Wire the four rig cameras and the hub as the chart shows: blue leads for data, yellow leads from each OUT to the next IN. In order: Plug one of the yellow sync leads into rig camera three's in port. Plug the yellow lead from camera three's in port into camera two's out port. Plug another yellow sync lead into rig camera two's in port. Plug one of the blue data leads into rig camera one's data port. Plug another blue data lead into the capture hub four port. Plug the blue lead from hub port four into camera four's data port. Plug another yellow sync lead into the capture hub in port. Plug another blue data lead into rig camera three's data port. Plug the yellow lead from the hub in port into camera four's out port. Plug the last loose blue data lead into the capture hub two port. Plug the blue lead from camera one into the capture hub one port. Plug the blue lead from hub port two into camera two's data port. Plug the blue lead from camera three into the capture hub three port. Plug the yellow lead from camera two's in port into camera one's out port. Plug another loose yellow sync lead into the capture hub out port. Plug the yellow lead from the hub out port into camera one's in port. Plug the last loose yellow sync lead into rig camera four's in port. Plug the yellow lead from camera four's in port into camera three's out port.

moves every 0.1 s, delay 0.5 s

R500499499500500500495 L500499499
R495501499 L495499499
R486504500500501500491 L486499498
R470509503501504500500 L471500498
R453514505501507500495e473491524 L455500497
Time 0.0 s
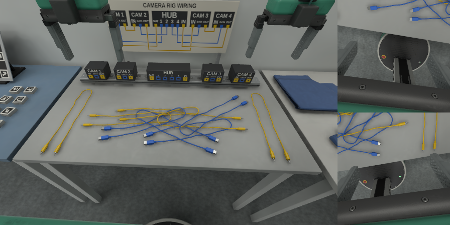C547 R567550350499600501600501495110e633509285 L456545337501600500600499494110e373506297

R442519506501514499500e464487528 L443500497
R438521506502523499496e457486530 L438499497
R441522506503531499500e455486527 L438499497
R445521506503538499495e451485524 L440499497
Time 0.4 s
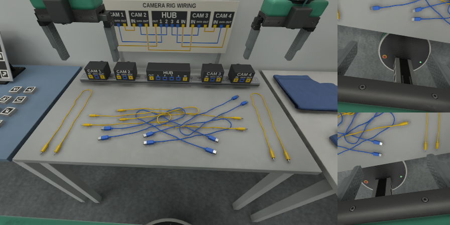C547 R563552350499600501600501494100e631509286 L452545337501600500600499494110e371507296

R450520506503543499500e448484521 L440499497
R453519506503546499495e446485518 L440499497
R455519505503547498500e444488515 L444499497
R456520504503548497495e441491514 L450499497e488513477
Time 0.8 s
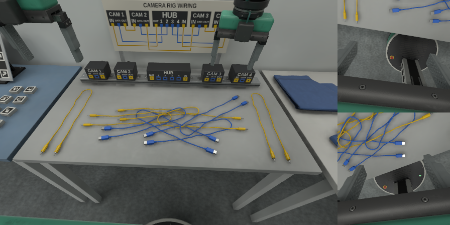C547 R540560353501600502595500469091e618504297 L429545336501600500600499494110e359516286

R458520504502549497500e440495512 L462498498e493503480
R459519503502550497495 L476498498e496499486
R461519502501550497500 L488498499e498500493
R462519502500550497495 Le500498498
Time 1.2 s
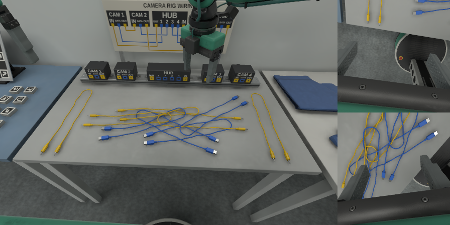C547 R518569356506600504559500419081e596497305 L404545335501600500600499494110e348528273

R463520502499550497500 L501499499
R464520501499550497495e463526516
R466520501499551497500e478537523
R468520501498552498495e485540523
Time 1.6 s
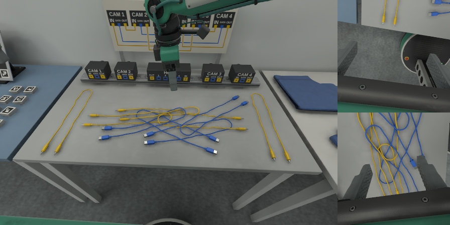C547 R500577358512599499492500400071e572494310 L389545335501600500600499494110e344532265

R469520501497552499500e485534517
R469520500497552499496e488533515
R471520500497552500500e491525511
R473521501497553501495e496523510
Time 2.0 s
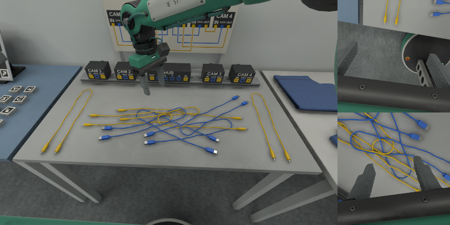C547 R484586359512598488428500431061e552499314 L389545335501600500600499494110e344531264

R476519502498553501500e499517507
R478519502498553502495
R480520503498553503500e501505502
R481521503498553503495e503506503
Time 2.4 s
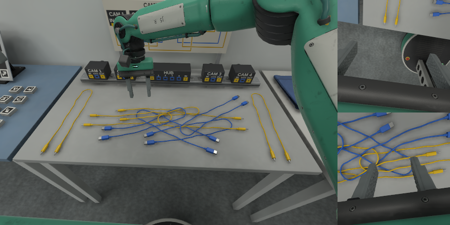C547 R471595359501597477400500500052e546514322 L389545334501600500600499494110e344531264

R484524503499549503500e502509504
R486527503500541503495e495509503
R490526502500528503500
R495521501500514502500
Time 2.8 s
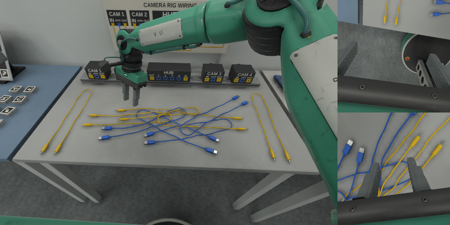C547 R460604361481596480428500569042e545520324 L389545334501600500600499494110e344531263

R499513500
hold
R501499499
hold
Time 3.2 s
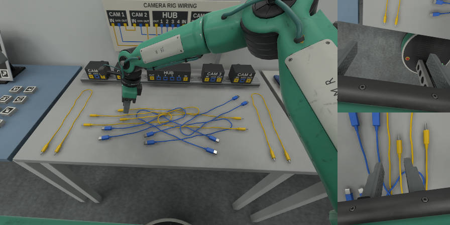C547 R453615362469595495484500599032e546522325 L389545335501600500600499494110e344531264

hold
hold
L501498499
R501498498 L502497498
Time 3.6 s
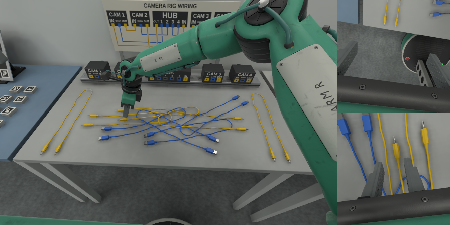C547 R452620363467595497491500600032e544524326 L389545335501600500600499494110e344531264

hold
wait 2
R501500499500500500489
R501502500
R500506501
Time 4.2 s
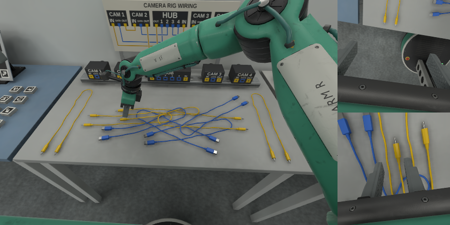C547 R453619363467595497491500600032e544524326 L389545334501600500600499494110e344531264

R498511502
R497514503e495519505
R496515503e498524507
R496516502e495523506
R496515501500499500500e493520504
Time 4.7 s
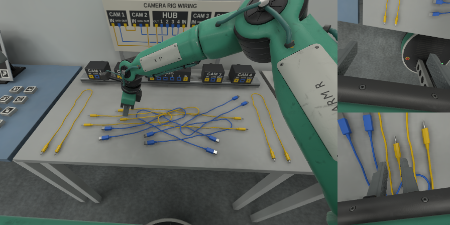C547 R453620363468595497491500600021e544524326 L389545334501600500600499494110e344531264

R496514499e495519503
R497511498e499519504
R498507499e500515503
hold
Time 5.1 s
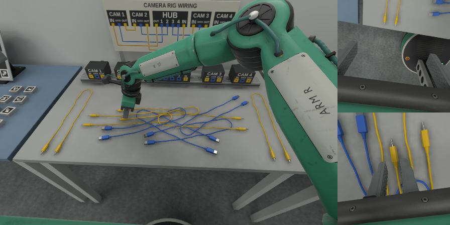C547 R451624364468595497491500600021e543530328 L389545334501600500600499494110e344531264

R500500497
R501499497
R501499498500500500479
hold
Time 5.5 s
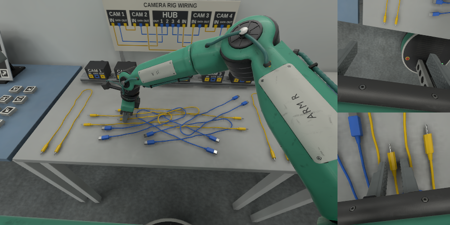C547 R449631365468595497490500600021e541537329 L389545334501600500600499494110e344531264

hold
hold
hold
hold
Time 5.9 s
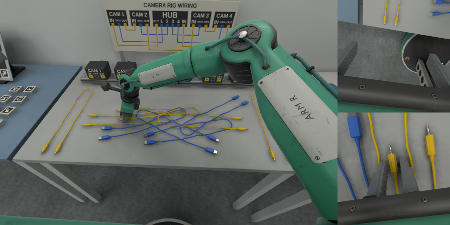C547 R449632364468595497490500600021e542538329 L389545334501600500600499494110e344531264

R502490499
R506480500500498500500
R518469503500488500500
R530464504500476500500
R536469505500463500500
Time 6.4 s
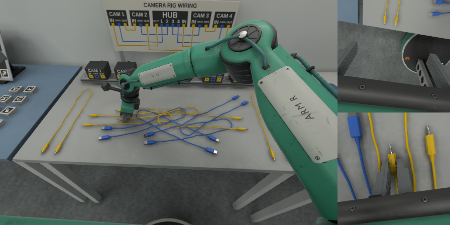C547 R449632364468595497490500600010e542538329 L389545334501600500600499494110e344531264

R536478504499453500500
R536485504499448500500
R536487504499448500500
R538489506500448500500
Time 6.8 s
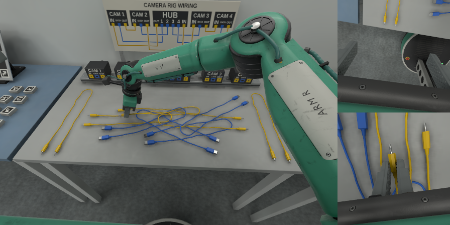C547 R454623365469595493479500598010e546535329 L389545334501600500600499494110e345531264

R540490507500448500500
R542492508500448500500
R543492509499448500500
R544494511499448500500
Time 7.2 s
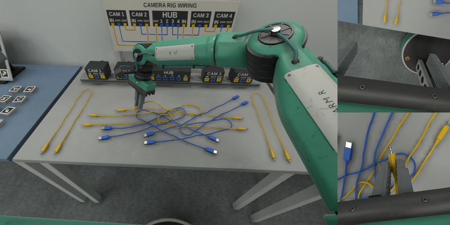C547 R468615367480595475423500563010e555539331 L389545334501600500600499494110e344531264

R544495513500448500500
R544496514500448500500e511491499
R544497514500449500500
R542498515500449500500
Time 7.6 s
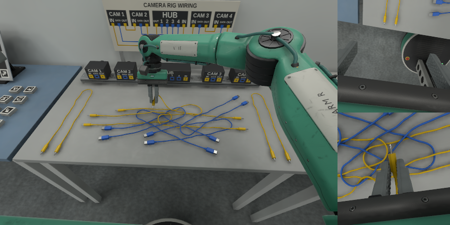C547 R485611371502595468400500494010e556542332 L389545334501600500600499494110e344531264

R542499517500448500500
R540500517499448500500
R539501517499449500500
R537502518500449500500e537492492
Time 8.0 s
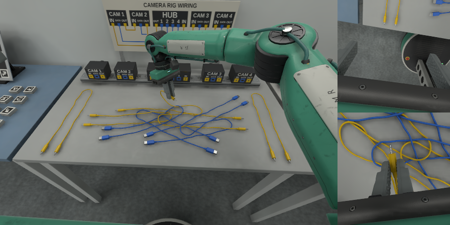C547 R503610377524595478431500427010e560540332 L389545334501600500600499494110e344531263

R535503518500448500500
R532504517499448500500
R530504517499448500500
R528506518500448500500
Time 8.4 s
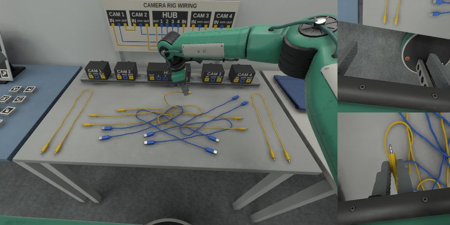C547 R520610384533594500500500400010e573536330 L389545334501600500600499494110e344531264

R528508520500449501500
R527511522500457501500
R525513524500467500500
R517512521500481499500
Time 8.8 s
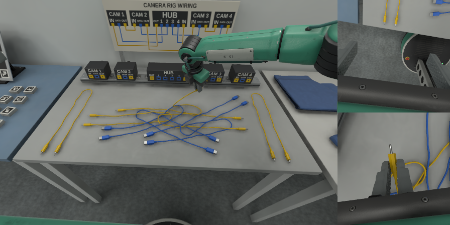C547 R534612392524594522568500426010e590533326 L389545334501600500600499494110e344531264

R509508515
R503504507
hold
hold
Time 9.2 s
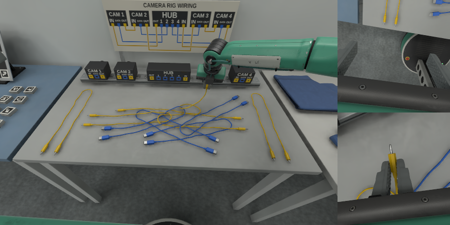C547 R544615400506594532598501479010e606539321 L389545334501600500600499494110e344531264

hold
R502500504
R503500510
R502500512501499500500
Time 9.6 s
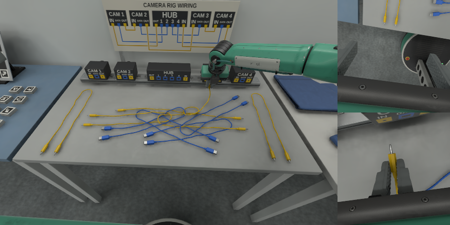C547 R548619407502594533600500495010e607544321 L389545334501600500600499494110e344531263

R502500512
R502500510
R502499509
R501499510
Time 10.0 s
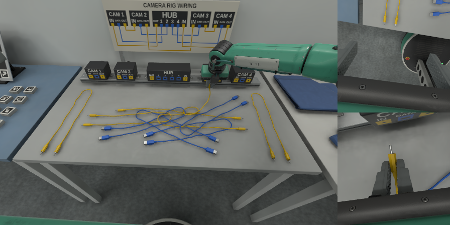C547 R549619408502594533600500495010e607544322 L389545334501600500600499494110e344531264

R502499512
R501499512
R502498514e488503505
R502499515e490501504
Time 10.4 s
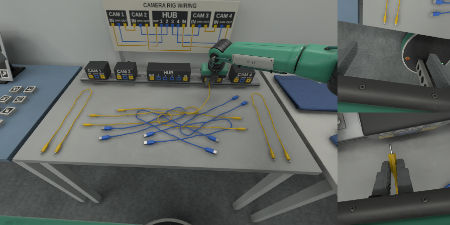C547 R549620414502594534600500496010e604546323 L389545334501600500600499494110e344531263

hold
hold
hold
R502499504503500501510
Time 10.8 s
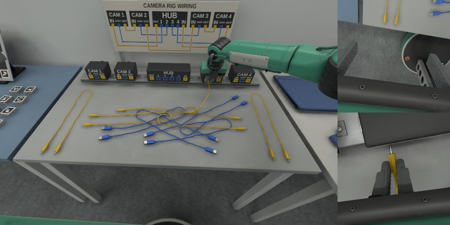C546 R549620417502595531600499496011e601547326 L389544334501600500600499494110e344531265

R502499500503500501507
R501499499
R500499495
R501497492
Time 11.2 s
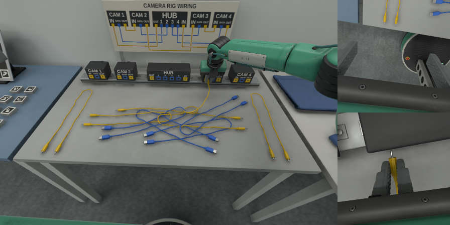C546 R549619419502595531600499496011e599547327 L389545335501600500600499494110e344531265

R501498489
R501499487
R500500486
R500501487499501500500
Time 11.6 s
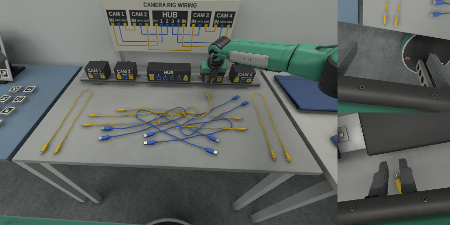C547 R549620418501595533600500496017e600546325 L389545334501600499600499494110e344531263

R500501490
hold
hold
R501499499500500500482
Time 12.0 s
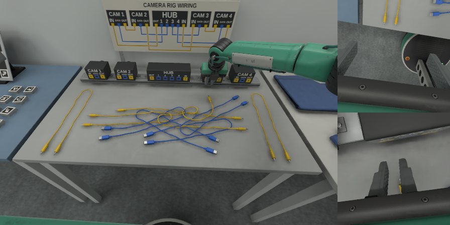C547 R549619414501594533600500496017e603545324 L389545334501600500600499494110e344531263

hold
hold
hold
hold
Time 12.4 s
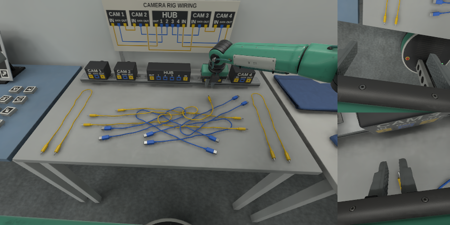C547 R549620411502595533600500495017e605544323 L389545334501600500600499494110e344531264

R501499503
R501499508
R501499510
R501499509
R502499505
R501499501
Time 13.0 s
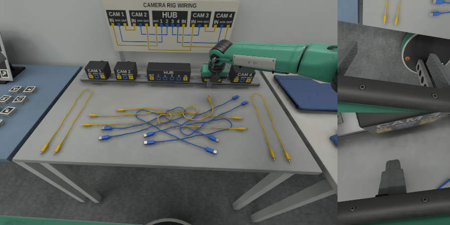C547 R549620411502595533600500495000e605544323 L389545334501600500600499494110e344531263

hold
hold
hold
hold
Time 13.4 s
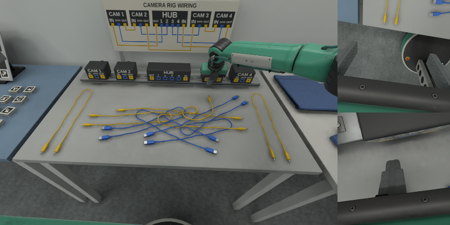C547 R549620415502595532600500495000e603546324 L389545334501600500600499494110e344531263

R501499498
hold
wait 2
R501499499500500500520
hold
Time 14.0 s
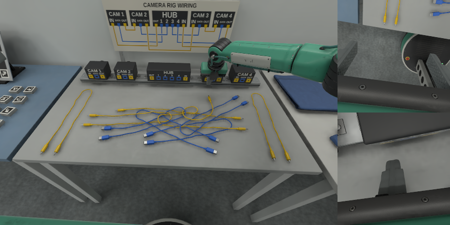C547 R549620415502595532600500495000e602546324 L389545334501600500600499494110e344531263

hold
hold
hold
hold
R501500493
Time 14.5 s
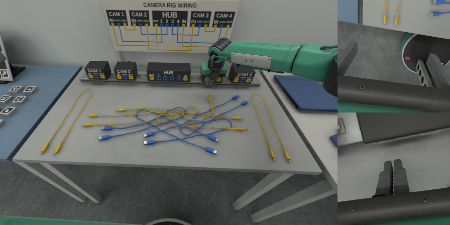C547 R549620415502595532600500495014e602546324 L389545334501600500600499494110e344531263

R501500484500499500500
R503500471500496500500
R503501462500494501512
R503502459500494501500
R502502462500495500500e521493486
R502501473500497500500
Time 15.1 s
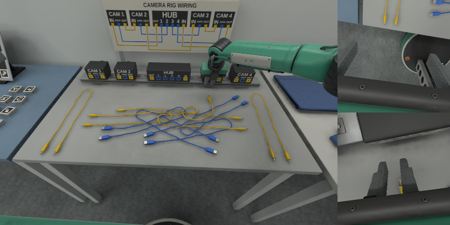C547 R549620414502595532600500495020e603546324 L389545334501600500600499494110e344531263

R501500483499498500500
R501500492
hold
hold
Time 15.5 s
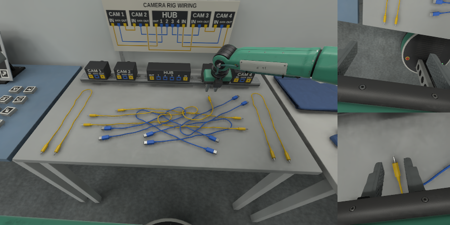C547 R550621401499594533600500502032e613543318 L389544334501600500600499494110e344531264

hold
R501504502500500500492
R500511505
R500520508
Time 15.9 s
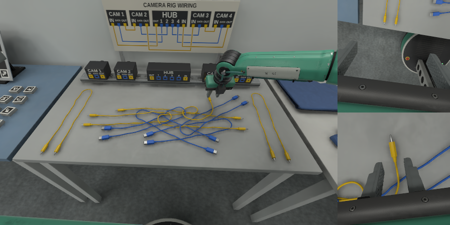C547 R550621393498595532600500506032e617541315 L389544334501600500600499494110e344531264

R500524510
R500520508
R500513504
hold
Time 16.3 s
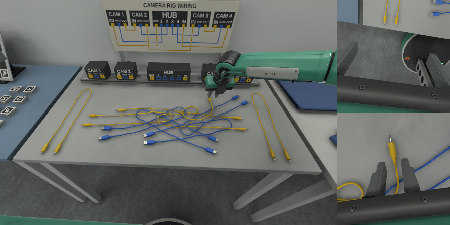C547 R551623394499595532600500505024e617542315 L389544334501600500600499494110e344531264

R501501499
R501500499501499500476
hold
R502500499500500500500
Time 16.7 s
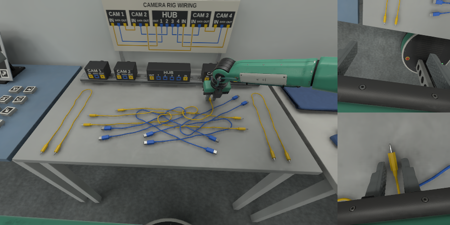C547 R550631397499595532600500505024e614547318 L389545334501600500600499494110e344531263

hold
hold
hold
R501492500
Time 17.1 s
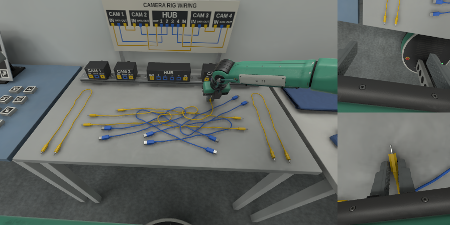C547 R550632398498595533600500506014e614548318 L389544334501600500600499494110e344531264

R501482499
R499465499
R498455500500502500500e499477497
R496458507500505500500
R494473517500508500500
R495498526500507500500
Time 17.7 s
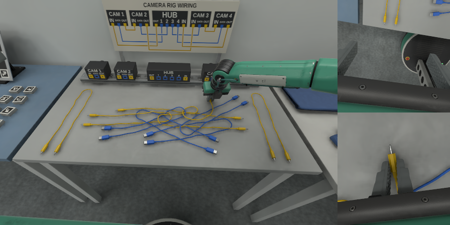C547 R550631397498595532600500506010e614548318 L389545334501600500600499494110e344531264

R498515529
R501519523
R502511515
R501504506
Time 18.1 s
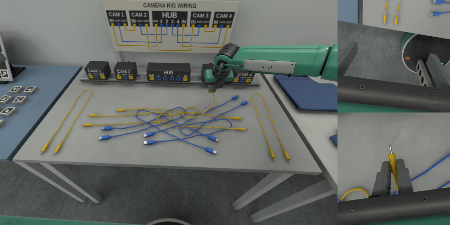C547 R549616399499595533600500503010e614540317 L389545334501600500600499494110e344531264

hold
hold
hold
R502499503
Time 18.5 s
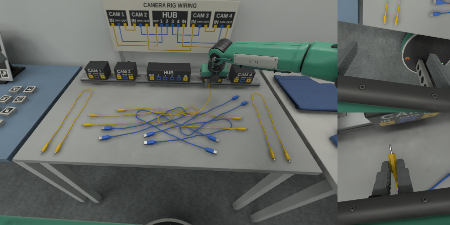C547 R548619409501595532600500496010e606544322 L389545334501600500600499494110e344531263

R502500506
R501500508
R501500508
R501499508
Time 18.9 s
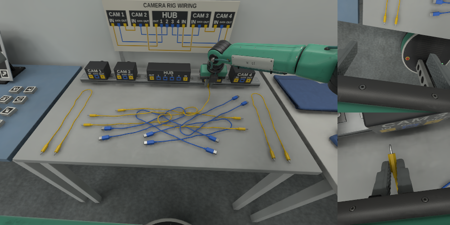C547 R548620411501595532600500497010e604545323 L389545334501600500600499494110e344531263

R501499508
R501499509
R502499511
R501498513
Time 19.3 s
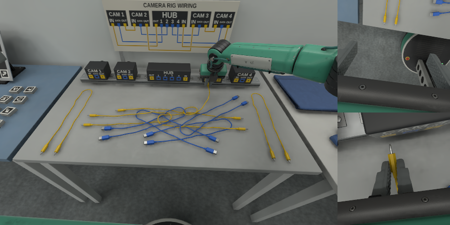C547 R548621413501595532600500497010e603546324 L389545334501600500600499494110e344531263

R501499513501501500500
R501499511
hold
hold
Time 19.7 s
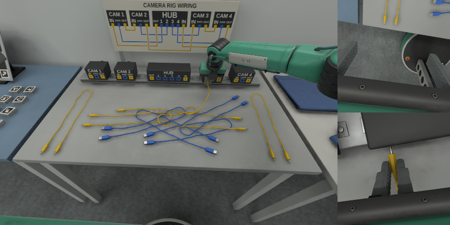C547 R548621418501595532600500497010e600548325 L389545334501600500600499494110e344531263

R502498509 L501500501
R502498508
R502498503
R501498499
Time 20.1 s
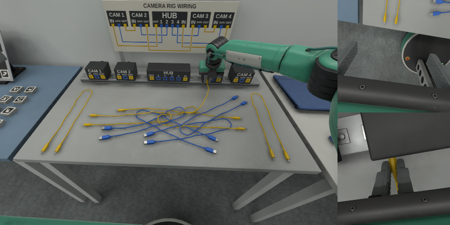C546 R548621421502595530600499496010e596549328 L389545335501600500600499494110e344531264

R501498498
hold
hold
hold
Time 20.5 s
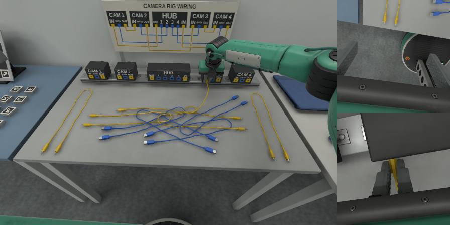C546 R548621421502596530600499496010e596549328 L389545335501600500600499494110e344531265

R500498498501500501510
hold
hold
R501499499
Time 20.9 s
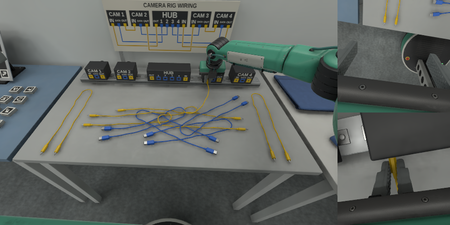C547 R548621420502595532600500496010e598548326 L389545334501600500600499494110e344531263

hold
hold
R502491497 L508503503500500500492
R503482492 L516509509500499500484
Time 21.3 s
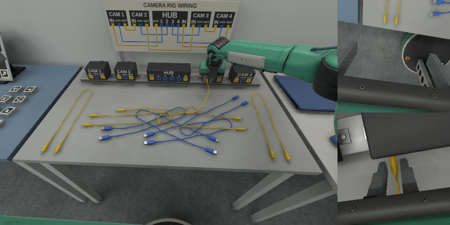C547 R548621420501595533600500496020e599548326 L389545334501600500600499494110e344531263

R509469482e515480492 L528519519501496500500
R516462472499500500500e525473484 L538527527502492500493
R523458464497501500500 L545532531503486500500
R528462459496502500500 L547534533504480500492e520482533
R531465456495503500500 L545536533506475501500e522481534
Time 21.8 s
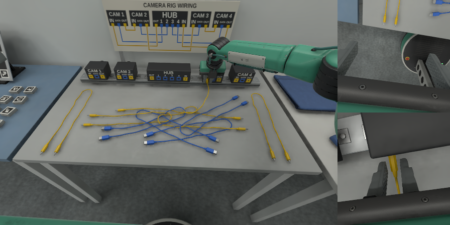C547 R549620419501595533600500496020e599548326 L389545335501600500600499494102e344531264

R533468454495503500500 L544537532506471502492e525483536
R534471453496503501500 L542538531507468502500e529486539
R535473453496502501500 L540539531507466502492e534488542
R536474453496502500500 L538540529507465503500e538489544
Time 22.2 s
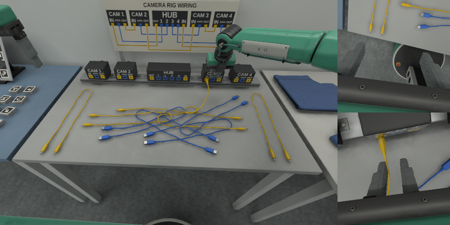C547 R554605409501595531600500495020e610537319 L403556345500600501600500506087e349526273

R536476453496502500500 L535542527506464504492e544491546
R537477453496502500500 L531545525505462506500e546501548
R538478452496502500500 L528546523505459507493e546514549
R537479452496502501500 L525548519504457508500
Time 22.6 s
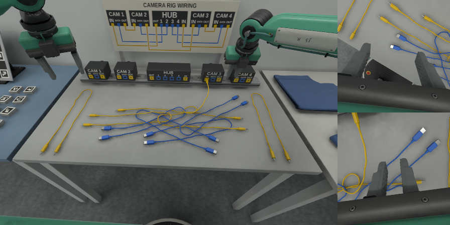C547 R567592391502596526600500491020e626529305 L421572359495600508589501545071e359519288

R537480452 L521549515503458508492
R538480452497501500500 L515548510503466506500
R538480452497501500500 L510545506502476504492
R537481452497502500500 L504534502501487502500e520516515
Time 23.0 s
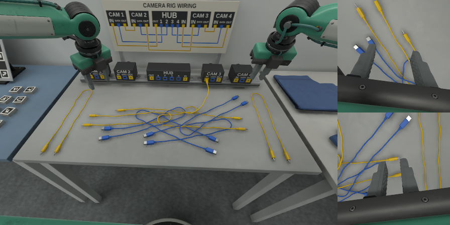C547 R580583374502597522599500489020e640527288 L434588370486598510561501579055e375516306

R536482453 L501521500500495501500e511510508
R534483456 L500509500
R529486462498500500500
R521490473
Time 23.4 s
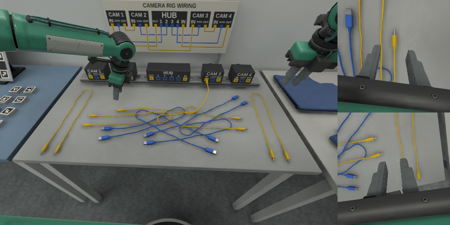C547 R597574353502598518599501487020e651532268 L445611378470595500501501600040e393524323

R513494484
R506496492
hold
hold
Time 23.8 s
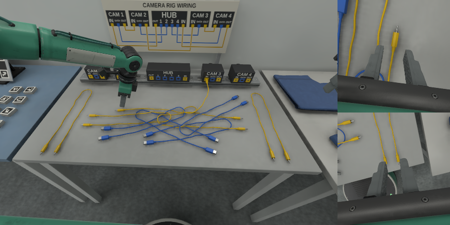C547 R613567334502599516599501485020e659541250 L446621379468595496489500599032e398529327

hold
hold
hold
R497499499 L498500499
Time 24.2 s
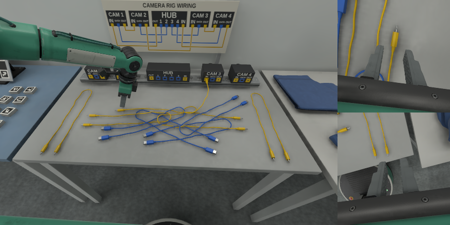C547 R619564326502599515599501485020e660545243 L446621379468595496489500599032e398529328

L497500499
hold
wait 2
L498505499500500500492
L497513499e497515503
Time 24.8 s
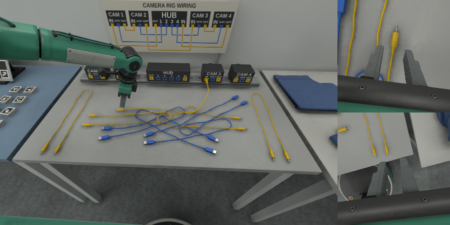C547 R619564326502599515599500485020e660545243 L446621379468595496489500599032e398529327

L494521500e493525504
L493525500
L493521499
L496513499
L498505499
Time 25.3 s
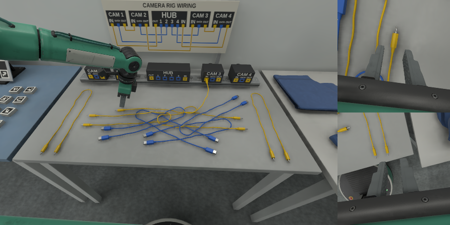C547 R619564326502599515599500485020e660545243 L446622379468595496489500599024e398530328

hold
hold
L499499499501500499476
hold
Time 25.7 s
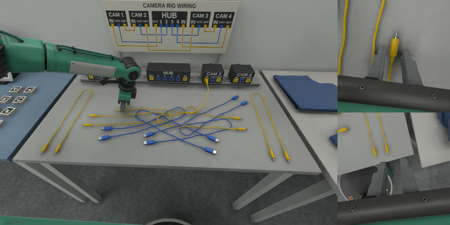C547 R619564326502599515599500485020e661545243 L444632379468595496489500599024e396538329

L499499499500500500500
hold
hold
hold
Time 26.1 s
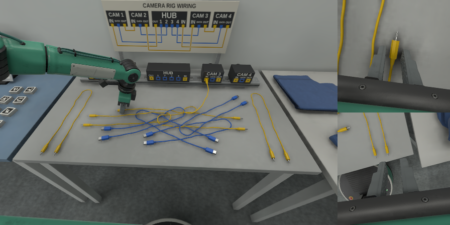C547 R619565326502599515599500485020e660545243 L443633379468595496489500599024e396539329

hold
L499491500
L499480501500501500500
L499465504500508500500
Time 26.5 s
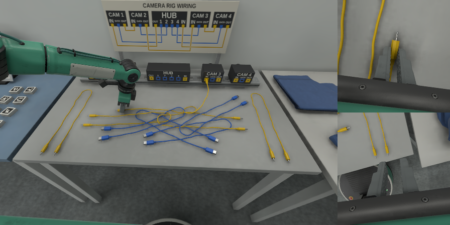C547 R619565326502599515599500485020e660545243 L443633379468595496489500599011e395539329

L499457508500518500500e496477492
L499460514500532500500e495478491
L500470518500542500500e493486492
L500481522500547500500e490495493
L501487525500549500500e489500494
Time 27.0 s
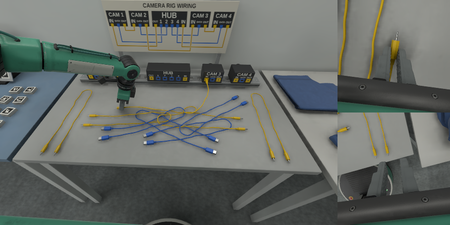C547 R619565326502599515599500485020e660545243 L443628380468595497491500600011e395537328

L502494527501549501500e490505496
L503500529501549500500e490509497
L504507531500549500500
L504511532500546500500
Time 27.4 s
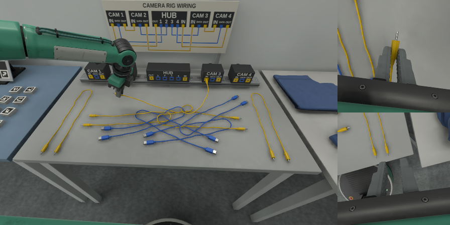C547 R619564326502599515599500485020e660545243 L443613386470595512539500592011e392529324

L503516533501537500500
L502518533501527500500e508522510
L501516525501515500500e512517511
L501510516e511510508
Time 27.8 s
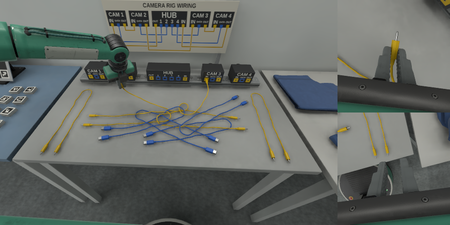C547 R619564326502599515599500485020e660545243 L444612398485594529590500544011e387530322

L500505506
L500501501
hold
hold
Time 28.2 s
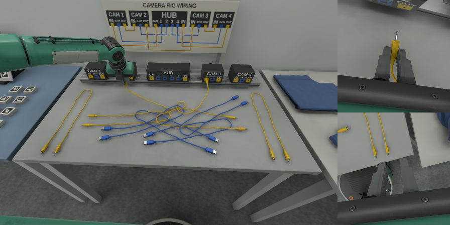C547 R619564326502599515599500485020e661545243 L446619412501594533600500498011e387539324

L500500503
L501501507
L501502510501501500500
L500501509
L499500508
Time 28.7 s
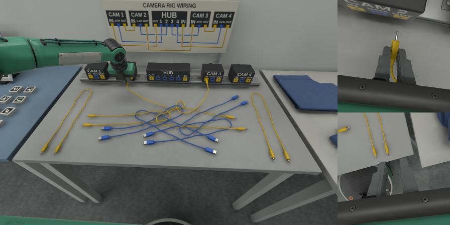C547 R619564326502599515599500485020e660545243 L446621415501594534600500496011e390541326

L500499508
L500499510
L500499512
L500498514
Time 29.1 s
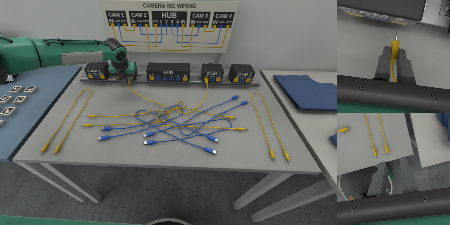C547 R619564326502599515599500485020e660545243 L446621417501594534600500496011e391543327

L500499515
L500499515
hold
hold
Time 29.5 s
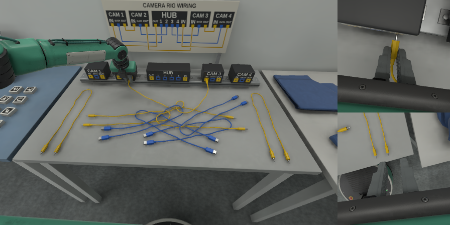C547 R619564326502599515599500485020e660545243 L447622421501594534600500495011e394544329

L499499503
L499499498e494495497
L500499497
hold
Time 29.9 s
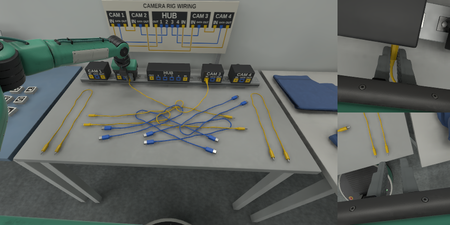C546 R619564327502599515599500485020e660545244 L447622425501595532600500495011e398546332

L500498498
hold
L500498498500500499510
hold
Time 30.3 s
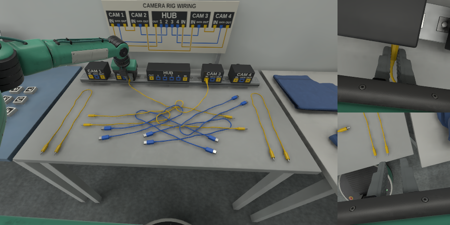C547 R619565327502599514599500485020e660545244 L447622424501594533600500495011e396545330

hold
hold
hold
hold
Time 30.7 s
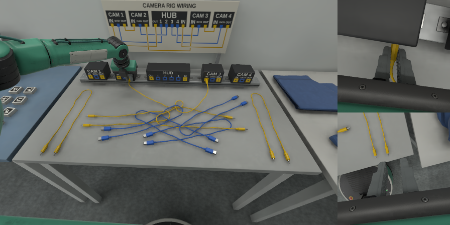C547 R619565326502599515599500485020e660545243 L447622424501594534600500495011e396545330

L498492496
L496483490500499500500
L490473478500493500500
L483469466500484500500e478473483
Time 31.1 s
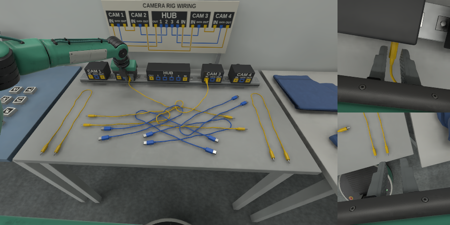C547 R619565326502599515599500485020e660545243 L447622424502594534600500495021e395545330

L476474458500472500500e478471481
L472483455500463500500e481476482
L469493453499459500500e482484483
L468499452499457500511e483489484
L468504451499457500500e483493485
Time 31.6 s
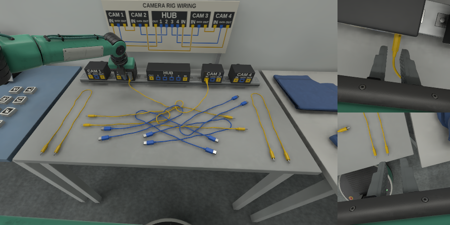C547 R619565326502599515599500485020e660545243 L445616420500594534600500499021e391541327

L469508451499457499500e481504487
L471513453499457499500e480514489
L472518457499457500500
L477521464499461500500
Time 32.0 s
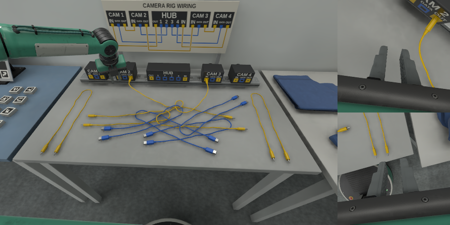C547 R619564326502599515599500485020e660545243 L436608405487594532592499538021e382530319

L483524471499467500500
L490521481500479500500
L495516490500491500500
L498509496
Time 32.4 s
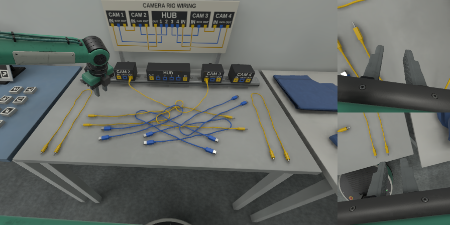C547 R619564326502599515599500485020e660545244 L422611382471594516547499588032e373531312

hold
hold
hold
L497505500500500500492
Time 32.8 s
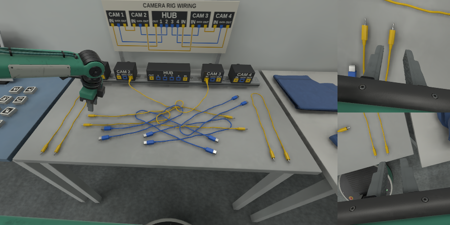C547 R619564326502599515599500485020e661545243 L416619371467595501504500600032e369536310

L495511500
L493519500e497516501
L492522500e496520501
L493518500e498514501
L495511500
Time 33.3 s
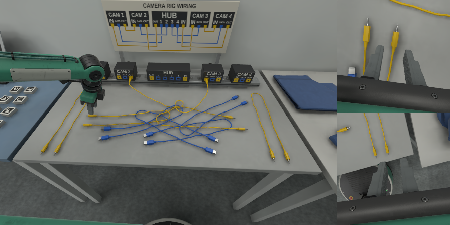C547 R619564326502599515599500485020e661545243 L415623370467595500501500600032e369537310

L498505499
hold
hold
L499499499500500500476
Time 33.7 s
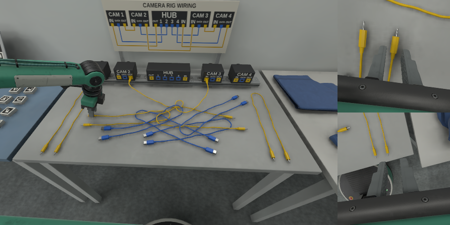C547 R619564326502599515599500485020e661545243 L412630370467595500501500600024e367543310

hold
hold
hold
hold
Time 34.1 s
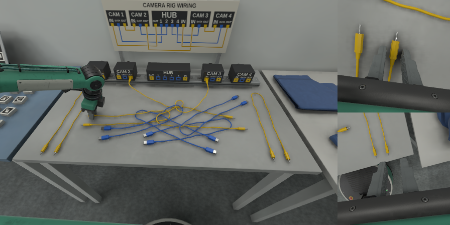C547 R619564326502599515599500485020e661545243 L411633370467595500501500600024e367544310

hold
L500491500
L501481501500501500500
L504466506500508500500
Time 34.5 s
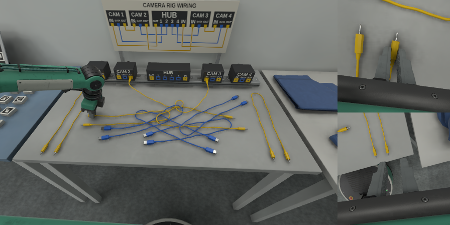C547 R619564326502599515599500485020e661545243 L411633370467594500501500600010e367544310

L507457513500517500500e502482498
L511459521500530500500e503483499
L514470527500540500500e505486501
L516481532500545500500
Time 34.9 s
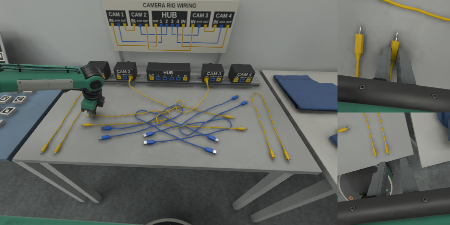C547 R619564326502599515599500485020e661545243 L411632370467594500501500600010e367544310

L518488536501546500500
L519496538501547500500e508504509
L519501540501546500500e510506511
L518507540501546500500e511511513
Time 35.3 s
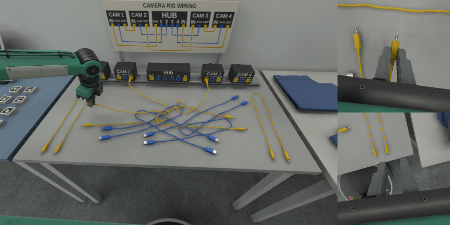C547 R619564326502599515599500485020e661545244 L414617376469595508525500597010e367538309

L517512540501544500500e513515515
L514516540501534500500
L511518537501523500500
L506516527500512500500
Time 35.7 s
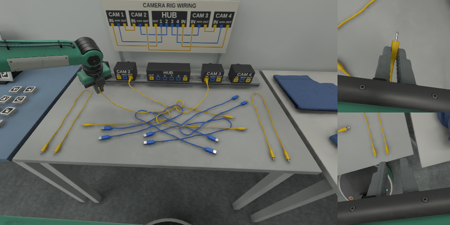C547 R619564326502599515599500485020e661545243 L421611388478595524574500568010e370536311

L502510517
L500505507
hold
hold
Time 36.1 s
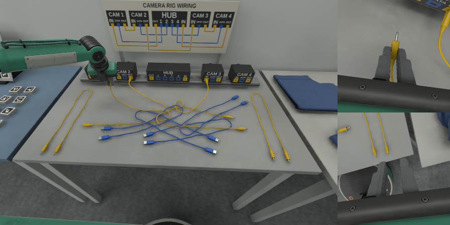C547 R619564326502599515599500485020e661545243 L429616408498594533600500506010e375542317

hold
L500500503501500500500
L500501507
L500501509
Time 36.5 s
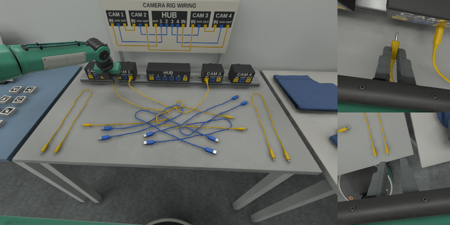C547 R619564326502599515599500485020e660545243 L430621416501594533600500495010e380546321

L500500509
L500499508
L500499508
L500499509e510502506
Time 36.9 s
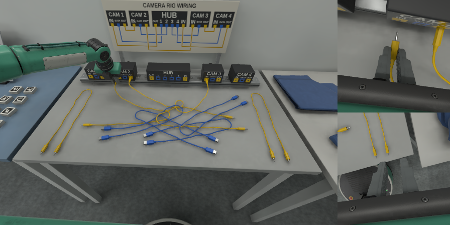C547 R619564326502599515599500485020e661545243 L430621417501594534600500495010e381547322

L500499511e512501507
L500499514
L500499515
L500499512
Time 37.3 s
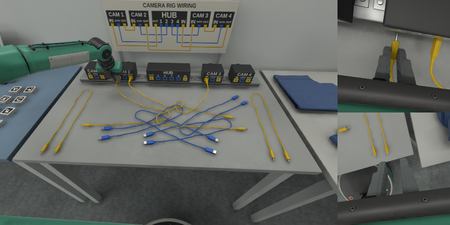C547 R619564326502599515599500485020e660545243 L431622421501594534600500495010e383548323

hold
hold
hold
L499500502
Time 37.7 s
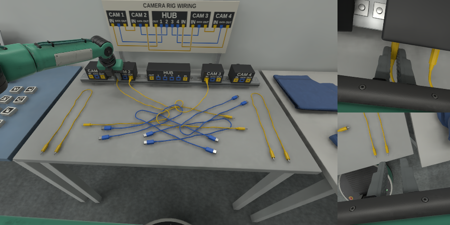C546 R619564326502599515599500485020e660545244 L431622425501595532600500495011e387548327

L499500498
L500499497
L500499497
hold
hold
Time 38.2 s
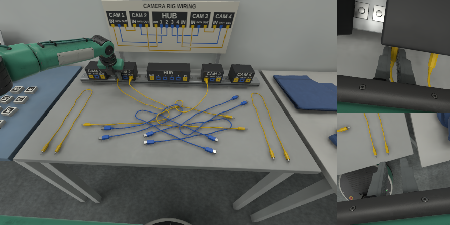C546 R619564327502599515599500485020e660545245 L431622426501595532600500496010e389549328

L500499498501500499510
hold
hold
hold
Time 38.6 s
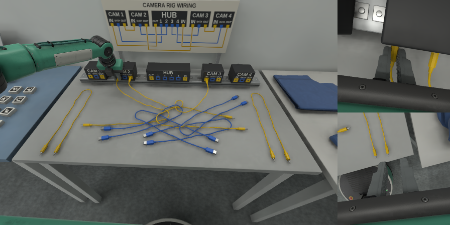C547 R619564326502599514599500485020e661545243 L431622425501594534600501496010e387548326

hold
hold
L500492495
L500483488500499500500
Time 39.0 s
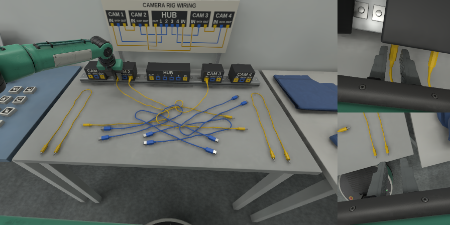C547 R619564326502599515599500485020e660545243 L431622425502594535600500496020e386548325

L501474473500494500500e486481489
L502471458500487500500e481473483
L503475446499477500500
L503483441499469500500
L503491439499464500500
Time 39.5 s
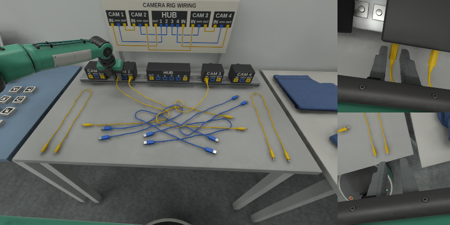C547 R619564326502599515599500485020e660545243 L431622425502594535600500496020e386548325

L504496438499463500512e492487490
L504500437499464499500e496488493
L504502436499465499500e497490494
L505506436499464499500e499495497
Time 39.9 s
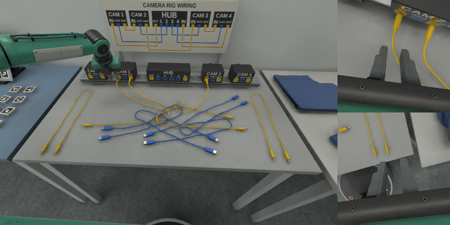C547 R619564326502599515599500485020e661545243 L432610409495594534599500514020e378538318

L505509437499463500500e502499501
L505513439499461500500e502502503
L505516442499460499500e503505504
L505520448499463499500
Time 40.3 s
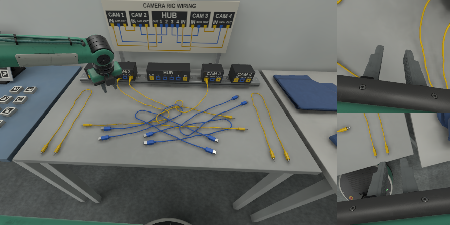C547 R619564326502599515599500485020e660545243 L434608384480594527580499561032e374532313

L505522458499469500500
L503520473499481500500
L501516487500491500500
L500509495
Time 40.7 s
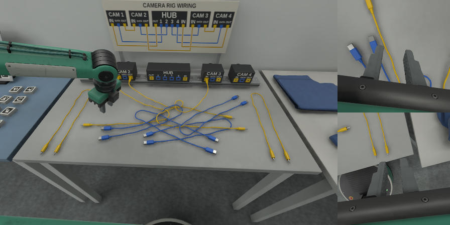C547 R619564326502599515599500485020e660545244 L436611361471594516545499589032e373531312

hold
hold
hold
L497506500499500499497
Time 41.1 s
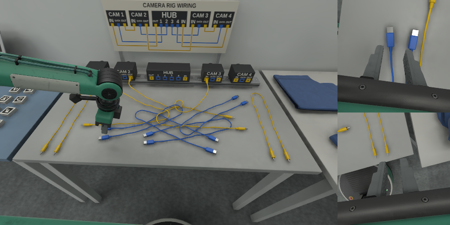C547 R619564326502599515599500485020e660545244 L439620341467594499496500600032e374535314

L495513500500500499497
L493520500500500500500
L493522500e500510503
L494519500e501507503
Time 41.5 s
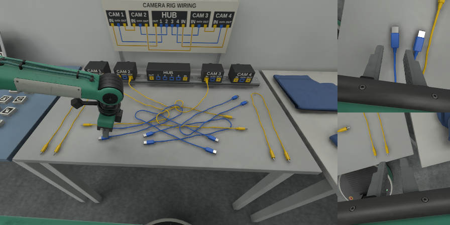C547 R619564326502599515599500485020e660545244 L439622340467594498494499600032e374536315

L495512500
L497506499
hold
L499500499500500500471
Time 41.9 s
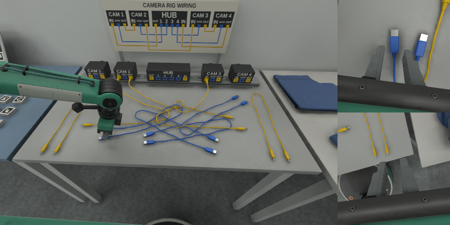C547 R619564326502599515599500485020e660545244 L437627341468595498493500600029e373539315

hold
hold
hold
hold
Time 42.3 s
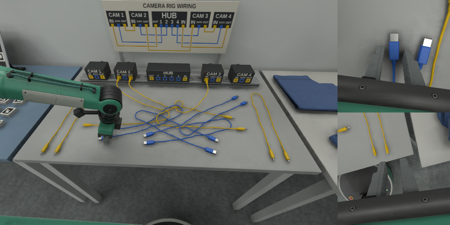C547 R619565326502599515599500485020e660545244 L435634341467595498494500600029e373542315

hold
L498491501
L496481504501501500500
L491467514501508500500
L484459525500516500500
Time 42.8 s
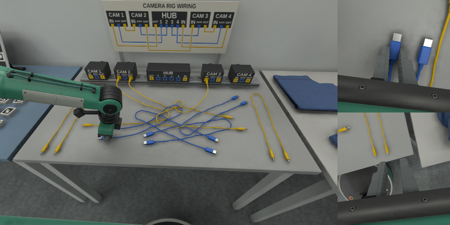C547 R619565327502599515599500485020e660545244 L435634341467595498494500600014e373542315

L476461537500527500500e486483481
L472471545500537500500e485489481
L470481550500541500500e486496483
L470487553500540501500
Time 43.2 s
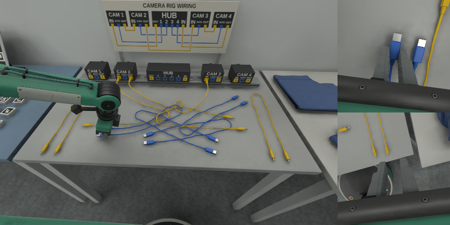C547 R619565326502599514599500485020e660545243 L435630341467595498494500600014e372540314

L470492555501539501500
L471497555501539500500
L472502556501539500500e496509498
L473505557501539500500e501509504
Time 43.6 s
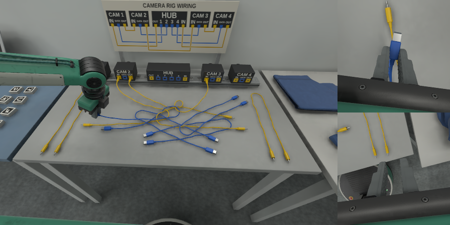C547 R619564326502599515599500485020e660545244 L426615356469595510530500595014e366534306

L476508556501539500500e506512511
L478511555501537500500
L483515551501530500500
L488517545501520500500
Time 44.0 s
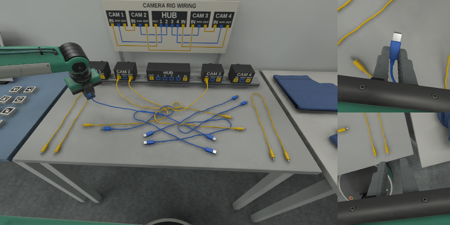C547 R619564326502599515599500485020e661545244 L412612382481595526581500558014e361536301

L494515532501510500500
L498511519
L500505508
L501501502500500500500
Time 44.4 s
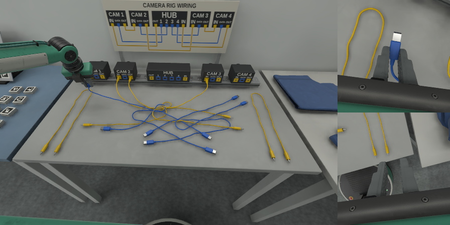C547 R619564326502599515599500485020e661545244 L402615405498595533600500509014e362540304

hold
hold
hold
hold
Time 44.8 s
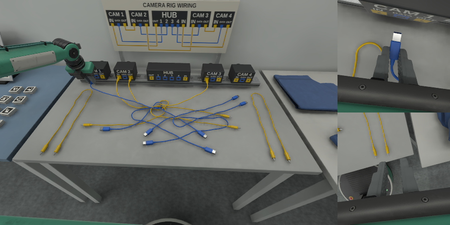C547 R619564326502599515599500485020e661545243 L399621417502594533600500496014e369547312

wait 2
L500500499
hold
L500499499
hold
L500499501
L500500505
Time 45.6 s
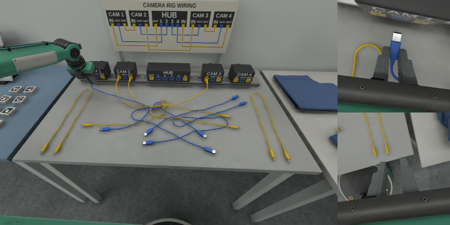C547 R619564326502599515599500485020e661545243 L400621418502594533600500496014e369547313

L500500508e510500509
L500500509501501501500
L500498509
L500499508
L500499509
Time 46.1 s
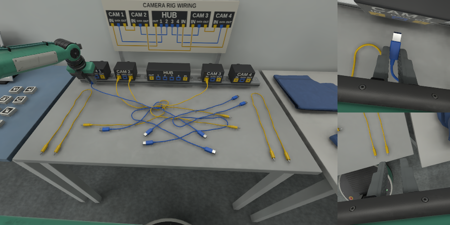C547 R619564326502599515599500485020e661545243 L400621418502594533600500496014e370547313

L500499510
L501499512
L501499514
L501499514
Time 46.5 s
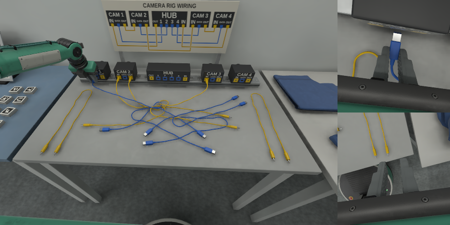C547 R619564326502599515599500485020e661545243 L400622422501594534600500495014e373548316

hold
hold
hold
hold
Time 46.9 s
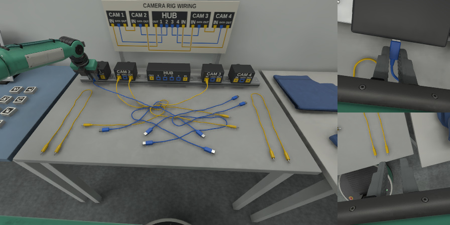C547 R619564326502599515599500485020e661545244 L400622426501595533600500495014e376549319

L499499504
L499499498
L500499497
hold
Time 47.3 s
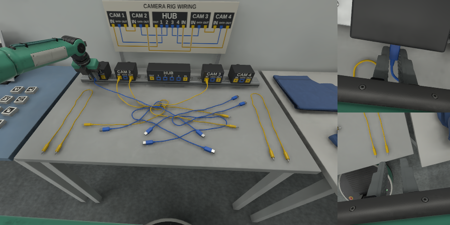C546 R619564327502599515599500485020e660545245 L400622427501595531600500495014e379550322

hold
L501498499
L501498499500500499510
L501498498500500499509
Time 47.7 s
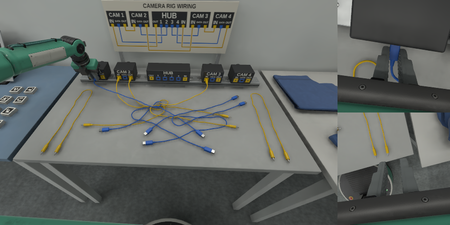C547 R619565327502599514599500485020e661545244 L400622426501595532600501495014e377550320

hold
hold
hold
hold
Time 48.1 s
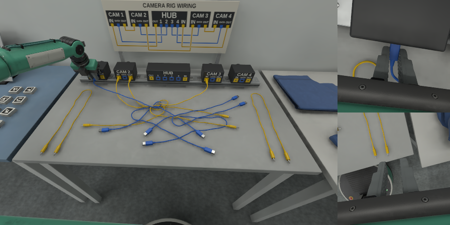C547 R619564326502599515599500485020e661545243 L400622426501594533600501495014e376550318

R495503506 L499491496
R489507516 L498481492e496487495
R481514531501502500500e493480528 L497468482e488480487
R474520544501505499500 L497459471499499500500
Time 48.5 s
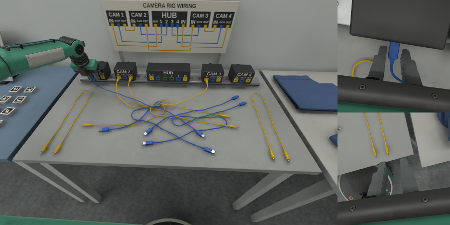C547 R619564326502599515599500485020e661545243 L400622425502594533600500495023e376550318

R469524551502508499500 L495455461497498500500
R467527553503510499500 L494457455495498500500
R468529554504513499500e477482554 L493460450494498500500e477482469
R469529554504515499511e473485555 L494464447495497500500e477485468
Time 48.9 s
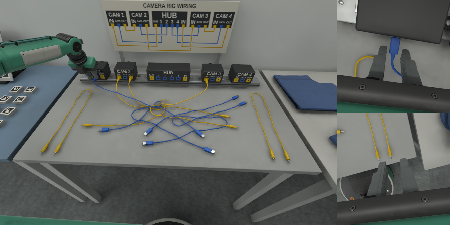C547 R616566331502599515599500485020e660544246 L400617424502594534600500495023e375547317

R469531553504517499500e469490556 L493466445495497500500e477490466
R469533553504519499500e465496557 L493467444495498500500e478495466
R471536551505520498500e462501555 L493469444495498500500e479498465
R473538549505522497500e459506554 L493471443495498500500e480501465
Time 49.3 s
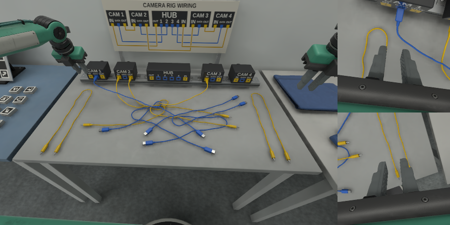C547 R604577353505599516596499473020e654534264 L398599407501596530600500498023e365538306

R475542545505524496500e456511552 L493473442495498500500e482505465
R477546541505526496500e454516549 L493473441496498500500e483508465
R482547532505524496500e459520540 L493474441496499500500
R489543521504519497500e467520530 L493475442496499500500
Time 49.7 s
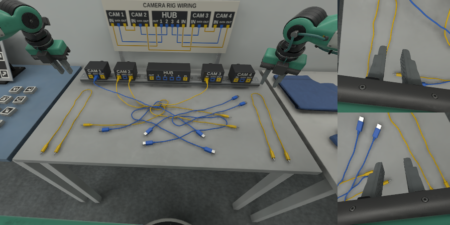C547 R591591375511598518586500449031e642530287 L396585385500597523600500501023e354534290

R495534511503511498500e480518518 L494477446
R498522504 L496480453
R500510500501501500500 L497486466
L498492478
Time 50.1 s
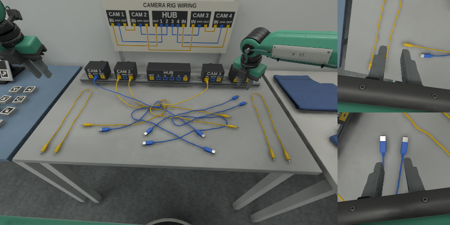C547 R581609394523596518563499423031e624533308 L393574361499598518600500504023e346536274

L500496490
hold
L501498499
hold
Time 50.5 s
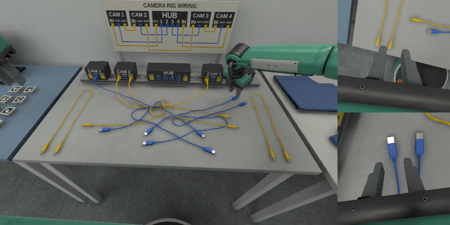C547 R578622398528595517552500415031e615540317 L390566341499599516600500505023e341543261

hold
hold
R502500499
R503500499
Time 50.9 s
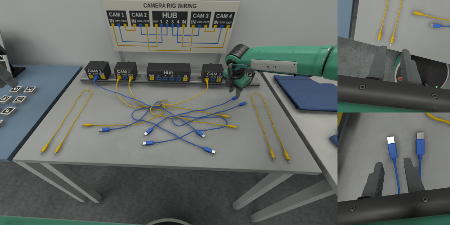C547 R578622398528595517552500415031e615541317 L390565337499599515600500505023e340545258

hold
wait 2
R502505501500500500495
R504511502
R506519503
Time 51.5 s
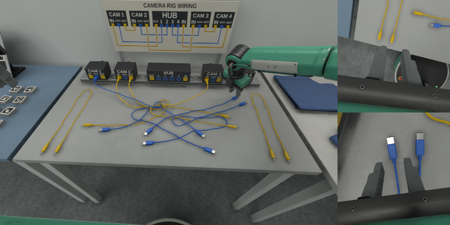C547 R579622398528595517552500415031e615541316 L390565337499599515600500505023e340545258

R507522504
R506519503
R504512502
R502505500
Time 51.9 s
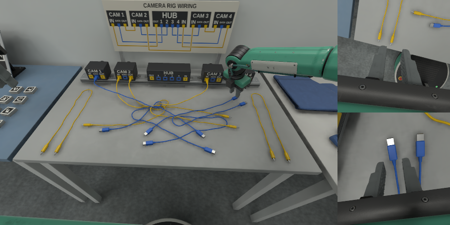C547 R579624399528595517552500415026e615541317 L390565337499599515600500505023e340545258

hold
R501501499500501500473
L502499499
hold
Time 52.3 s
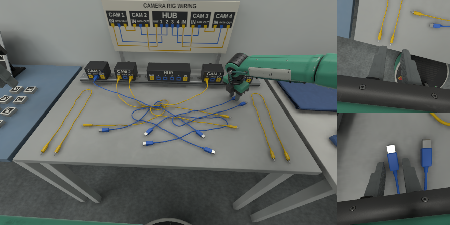C547 R582632400528595517552500415026e614546318 L390565337499599515600500505023e340545258

hold
L501498499
hold
hold
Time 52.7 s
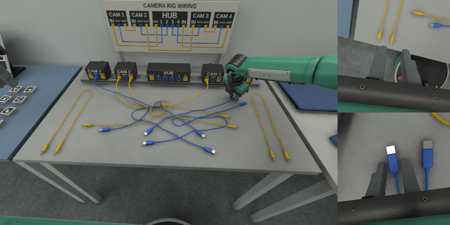C547 R582633401528595517551500414015e614547318 L390565337499599515600500505023e340545258

hold
R500492498
R497481498500499500500
R484465499500495500500
R470457498500490500500
R454459498500483500500
R443469499500476500500e480485508
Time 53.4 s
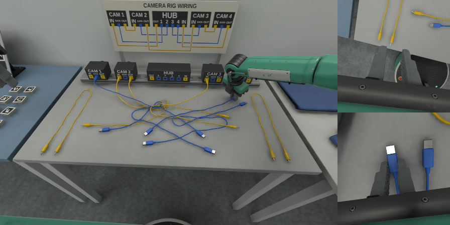C547 R582633401528595517551500414014e614547318 L390565337499599515600500505023e340545258

R437480500500473500500e474488511
R435487501500474501500
R433494503499474501500
R434499505500474500500
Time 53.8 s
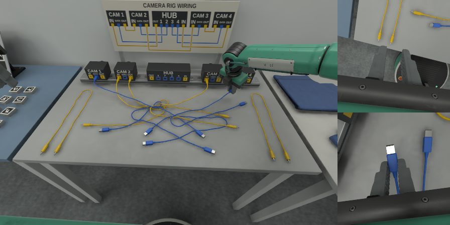C547 R575621400527594519557500418014e613541318 L390564337499599515600500505023e340545258

R434505509500472500500
R438510512500472501500
R449516518500477501500
R462519522501483501500
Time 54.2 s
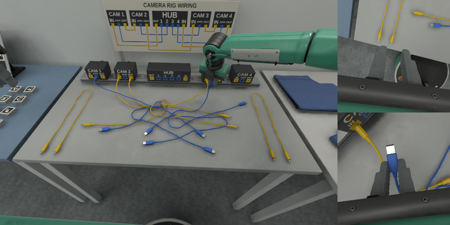C547 R546611400517595528585500448014e604535322 L390564337499599515600500505023e340544258

R478516520501491501500
R492511515
R500505507501500500500
R502501502
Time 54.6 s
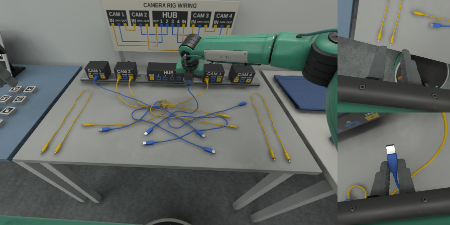C547 R519614405505595531599500484014e588540328 L390564337499599515600500505023e340544258

hold
hold
R501500502
R501500506
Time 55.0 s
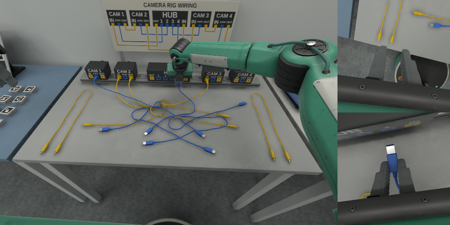C547 R511620412501595532600500496014e577547332 L390564337499599515600500505023e340544258

R501500507500499500500
R501499507
R502499507
R502499508
R502499509
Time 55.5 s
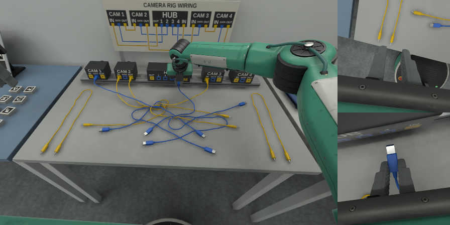C547 R511620413501594533600500496014e576548332 L390564337499599515600500505023e340544258

R501499511
R501499513
R501499515
R502499514
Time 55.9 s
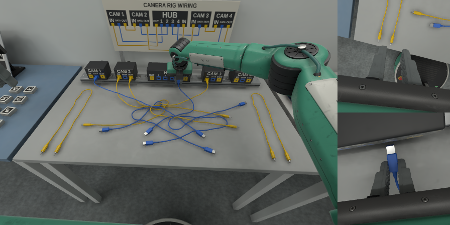C547 R511620417501595533600500497014e574549332 L390564337499599515600500505023e340544258

hold
hold
hold
R501498503
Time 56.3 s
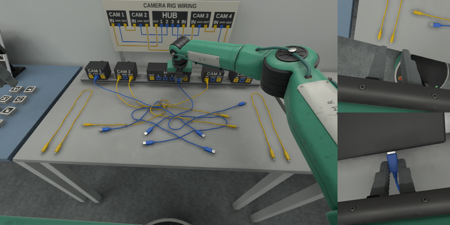C546 R511620421501595531600500497014e569552334 L390564337499599516600500505023e340544259

R501498498
R501498497
hold
hold
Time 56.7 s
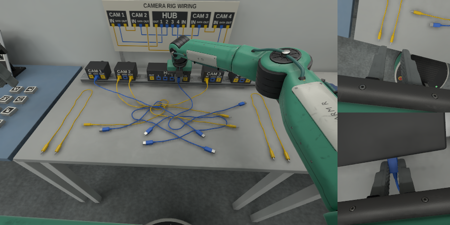C546 R511621422502595530600500496014e567553334 L390564338499599515600500505023e340544259

R500498498
R500498498500500500510
R500498498500500500509
hold
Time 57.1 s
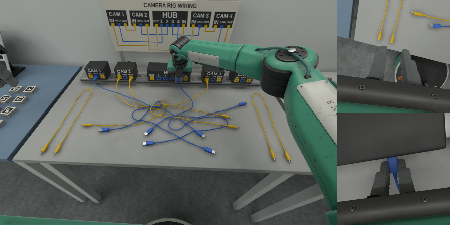C547 R511621421501595532600500497014e570551332 L390564337499599515600500505023e340544258

hold
hold
hold
R503490495
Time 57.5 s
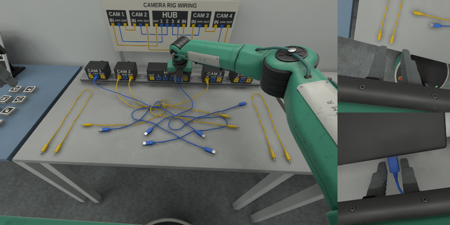C547 R511621421501595532600500497023e570551333 L390564337499599515600500505023e340544258

R508481491500501500500
R523472483501506500500e526476495
R539471476500512500500e539471490
R553475472500520501500
R560485470500526501500
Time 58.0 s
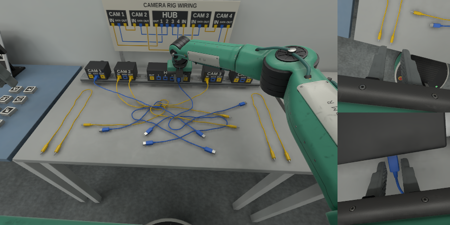C547 R511620421501595532600500497023e570551333 L390564337499599515600500505023e340544258

R564494470500529500500
R565499471499528500509
R566504472499528500500
R566508473499528500500e537496480
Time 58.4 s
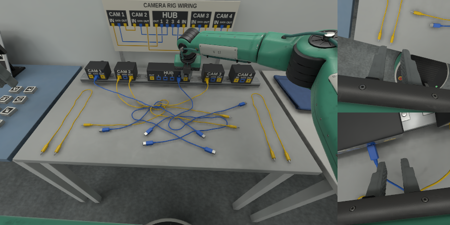C547 R523610414505594533599500485023e581542330 L390564337499599515600500505023e340545258

R565513473500529500500
R561516474500530500500
R553521477499528500500
R543524482499524500500
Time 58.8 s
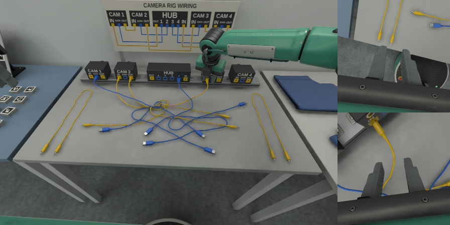C547 R545608403515594529588501452032e601535323 L390564337499599515600500505023e340545258

R526522488500515499500
R513516494500506499500
R504508497
R501503499500500500500
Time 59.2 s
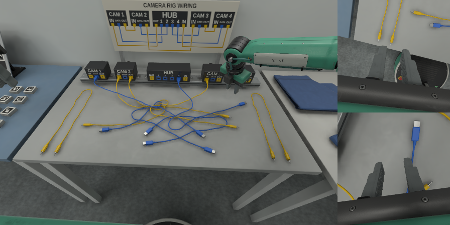C547 R574614392526595519556501417032e617535314 L390564337499599515600500505023e340545258

R500500499
hold
R501499499500500500495
R502504500
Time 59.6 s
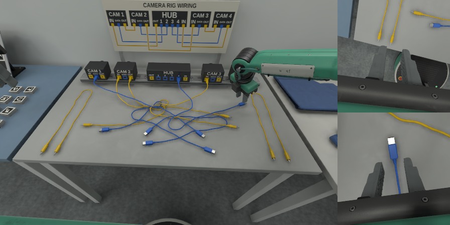C547 R584622388530595513540500408032e622539311 L390564337499599515600500505023e340545258

R504511501
R507518502500501500500
R508521503
R507518502
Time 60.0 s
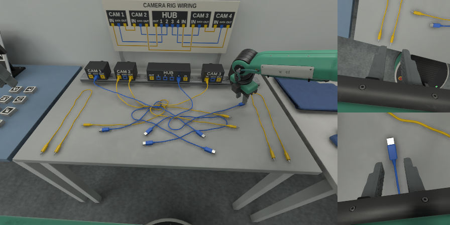C547 R584623388530595513540500408032e622540311 L390564337499599515600500505023e340545258

R504512501
R502505500
R501501499
R501500499500500500473e497498502
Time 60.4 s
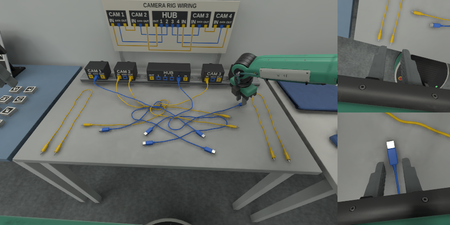C547 R585627388530595513540500408027e622542312 L390564337499599515600500505023e340545258

hold
hold
hold
hold
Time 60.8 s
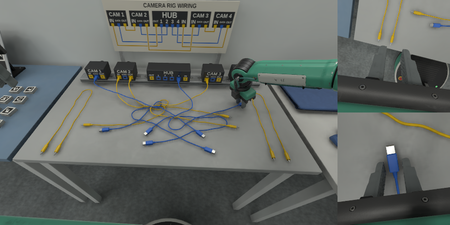C547 R587633389530595513539500408027e622545313 L390564337499599515600500505023e340545258

hold
hold
hold
hold
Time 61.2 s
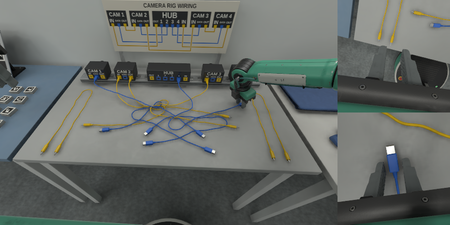C547 R587633389530595513539500408027e621544313 L390564337499599515600500505023e340545258

hold
R501491499
R501480499500499500500
R503461501500491501500
R506450503500480501500
R509454507500465500500
R511469511500454500500
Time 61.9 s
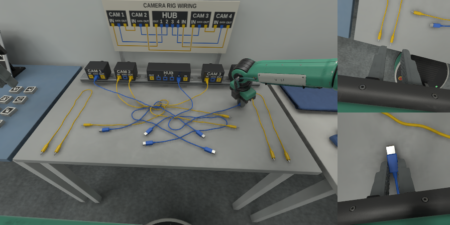C547 R587633389530595513539500408014e621544313 L390564337499599515600500505023e340545258

R512489518500448500500e517504485
R512504524500449501500e511512492
R510516529500457500500
R508521531501469500500
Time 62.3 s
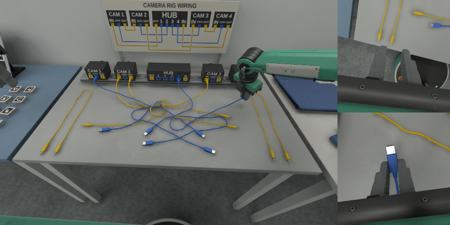C547 R588619390527595517552500414014e625538308 L390564337499599515600500505023e340545258

R503518526501483500500
R502512517
R500505508
hold
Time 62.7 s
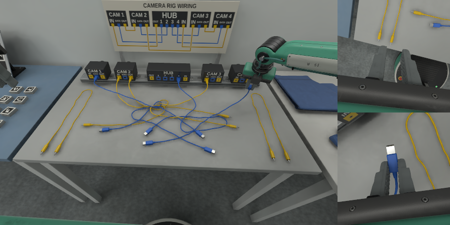C547 R592612398510595530595500467014e632539302 L390564337499599515600500505023e340545259

hold
hold
R501499503
R501500508500499499500
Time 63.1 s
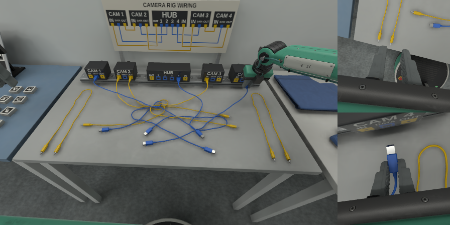C547 R594620408501595533600501496014e629546306 L390564337499599515600500505023e340544258

R500500510
R500500510
R501499509
R501499508
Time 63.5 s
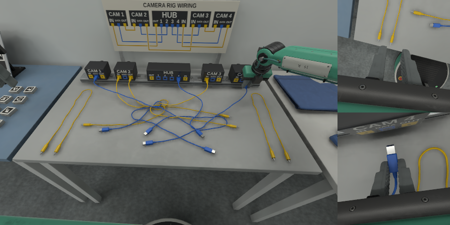C547 R595620409501594533600500496014e629546307 L390564337499599515600500505023e340545258

R501499509
R501499511
R501499513
R501499513
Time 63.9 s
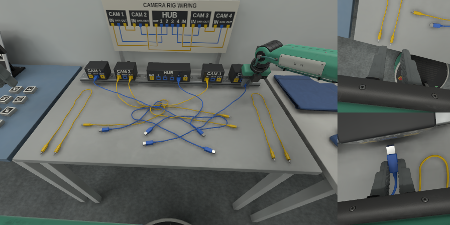C547 R595620413502594533600500497014e626547310 L390564337499599515600500505023e340544258

R501498511
R501498509
hold
hold
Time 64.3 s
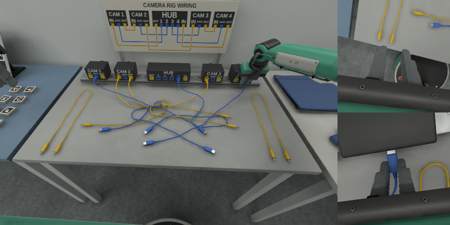C547 R595620417502595532600500497014e622548313 L390564337499599515600500505023e340545258

R501498503
R501498498
R500498497
hold
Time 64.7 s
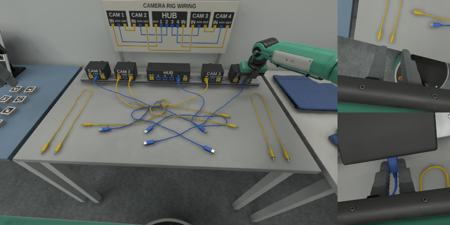C546 R595621419501595530600500497014e620550316 L390564338499599516600500505023e340544259

hold
hold
R499497498500500501510
R499497498500500501509
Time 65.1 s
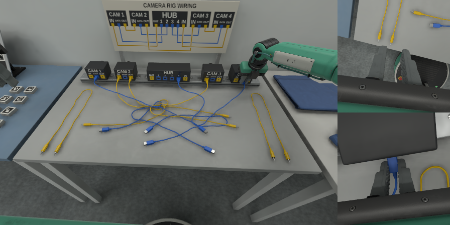C547 R595621418502595532600499496014e621549314 L390564338499599515600500505023e340544259

R500498498
hold
hold
hold
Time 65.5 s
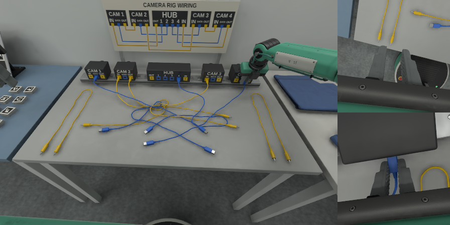C547 R595621418502595533600499496014e622549313 L390564337499599515600500505023e340544258

hold
R499491495
R497482490501501500500
R490472480501510500500e506476492
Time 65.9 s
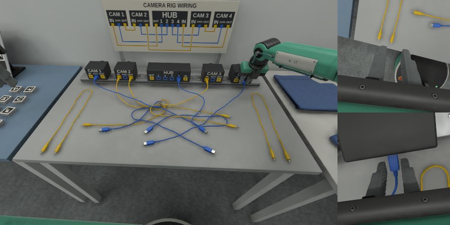C547 R595620418501595532600500496023e622549313 L390564337499599515600500505023e340545258

R481469469500521500500e505470490
R474474463500533500500e498470495
R472485461499542500500
R470494461499547500500
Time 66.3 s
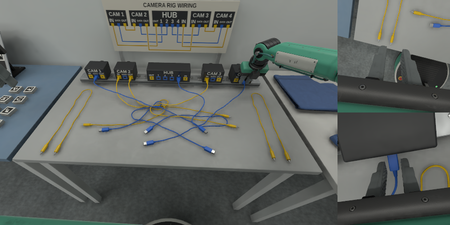C547 R595619417501595532600500496023e623548312 L390564337499599515600500505023e340544258

R469500460500548499509
R468505459500547499500
R468508460500547500500
R468513461500548501500e475498516
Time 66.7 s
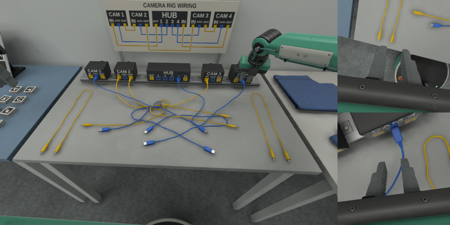C547 R589609408508594532597500476023e625537308 L390564337499599515600500505023e340545258

R470517464500548500500
R475520470500543500500
R481523476500536500500
R489521485500523500500
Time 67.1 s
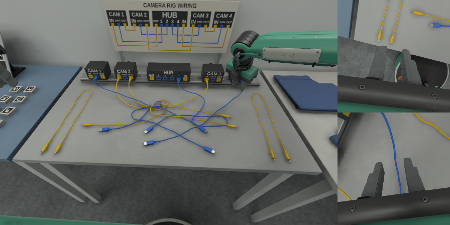C547 R575608390528594518555500417032e618531312 L390564337499599515600500505023e340544258

R495516492500511500500
R498509496
hold
hold
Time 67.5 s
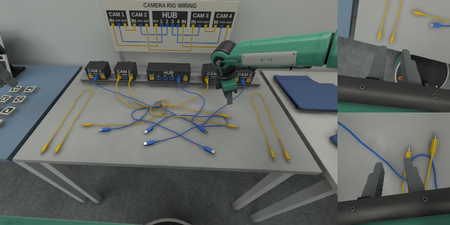C547 R562615375533594497492500400032e610532318 L390564337499599515600500505023e340545258

hold
R505502498500500501490
R510505497
R515510495500501500500
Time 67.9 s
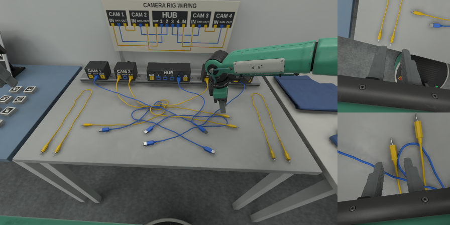C547 R559622371531594490470500405032e607536320 L390564337499599515600500505023e340544258

R517513495
R516516495
R512517495
R508514496
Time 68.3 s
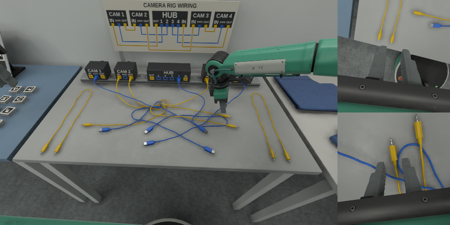C547 R560623371531595490470500405022e608536320 L390564337499599515600500505023e340544258

R504509498
R497504501
R491502502
R487502504
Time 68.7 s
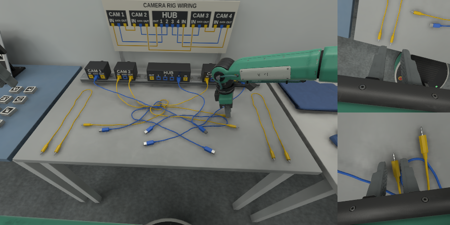C547 R566629369531595490469500405022e612538318 L390564337499599515600500505023e340544258

R487502504
R491502502e491501505
R496502499501501501478e496499502
hold
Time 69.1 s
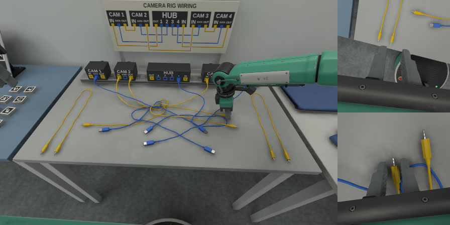C547 R566632370531595490470500405022e613541318 L390564337499599515600500505023e340545259

R500502499501500500500
hold
hold
hold
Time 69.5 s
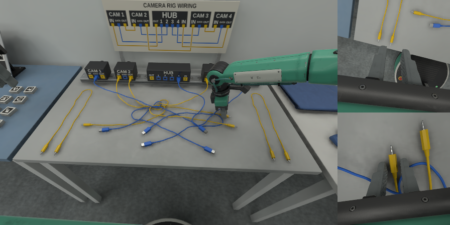C547 R563632371531594489470499405022e609541321 L390564337499599515600500505023e340545258

R499492500
R497481502500498501500
R490464507500490500500
R481455512500479500500
R472459519500464500500
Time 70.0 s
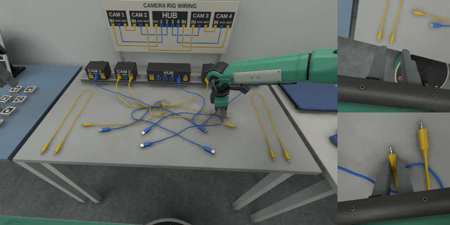C547 R562632371531594490469500405010e608540321 L390564337499599515600500505023e340545259

R468471524500454500500e480487506
R464481528500450500500e478492508
R461487531500450501500e478498509
R458495533500449501500
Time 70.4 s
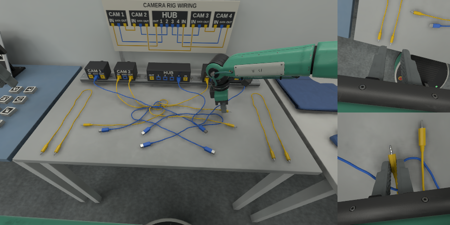C547 R559622373532595493479500402010e608537320 L390564337499599515600500505023e340545258

R458501534500449501500
R460506535500449501500
R465511537500451501500
R472516538501459501500
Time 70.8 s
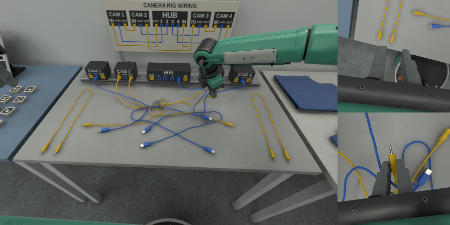C547 R545611383530594514542500409010e600530322 L390564337499599515600500505023e340545258

R480519537501471501500
R488516528501484500500
R496512518
R500505508
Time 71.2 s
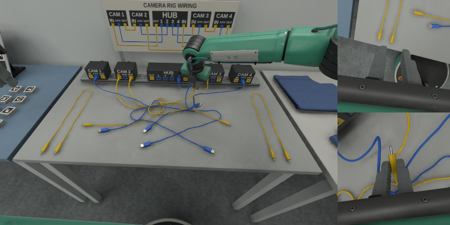C547 R528612398513595529592499461010e593534326 L390564337499599515600500505023e340544258

hold
hold
hold
hold
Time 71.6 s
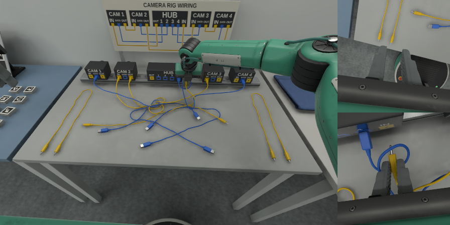C547 R520619411502594533600499497010e585544330 L390564337499599515600500505023e340544258

hold
hold
R501500502
R501501506
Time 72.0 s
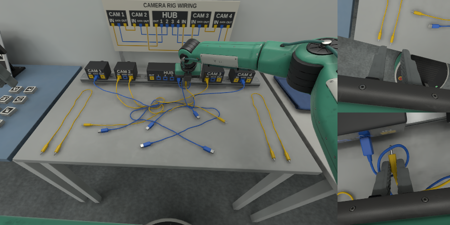C547 R520620413502594533600500496010e583546330 L390564337499599515600500505023e340544258

R501501508
R501500508
R501499507
R501498507
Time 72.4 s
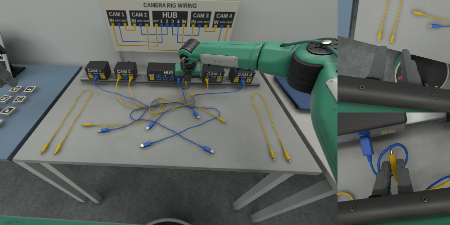C547 R520620413502594533600500496010e583546330 L390564337499599515600500505023e340544258

R502498509
R502499512
R502499514
R501499514
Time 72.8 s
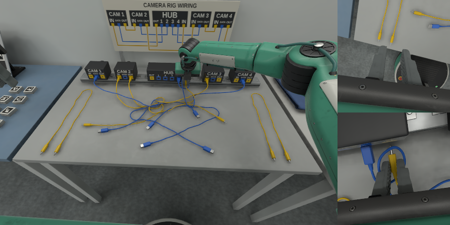C547 R520621417502594533600500496010e581548331 L390564337499599515600500505023e340544258

R502499513
hold
hold
hold
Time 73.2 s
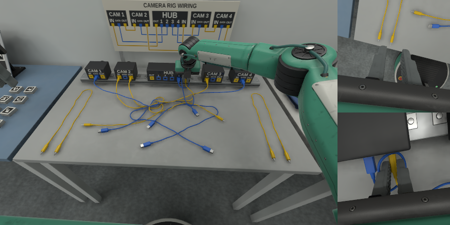C547 R520620421502595532600499496010e578550332 L390564337499599515600500505023e340545259

hold
R501499502
R501499498
R501499497
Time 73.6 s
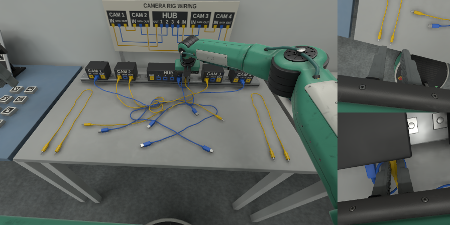C546 R520621423502595531600499496011e575551333 L390564338499599515600500505023e340544259

hold
hold
hold
hold
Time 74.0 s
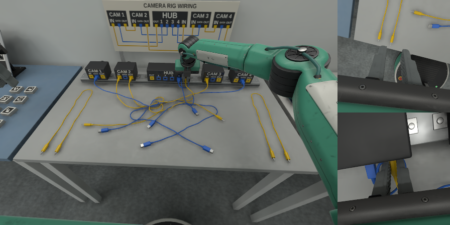C547 R520621422502595532600499496010e575551333 L390564338499599515600500505023e340544259

R501498498500500501510
hold
R500498498
hold
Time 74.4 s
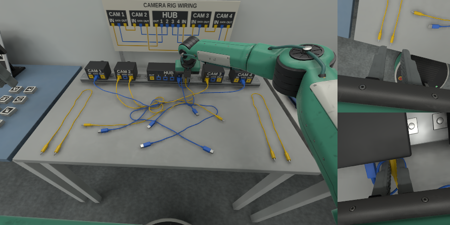C547 R520621422502594533600500496010e577550332 L390564337499599515600500505023e340544258

hold
hold
hold
R499498496
R499498493
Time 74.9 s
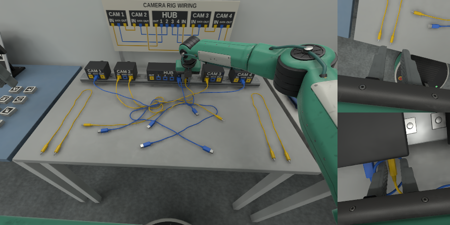C547 R521620421501594533600500496020e577550332 L390564337499599515600500505023e340544258

hold
hold
hold
R500499498500500500480
hold
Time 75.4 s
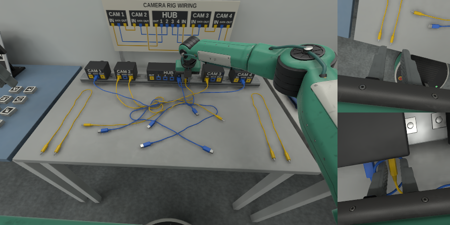C547 R521621421501594533600500496020e578550332 L390564337499599515600500505023e340545258

R501499499
hold
hold
hold
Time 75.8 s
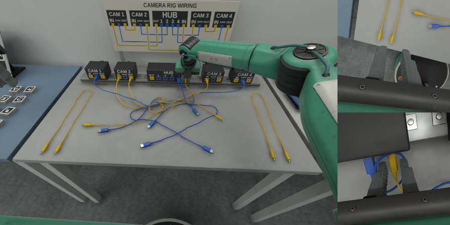C547 R520620420501594533600500496020e579549332 L390564337499599515600500505023e340544258

R501499496
R501499493
R500499489e504495498
R500499486500500500500
R500499485
R501499484
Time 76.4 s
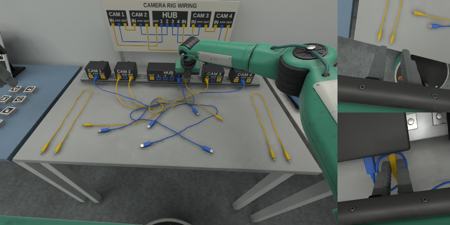C547 R520620420501594533600500496010e578549332 L390564337499599515600500505023e340544258

R501499482
R501499481
R500499482
R500499484
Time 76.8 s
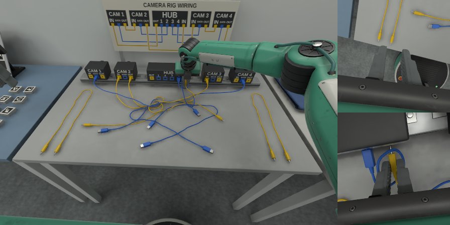C547 R520620417501594533600500496010e581547331 L390564337499599515600500505023e340544258

R501499489
R500499493
R500499496
hold
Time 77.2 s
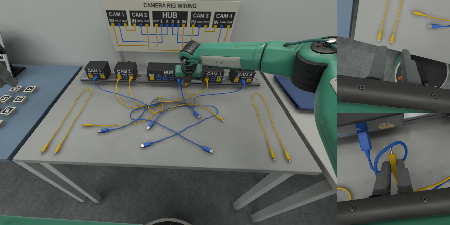C547 R520620410501594534600500496010e586545330 L390564337499599515600500505023e340544258

hold
R506499499
R511498499
R515497498
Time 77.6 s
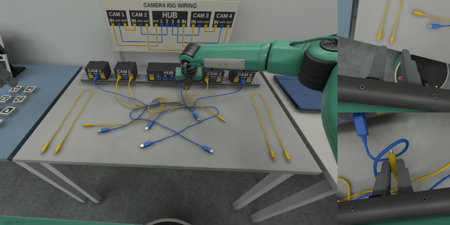C547 R520620405501594533600500496010e588543329 L390564337499599515600500505023e340544258

R516497498
R514497498
R511498499
R506498499
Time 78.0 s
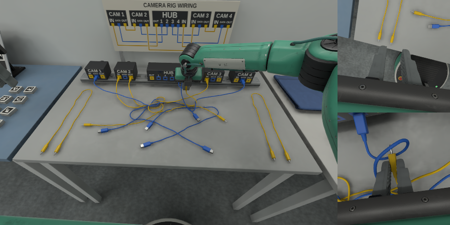C547 R520620405501594533600500496010e589543329 L390564337499599515600500505023e340544258

R503499499
hold
hold
R501498494
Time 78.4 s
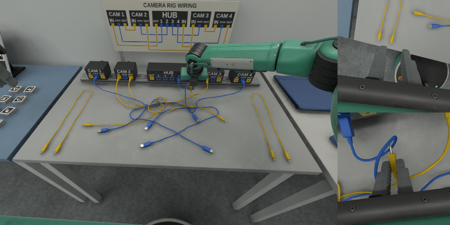C547 R526620405501594533600500496010e593543327 L390564337499599515600500505023e340544258

R500497489
R500491482
R500484479
R500475484
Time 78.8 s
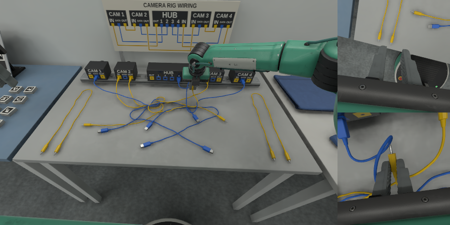C547 R528619405501594533600500496010e595543327 L390564337499599515600500505023e340544258

R500469493e501483496
R501470501e497485498
R501474506
R501482506
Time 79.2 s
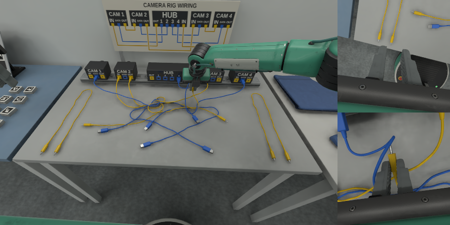C547 R528618401501594534600500496010e597541326 L390564337499599515600500505023e340544258

R501489505
R501495502
hold
hold
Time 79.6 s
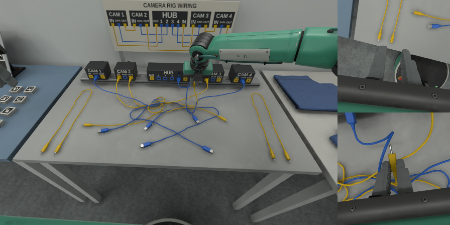C547 R527607398501594534600500496010e599534324 L390564337499599515600500505023e340545258

hold
hold
hold
R498499503
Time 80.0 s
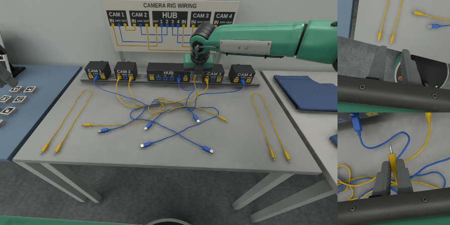C547 R527602400501594533600500496010e598532323 L390564337499599515600500505023e340545258

R495500510
R489503519
R485508526
R486518525500500500500
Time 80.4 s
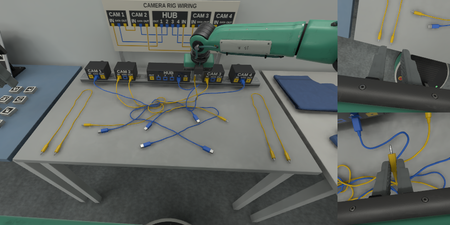C547 R527602400501594533600500496010e598532323 L390564337499599515600500505023e340545258

R490528520
R495531512
R499529505
R500521501500500500500
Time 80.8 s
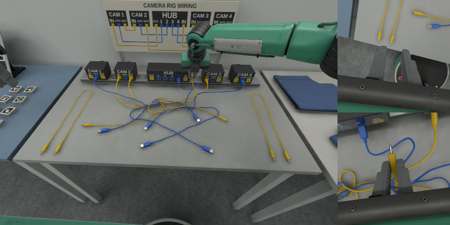C547 R524603406501594533600500496010e593534325 L390564337499599515600500505023e340545258

R500513500
R500504499
R501501498
hold
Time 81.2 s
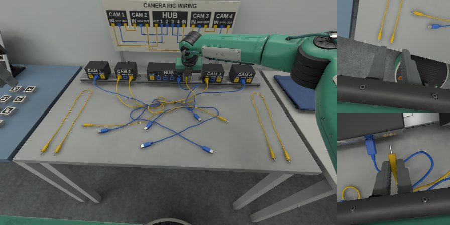C547 R520615413501595533600500496010e584542330 L390564337499599515600500505023e340545258

hold
R501500501
R501500504
R501500505
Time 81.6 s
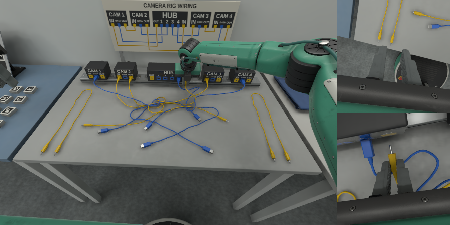C547 R520620414501595532600500496010e583546330 L390564337499599515600500505023e340545258

R501499506
R501499506
R501499507
R501499509
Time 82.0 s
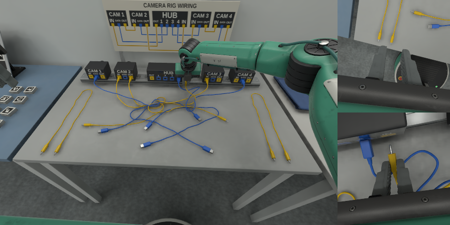C547 R520620414501595532600500496010e582546331 L390564337499599515600500505023e340545258

R502499511
R502499514
R502499514
R501499512
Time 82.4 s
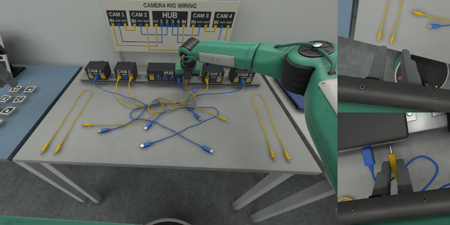C547 R520620417501595532600500496010e580548331 L390564337499599515600500505023e340545258

hold
hold
hold
R501499502
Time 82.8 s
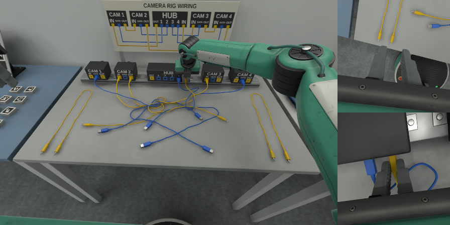C547 R520621422501595531600500496010e577550332 L390564337499599515600500505023e340545259

R501499498
R501499497
hold
hold
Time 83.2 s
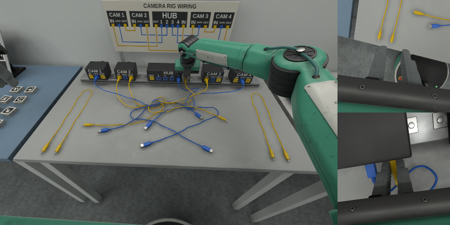C546 R520621423502595530600500496010e574551333 L390564338499599515600500505023e340544259

R501499497500500500510
hold
hold
R501498499
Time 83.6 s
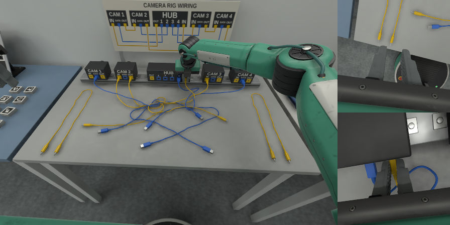C547 R520621421501595532600500496010e577550332 L390565337499599515600500505023e340544258

hold
hold
hold
R500491495
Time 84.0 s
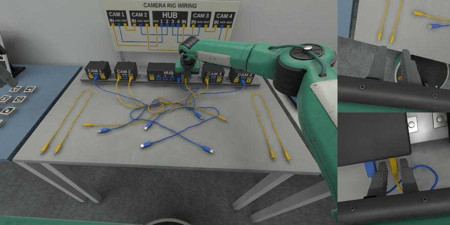C547 R520621421502595532600500496020e577550332 L390564337499599515600500505023e340545258

R497482490500502500500
R492473479500513500500e498478498
R486472469500527500500e491472497
R484477466500541500500e480475498
R485486468500549500500e470483500
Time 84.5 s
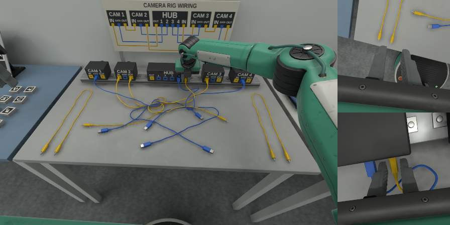C547 R520620421502595532600500496020e577550332 L390564337499599515600500505023e340545258

R486492470500553500500e466492501
R485494469501554500512
R484496468501554500500
R482497466500554500500
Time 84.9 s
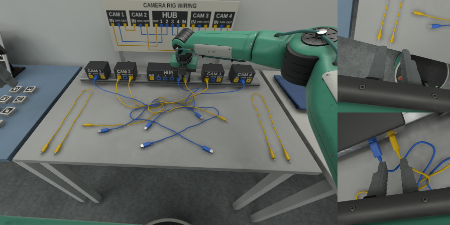C547 R517611413508595531597500477020e577541331 L390564337499599515600500505023e340545258

R481500466500554500500
R480501466500554500500
R479503466500554500500
R479504467501554500500e489506501
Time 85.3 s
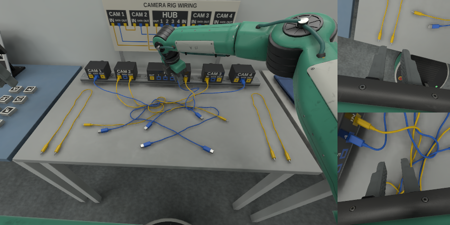C547 R509607399528595516548500412032e565535331 L390564337499599515600500505023e340544258

R479506468501554500500
R478506470500554500500
R478508472500554500500
R480509474500554500500
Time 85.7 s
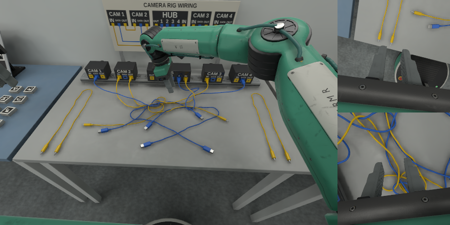C547 R501607385531595491472500404032e556537331 L390564337499599515600500505023e340544258

R481511477500554500500
R482512480500554500500e519495499
R483514482500549500500e516495499
R486515485500541500500e513497499
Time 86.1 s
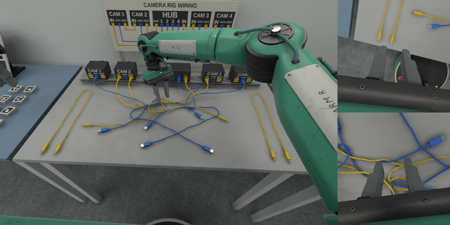C547 R491610372515595472413500451032e555539331 L390564337499599515600500505023e340544258

R491516489500527500500
R495514494500514500500
R499508497
hold
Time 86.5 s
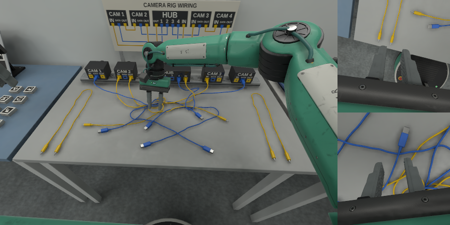C547 R483615363492595469404500526032e562539331 L390564337499599515600500505023e340544258

R501499499
hold
R501500499501500500491
R500502498501501500500
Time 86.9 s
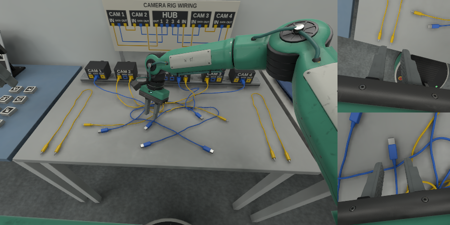C547 R479621360482595473417500557032e566538331 L390564337499599515600500505023e340544258

R500506496502501499500
R500511494503502498500
R499515493504502497500
R498516494
R498516495
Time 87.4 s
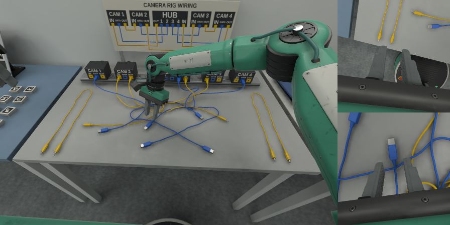C547 R479622360482595473418500557023e566538331 L390564337499599515600500505023e340544258

R500512497
R500507497
R499502498
R499500499
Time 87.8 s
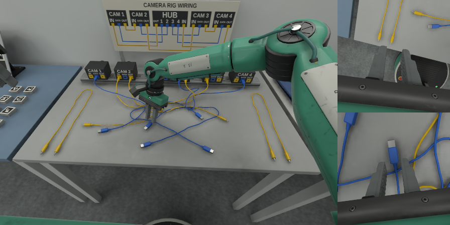C547 R479626358483596477419500559023e565538331 L390564337499599515600500505023e340544258

hold
hold
R501499499500501500477
hold
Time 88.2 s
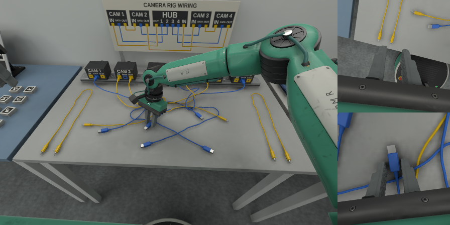C547 R478632357484596478419500559023e564541332 L390564337499599515600500505023e340544258

hold
hold
hold
hold
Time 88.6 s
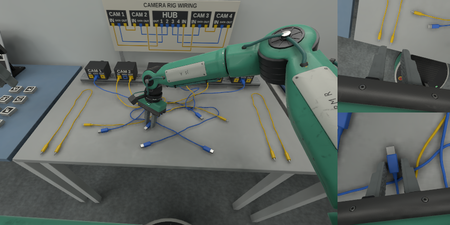C547 R478632357484596478420500559023e563541332 L390564337499599515600500505023e340544258

R502490500
R505480501500498500500
R515467506500489501500
R526460511500477501500
R533463515499464500500
R535473515499454500500
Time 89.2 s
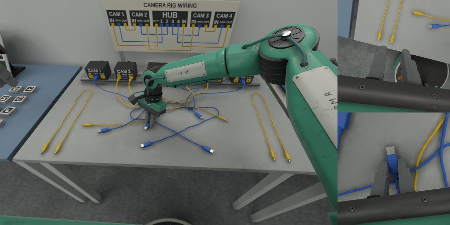C547 R478632357484596478420500560014e563541332 L390564337499599515600500505023e340544258

R536480516499449500500
R537483517499448500500
R539485518499448499500e499498500
R540488520499449499500e501495499
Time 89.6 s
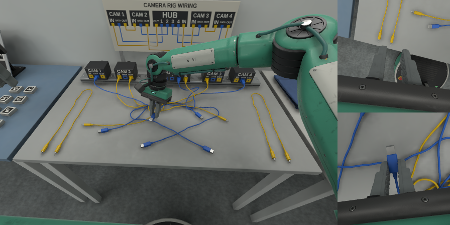C547 R485619360488596475408499540014e568536331 L390564337499599515600500505023e340544258

R541490522499449500500e507495498
R542491523499449500500e512495498
R541493524499449499500
R540495524500449499500
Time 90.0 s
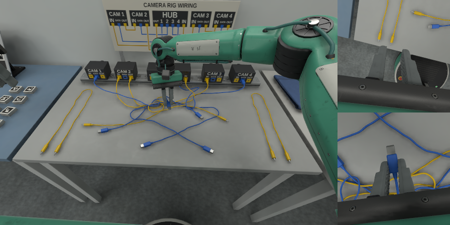C547 R500610368508596473405500469014e570536331 L390564337499599515600500505023e340544258

R539497525500448499500
R539498526500448500500
R538501526500448499500
R535503525500449499500e533501490
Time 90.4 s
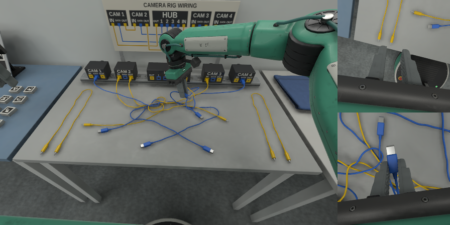C547 R517607377525596485450500413014e574534330 L390564337499599515600500505023e340545258

R532505524500449499500e533504490
R530506524500448500500e535509489
R528510524500448500500e535516489
R527513524501450500500e531519490
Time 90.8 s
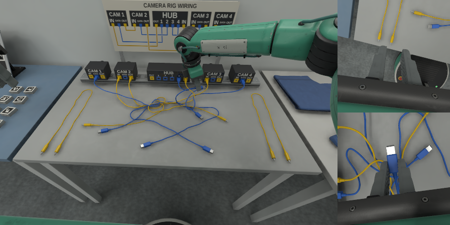C547 R533606389530595507523500403014e585532327 L390565337499599515600500505023e340545258

R524519524501459500500
R522524522501470500500
R514523516500484500500
R507516510500494500500
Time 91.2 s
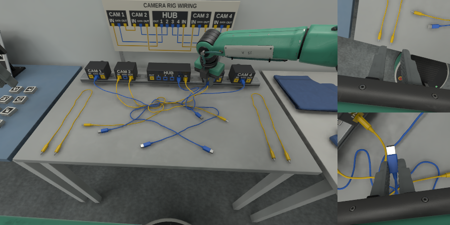C547 R546609399518595527583500444014e600533323 L390564337499599515600500505023e340544258

R501507504
hold
hold
hold
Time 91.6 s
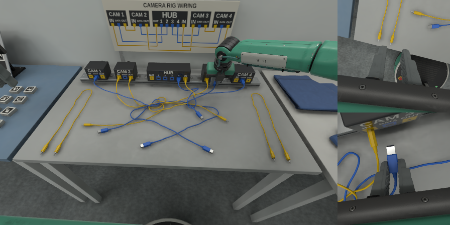C547 R555617409502594533600500494014e610542320 L390564337499599515600500505023e340545258

R502500502501500500500
R502500506501499500500
R501500508
R501499508
R501500508
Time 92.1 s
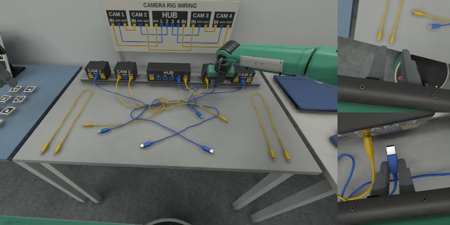C547 R556621411501594533600500496014e609546321 L390564337499599515600500505023e340545258

R502499508
R501499509
R501499511
R502499513
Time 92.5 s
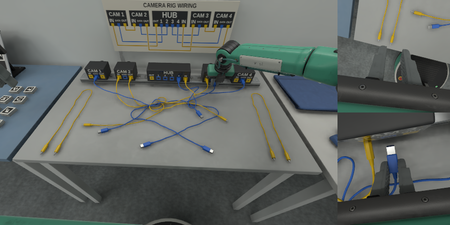C547 R556621414501594534600500497014e608546321 L390564337499599515600500505023e340545258

R502499513
R502499511
hold
hold
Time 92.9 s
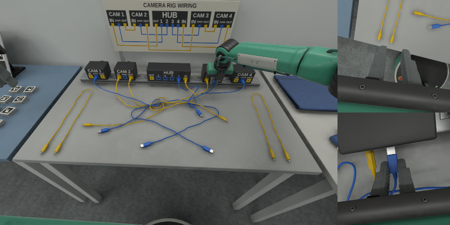C547 R556621418501594533600500497014e605548323 L390564337499599515600500505023e340545258

R502499503
R501499498
R501498496
hold
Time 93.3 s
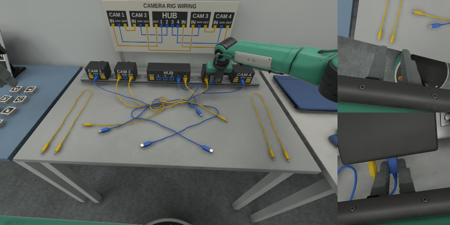C546 R556621421501595531600500497014e602550326 L390564338499599516600500505023e340545259

hold
R500498498500499500510
R500498498500499500509
R501498498
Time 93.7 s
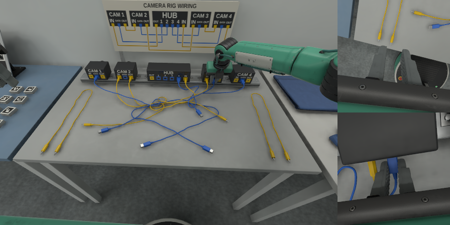C547 R556621420501594533600500497014e603549324 L390564338499599515600500505023e340544259

hold
hold
hold
hold
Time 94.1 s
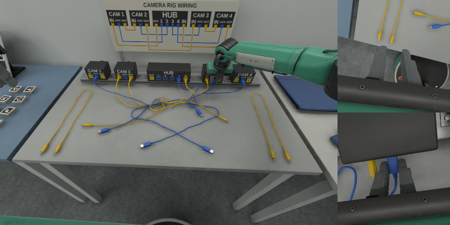C547 R556621419501594534600500497024e604548323 L390564337499599515600500505023e340545258

R500491495
R500482490500502500500
R501473480501512500500
R502470469500524500500e508472491
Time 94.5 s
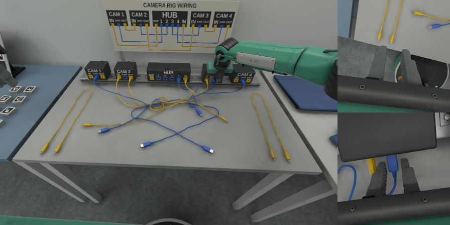C547 R557621419501594534600500498023e604548323 L390564337499599515600500505023e340545258

R503475464500537500500e503473493
R503484464500546500500e494478498
R503493464500550500500e490486502
R502497463500550500509e489489503
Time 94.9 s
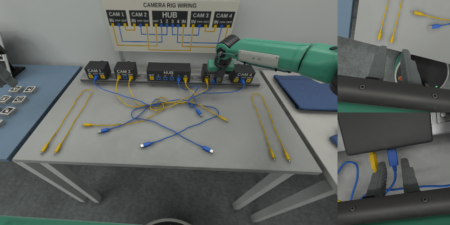C547 R556616417502594534600500495023e606546322 L390564337499599515600500505023e340545258

R502501462500550500500e490493503
R501504461500551501500e492497503
R500507462500551501500e493501504
R500509464499550500500
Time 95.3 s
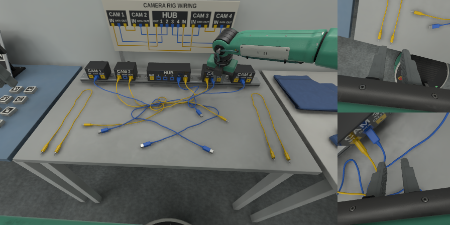C547 R557607403519594528582500443023e608535320 L390564337499599515600500505023e340544258

R499513466499550500500
R499515470500550500500
R499518474501546500500
R498520479500537500500
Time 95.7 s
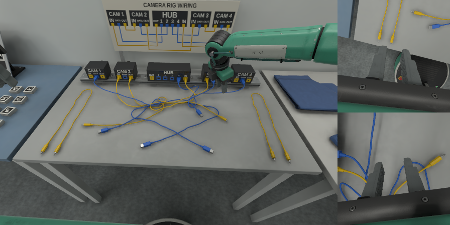C547 R557608389531594512532501405032e605531320 L390564337499599515600500505023e340544258

R499519486500524500500
R500516492500511500500e499507502
R500509497
R500502499
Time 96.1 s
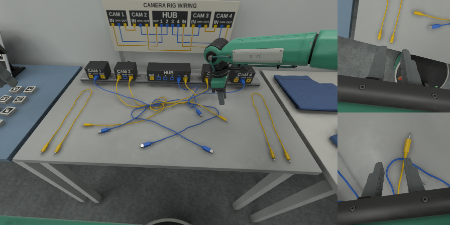C547 R557614374529595485454500411032e605534321 L390564337499599515600500505023e340544258

hold
hold
R503505497500500500492
R505511496500499500500
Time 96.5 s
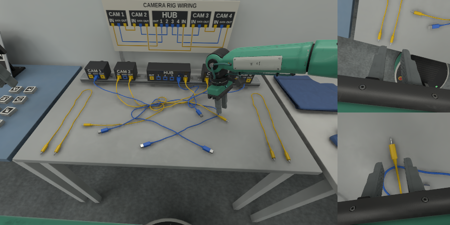C547 R556622369523594477430500429032e607538321 L390564337499599515600500505023e340544258

R506519494500498501500
R507522494500497501500
R506519494
R504511496
R502505498
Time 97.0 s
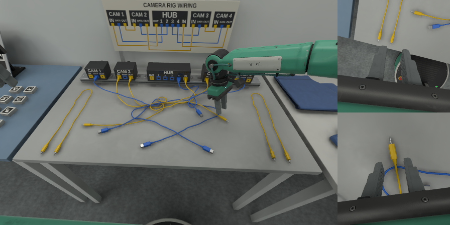C547 R556623369523595477430500429024e607539321 L390564337499599515600500505023e340544258

hold
R501500499501500500476
hold
R501500499500500500500
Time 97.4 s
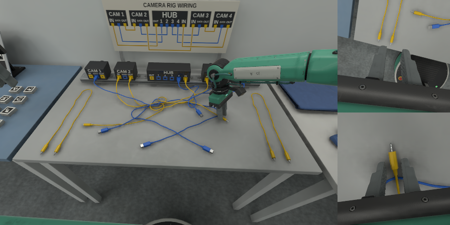C547 R559631367523595478432499427024e609543321 L390564337499599515600500505023e340544258

hold
hold
hold
R502491500
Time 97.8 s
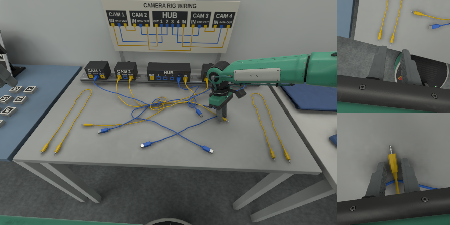C547 R559632367524595478432500427018e609543321 L390564337499599515600500505023e340544258

R504479501500498500500
R512463507500490500500
R521454513500478500500
R528457519500464500500e510476488
R532466522500454500500
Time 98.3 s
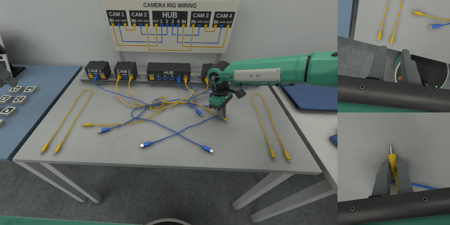C547 R559632367524595478432500427010e609543321 L390564337499599515600500505023e340544258

R535475525500449500500
R536481528499448500500
R537486529499448500500e522498483
R537491531500448500500e523502482
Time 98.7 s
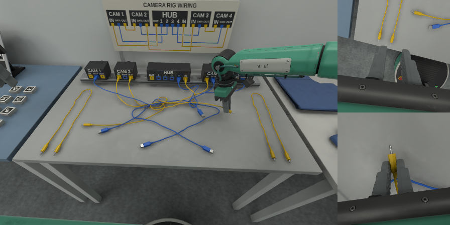C547 R564619370527595482444500417010e612537318 L390564337499599515600500505023e340544258

R535497531501447500500e524508482
R534502531500447500500e522513484
R531508530500447500500
R527514528500449500500
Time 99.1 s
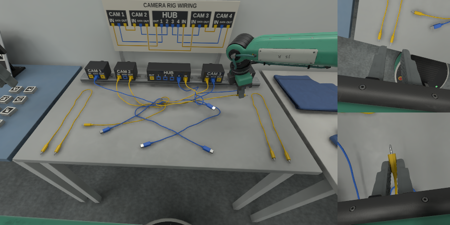C547 R577608381532595504511500401010e620532311 L390564337499599515600500505023e340544258

R522522527501458500500
R518528526501470500500
R511527520500483500500
R505519512
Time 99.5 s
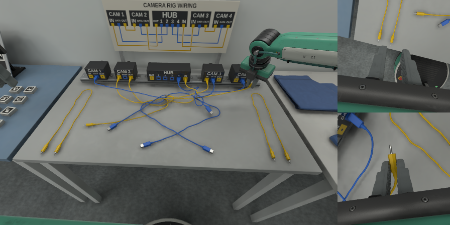C547 R592606394521595525577500436010e629534304 L390564337499599515600500505023e340545258

R501510504
hold
hold
hold
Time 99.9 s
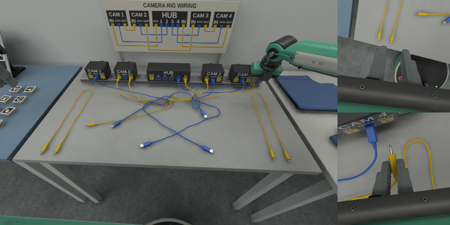C547 R601615406503594533600500490010e633544303 L390564337499599515600500505023e340545258

hold
hold
hold
hold
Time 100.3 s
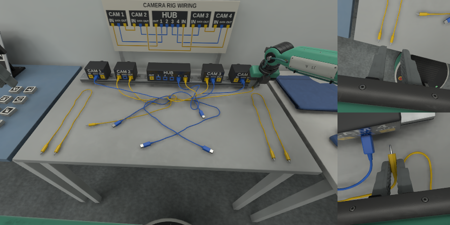C547 R603620409502594533600500496010e631547305 L390564337499599515600500505023e340545258

R500500499
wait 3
R501499503501499500500
R501499507
R501499509
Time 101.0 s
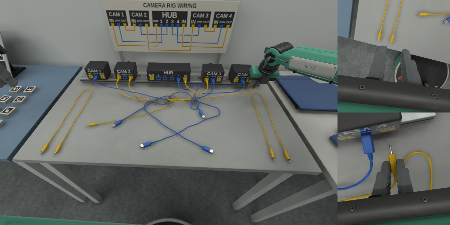C547 R602620409502594533600500496010e631547305 L390564337499599515600500505023e340545258

R501499509
R501498508501500500500
R501498507
R501499509
R501500512
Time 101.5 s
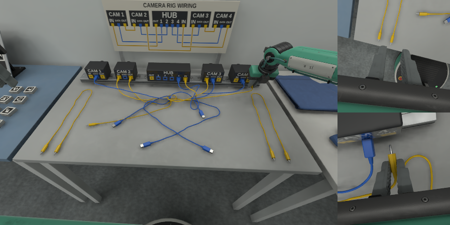C547 R603621411501594533600500497010e630548306 L390564337499599515600500505023e340545258

R501499514
R501499514
R501499512
R501498509
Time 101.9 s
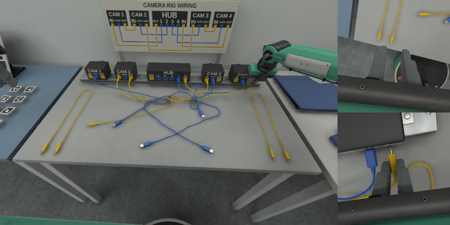C547 R603621415501594534600500497010e628549308 L390564337499599515600500505023e340545258

hold
hold
R501498503
R501498498
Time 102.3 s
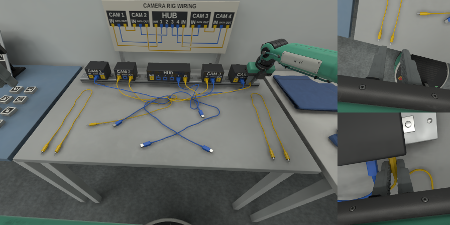C546 R603621419501595532600500497011e624551313 L390564338499599516600500505023e340545259

R500498497
hold
hold
hold
R500497498500500500510
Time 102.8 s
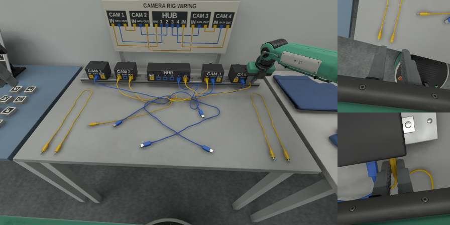C547 R603621419501595532600500496010e623551312 L390564338499599515600500505023e340544259

R500497498
hold
hold
hold
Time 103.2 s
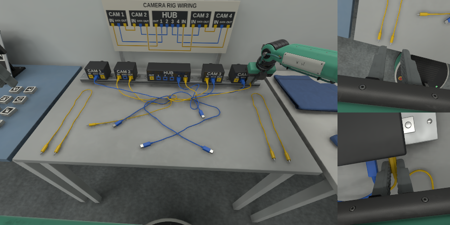C547 R603621418502594534600500496010e625550310 L390564337499599515600500505023e340545258

hold
R498491496e500493498
R494481491501502500500e503486496
R482473483501513500500
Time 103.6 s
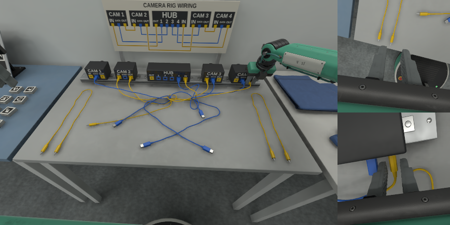C547 R603620418502594534600500496020e625550311 L390564337499599515600500505023e340545258

R470472477500526500500
R464477475499539500500
R464485477500547500500
R463493477500552500500e468482519
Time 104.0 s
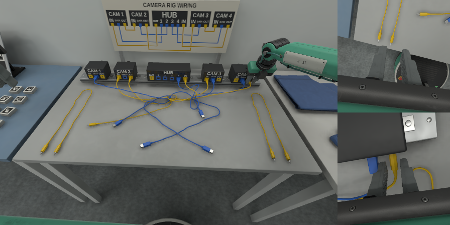C547 R602618417502594534600500496020e625549310 L390564337499599515600500505023e340544258

R462496476500553500511e463486522
R459498474500553500500e461492522
R457500474500553500500e460498522
R456503474501554501500e461502521
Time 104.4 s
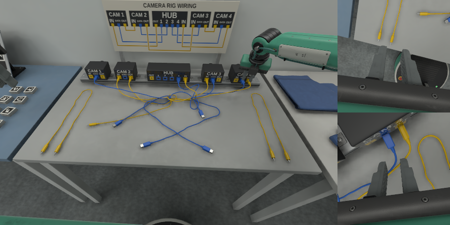C547 R590609408515594530589500455020e624539309 L390564337499599515600500505023e340545258

R455505475501554501500
R456508476501553500500
R457510477500553500500
R459512478500554500500
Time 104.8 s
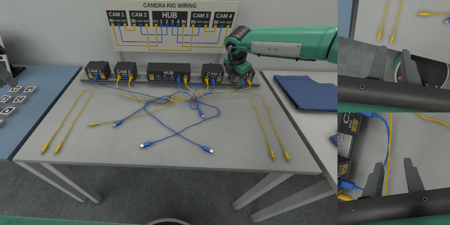C547 R574607398532594512535500406031e611532317 L390564337499599515600500505023e340544258

R462514480501554501500e483512509
R467517483501550500500
R472518487501543500500
R480518491500528500500
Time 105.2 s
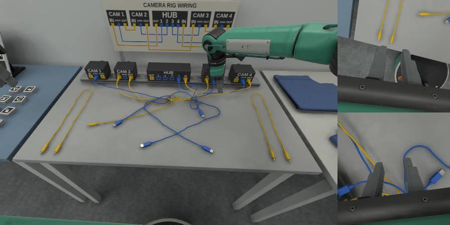C547 R555610388530594487459500409031e597534324 L390564337499599515600500505023e340544258

R489515495500514501500
R496510497
R500503498501501500500
hold
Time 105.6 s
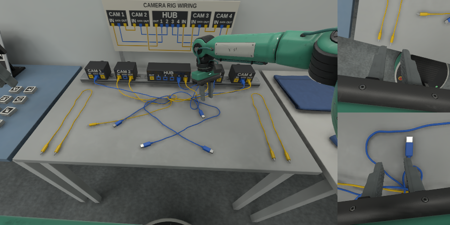C547 R539617380513595470408500460031e590538328 L390564337499599515600500505023e340544258

hold
hold
hold
R502499500
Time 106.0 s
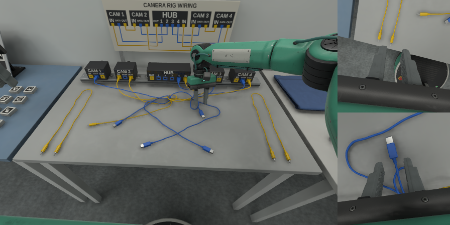C547 R535623379507595468402500479031e589542328 L390564337499599515600500505023e340544258

hold
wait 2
R501503495503498501495
R502508492507495502500
R502516490510494503500
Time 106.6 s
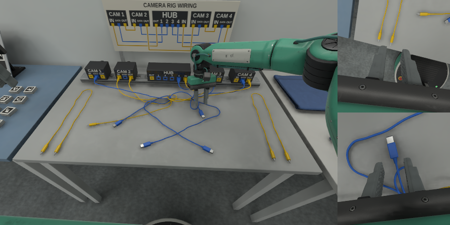C547 R535622379507595469402500479031e589542328 L390564337499599515600500505023e340545258

R502521490510494503500
R501519492506496502500
R501513496
R501506498
hold
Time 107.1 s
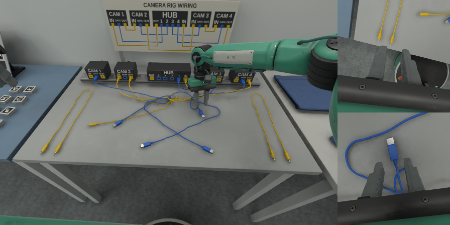C547 R535624377507596473403500476031e592542327 L390564337499599515600500505023e340544258

hold
R501499499500500500473
hold
hold
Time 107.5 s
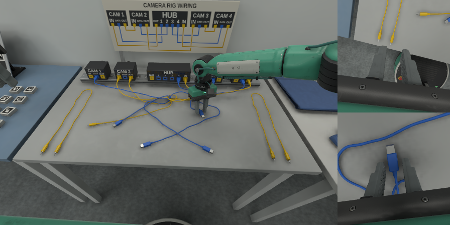C547 R535632375505598483405500470026e597543326 L390564337499599515600500505023e340544258

hold
hold
hold
R500490499
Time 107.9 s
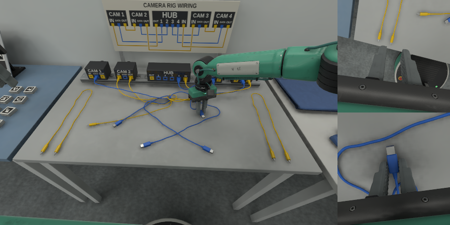C547 R536632375506598482404500470014e597543326 L390564337499599515600500505023e340544258

R498478501500498500500
R491463505500488500500
R484456510499475500500
R480459514498461499500e468485507
R479470516497451498500e463490508
R478477518498447498500
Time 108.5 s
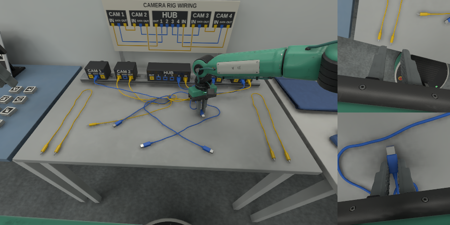C547 R535630375506598482405500470014e597543326 L390564337499599515600500505023e340544258

R476481519499446498500
R474486521499446498500
R472490523500445497500
R472494524500445497500
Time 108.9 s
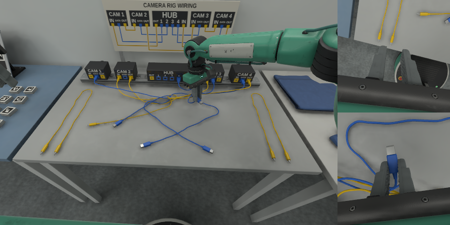C547 R529614380514598485425500433014e590536327 L390564337499599515600500505023e340544258

R471496525501445498500e475503503
R472500525501445498500e481505502
R472504525502445498500e486508502
R473509525502445499500
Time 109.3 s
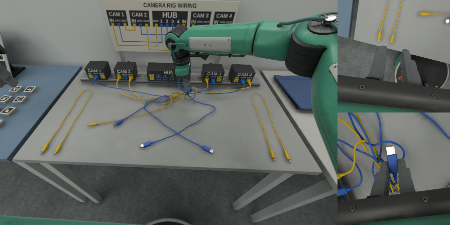C547 R518607389525597498494500400014e576534330 L390564337499599515600500505023e340544258

R474514524503447499500
R478522524503456500500
R482527523502467500500
R489525517501482500500
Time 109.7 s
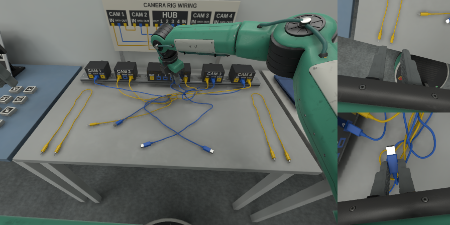C547 R507606398523596517559500420014e566535331 L390564337499599515600500505023e340544258

R495517510
R500508504
hold
R501499498
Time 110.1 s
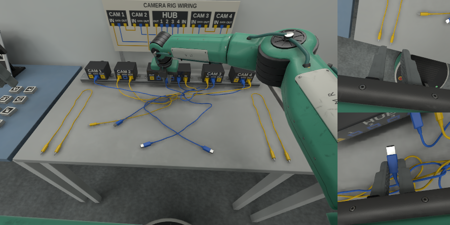C547 R495614410505595532599500485014e563542332 L390564337499599515600500505023e340544258

hold
R501499499
R501499502500499500500
R501499505
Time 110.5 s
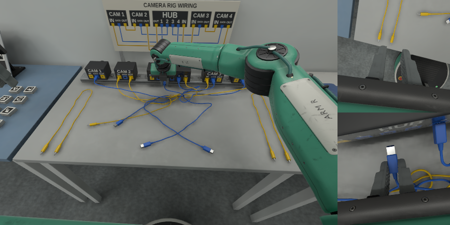C547 R493621414502594533600500496014e559550333 L390564337499599515600500505023e340544258

R501499507501499501500
R501499507
R501499507
R500499507
R500499509
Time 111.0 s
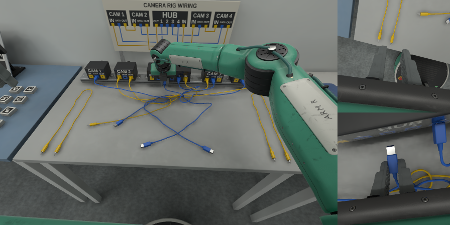C547 R493621414502594533600500496014e559550333 L390564337499599515600500505023e340544258

R501499511
R501499513
R501499515
hold
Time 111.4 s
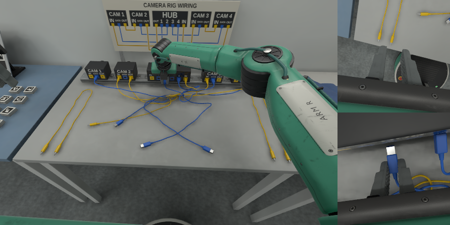C547 R493621418501594534600500497014e557552333 L390564337499599515600500505023e340544258

R501498511
hold
hold
R501498502
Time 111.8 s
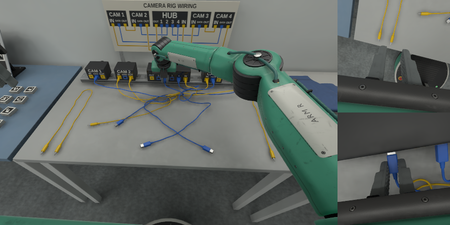C546 R493621422501595532600500497014e552554333 L390564337499599515600500505023e340544259

R501498498
R500498497
hold
R500498498
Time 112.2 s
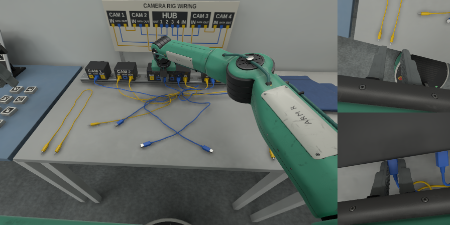C546 R493621423501595531600500497014e549556333 L390564338499599515600500505023e340544259

hold
R500498498500500500510
R500498498500500500509
hold
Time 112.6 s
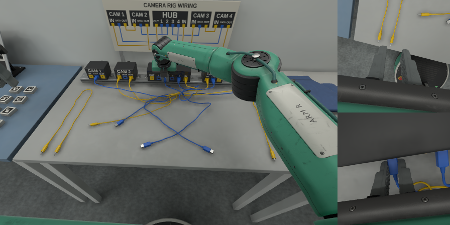C547 R494621422501594533600500497014e552554332 L390564337499599515600500505023e340544258

hold
hold
hold
hold
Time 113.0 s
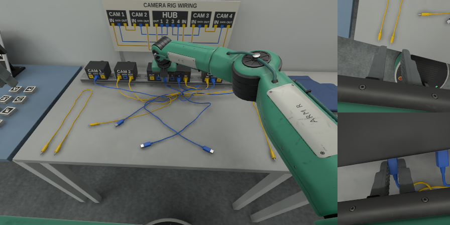C547 R493621422501594533600500497022e552554332 L390564337499599515600500505023e340544258

hold
hold
R501499498
hold
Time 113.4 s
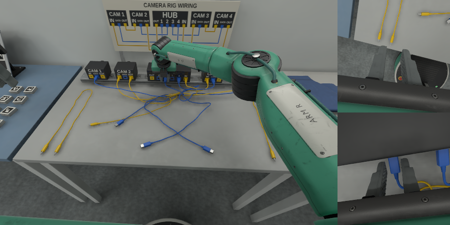C547 R493621422501594533600500497023e552554333 L390564337499599515600500505023e340544258

R501498498
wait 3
R503491495 L509503502
R506481490 L518508507500503500500
R516469482 L532516513500512500500
R527462473499500500500 L543522518501522500500
R537461466498501500500 L547524519502534500500e511483527
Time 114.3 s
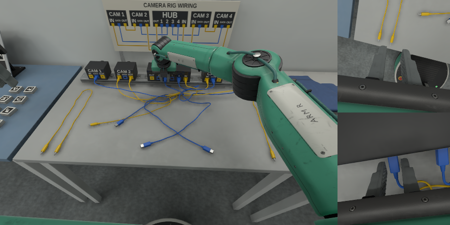C547 R493621422501594533600500497023e552554333 L390564337499599515600500505023e340544258

R543464462496502501500 L545523517502543499500
R547468460495503501500e555472485 L540522515502549498500
R549471460495503500500e554475481 L536522514502551498509
R550475460496502500500e553480478 L533520512502552498500
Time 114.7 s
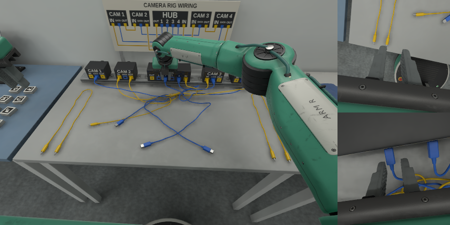C547 R496614418501594534600500497023e560548333 L397568340501599515600500498023e342542262

R551476460496502500500e553484475 L532520511502552498500
R553478459496502500500e552487472 L531520510501552497500
R553478460496502500500e551490469 L528520509501552497500
R554481460496502500500e549494466 L525520507500553497500
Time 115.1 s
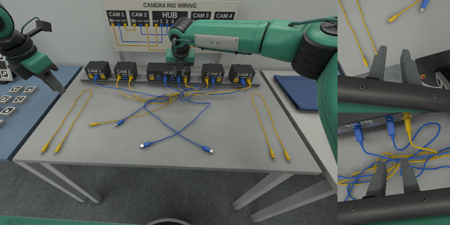C547 R510601406501595531600500495023e583534328 L413577348508599515587500452023e346536273

R553481460496502501500e547496463 L524520507500553498500
R554481460496502501500e546498460 L522520506500553498500
R554482460 L519520505499553498500
R554483460497501500500 L516519505499553498500
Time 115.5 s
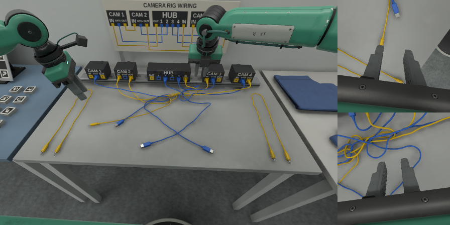C547 R533589388502597526600500492023e606526317 L428588354521598504521499402032e351536285

R554484460497502500500 L515520505498553498500e529510533
R554484461497502500500 L512519505498553499500e531507531
R555484461497501500500 L510519504498553500500e531505528
R555484460497501500500 L508520504498553500500e529508525
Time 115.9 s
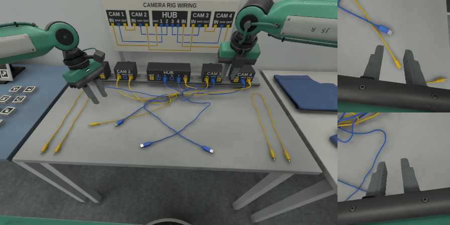C547 R555581371502598522599501489023e627523301 L438597357521597487448500415032e360537299

R554484460 L506521504498553500500e527509522
R554485461498501500500 L505524504498547500500e523510518
R553486462 L504525505499539501500e520511515
R549487465 L503523503499524501500e515510511
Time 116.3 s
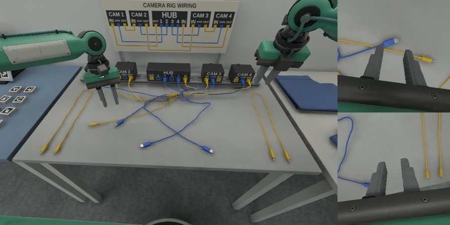C547 R577575356502598519599501487023e644527281 L444605360507596472403500475032e371541313

R542489470 L501518501500510500500
R529492478 L499510500
R518494486
R508496493499500499500 L499500499500500500500
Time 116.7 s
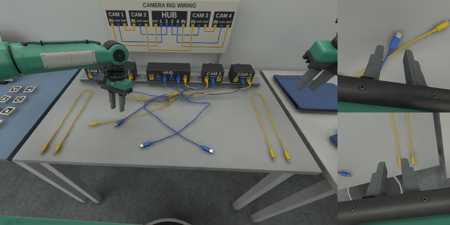C547 R600569340502599516599501486023e655535260 L447615362485595472412500547032e382544322

hold
hold
hold
R499499499
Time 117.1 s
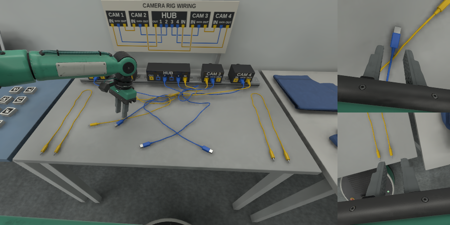C547 R617565328501599516599501485023e660545245 L448623363479595475424500565032e385548325

hold
R498499499
R497499500 L498499500
hold
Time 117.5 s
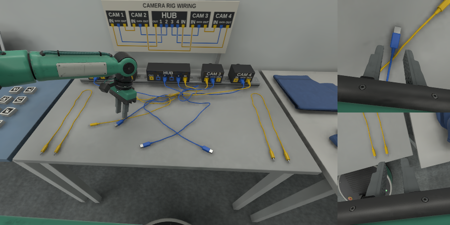C547 R620564326502599515599500485023e661546243 L448623363479595475424500565032e385548325

L498499499
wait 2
L496505495500501500493
L492511491
L489518488500502500500
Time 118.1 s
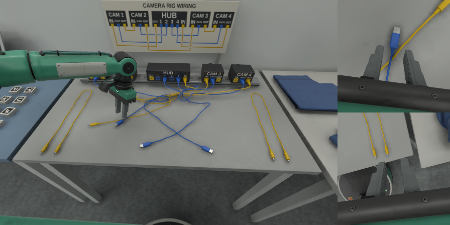C547 R619564327502599515599500485023e660545244 L448623363479595475424500565032e385548325

L489522487
L492520490
L495514494
L500506500e503501502
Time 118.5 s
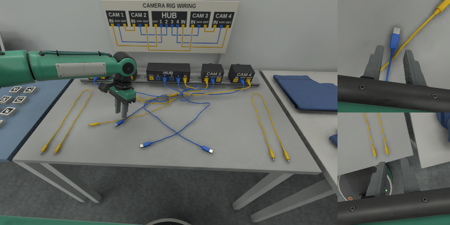C547 R619565327502599515599500485023e660545244 L447624362479595475424500565031e384548324

L504502504e508498505
L506500507
L507501508
L504500505
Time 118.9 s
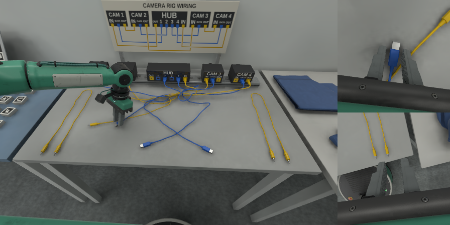C547 R619564327502599515599500485023e660545244 L444631358478595476426500567025e381552322

L501501503501501499475
hold
hold
hold
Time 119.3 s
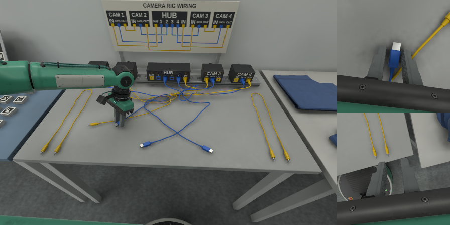C547 R619564327502599515599500485023e661545244 L444633359478594476426500567025e383552324

hold
hold
L499491500
L501481502501498500500
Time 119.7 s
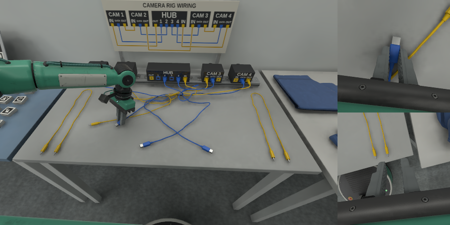C547 R619564327502599515599500485023e660545244 L445633361478595476426500568014e383552324

L507467506500488500500
R499499498 L513459510500475500500
L517462514500462500500e509486504
L517473514500453500500e507490503
L518480515500449500500e504496502
L518484516500448500500e501498500
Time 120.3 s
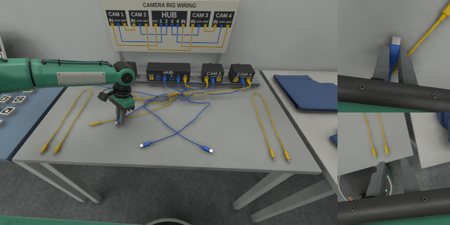C547 R619564327502599515599500485023e660545244 L446630361479595476426500567014e383550324

L519486518500448500500e501496500
L520488520501447500500e500495499
L521489522501448500500e500495499
L520491523500448499500e501493499
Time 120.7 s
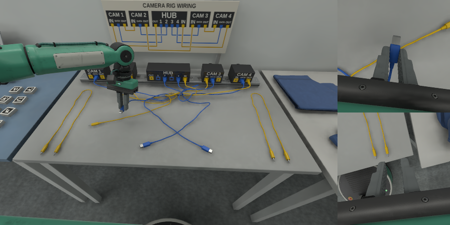C547 R619564327502599515599500485023e660545244 L452616366493595469403500523014e385545325

L519493524500448499500
L519495525501447500500
L518496525501447500500e508487502
L517498525500447500500e513483504
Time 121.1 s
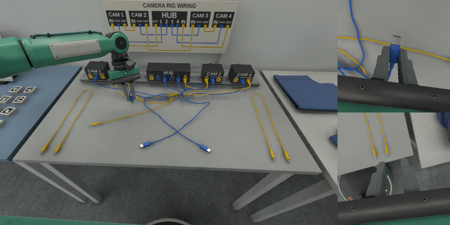C547 R619564327502599515599500485023e660545243 L461610374516595472414500450014e386543324

L516499525500448500500e518481505
L515502525500448500500e524481507
L512504525501448500500e529480508
L511506524501447500500e536479509
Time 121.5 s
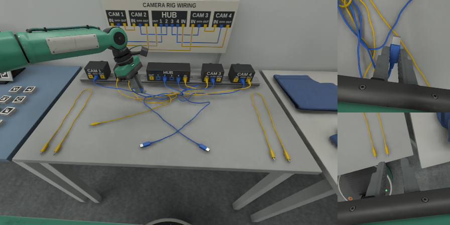C547 R619564327502599515599500485023e660545244 L469607385531595491472500404014e386540324

L510509523501447500500e542484511
L509512523501449500500e541500514
L508518524501457499500e539512515
L507524524500468499500e535523515
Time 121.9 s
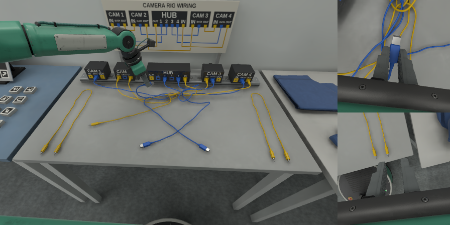C547 R619564327502599515599500485023e660545244 L476607396529595514546500411014e393532326

L505522518500482500500e522528512
L502516510
L499508503
hold
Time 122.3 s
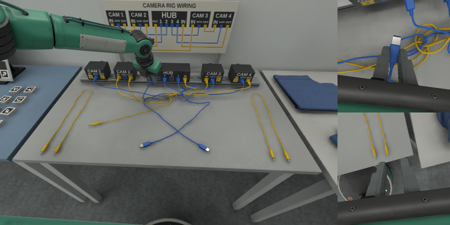C547 R619565327502599515599500485023e660545244 L481611406511594531594501466014e409527331

hold
hold
L500500504
L501500508
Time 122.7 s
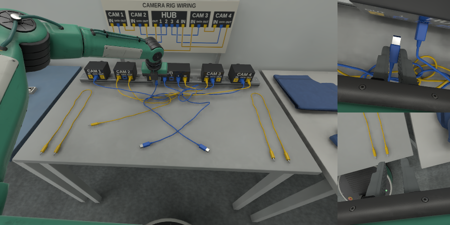C547 R619565326502599515599500485023e660545243 L483620414501595532600500496014e418535335

L502500510
L501500510501500500500
L500500509
L500499509
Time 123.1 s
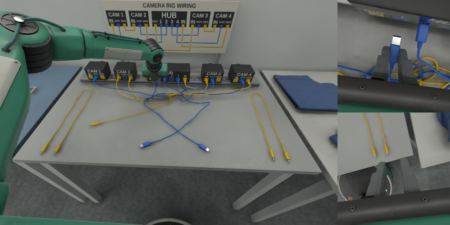C547 R619565327502599515599500485023e660545243 L483621414501594533600500496014e419536336

L500498510
L500499511
L501498513
L500498514
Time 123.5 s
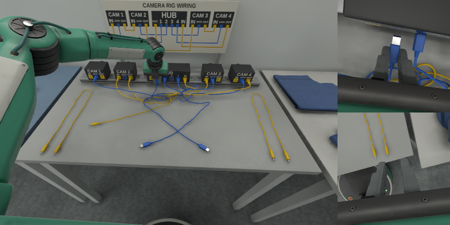C547 R619565327502599515599500485023e660545243 L484621418501595533600500496014e421539336

L500498514
hold
L500498509
L500498507503500499500
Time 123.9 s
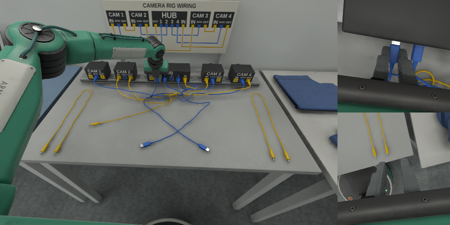C547 R619564327502599515599500485023e660545244 L484621422501595532600500496014e424541338

hold
L500498502
L500498498e497494499
L500498497
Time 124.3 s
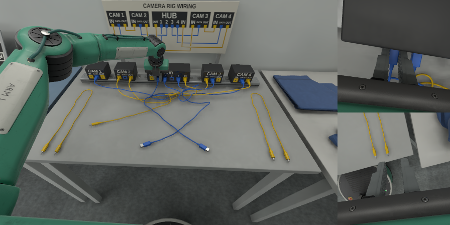C546 R619564327502599515599500485023e660545244 L484622425501595531600501496014e427544339

hold
hold
L500498497500500500510
L500498497500500500509
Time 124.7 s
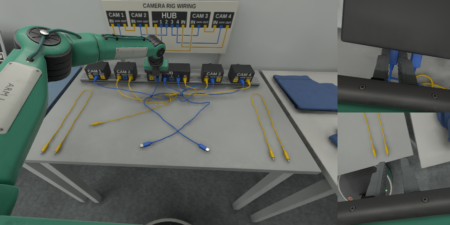C547 R619565327502599515599500485023e660545244 L484622424501595532600501496014e426543338

hold
hold
hold
hold
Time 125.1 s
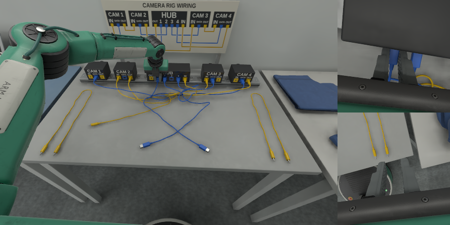C547 R619565326502599515599500485023e660545243 L484622424501594533600500496014e425542337

hold
L500491495
L502482488500501499500
L509474473500507499500
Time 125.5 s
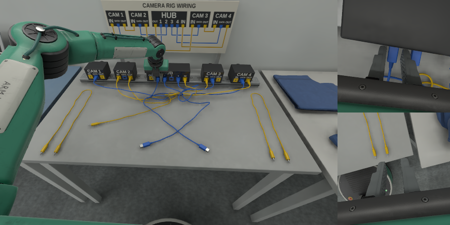C547 R619565326502599515599500485023e660545243 L484621424501594533600501496023e425541338

L517472457500515500500e483473491
L523476448500527500500e479476490
L526483444500536500500e478487492
L527491442499541500500e479497494
L527495441499541500509e484501496
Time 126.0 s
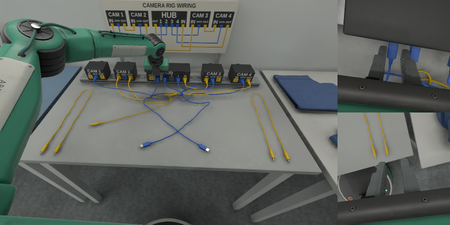C547 R619565326502599515599500485023e660545243 L485618421501594533600500496023e423539337

L529497441499541500500e488505498
L529499440500540500500e495507501
L528503439500540500500e499511503
L528505439499540500500e504513505
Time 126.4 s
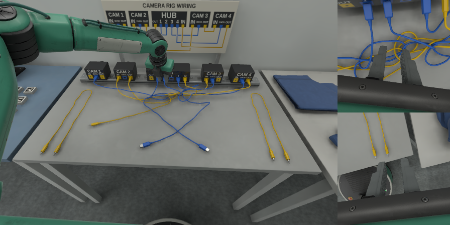C547 R619565327502599515599500485023e660546244 L494609402513594531592500462023e414529333

L527508440499540500500e510516507
L527509442499541500500e514517508
L525512444499544500500e518520509
L523514447500544500500e523523510
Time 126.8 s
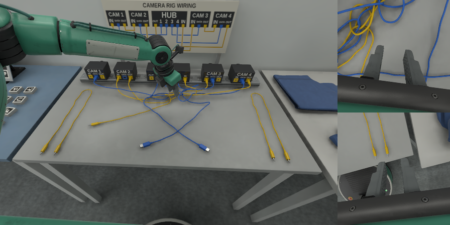C547 R619564327502599515599500485023e660545244 L506607378527594519556501417032e409529331

L518518454500540500500e523523509
L514520462500534500500e523523508
L509518476500521500500e516517505
L504514488500510500500e510512503
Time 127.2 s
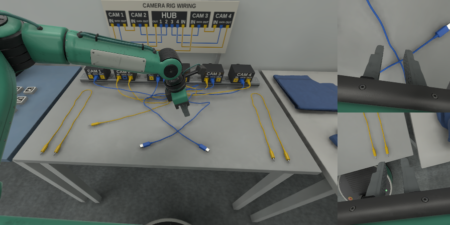C547 R619565327502599515599500485023e660545244 L518611354532595501501500400032e412535334

L501508495e503506501
L500502498
L499500499
hold
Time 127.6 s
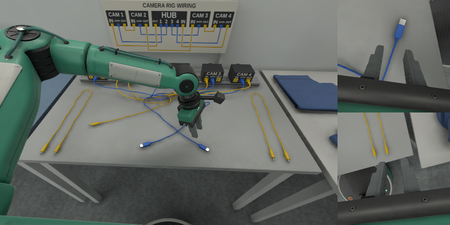C547 R619565327502599515599500485023e660545244 L526618334527595483446500416032e421543337

L499500499500500500495
L501505499
L503512499
L506519499
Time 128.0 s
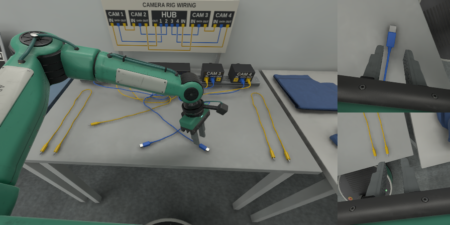C547 R619564327502599515599500485023e660545244 L528622331525595481439500421032e423546338

L507523498500499499500
L505519498
L502512497e507506501
L501505498
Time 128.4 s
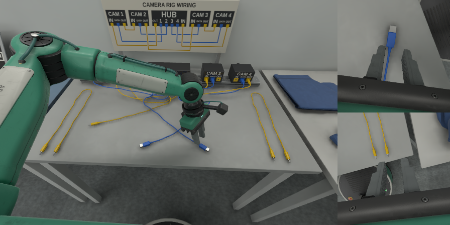C547 R619564327502599515599500485023e660545244 L528623331525595480439500421027e424546338

hold
hold
L499499499500500500473
hold
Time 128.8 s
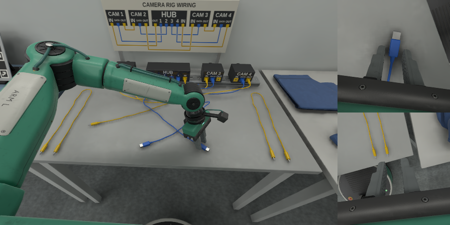C547 R619564327502599515599500485023e660545244 L530631331526595480439500421027e427552339

hold
hold
hold
hold
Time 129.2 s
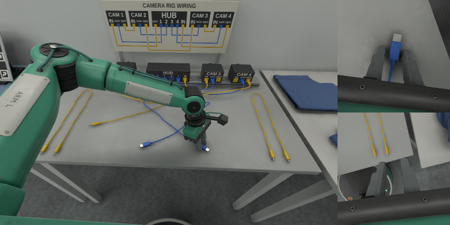C547 R619565327502599515599500485023e660545244 L531633331526595480439500421027e428553339

L497491501
L494480503500499500500
L484468512500495500500
L473462521500488500500e471478494
L464464530500478500500e460475490
L459470534500470500500e455474486
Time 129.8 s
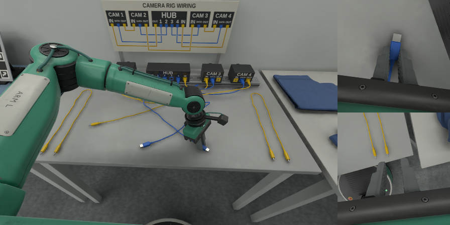C547 R619565327502599515599500485023e660545244 L531633330526595480439500421014e428553339

L455476538500465500500
L454480540500465500500
L453485541500466500500
L452488541500467500500e468488483
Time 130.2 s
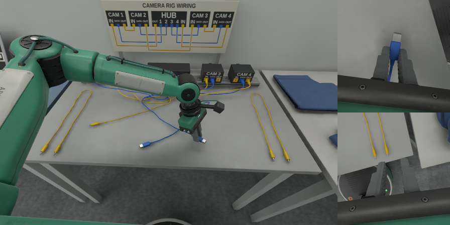C547 R619565327502599515599500485023e660545244 L525622336527595483446500416014e419546338

L451490542500467500500e471488483
L450491543501468500500e474492484
L450495543501468500500e478496486
L450497543500468501500e483498489
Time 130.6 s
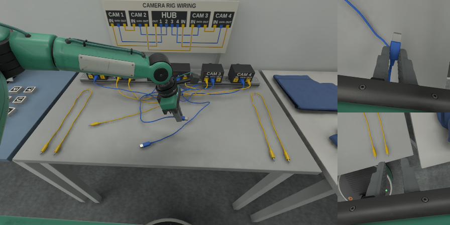C547 R619564327502599515599500485023e660545244 L507611351533594497490500400014e401537331

L450499543500468500500e488499492
L450501543501467500500e492498494
L450504543501466500500e496499497
L452506543500465501500e501501501
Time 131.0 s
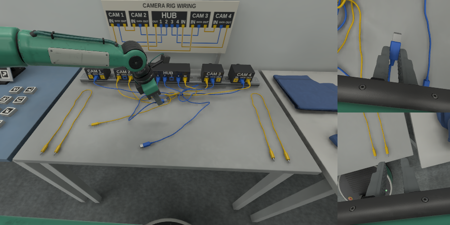C547 R619565327502599515599500485023e660546244 L487607369531594512537500407014e388533323

L453511543500464501500e507504506
L456515541501466500500e510507509
L463521537501474500500
L472524532501483500500
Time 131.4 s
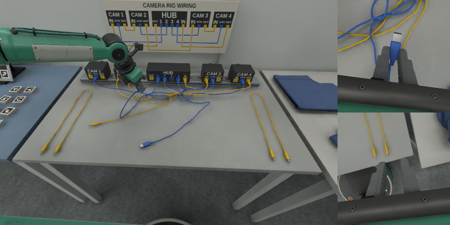C547 R619564327502599515599500485023e660545244 L466607388522594525576499435014e382532319

L483522522500491501500
L493516512
L499507504
L500502500
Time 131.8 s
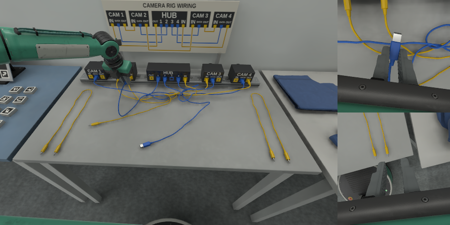C547 R619565327502599515599500485023e660545243 L446612406507595532598500480014e383533320

hold
hold
hold
hold
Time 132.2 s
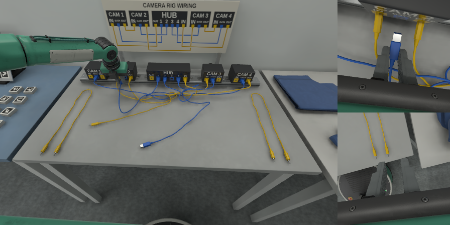C547 R619565327502599515599500485023e661546243 L438621416501595532600500496014e387539324

L500500503
L501500507501500499500
L501500509
L500500509
L500500508
L500499508
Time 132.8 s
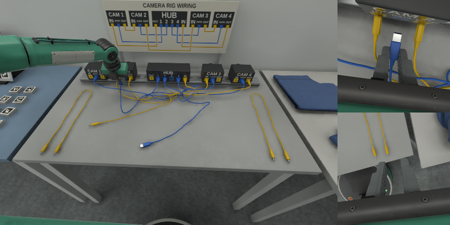C547 R619565327502599515599500485023e660546243 L438621416501595533600500496014e387540324

L500499510e512501506
L501499511e513503507
L501498513
L500499515
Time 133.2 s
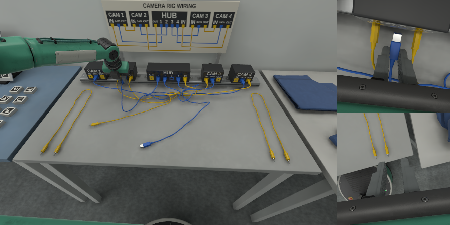C547 R619565327502599515599500485023e660546243 L439622420502594533600500496014e389541326

L500499514502500500500
hold
hold
hold
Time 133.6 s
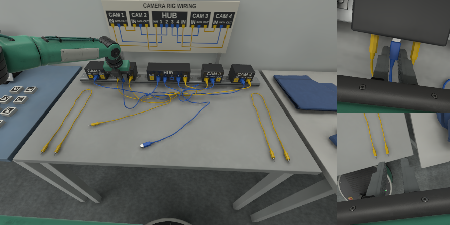C547 R619564327502599515599500485023e661545244 L439622423502595532600500496014e393542328

hold
hold
hold
L500498504
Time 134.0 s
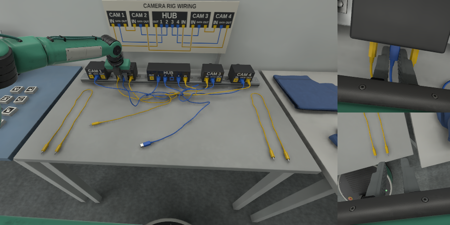C546 R619564327502599515599500485023e660545245 L439622426501595530600500496014e396544331

L500498499
L500498498
hold
hold
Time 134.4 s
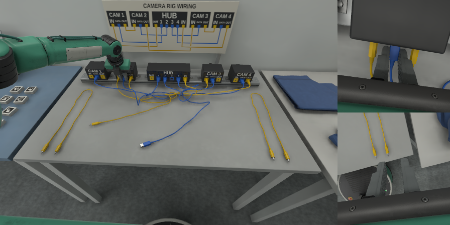C546 R619564327502599515599500485023e660545245 L439622426501595530600500496014e396544331

hold
hold
L501498498501500500510
L500498498501500500509
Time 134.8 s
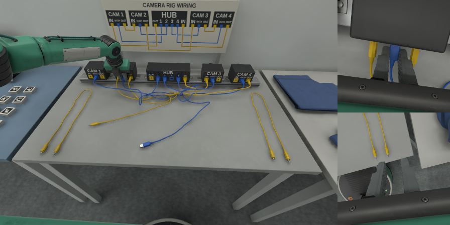C547 R619564327502599515599500485023e661545244 L439622424501595532600500496014e394543328

L500498498
hold
hold
hold
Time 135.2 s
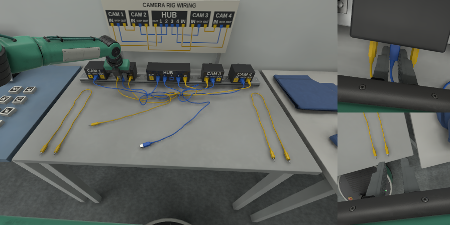C547 R619564327502599515599500485023e661545243 L439622424501595533600500496014e393542328

L499499499
L499498498
L500492495
L502484490500501500500
L508476477500510500500e486484489
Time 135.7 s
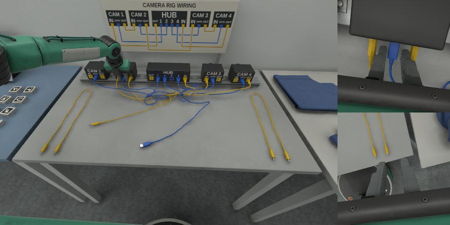C547 R619564327502599515599500485023e660545243 L439621424501594533600500496023e393542328

L515473463500522500500e477484484
L520478457500535500500e473492482
L520486459499546500500e476502485
L520492461499551500500e480510489
L520494462499553499509e484514492
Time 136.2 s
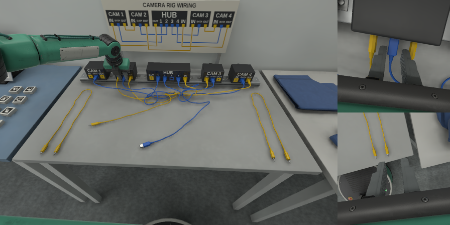C547 R619564326502599515599500485023e660545243 L440619422501594533600500495023e392540327

L520496461499553499500e490514496
L519496460499552500500e495513499
L519498458500552500500e500510502
L519499458500552500500
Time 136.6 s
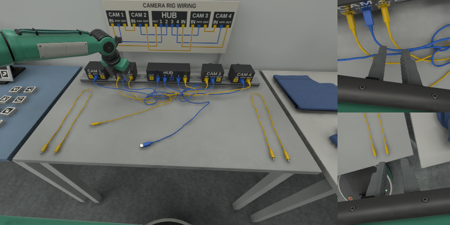C547 R619564327502599515599500485023e660546244 L447610407515594530588501452023e381536320

L518500458500552500500
L518501458499552500500e512507510
L517502458499552500500e516503512
L516502459500551500500e518503513
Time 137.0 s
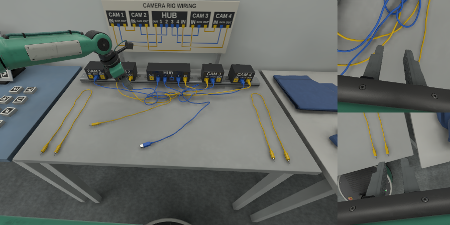C547 R619565327502599515599500485023e661546243 L456608391531594510530500405032e376541317

L515504460500552500500e519504513
L514505462500552500500e522503514
L513506464500552500500e523504514
L512506466500552500500e524505514
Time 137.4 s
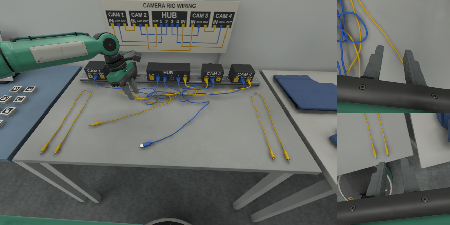C547 R619564327502599515599500485023e661545244 L464608374530594486457500410032e378544319

L511507469500552500500e527502514
L510508472500552500500e527501513
L510509474500552500500e527502512
L509510476500551500500e524503510
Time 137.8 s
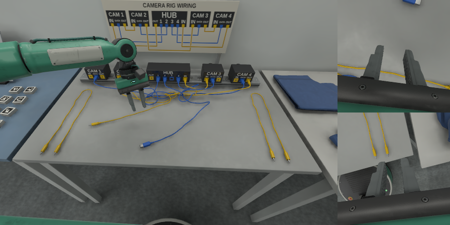C547 R619564327502599515599500485023e660545244 L471610358512595470407500463032e385545325

L509513479500548500500e522503509
L508514481500541500500
L506515486500527500500
L503514492500513500500
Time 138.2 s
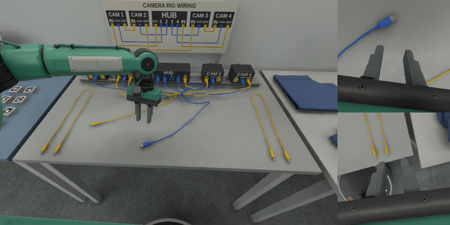C547 R619565327502599515599500485023e660545244 L476613344488595470407500538032e395546330

L501508496500505500500
L500503498
hold
hold
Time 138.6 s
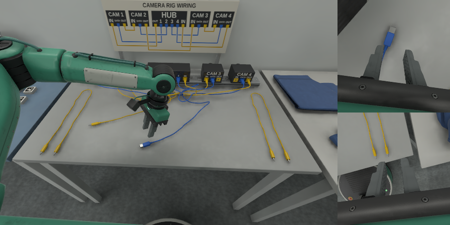C547 R619564327502599515599500485023e660545244 L480619336471595485452500588032e405547334

L497505499500499499495
L495512499
L493519498500500500500
L493522498
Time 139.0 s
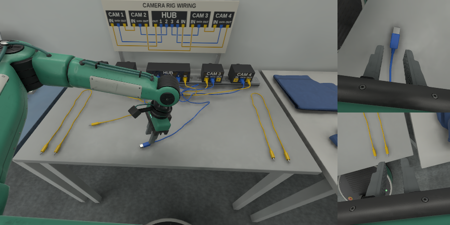C547 R619564327502599515599500485023e660545244 L481623333469595489464499593032e407549335

L494519498
L496512498e499504500
L498505498
L499501499
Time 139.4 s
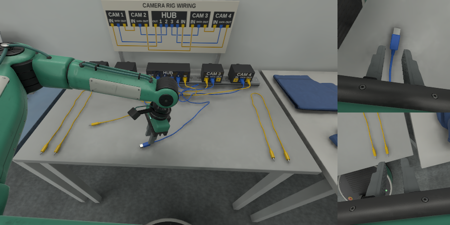C547 R619564327502599515599500485023e660545244 L480625333470595488463500593027e406551335

hold
L499500499500500500473
hold
hold
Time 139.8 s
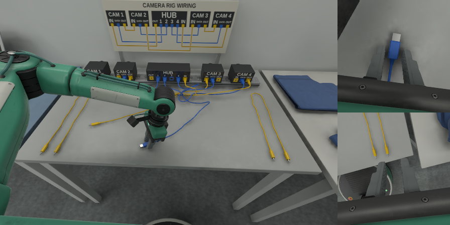C547 R619564327502599515599500485023e660545244 L478633333470595488464500593027e405555335

hold
hold
hold
L499491501
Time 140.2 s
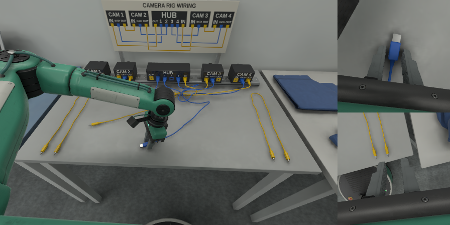C547 R619564327502599515599500485023e660545244 L478633333470595489464500593025e405555335

L500480503500498500500
L504467511500487500500
L507461518500474500500
L509465522500461499500e497487498
L509474522500452500500e497490498
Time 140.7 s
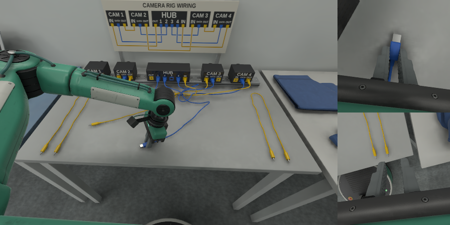C547 R619564327502599515599500485023e660545244 L478633333469595488464500593014e405555335

L510481522500448500500e496494498
L511484523501447500500e493496497
L512486524501447500500e492499497
L512488526501447500500e493497497
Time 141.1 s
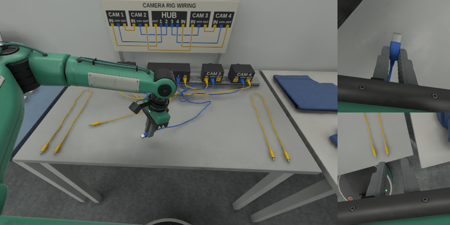C547 R619564327502599515599500485023e660545244 L480620339474595481441500581014e405550334

L512490529500447499500e493497497
L513491532500447499500e494496497
L513492533501447500500e497495498
L512494534501447500500e498492498
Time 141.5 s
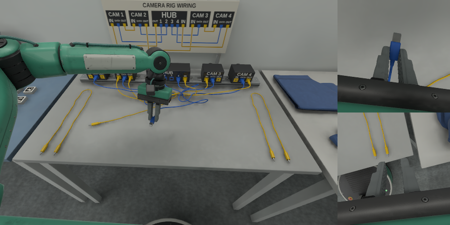C547 R619564327502599515599500485023e660545244 L485612348494595468402500519014e402546333

L511495534501447500500e500492499
L510497535500447500500e504490500
L510498536500447499500e508488501
L509500536501447499500e511485501
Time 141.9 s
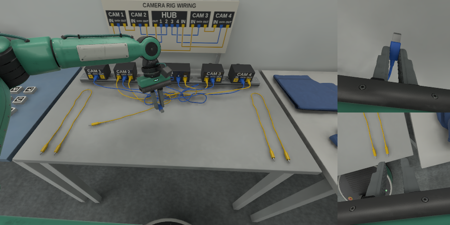C547 R619564327502599515599500485023e660545244 L491608361518594472417500445014e400545331

L508501535501446500500e518483503
L506503533500446500500e524482504
L506504532500447500500e531482505
L504506532501447500500e537484506
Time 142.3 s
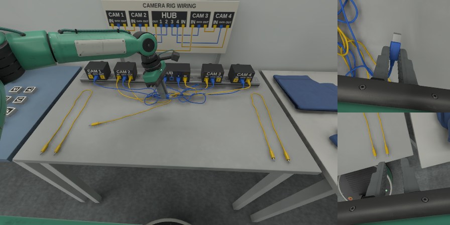C547 R619564327502599515599500485023e660545243 L495607376532595492478499402014e400541331

L503508532501446500500e542488506
L502511531501448500500e546496507
L503518531500457500500e546509508
L503524529500468500500e543519509
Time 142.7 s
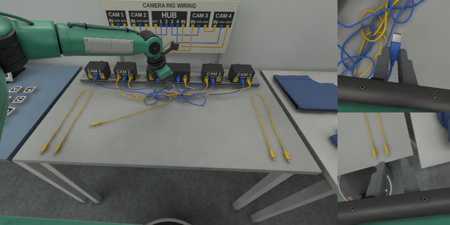C547 R619564327502599515599500485023e660545244 L499608392528595517553500415014e406534332

L501523521501482500500
L500516512
L499508504
hold
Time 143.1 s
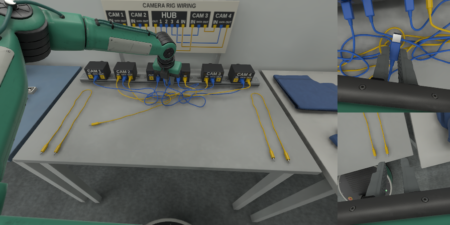C547 R619565327502599515599500485023e660545244 L500612405509594532596500473014e422528334

hold
hold
hold
L499500503
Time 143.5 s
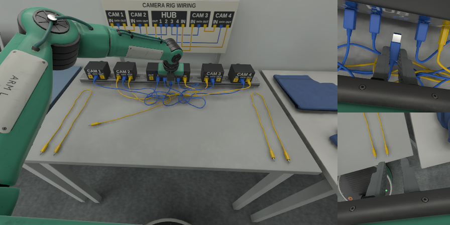C547 R619564326502599515599500485023e660545243 L501621413501594533600500496014e434535337

L500500507
L500500509
L500500509
L500500509
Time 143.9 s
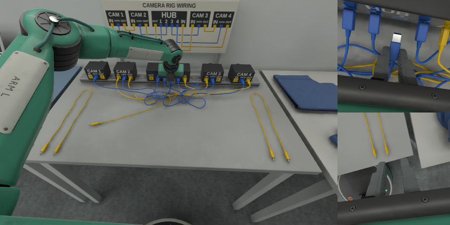C547 R619564327502599515599500485023e660545243 L501621413501594533600500495014e435536337

L500499508
L500498510
L500498511
L500498513
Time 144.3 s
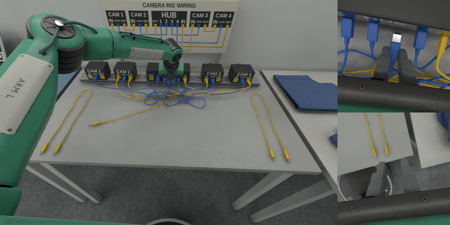C547 R619564327502599515599500485023e660545243 L502621416501594533600500495014e436538337

L500498514
L500498512
L499498511503499499500
hold
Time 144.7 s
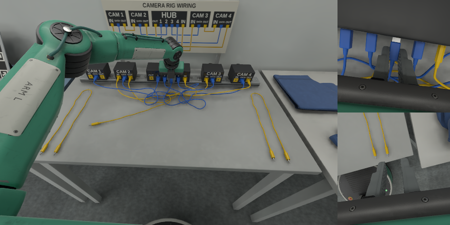C547 R619564327502599515599500485023e660545244 L502622421501595532600500495014e439541338

hold
L499498504
L499498498e495490499
L499498497
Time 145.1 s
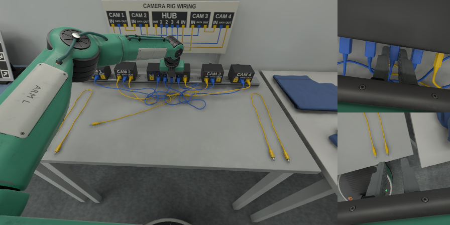C546 R619564327502599515599500485023e660545245 L502622423501595530600501495014e442544340

hold
hold
hold
L499498498500500500510
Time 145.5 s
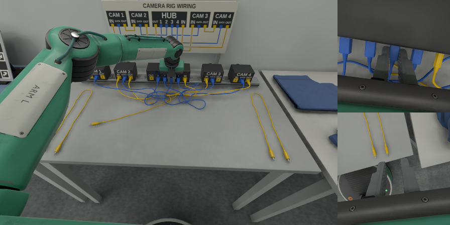C547 R619565327502599515599500485023e660545244 L502622423501595531600501496014e441544339

L499498498500500500509
L499498498
hold
hold
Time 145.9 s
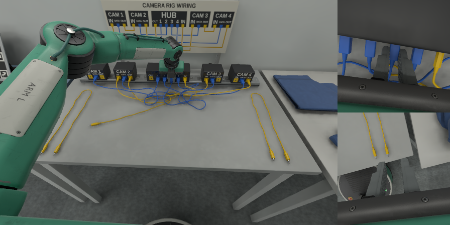C547 R619565326502599515599500485023e660545243 L502622422501594533600500496014e440541338

hold
L497491495
L493483490500499500500
L480474480500494500500
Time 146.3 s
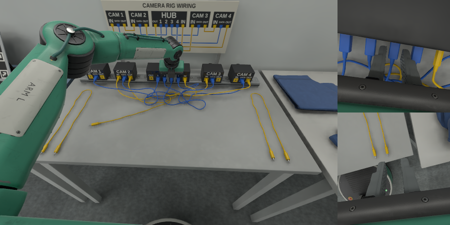C547 R619565326502599515599500485023e660545243 L502621422501594533600500496023e440541338

L467473470500487500500
L456477464500477500500
L451484461500469499500e462475488
L448490460500464500500e461484488
L447494460499464500509e460493489
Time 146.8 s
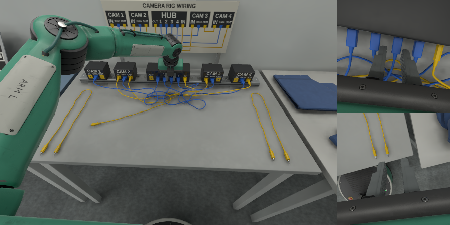C547 R619565326502599515599500485023e660545243 L500617419501594533600500497023e437538337

L446497461499464500500
L446500461500465500500e461499487
L446503460500465500500e459503486
L446505460499465500500e460505485
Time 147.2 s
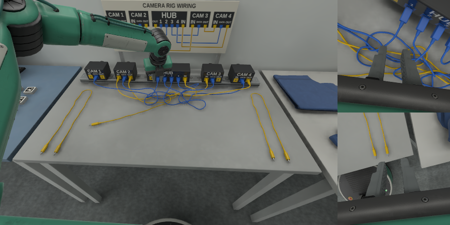C547 R619564327502599515599500485023e660545244 L482609404490594532595500532023e422524333

L447507461499464500500e459512485
L448510461500463500500e459517484
L449513462500461500500e463515483
L453515464499461500500e467512482
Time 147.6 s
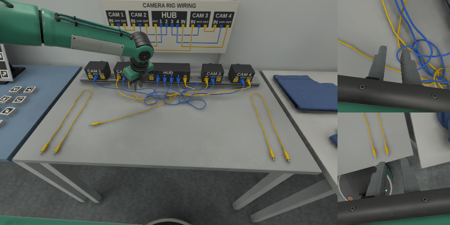C547 R619564327502599515599500485023e660545244 L461608388476594523567499574028e405521327

L460518468499464500500e469523485
L467521474500470500500e473525487
L478520483500481500500e485518493
L489515491500491500500e494510498
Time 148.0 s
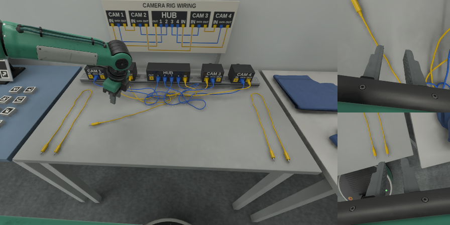C547 R619564327502599515599500485023e660545243 L439612372469595508521499598032e387525320

L497507497
L499502499
hold
hold
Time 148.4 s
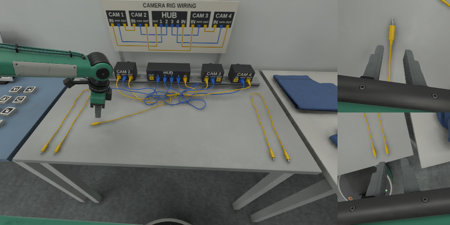C547 R619564327502599515599500485023e661545244 L424620360469595492474500596032e373533312

L498505499500500500492
L496511499
L494519498e498516502
L493522498e494522500
L493519498e495519500
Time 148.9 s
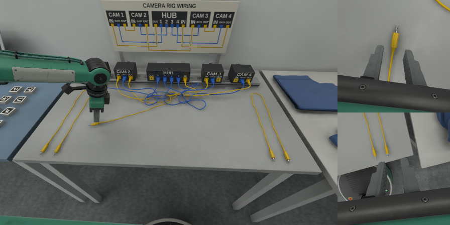C547 R619565327502599515599500485023e660546244 L422623359469595491469500595032e371535311

L495511499
L498505499
hold
hold
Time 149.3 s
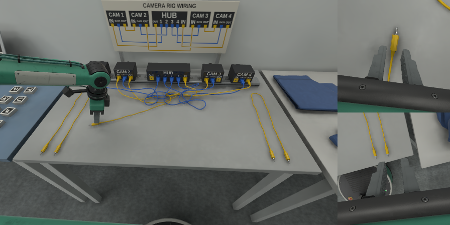C547 R619564327502599515599500485023e660545244 L421627359469595490469500595024e370538312

L500499499500500500476
hold
hold
hold
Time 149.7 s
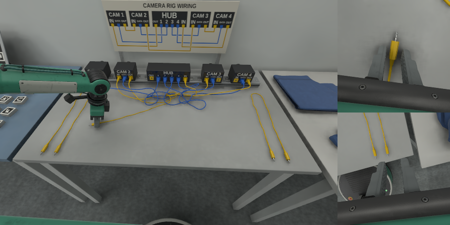C547 R619564327502599515599500485023e661546244 L419633359469595490469500595024e369543311

hold
hold
L499491500
L498481502500501500500
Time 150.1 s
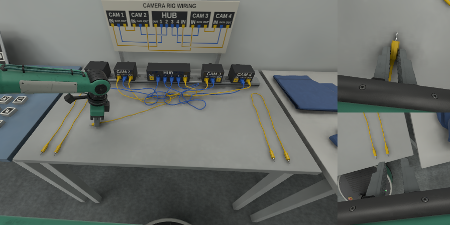C547 R619565327502599515599500485023e661546244 L419633359469595490469500595011e369543312

L496466509500508500500
L494456518500516500500
L492457528500529500500e500482495
L490465534500539501500e500484495
L489474539500544501500e499491496
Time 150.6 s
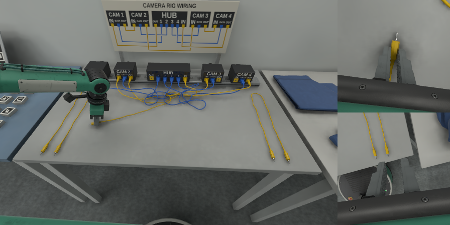C547 R619565327502599515599500485023e661546243 L419631359469595490470500595011e369543311

L489480542500546500500e496497495
L488486544500547500500e497500497
L489491545501547500500e498503499
L490497546501546500500e499509502
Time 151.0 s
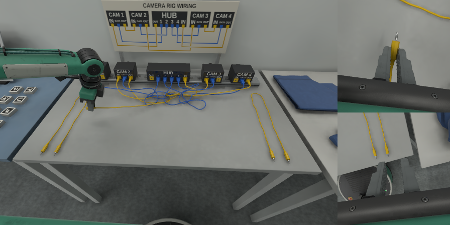C547 R619565327502599515599500485023e661545244 L417615368468595500500500600011e367537309

L492503545500546500500e501512505
L493510543500546500500e504516509
L494516542501545500500e507519512
L495524537501535500500e511520515
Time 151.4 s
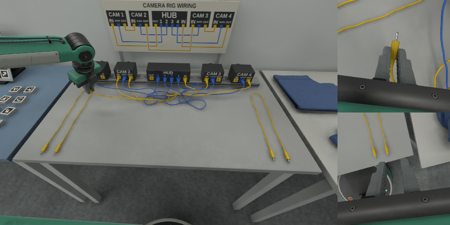C547 R619564327502599515599500485023e661545244 L412607386474595520562500579011e366534306

L496528531501523500500
L499525521500511500500
L500518511
L500508503
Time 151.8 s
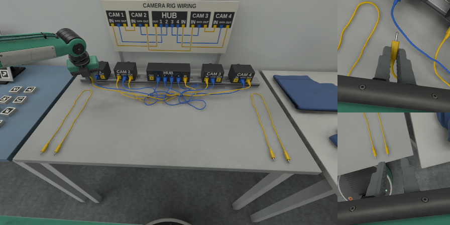C547 R619565327502599515599500485023e661545244 L409609405492595531597500524011e366538308

L499502500
hold
L500500499
hold
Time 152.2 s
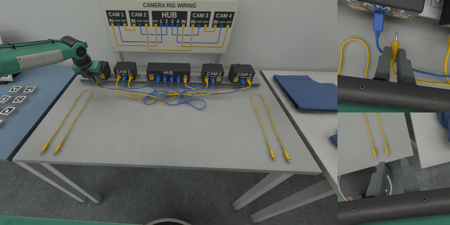C547 R619564327502599515599500485023e661545243 L407620416501595532600500495011e371546314

hold
hold
L500500498
hold
hold
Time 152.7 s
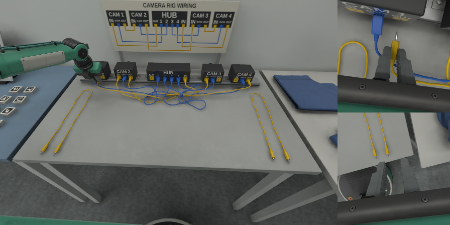C547 R619564327502599515599500485023e661545243 L407621417501595532600500496011e372547315

hold
L500499503
L500499507
L500499509
L500499508501500500500
L500499508
L500499508
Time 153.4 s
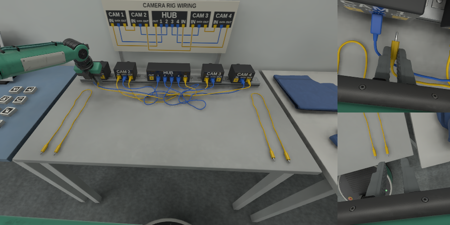C547 R619564327502599515599500485023e661545243 L408622417501595532600500496011e372547315

L500499510
L500499512
L500499514
L500499515
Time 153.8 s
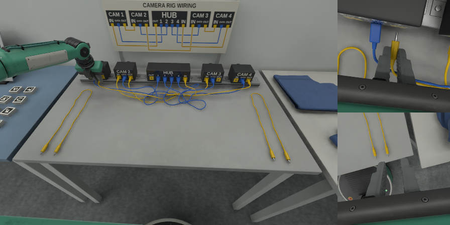C547 R619564327502599515599500485023e661545243 L408622420501595532600500496011e374548317

hold
L499499510
hold
hold
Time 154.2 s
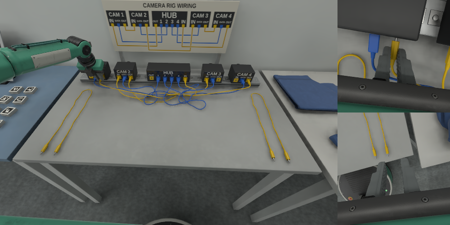C547 R619564327502599515599500485023e661546244 L408622425501595532600500496011e378550320

L499499503
L499499498e493495495
L499499497
L500498498
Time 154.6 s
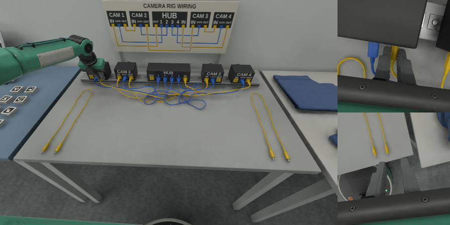C546 R619564327502599515599500485023e660545245 L408622427501595530600500495011e381551323

hold
hold
L500498499500501499510
hold
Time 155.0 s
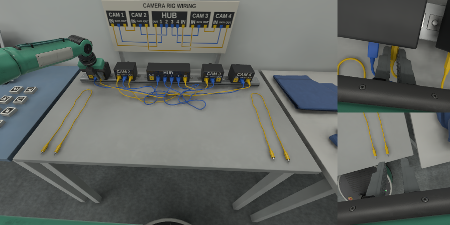C547 R619565327502599515599500485023e661545244 L408622426501595531600500496011e379550321

L499499498501500500500
hold
hold
L500499499
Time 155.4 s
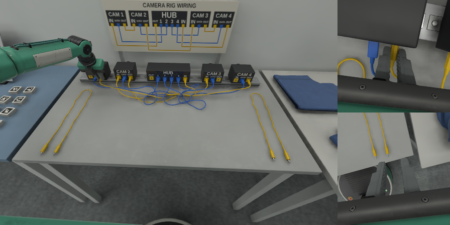C547 R619564327502599515599500485023e661545243 L408622425501595532600500496011e379549320

hold
hold
L499491494
L498482487500502500500
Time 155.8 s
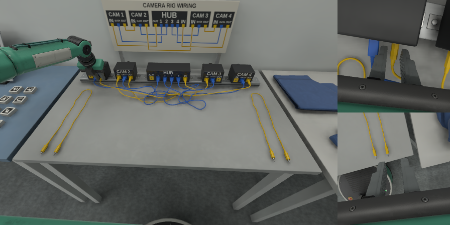C547 R619564327502599515599500485023e661546243 L408622425502594533600500496021e378549320

L496474471500511500500
L495472457500522500500e465488468
L494478449500535500500e462495463
L494485448499546500500e466502464
L494492449499552500500
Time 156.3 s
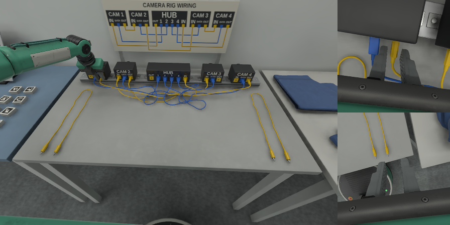C547 R619564327502599515599500485023e661545243 L408620424502594533600500495021e378549319

L495495448499553500511
L494498446499552500500
L492499444499552499500e483507475
L491501443499551499500e486506478
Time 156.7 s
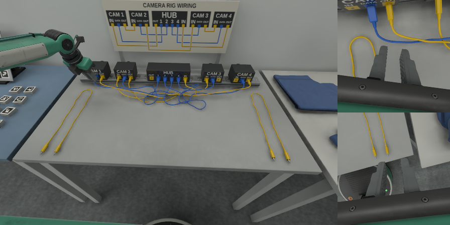C547 R619564327502599515599500485023e661545244 L406610407513594531591501459021e364544307

L491503443499551500500e488504479
L490505444500552500500
L489506446499552500500
L489508448499553500500
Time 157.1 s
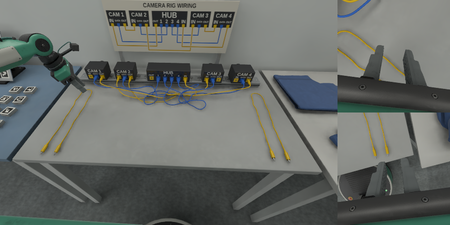C547 R619564327502599515599500485023e661545244 L404608386530595513539501408032e353549293

L489510450499553500500e495503489
L488512453499554500500e495503489
L489513458500553500500e496501490
L490516464500548500500
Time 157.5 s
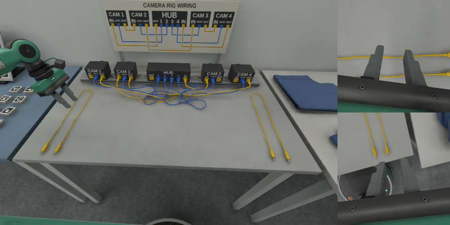C547 R619564327502599515599500485023e661545244 L401609365531595493476501403032e347550283

L491517470499540500500
L494517480499526500500
L497515489500513500500
L499509495
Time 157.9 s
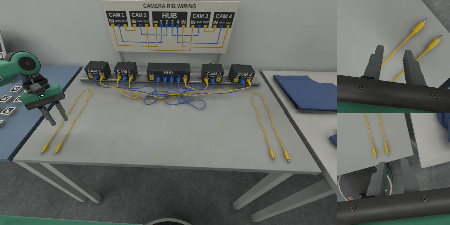C547 R619564327502599515599500485023e661545244 L395614343515595471411500455032e344553277

hold
hold
hold
hold
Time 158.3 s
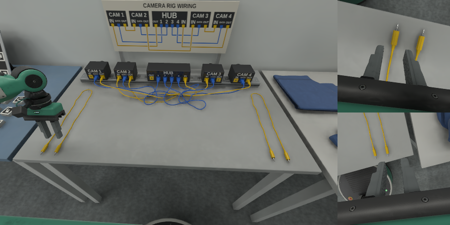C547 R619564327502599515599500485023e661545244 L392622333499595468400500503032e343554273

hold
L500499500
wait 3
L500505498500500500492
L500511496
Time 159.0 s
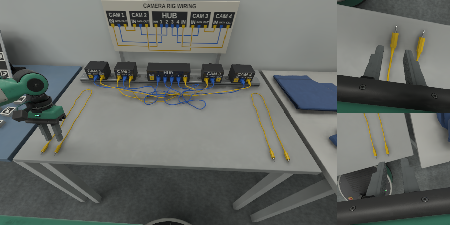C547 R619564327502599515599500485023e661545244 L392623332499595468400500504032e342555272

L500518493
L499521492
L499518493
L500512495
L500505497
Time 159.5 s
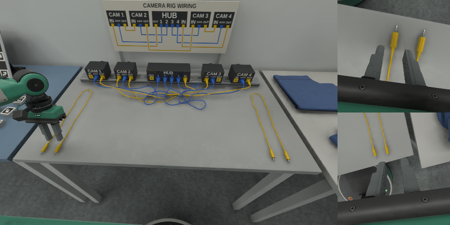C547 R619564327502599515599500485023e661545244 L392624332499595468400500504024e342555273

hold
L500499499
L500499499500500500476
hold
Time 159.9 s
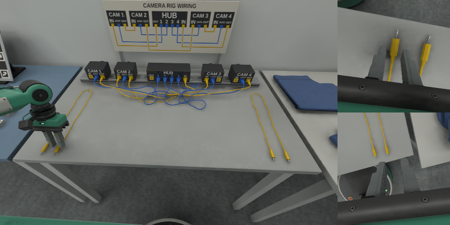C547 R619564327502599515599500485023e661545244 L392631330499595468400500504024e342557272

hold
hold
hold
hold
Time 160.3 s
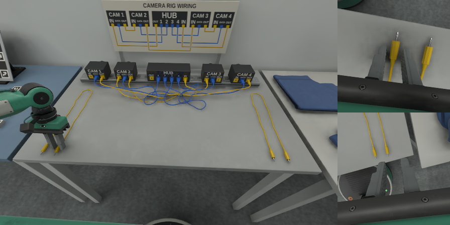C547 R619564327502599515599500485023e661545244 L392633329499595468400500504024e342557272

L502490501
L505479504500498500500
L516467513500490500500
L528461522500480500500e510488524
L537463529500467500500e512487528
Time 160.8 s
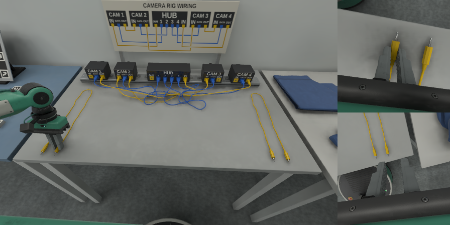C547 R619564327502599515599500485023e661545244 L392633329499595468400500504010e342557272

L541471532500457500500e512489526
L542479535500452500500e512494525
L543482537500451500500e513494525
L545485539500451499500e515492526
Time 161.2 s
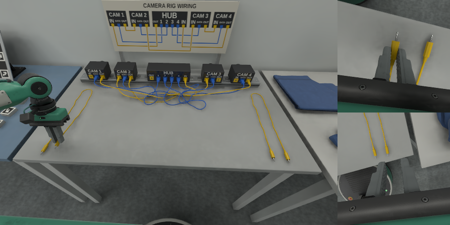C547 R619564327502599515599500485023e661545244 L395626331501595468400500499010e343556273

L545488541501451500500e517492527
L545490543501452500500e519491528
L545493543501453500500e522491530
L545495544501453499500e526489532
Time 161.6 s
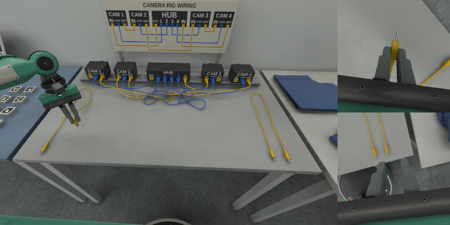C547 R619564327502599515599500485023e661546244 L414612347520595474422500438010e347552284

L544497545501453500500
L542499545501453500500
L541502544501452500500
L539505543501451500500e545486536
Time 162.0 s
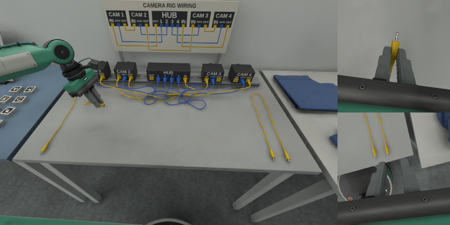C547 R619564327502599515599500485023e661545244 L433607365532595493480499402010e354548295

L537507542501450500500e551486536
L534510542502450500500e557488535
L531515541502452501500e562496534
L527520538501462501500e560506530
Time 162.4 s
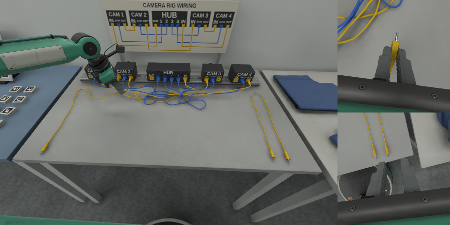C547 R619564327502599515599500485023e661545244 L449606381530595512538499408010e366543309

L522525533501474500500e552514524
L513523523501486500500
L505517513
L499509505
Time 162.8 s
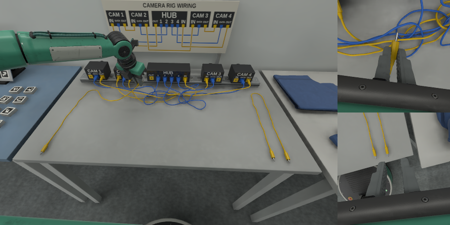C547 R619564327502599515599500485023e660545244 L466610402513594530593499463010e387538324

hold
hold
hold
hold
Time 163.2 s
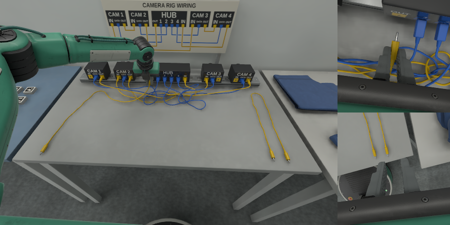C547 R619565327502599515599500485023e660545243 L474619413502595533600500495010e407541333

hold
hold
L498499499
hold
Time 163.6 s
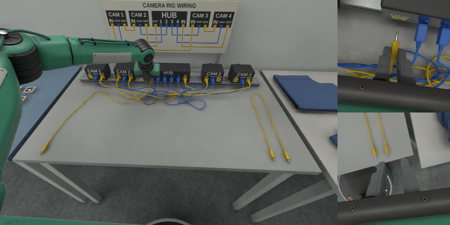C547 R619564326502599515599500485023e660545243 L475621415502594533600500495010e408543334

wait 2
L500500503
L500500506501500500500
L500501508
L500500508
L500500508
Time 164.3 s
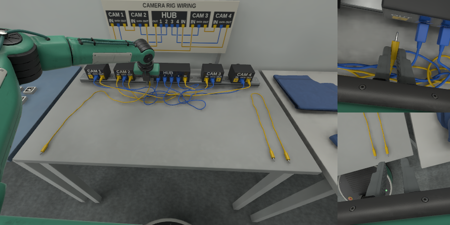C547 R619565327502599515599500485023e660545243 L474621415501594533600500495010e408543334

L499499508
L499499510
L500499512
L500499514
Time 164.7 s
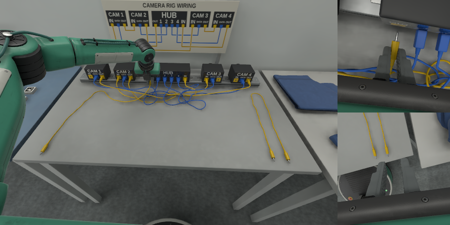C547 R619565327502599515599500485023e660545243 L475622417501594534600500495010e410544335

L500499515
L500499514
hold
hold
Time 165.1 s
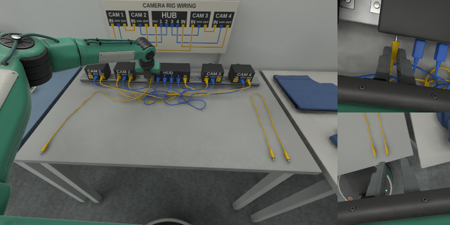C547 R619564327502599515599500485023e660545244 L475622421501594533600500495010e412546336

hold
L499499502
L499499497
hold
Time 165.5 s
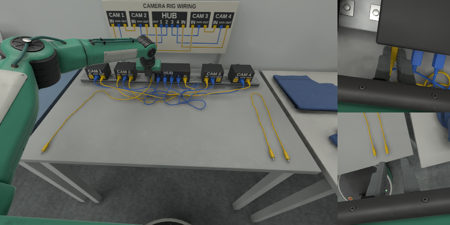C546 R619564327502599515599500485023e660545244 L475622425501595531600501495011e416548338

L500499496
L500499497
hold
L500499497500500499510
Le503499501
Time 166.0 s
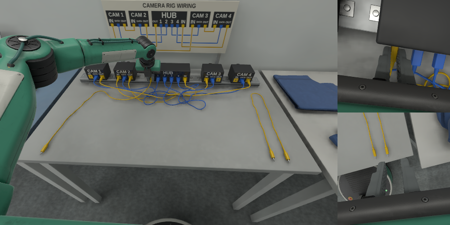C547 R619565327502599515599500485023e660545244 L475622423501594534600501495010e414547336

hold
hold
hold
hold
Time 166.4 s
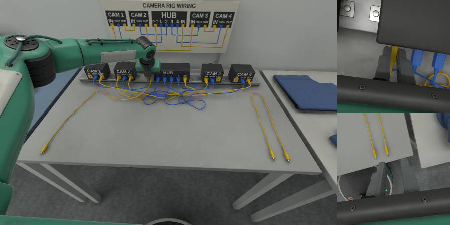C547 R619565326502599515599500485023e660545243 L475622423501594534600500495010e414547336

hold
hold
L496491495
L491482488500502500500
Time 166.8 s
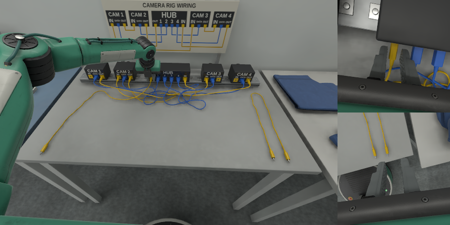C547 R619564327502599515599500485023e660545243 L475622423502594534600500495020e414546336

L479475475500508500500
L467474463500517500500e447482479
L459478457500530500500e436488471
L458485455499540500500e434501466
L457491455499546500500e438511464
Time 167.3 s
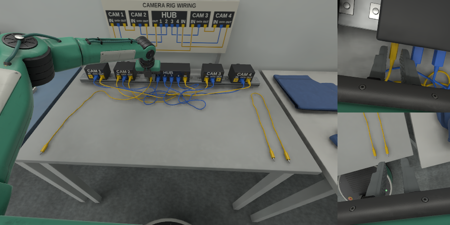C547 R619564326502599515599500485023e660545243 L475621422502594534600500495020e413545336

L456493455499547500512e444513462
L454496454499546500500e451513461
L453498453499546500500
L452499453499545500500
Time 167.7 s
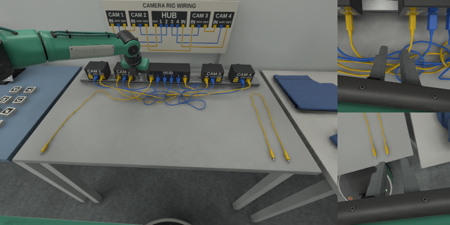C547 R619564326502599515599500485023e660545243 L463611409509594533596501471020e392539327

L451501452499545500500
L450503452499545500500e472510464
L449504453499545500500e477507467
L449505454500546501500e481507470
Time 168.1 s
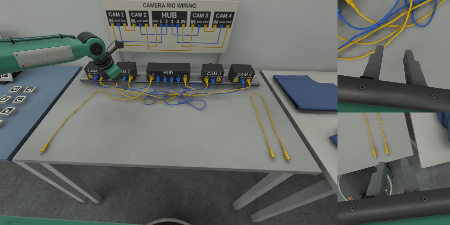C547 R619564327502599515599500485023e661545243 L445608391527594520559501419032e368543311

L449507454500547501500e483509471
L450509455499547501500e486506473
L450510457499548500500
L452511460499550500500
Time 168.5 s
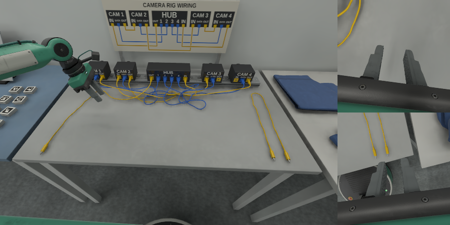C547 R619564327502599515599500485023e661545244 L425608372533594500498501400032e354548295

L454512463500551501500
L459516467500547501500
L465517472499539501500
L476517481499525500500
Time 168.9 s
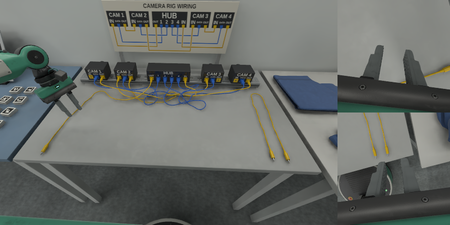C547 R619564327502599515599500485023e661545244 L405612353526595480437501422032e346551282

L487514490500511500500
L495508496500503500500
hold
hold
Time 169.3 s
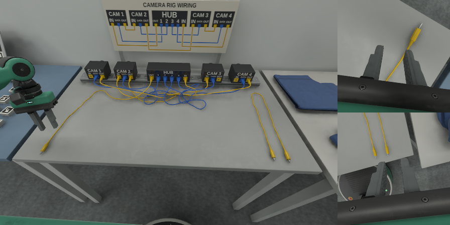C547 R619564327502599515599500485023e661545244 L386617338506595469402501481032e342554271

hold
hold
hold
L501499499
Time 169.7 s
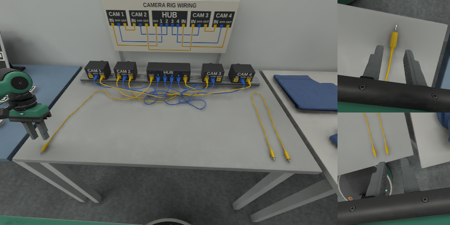C547 R619564327502599515599500485023e661545244 L379623333499595468400500504032e341556267

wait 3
L500505498500500500492e501497501
L500512496
L500519494
L500522492
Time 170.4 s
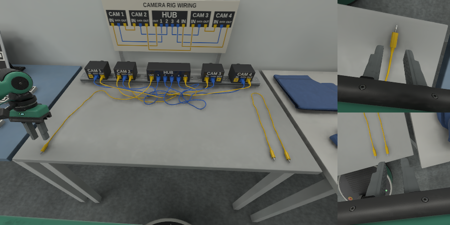C547 R619564327502599515599500485023e661545244 L379623332499595467400500504032e341556267

L500518493
L500511495
L500504497
hold
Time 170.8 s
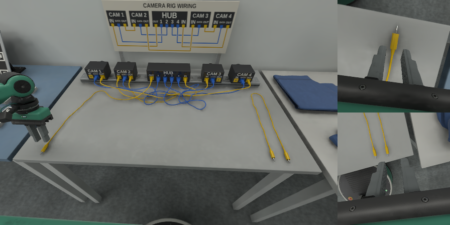C547 R619564327502599515599500485023e661545244 L379626332499595467400500504024e341556267

hold
L500499499501500500476
hold
hold
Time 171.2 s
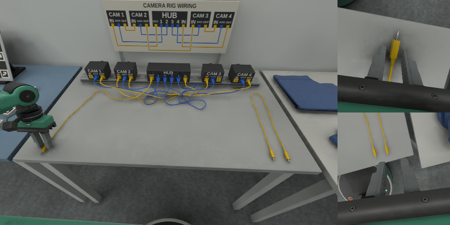C547 R619564327502599515599500485023e661545244 L379633329499594467400500504024e340557266

hold
hold
hold
L501490501
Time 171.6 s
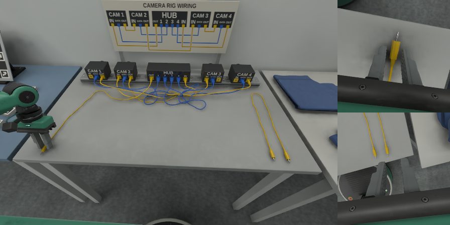C547 R619564327502599515599500485023e661545244 L379633329499595468400500504013e340557266

L501479504500498500500
L503465515500488500500
L506458527499476500500
L509462535499462500500e507490521
L511471538500452500500e507491520
L511478541500447500500e506493516
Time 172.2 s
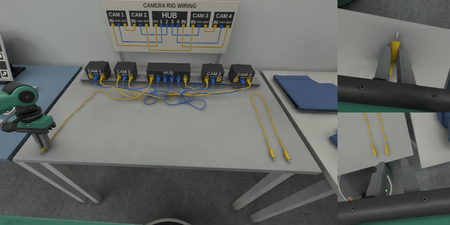C547 R619564327502599515599500485023e661545244 L379633329499595468400500504010e340557265

L510482544500446500500e506495515
L510486547501446500500e507494517
L509489549501446500500
L509491551500446500500
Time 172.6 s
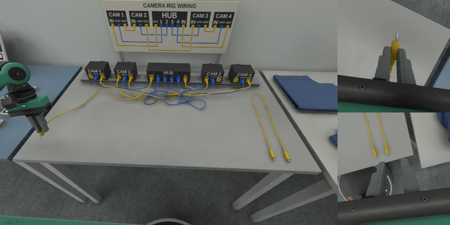C547 R619564327502599515599500485023e661545244 L381619338507595468402500480010e342555271

L508494552500446500500
L508497552501447501500e511493521
L507500552501447501500
L505503551501446500500
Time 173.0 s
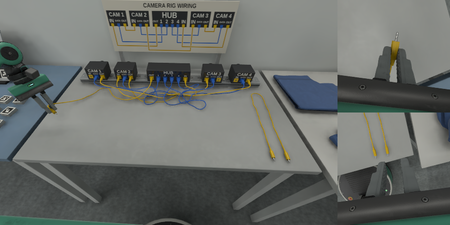C547 R619564327502599515599500485023e661545244 L386609358529594484451500413010e344552277

L504507549501445500500
L503510547501446501500e522492532
L502514545501448501500e527491536
L502520542501458501500
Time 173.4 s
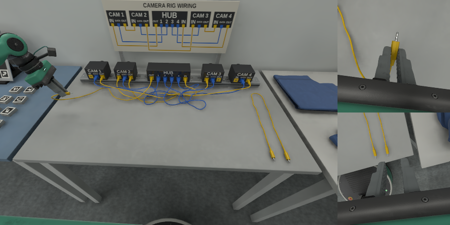C547 R619564327502599515599500485023e661545244 L389607380532594508527499404010e348550285

L502526537501469500500
L502524526501484500500
L500518514
L499510504500499501500
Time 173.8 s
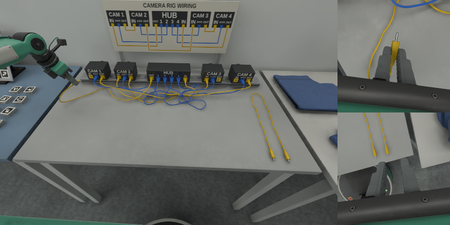C547 R619564327502599515599500485023e661545244 L391610401517595528587499451010e355548296

hold
hold
hold
hold
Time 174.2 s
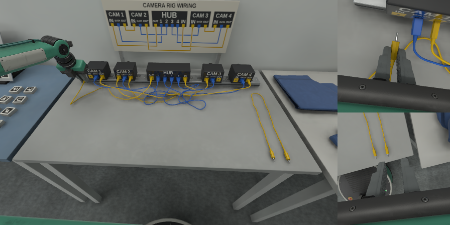C547 R619565327502599515599500485023e661545243 L392619417503594533600499495010e366549309

hold
hold
hold
hold
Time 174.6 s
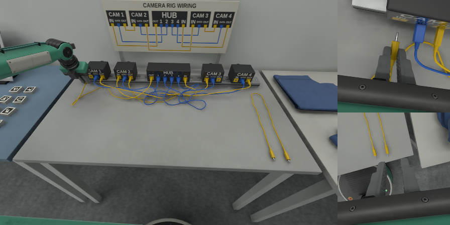C547 R619564327502599515599500485023e661545243 L392621418501594533600500496010e367550311

L500500502
L500500506501501500500
L500500508
L501499508
L501499508
L500499508
L500499509
L501499511
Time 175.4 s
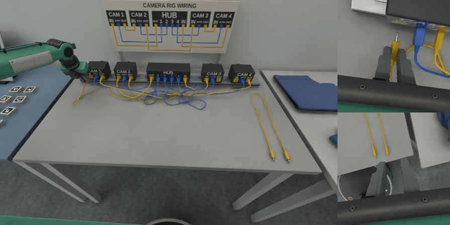C547 R619564327502599515599500485023e661545243 L391622420502594533600500495010e368550312

L501499514
L500499515e516501512
L500499514
hold
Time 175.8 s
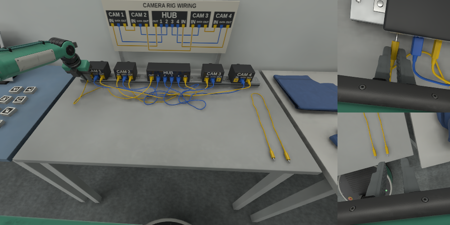C547 R619564327502599515599500485023e661545243 L392622423502594533600500495010e371552315

hold
hold
L499498503
L499498498
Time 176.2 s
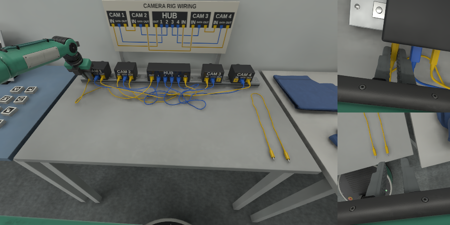C546 R619564327502599515599500485023e661545245 L392622427502595531600500494011e376553320

L500498497
hold
hold
hold
L500498498501500500510
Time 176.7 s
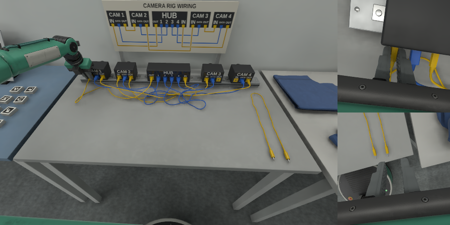C546 R619564327502599515599500485023e661545245 L392622427502595531600500495011e377552320

hold
hold
hold
hold
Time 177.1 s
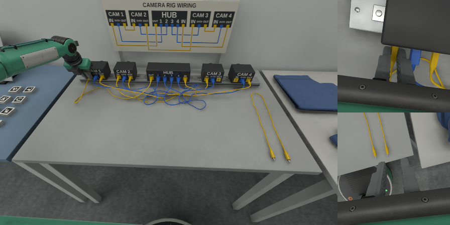C547 R619564327502599515599500485023e661545243 L392622426501594533600500495011e375551317

L500500499
hold
hold
hold
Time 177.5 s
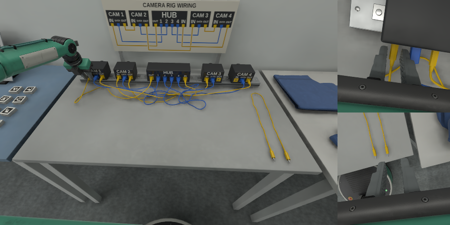C547 R619564327502599515599500485023e661545244 L392621426501594533600500495021e374551317

R497508499500503500500 L499491496
R494518500501509500500 L499481491
R492528500502524500500 L499467481
R491532499502540499500 L499458471499499499500
R491532499502550498500e498495510 L498455461497498500500e477477475
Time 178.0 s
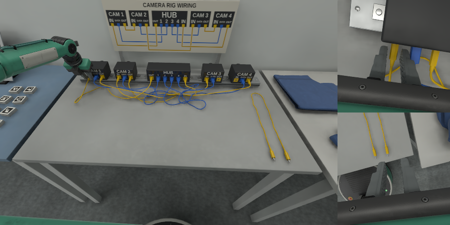C547 R619564327502599515599500485023e661545243 L392622426501594534600500495021e374551317

R493529499503554497500e497491514 L498457455495498500500e478477472
R495527499503555497500e497491517 L498460450495497500500e477481469
R495528497502556497509e496492521 L497463447494497500500e477487467
R494527497501556497500e495491524 L497466445494497500500e478492466
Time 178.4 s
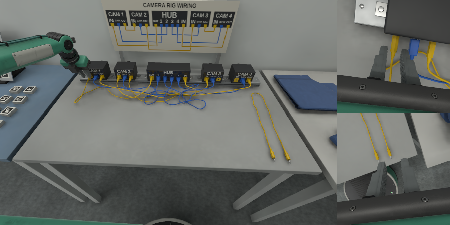C547 R617571327505599515595500469023e661547243 L392615422501594534600500495021e370548313

R495526497501556496500e494493525 L497469444495498500500e479495466
R495526496500556496500e494495524 L498470443495498500500e480498465
R494526496500556497500e494496522 L498470442495498500500e482500466
R494526496499556497500e494499519 L498472441495498500500e483504467
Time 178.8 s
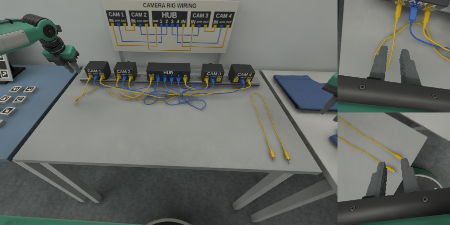C547 R615585327518598510549500413023e660545248 L391597405500596529600500498021e360539301

R494526496498556497500e496502516 L498473441495498499500e484506465
R494526496498556498500e497504511 L497474440496498499500
R494526497498554498500 L497475442497498500500
R494528498498549499500 L498478446497499500500
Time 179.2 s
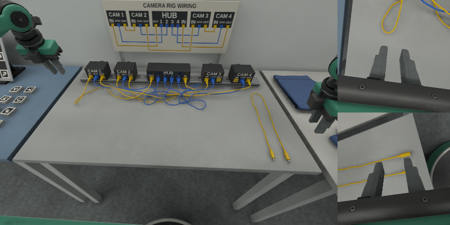C547 R612596326524597492470500405032e658542258 L390584382499597523600500502021e350537285

R495530499498540499500 L499482453
R497526499499525500500 L499487466
R499519499500510500500 L499492479
R500510499 L500496490
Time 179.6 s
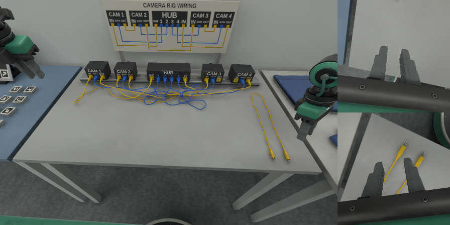C547 R610608325513596473410500456032e656543264 L389573359499598518600500505021e343540270

L500498496
hold
hold
hold
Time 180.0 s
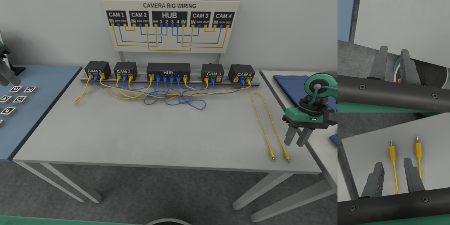C547 R608620325496595468401500512032e656547265 L389565340499599516600500505021e340545260

hold
hold
R501499499500501500500
hold
hold
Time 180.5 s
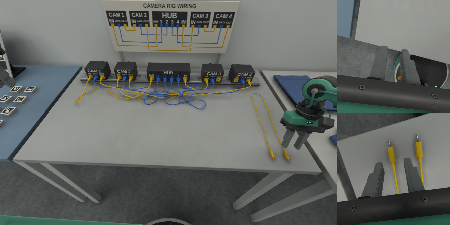C547 R608622325496595468401500513032e657548265 L388564337499599515600500505021e339546259

hold
R500506498500500500492
R501512497
R502519494500499500500e500501501
R501522493501499500500
R500519494
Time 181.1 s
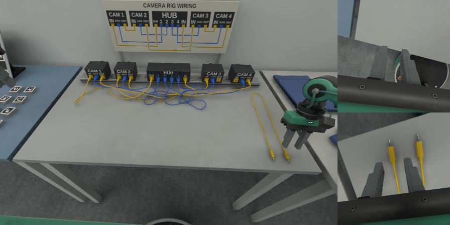C547 R608622325495595468401500514032e657548265 L388564337499599515600500505021e339546259

R500513495
hold
R500501498
R500500499500500500476
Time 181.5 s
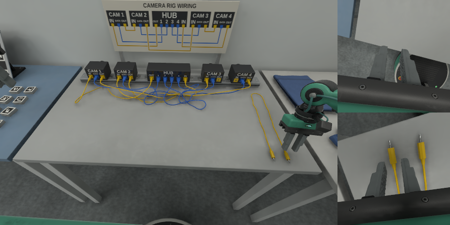C547 R608627324495595468401500514024e657548265 L388564337499599515600500505021e339546259

hold
hold
hold
hold
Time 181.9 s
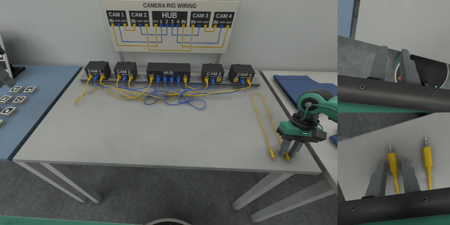C547 R608633322496595468401500513024e657550265 L388564337499599515600500505021e339546259

hold
R500491500
R499481503500499500500
R497467513500490500500
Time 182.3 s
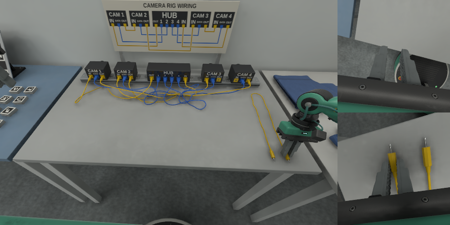C547 R608633322496595469401500513010e657550265 L388564338499599515600500505021e339546259

R495459524500479500500
R493462531500466500500
R493471534500456500500
R493479535500451500500
R493482537500450500500
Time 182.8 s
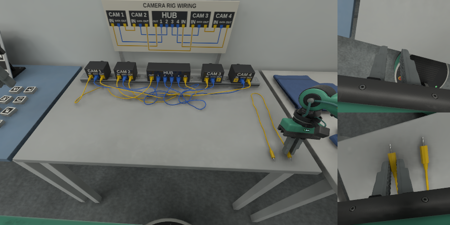C547 R608629323496595468401500513010e657549264 L388564338499599515600500505021e339546259

R492485540500450500500e479486531
R491488543500450500500e479487529
R490490545500450500500e481491525
R490492546500450500500e483493521
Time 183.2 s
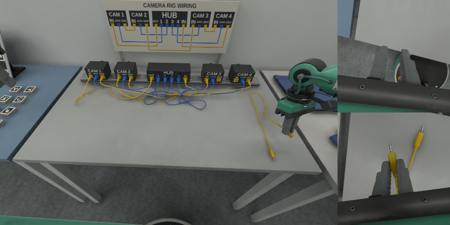C547 R605614337513595471409500460010e652543276 L388564338499599515600500505021e340546259

R489495546500451500500
R488496547501451501500
R488499546501450501500
R488502545500450501500
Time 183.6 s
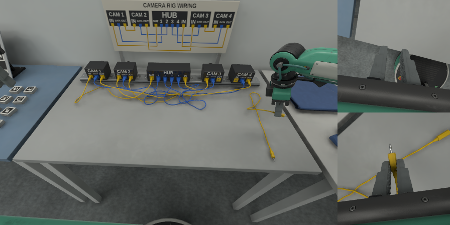C547 R602608352528595484450500413010e643538289 L388564337499599515600500505021e340546258

R488505544500450500500e491506512
R487508543501450500500e492508511
R487510541501450501500e493513511
R488514540500451501500e491517513
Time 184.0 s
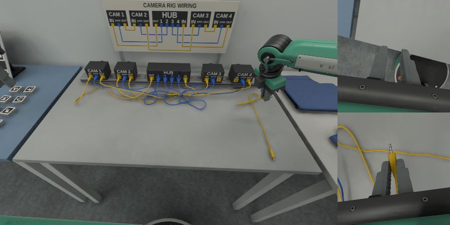C547 R597606374531595509529500404010e637536296 L388564337499599515600500505021e340546258

R490521538500461501500e487519516
R492526534501473501500
R495523523501486501500
R499516512
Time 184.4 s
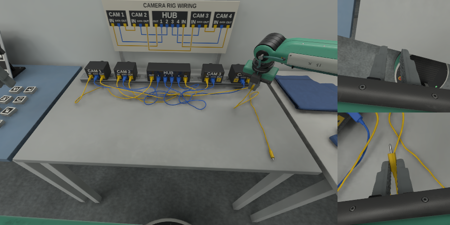C547 R591608393518594528585499447010e633538301 L388565337500599515600500505021e340546258

R501508503
hold
R500500498500500500500
R501500499
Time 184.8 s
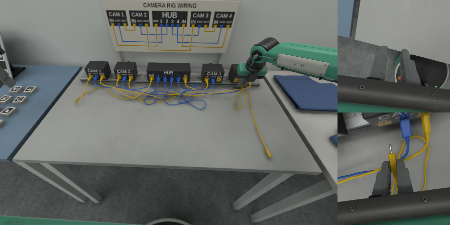C547 R587617408502595533600500495010e628546307 L388564337499599515600500505021e339546258

hold
hold
R500500502
R501500506
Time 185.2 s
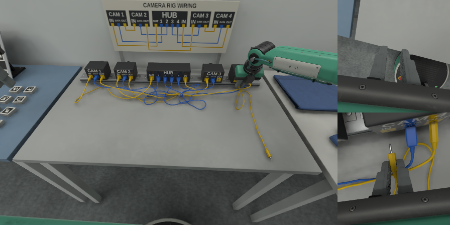C547 R586620410501594533600500496010e626549310 L388564337500599515600500505021e339546258

R501500508
R501500508501500500500
R501499508
R501498508
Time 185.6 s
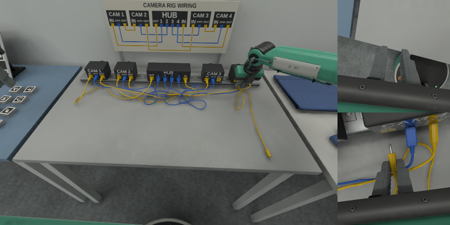C547 R587620410501594533600500496010e626549310 L388564337500599515600500505021e340546258

R501498509
R501499511
R501499514
R501499514
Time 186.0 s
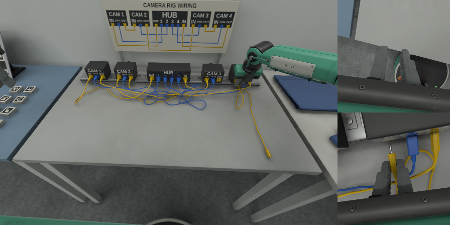C547 R587621414501594533600500496010e624550312 L388564337500599515600500505021e340546258

R501499512
hold
hold
R501499507
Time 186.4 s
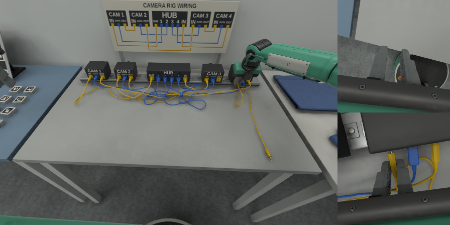C547 R587621418501595532600500496010e621551314 L388564337500599515600500505021e340546259

hold
R500499502
R500499497
hold
R499499497
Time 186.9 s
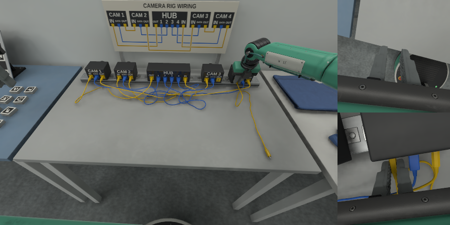C546 R587621420501595531600500496010e618552317 L389564338500599515600500505021e340546259

hold
hold
R499499497500500500510
hold
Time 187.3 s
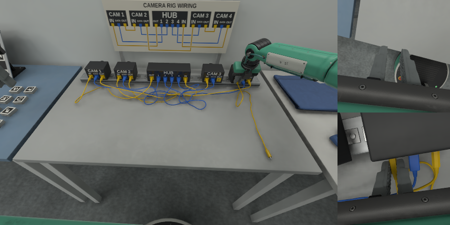C547 R587621419501594533600500496010e619551315 L388565337499599515600500505021e340546258

hold
hold
hold
hold
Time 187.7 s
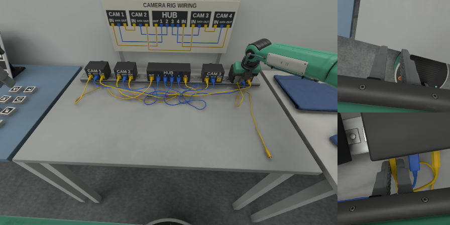C547 R587621419501594534600500496010e620551315 L388564337499599515600500505021e339546258

hold
hold
R501491495
R501482488500502500500
R503474472500511500500
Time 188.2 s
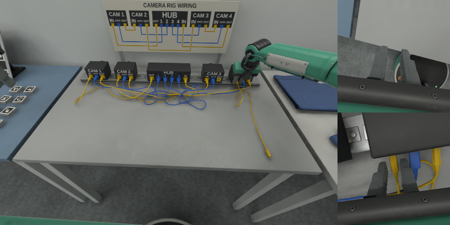C547 R587621418502594534600500496020e620551315 L388564337500599515600500505021e340546258

R504472458500522500500
R506477451500535500500e517475481
R506485451500545500500e510478486
R506491451500551500500e505483491
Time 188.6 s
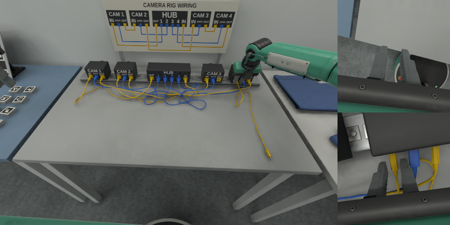C547 R587619417502594534600500496020e621550314 L388565337500599515600500505021e340546258

R506495450500552500512
R506497447499551500500
R506499446499551500500
R505501445500551500500e507498492
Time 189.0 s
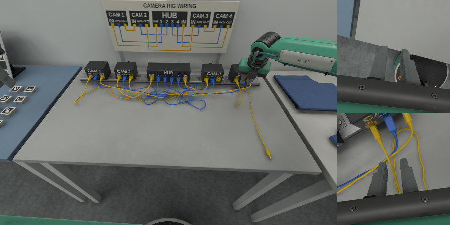C547 R588609401514594531591500459020e629541306 L388564337500599515600500505021e339546258

R504503445500551500500e509499490
R503505446500551500500e511501488
R502507447499552500500e513504486
R501509449499552500500e515507484
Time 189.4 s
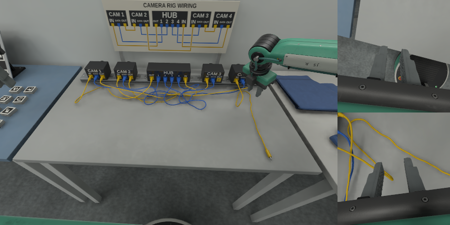C547 R591607380530594514541500409032e632536302 L388565337500599515600500505021e340546258

R501510452500552500500e517510481
R500512456500553500500e518510478
R499513460500552500500e518511476
R498515465500547500500e518512475
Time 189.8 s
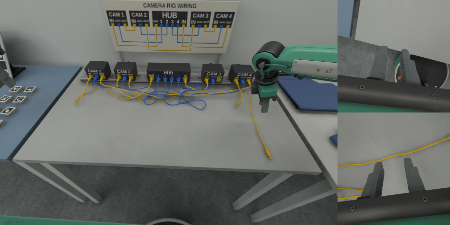C547 R592609358531595491470501405032e636536297 L388565337500599515600500505021e340546258

R498518471500539500500e516512477
R499518480500525501500
R500515489500512501500
R500509496500504500500
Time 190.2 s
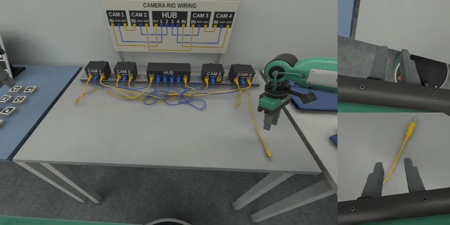C547 R592614339516595472412501452032e644539288 L388564337500599515600500505021e339546258

hold
R500499499
hold
R500500499500500500492
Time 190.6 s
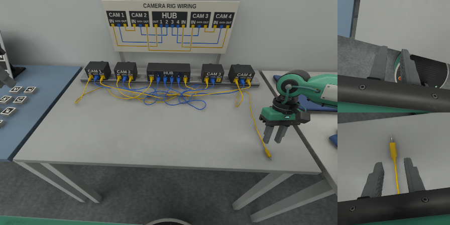C547 R592621329500595468400500498032e650544279 L388565337499599515600500505021e339546259

R500505498
R501511495
R501517492
R501520491
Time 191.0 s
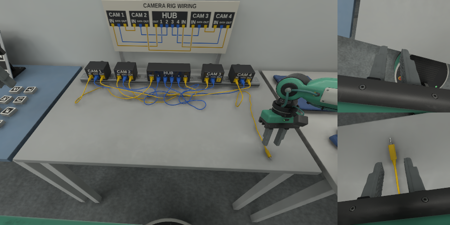C547 R592623328500595468400500500032e651545278 L388565337499599515600500505021e339546258

R501517493
R500512495
hold
R500501499
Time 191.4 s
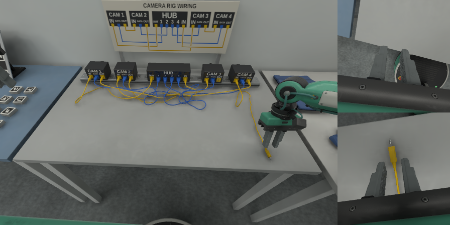C547 R592626327500595468400500500024e651546278 L388565337499599515600500505021e339546258

hold
R500499499500500500476
hold
hold
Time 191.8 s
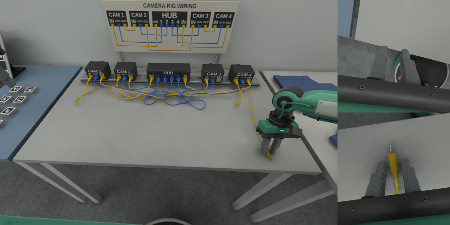C547 R592633324500595468400500500024e651549278 L388565337499599515600500505021e339546258

hold
hold
hold
R500490501
R499479504501498500500
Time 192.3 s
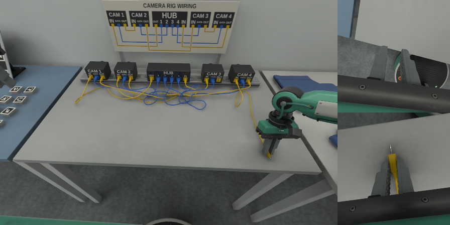C547 R592633324500595468400500500010e651549278 L388565337499599515600500505021e339546258

R496466515500488500500e492484512
R492458526500476500500e483477525
R489461535500462500500
R489470538500452500500
R489478540499447500500
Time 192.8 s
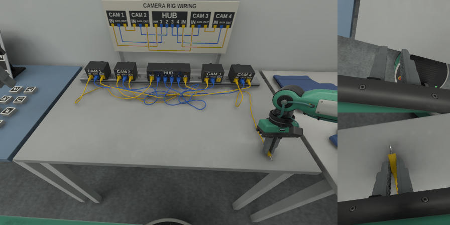C547 R592630325500595468400500499010e651548278 L388565337499599515600500505021e339546258

R488481543500446500500e472486532
R487485546500447500500e472487529
R486488549500447500500e475492525
R484492550500447500500e477496522
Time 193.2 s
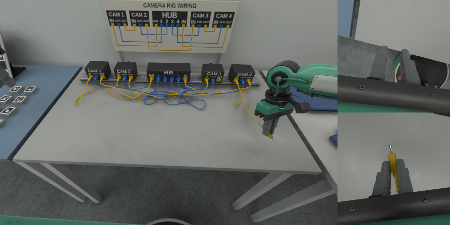C547 R588615336513595471409500459010e646540286 L389564337499599515600500505021e340546259

R483495551500447501500e481499518
R483497551500447501500e483501516
R483500550501447501500e487505513
R483504549501447501500e488507512
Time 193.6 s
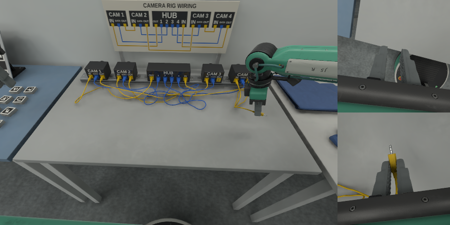C547 R584608353529595485454500411010e634535299 L388565337499599515600500505021e340546258

R483507548501447501500
R483510546501446501500
R484515544501448501500
R487522541501458500500
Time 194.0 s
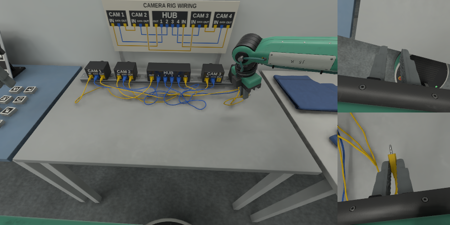C547 R575606377530595512538499407010e626534307 L389565337499599515600500505021e340546258

R489526537501470500500
R494525525500484501500
R498518513
R501509504
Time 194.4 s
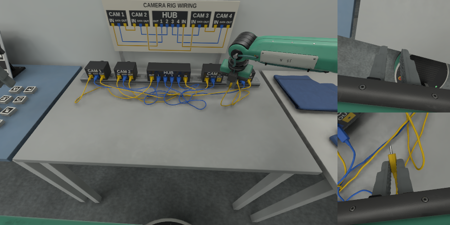C547 R568609397513595530592500460010e622538311 L389564337500599515600500505021e340546258

R502503500501500500500
hold
hold
hold
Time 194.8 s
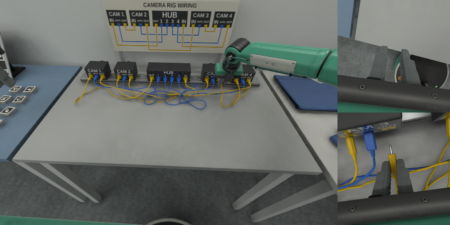C547 R564619410501595532600500496010e616547317 L389565337500599515600500505021e340546258

hold
hold
R502499499
hold
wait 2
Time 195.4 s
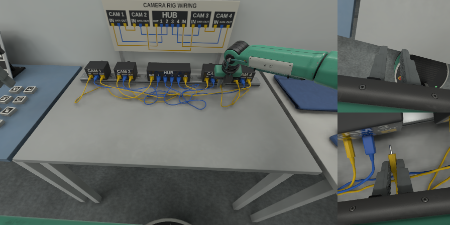C547 R564620411501594533600500496010e615549318 L388564337500599515600500505021e340546258

R500500503
R501500506
R501500508501500500500
R501499508
R501499508
R501499508
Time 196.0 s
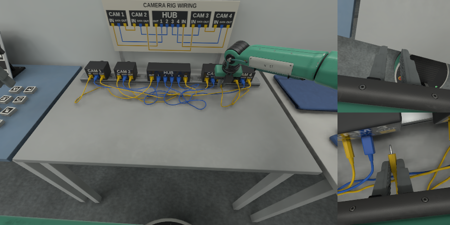C547 R564620411501594533600500496010e615549318 L388564337500599515600500505021e340546258

R501500509
R501499511
R501499514
R501499515
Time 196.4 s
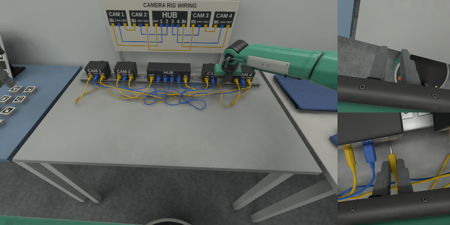C547 R564621414501594534600500496010e613550319 L389564337500599515600500505021e340546258

R501499514
hold
hold
hold
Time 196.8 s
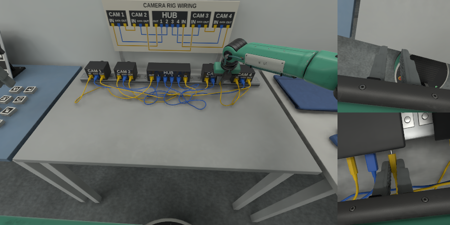C547 R564621418501594533600500496010e610551321 L388564337500599515600500505021e340546258

R501499502
R501499498
R500499497
hold
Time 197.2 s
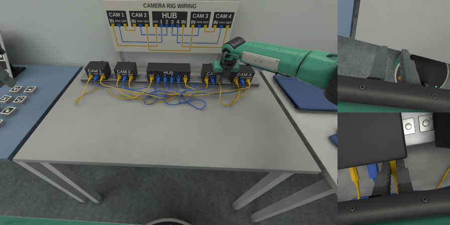C546 R564621421502595532600500496010e607552323 L389564338500599515600500505021e340546259

hold
hold
R500499498500499501510
hold
hold
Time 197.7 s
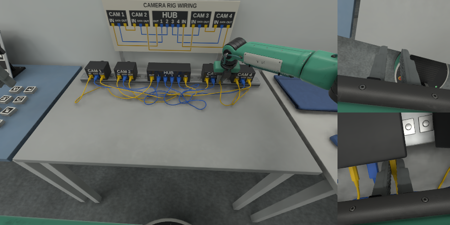C547 R565621420502594534600500496010e609551321 L389565337500599515600500505021e340546258

hold
hold
hold
R501490495e500492500
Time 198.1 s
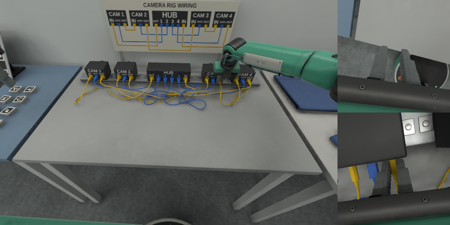C547 R564621420501594534600500496010e609551321 L388564337500599515600500505021e340546258

R503479490
R509464478500501500500 L501499498
R516456465498501500500
R523453455496502500500
R527456448495503500500
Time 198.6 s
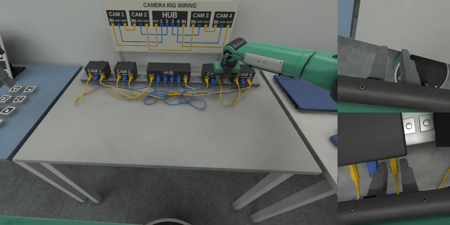C547 R564621420501594534600500497020e609551321 L388564337500599515600500505021e340546258

R531461445494503500500
R533464443494503501510 L501499499500500500510
R534467442494503501500e535488457
R535469441495503501516e534492454 L501499499500500500514
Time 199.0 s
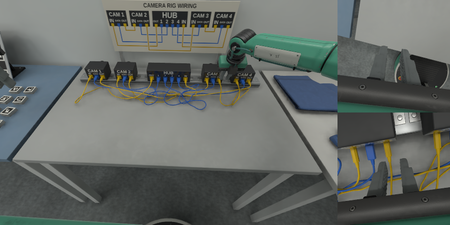C547 R568608412501594533600500496020e617543315 L389565337500599515600500505021e340546258

R536471441495502501500e532496452
R536473440495502500511 L500499499500500501510
R537474440495502500500
R537475440496502501509 L500499499500500500510
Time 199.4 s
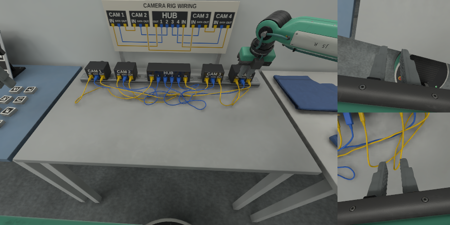C547 R580592390502596527600500492023e633535300 L389565337500599515600500505026e340546258

R538476440496502501500
R537477441497502500510 L501499499501500500510
R534480446
R529483453498500500510 L500499499500500500510
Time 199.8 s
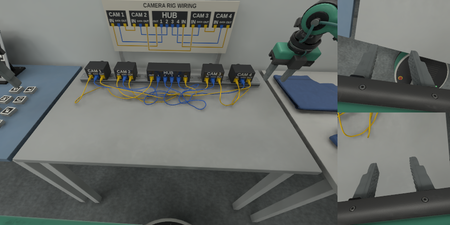C547 R594580366502598521599500489050e648533279 L388565337499599515600500505050e339546258

R521488466
R513492479
R506496490
hold
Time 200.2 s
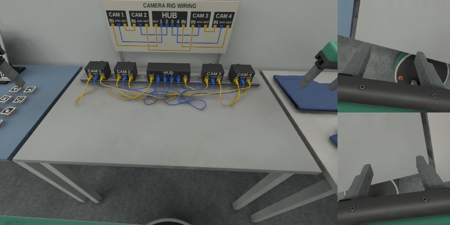C547 R609570342502599517599500486069e658540257 L388565337499599515600500505070e339546259

hold
hold
hold
hold
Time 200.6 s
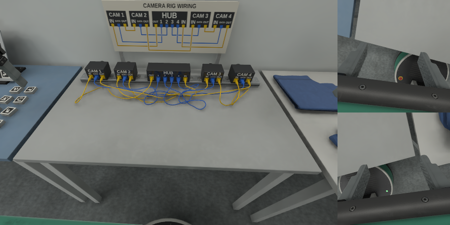C547 R619565327502599515599500486079e661546245 L388564338499599515600500505080e339546259

hold
hold
hold
hold
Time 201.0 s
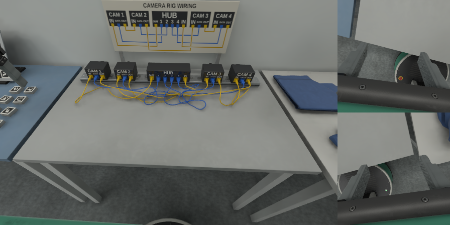C547 R619564326502599515599500486079e661547244 L388565338499599515600500505080e339546259

hold
hold
hold
hold
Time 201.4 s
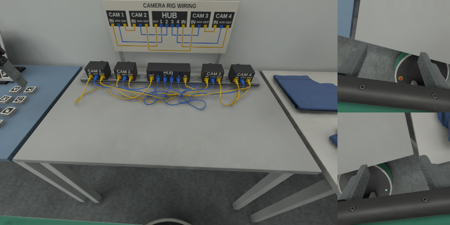C547 R619564326502599515599500486079e661547244 L388564338499599515600500505080e339546259

done
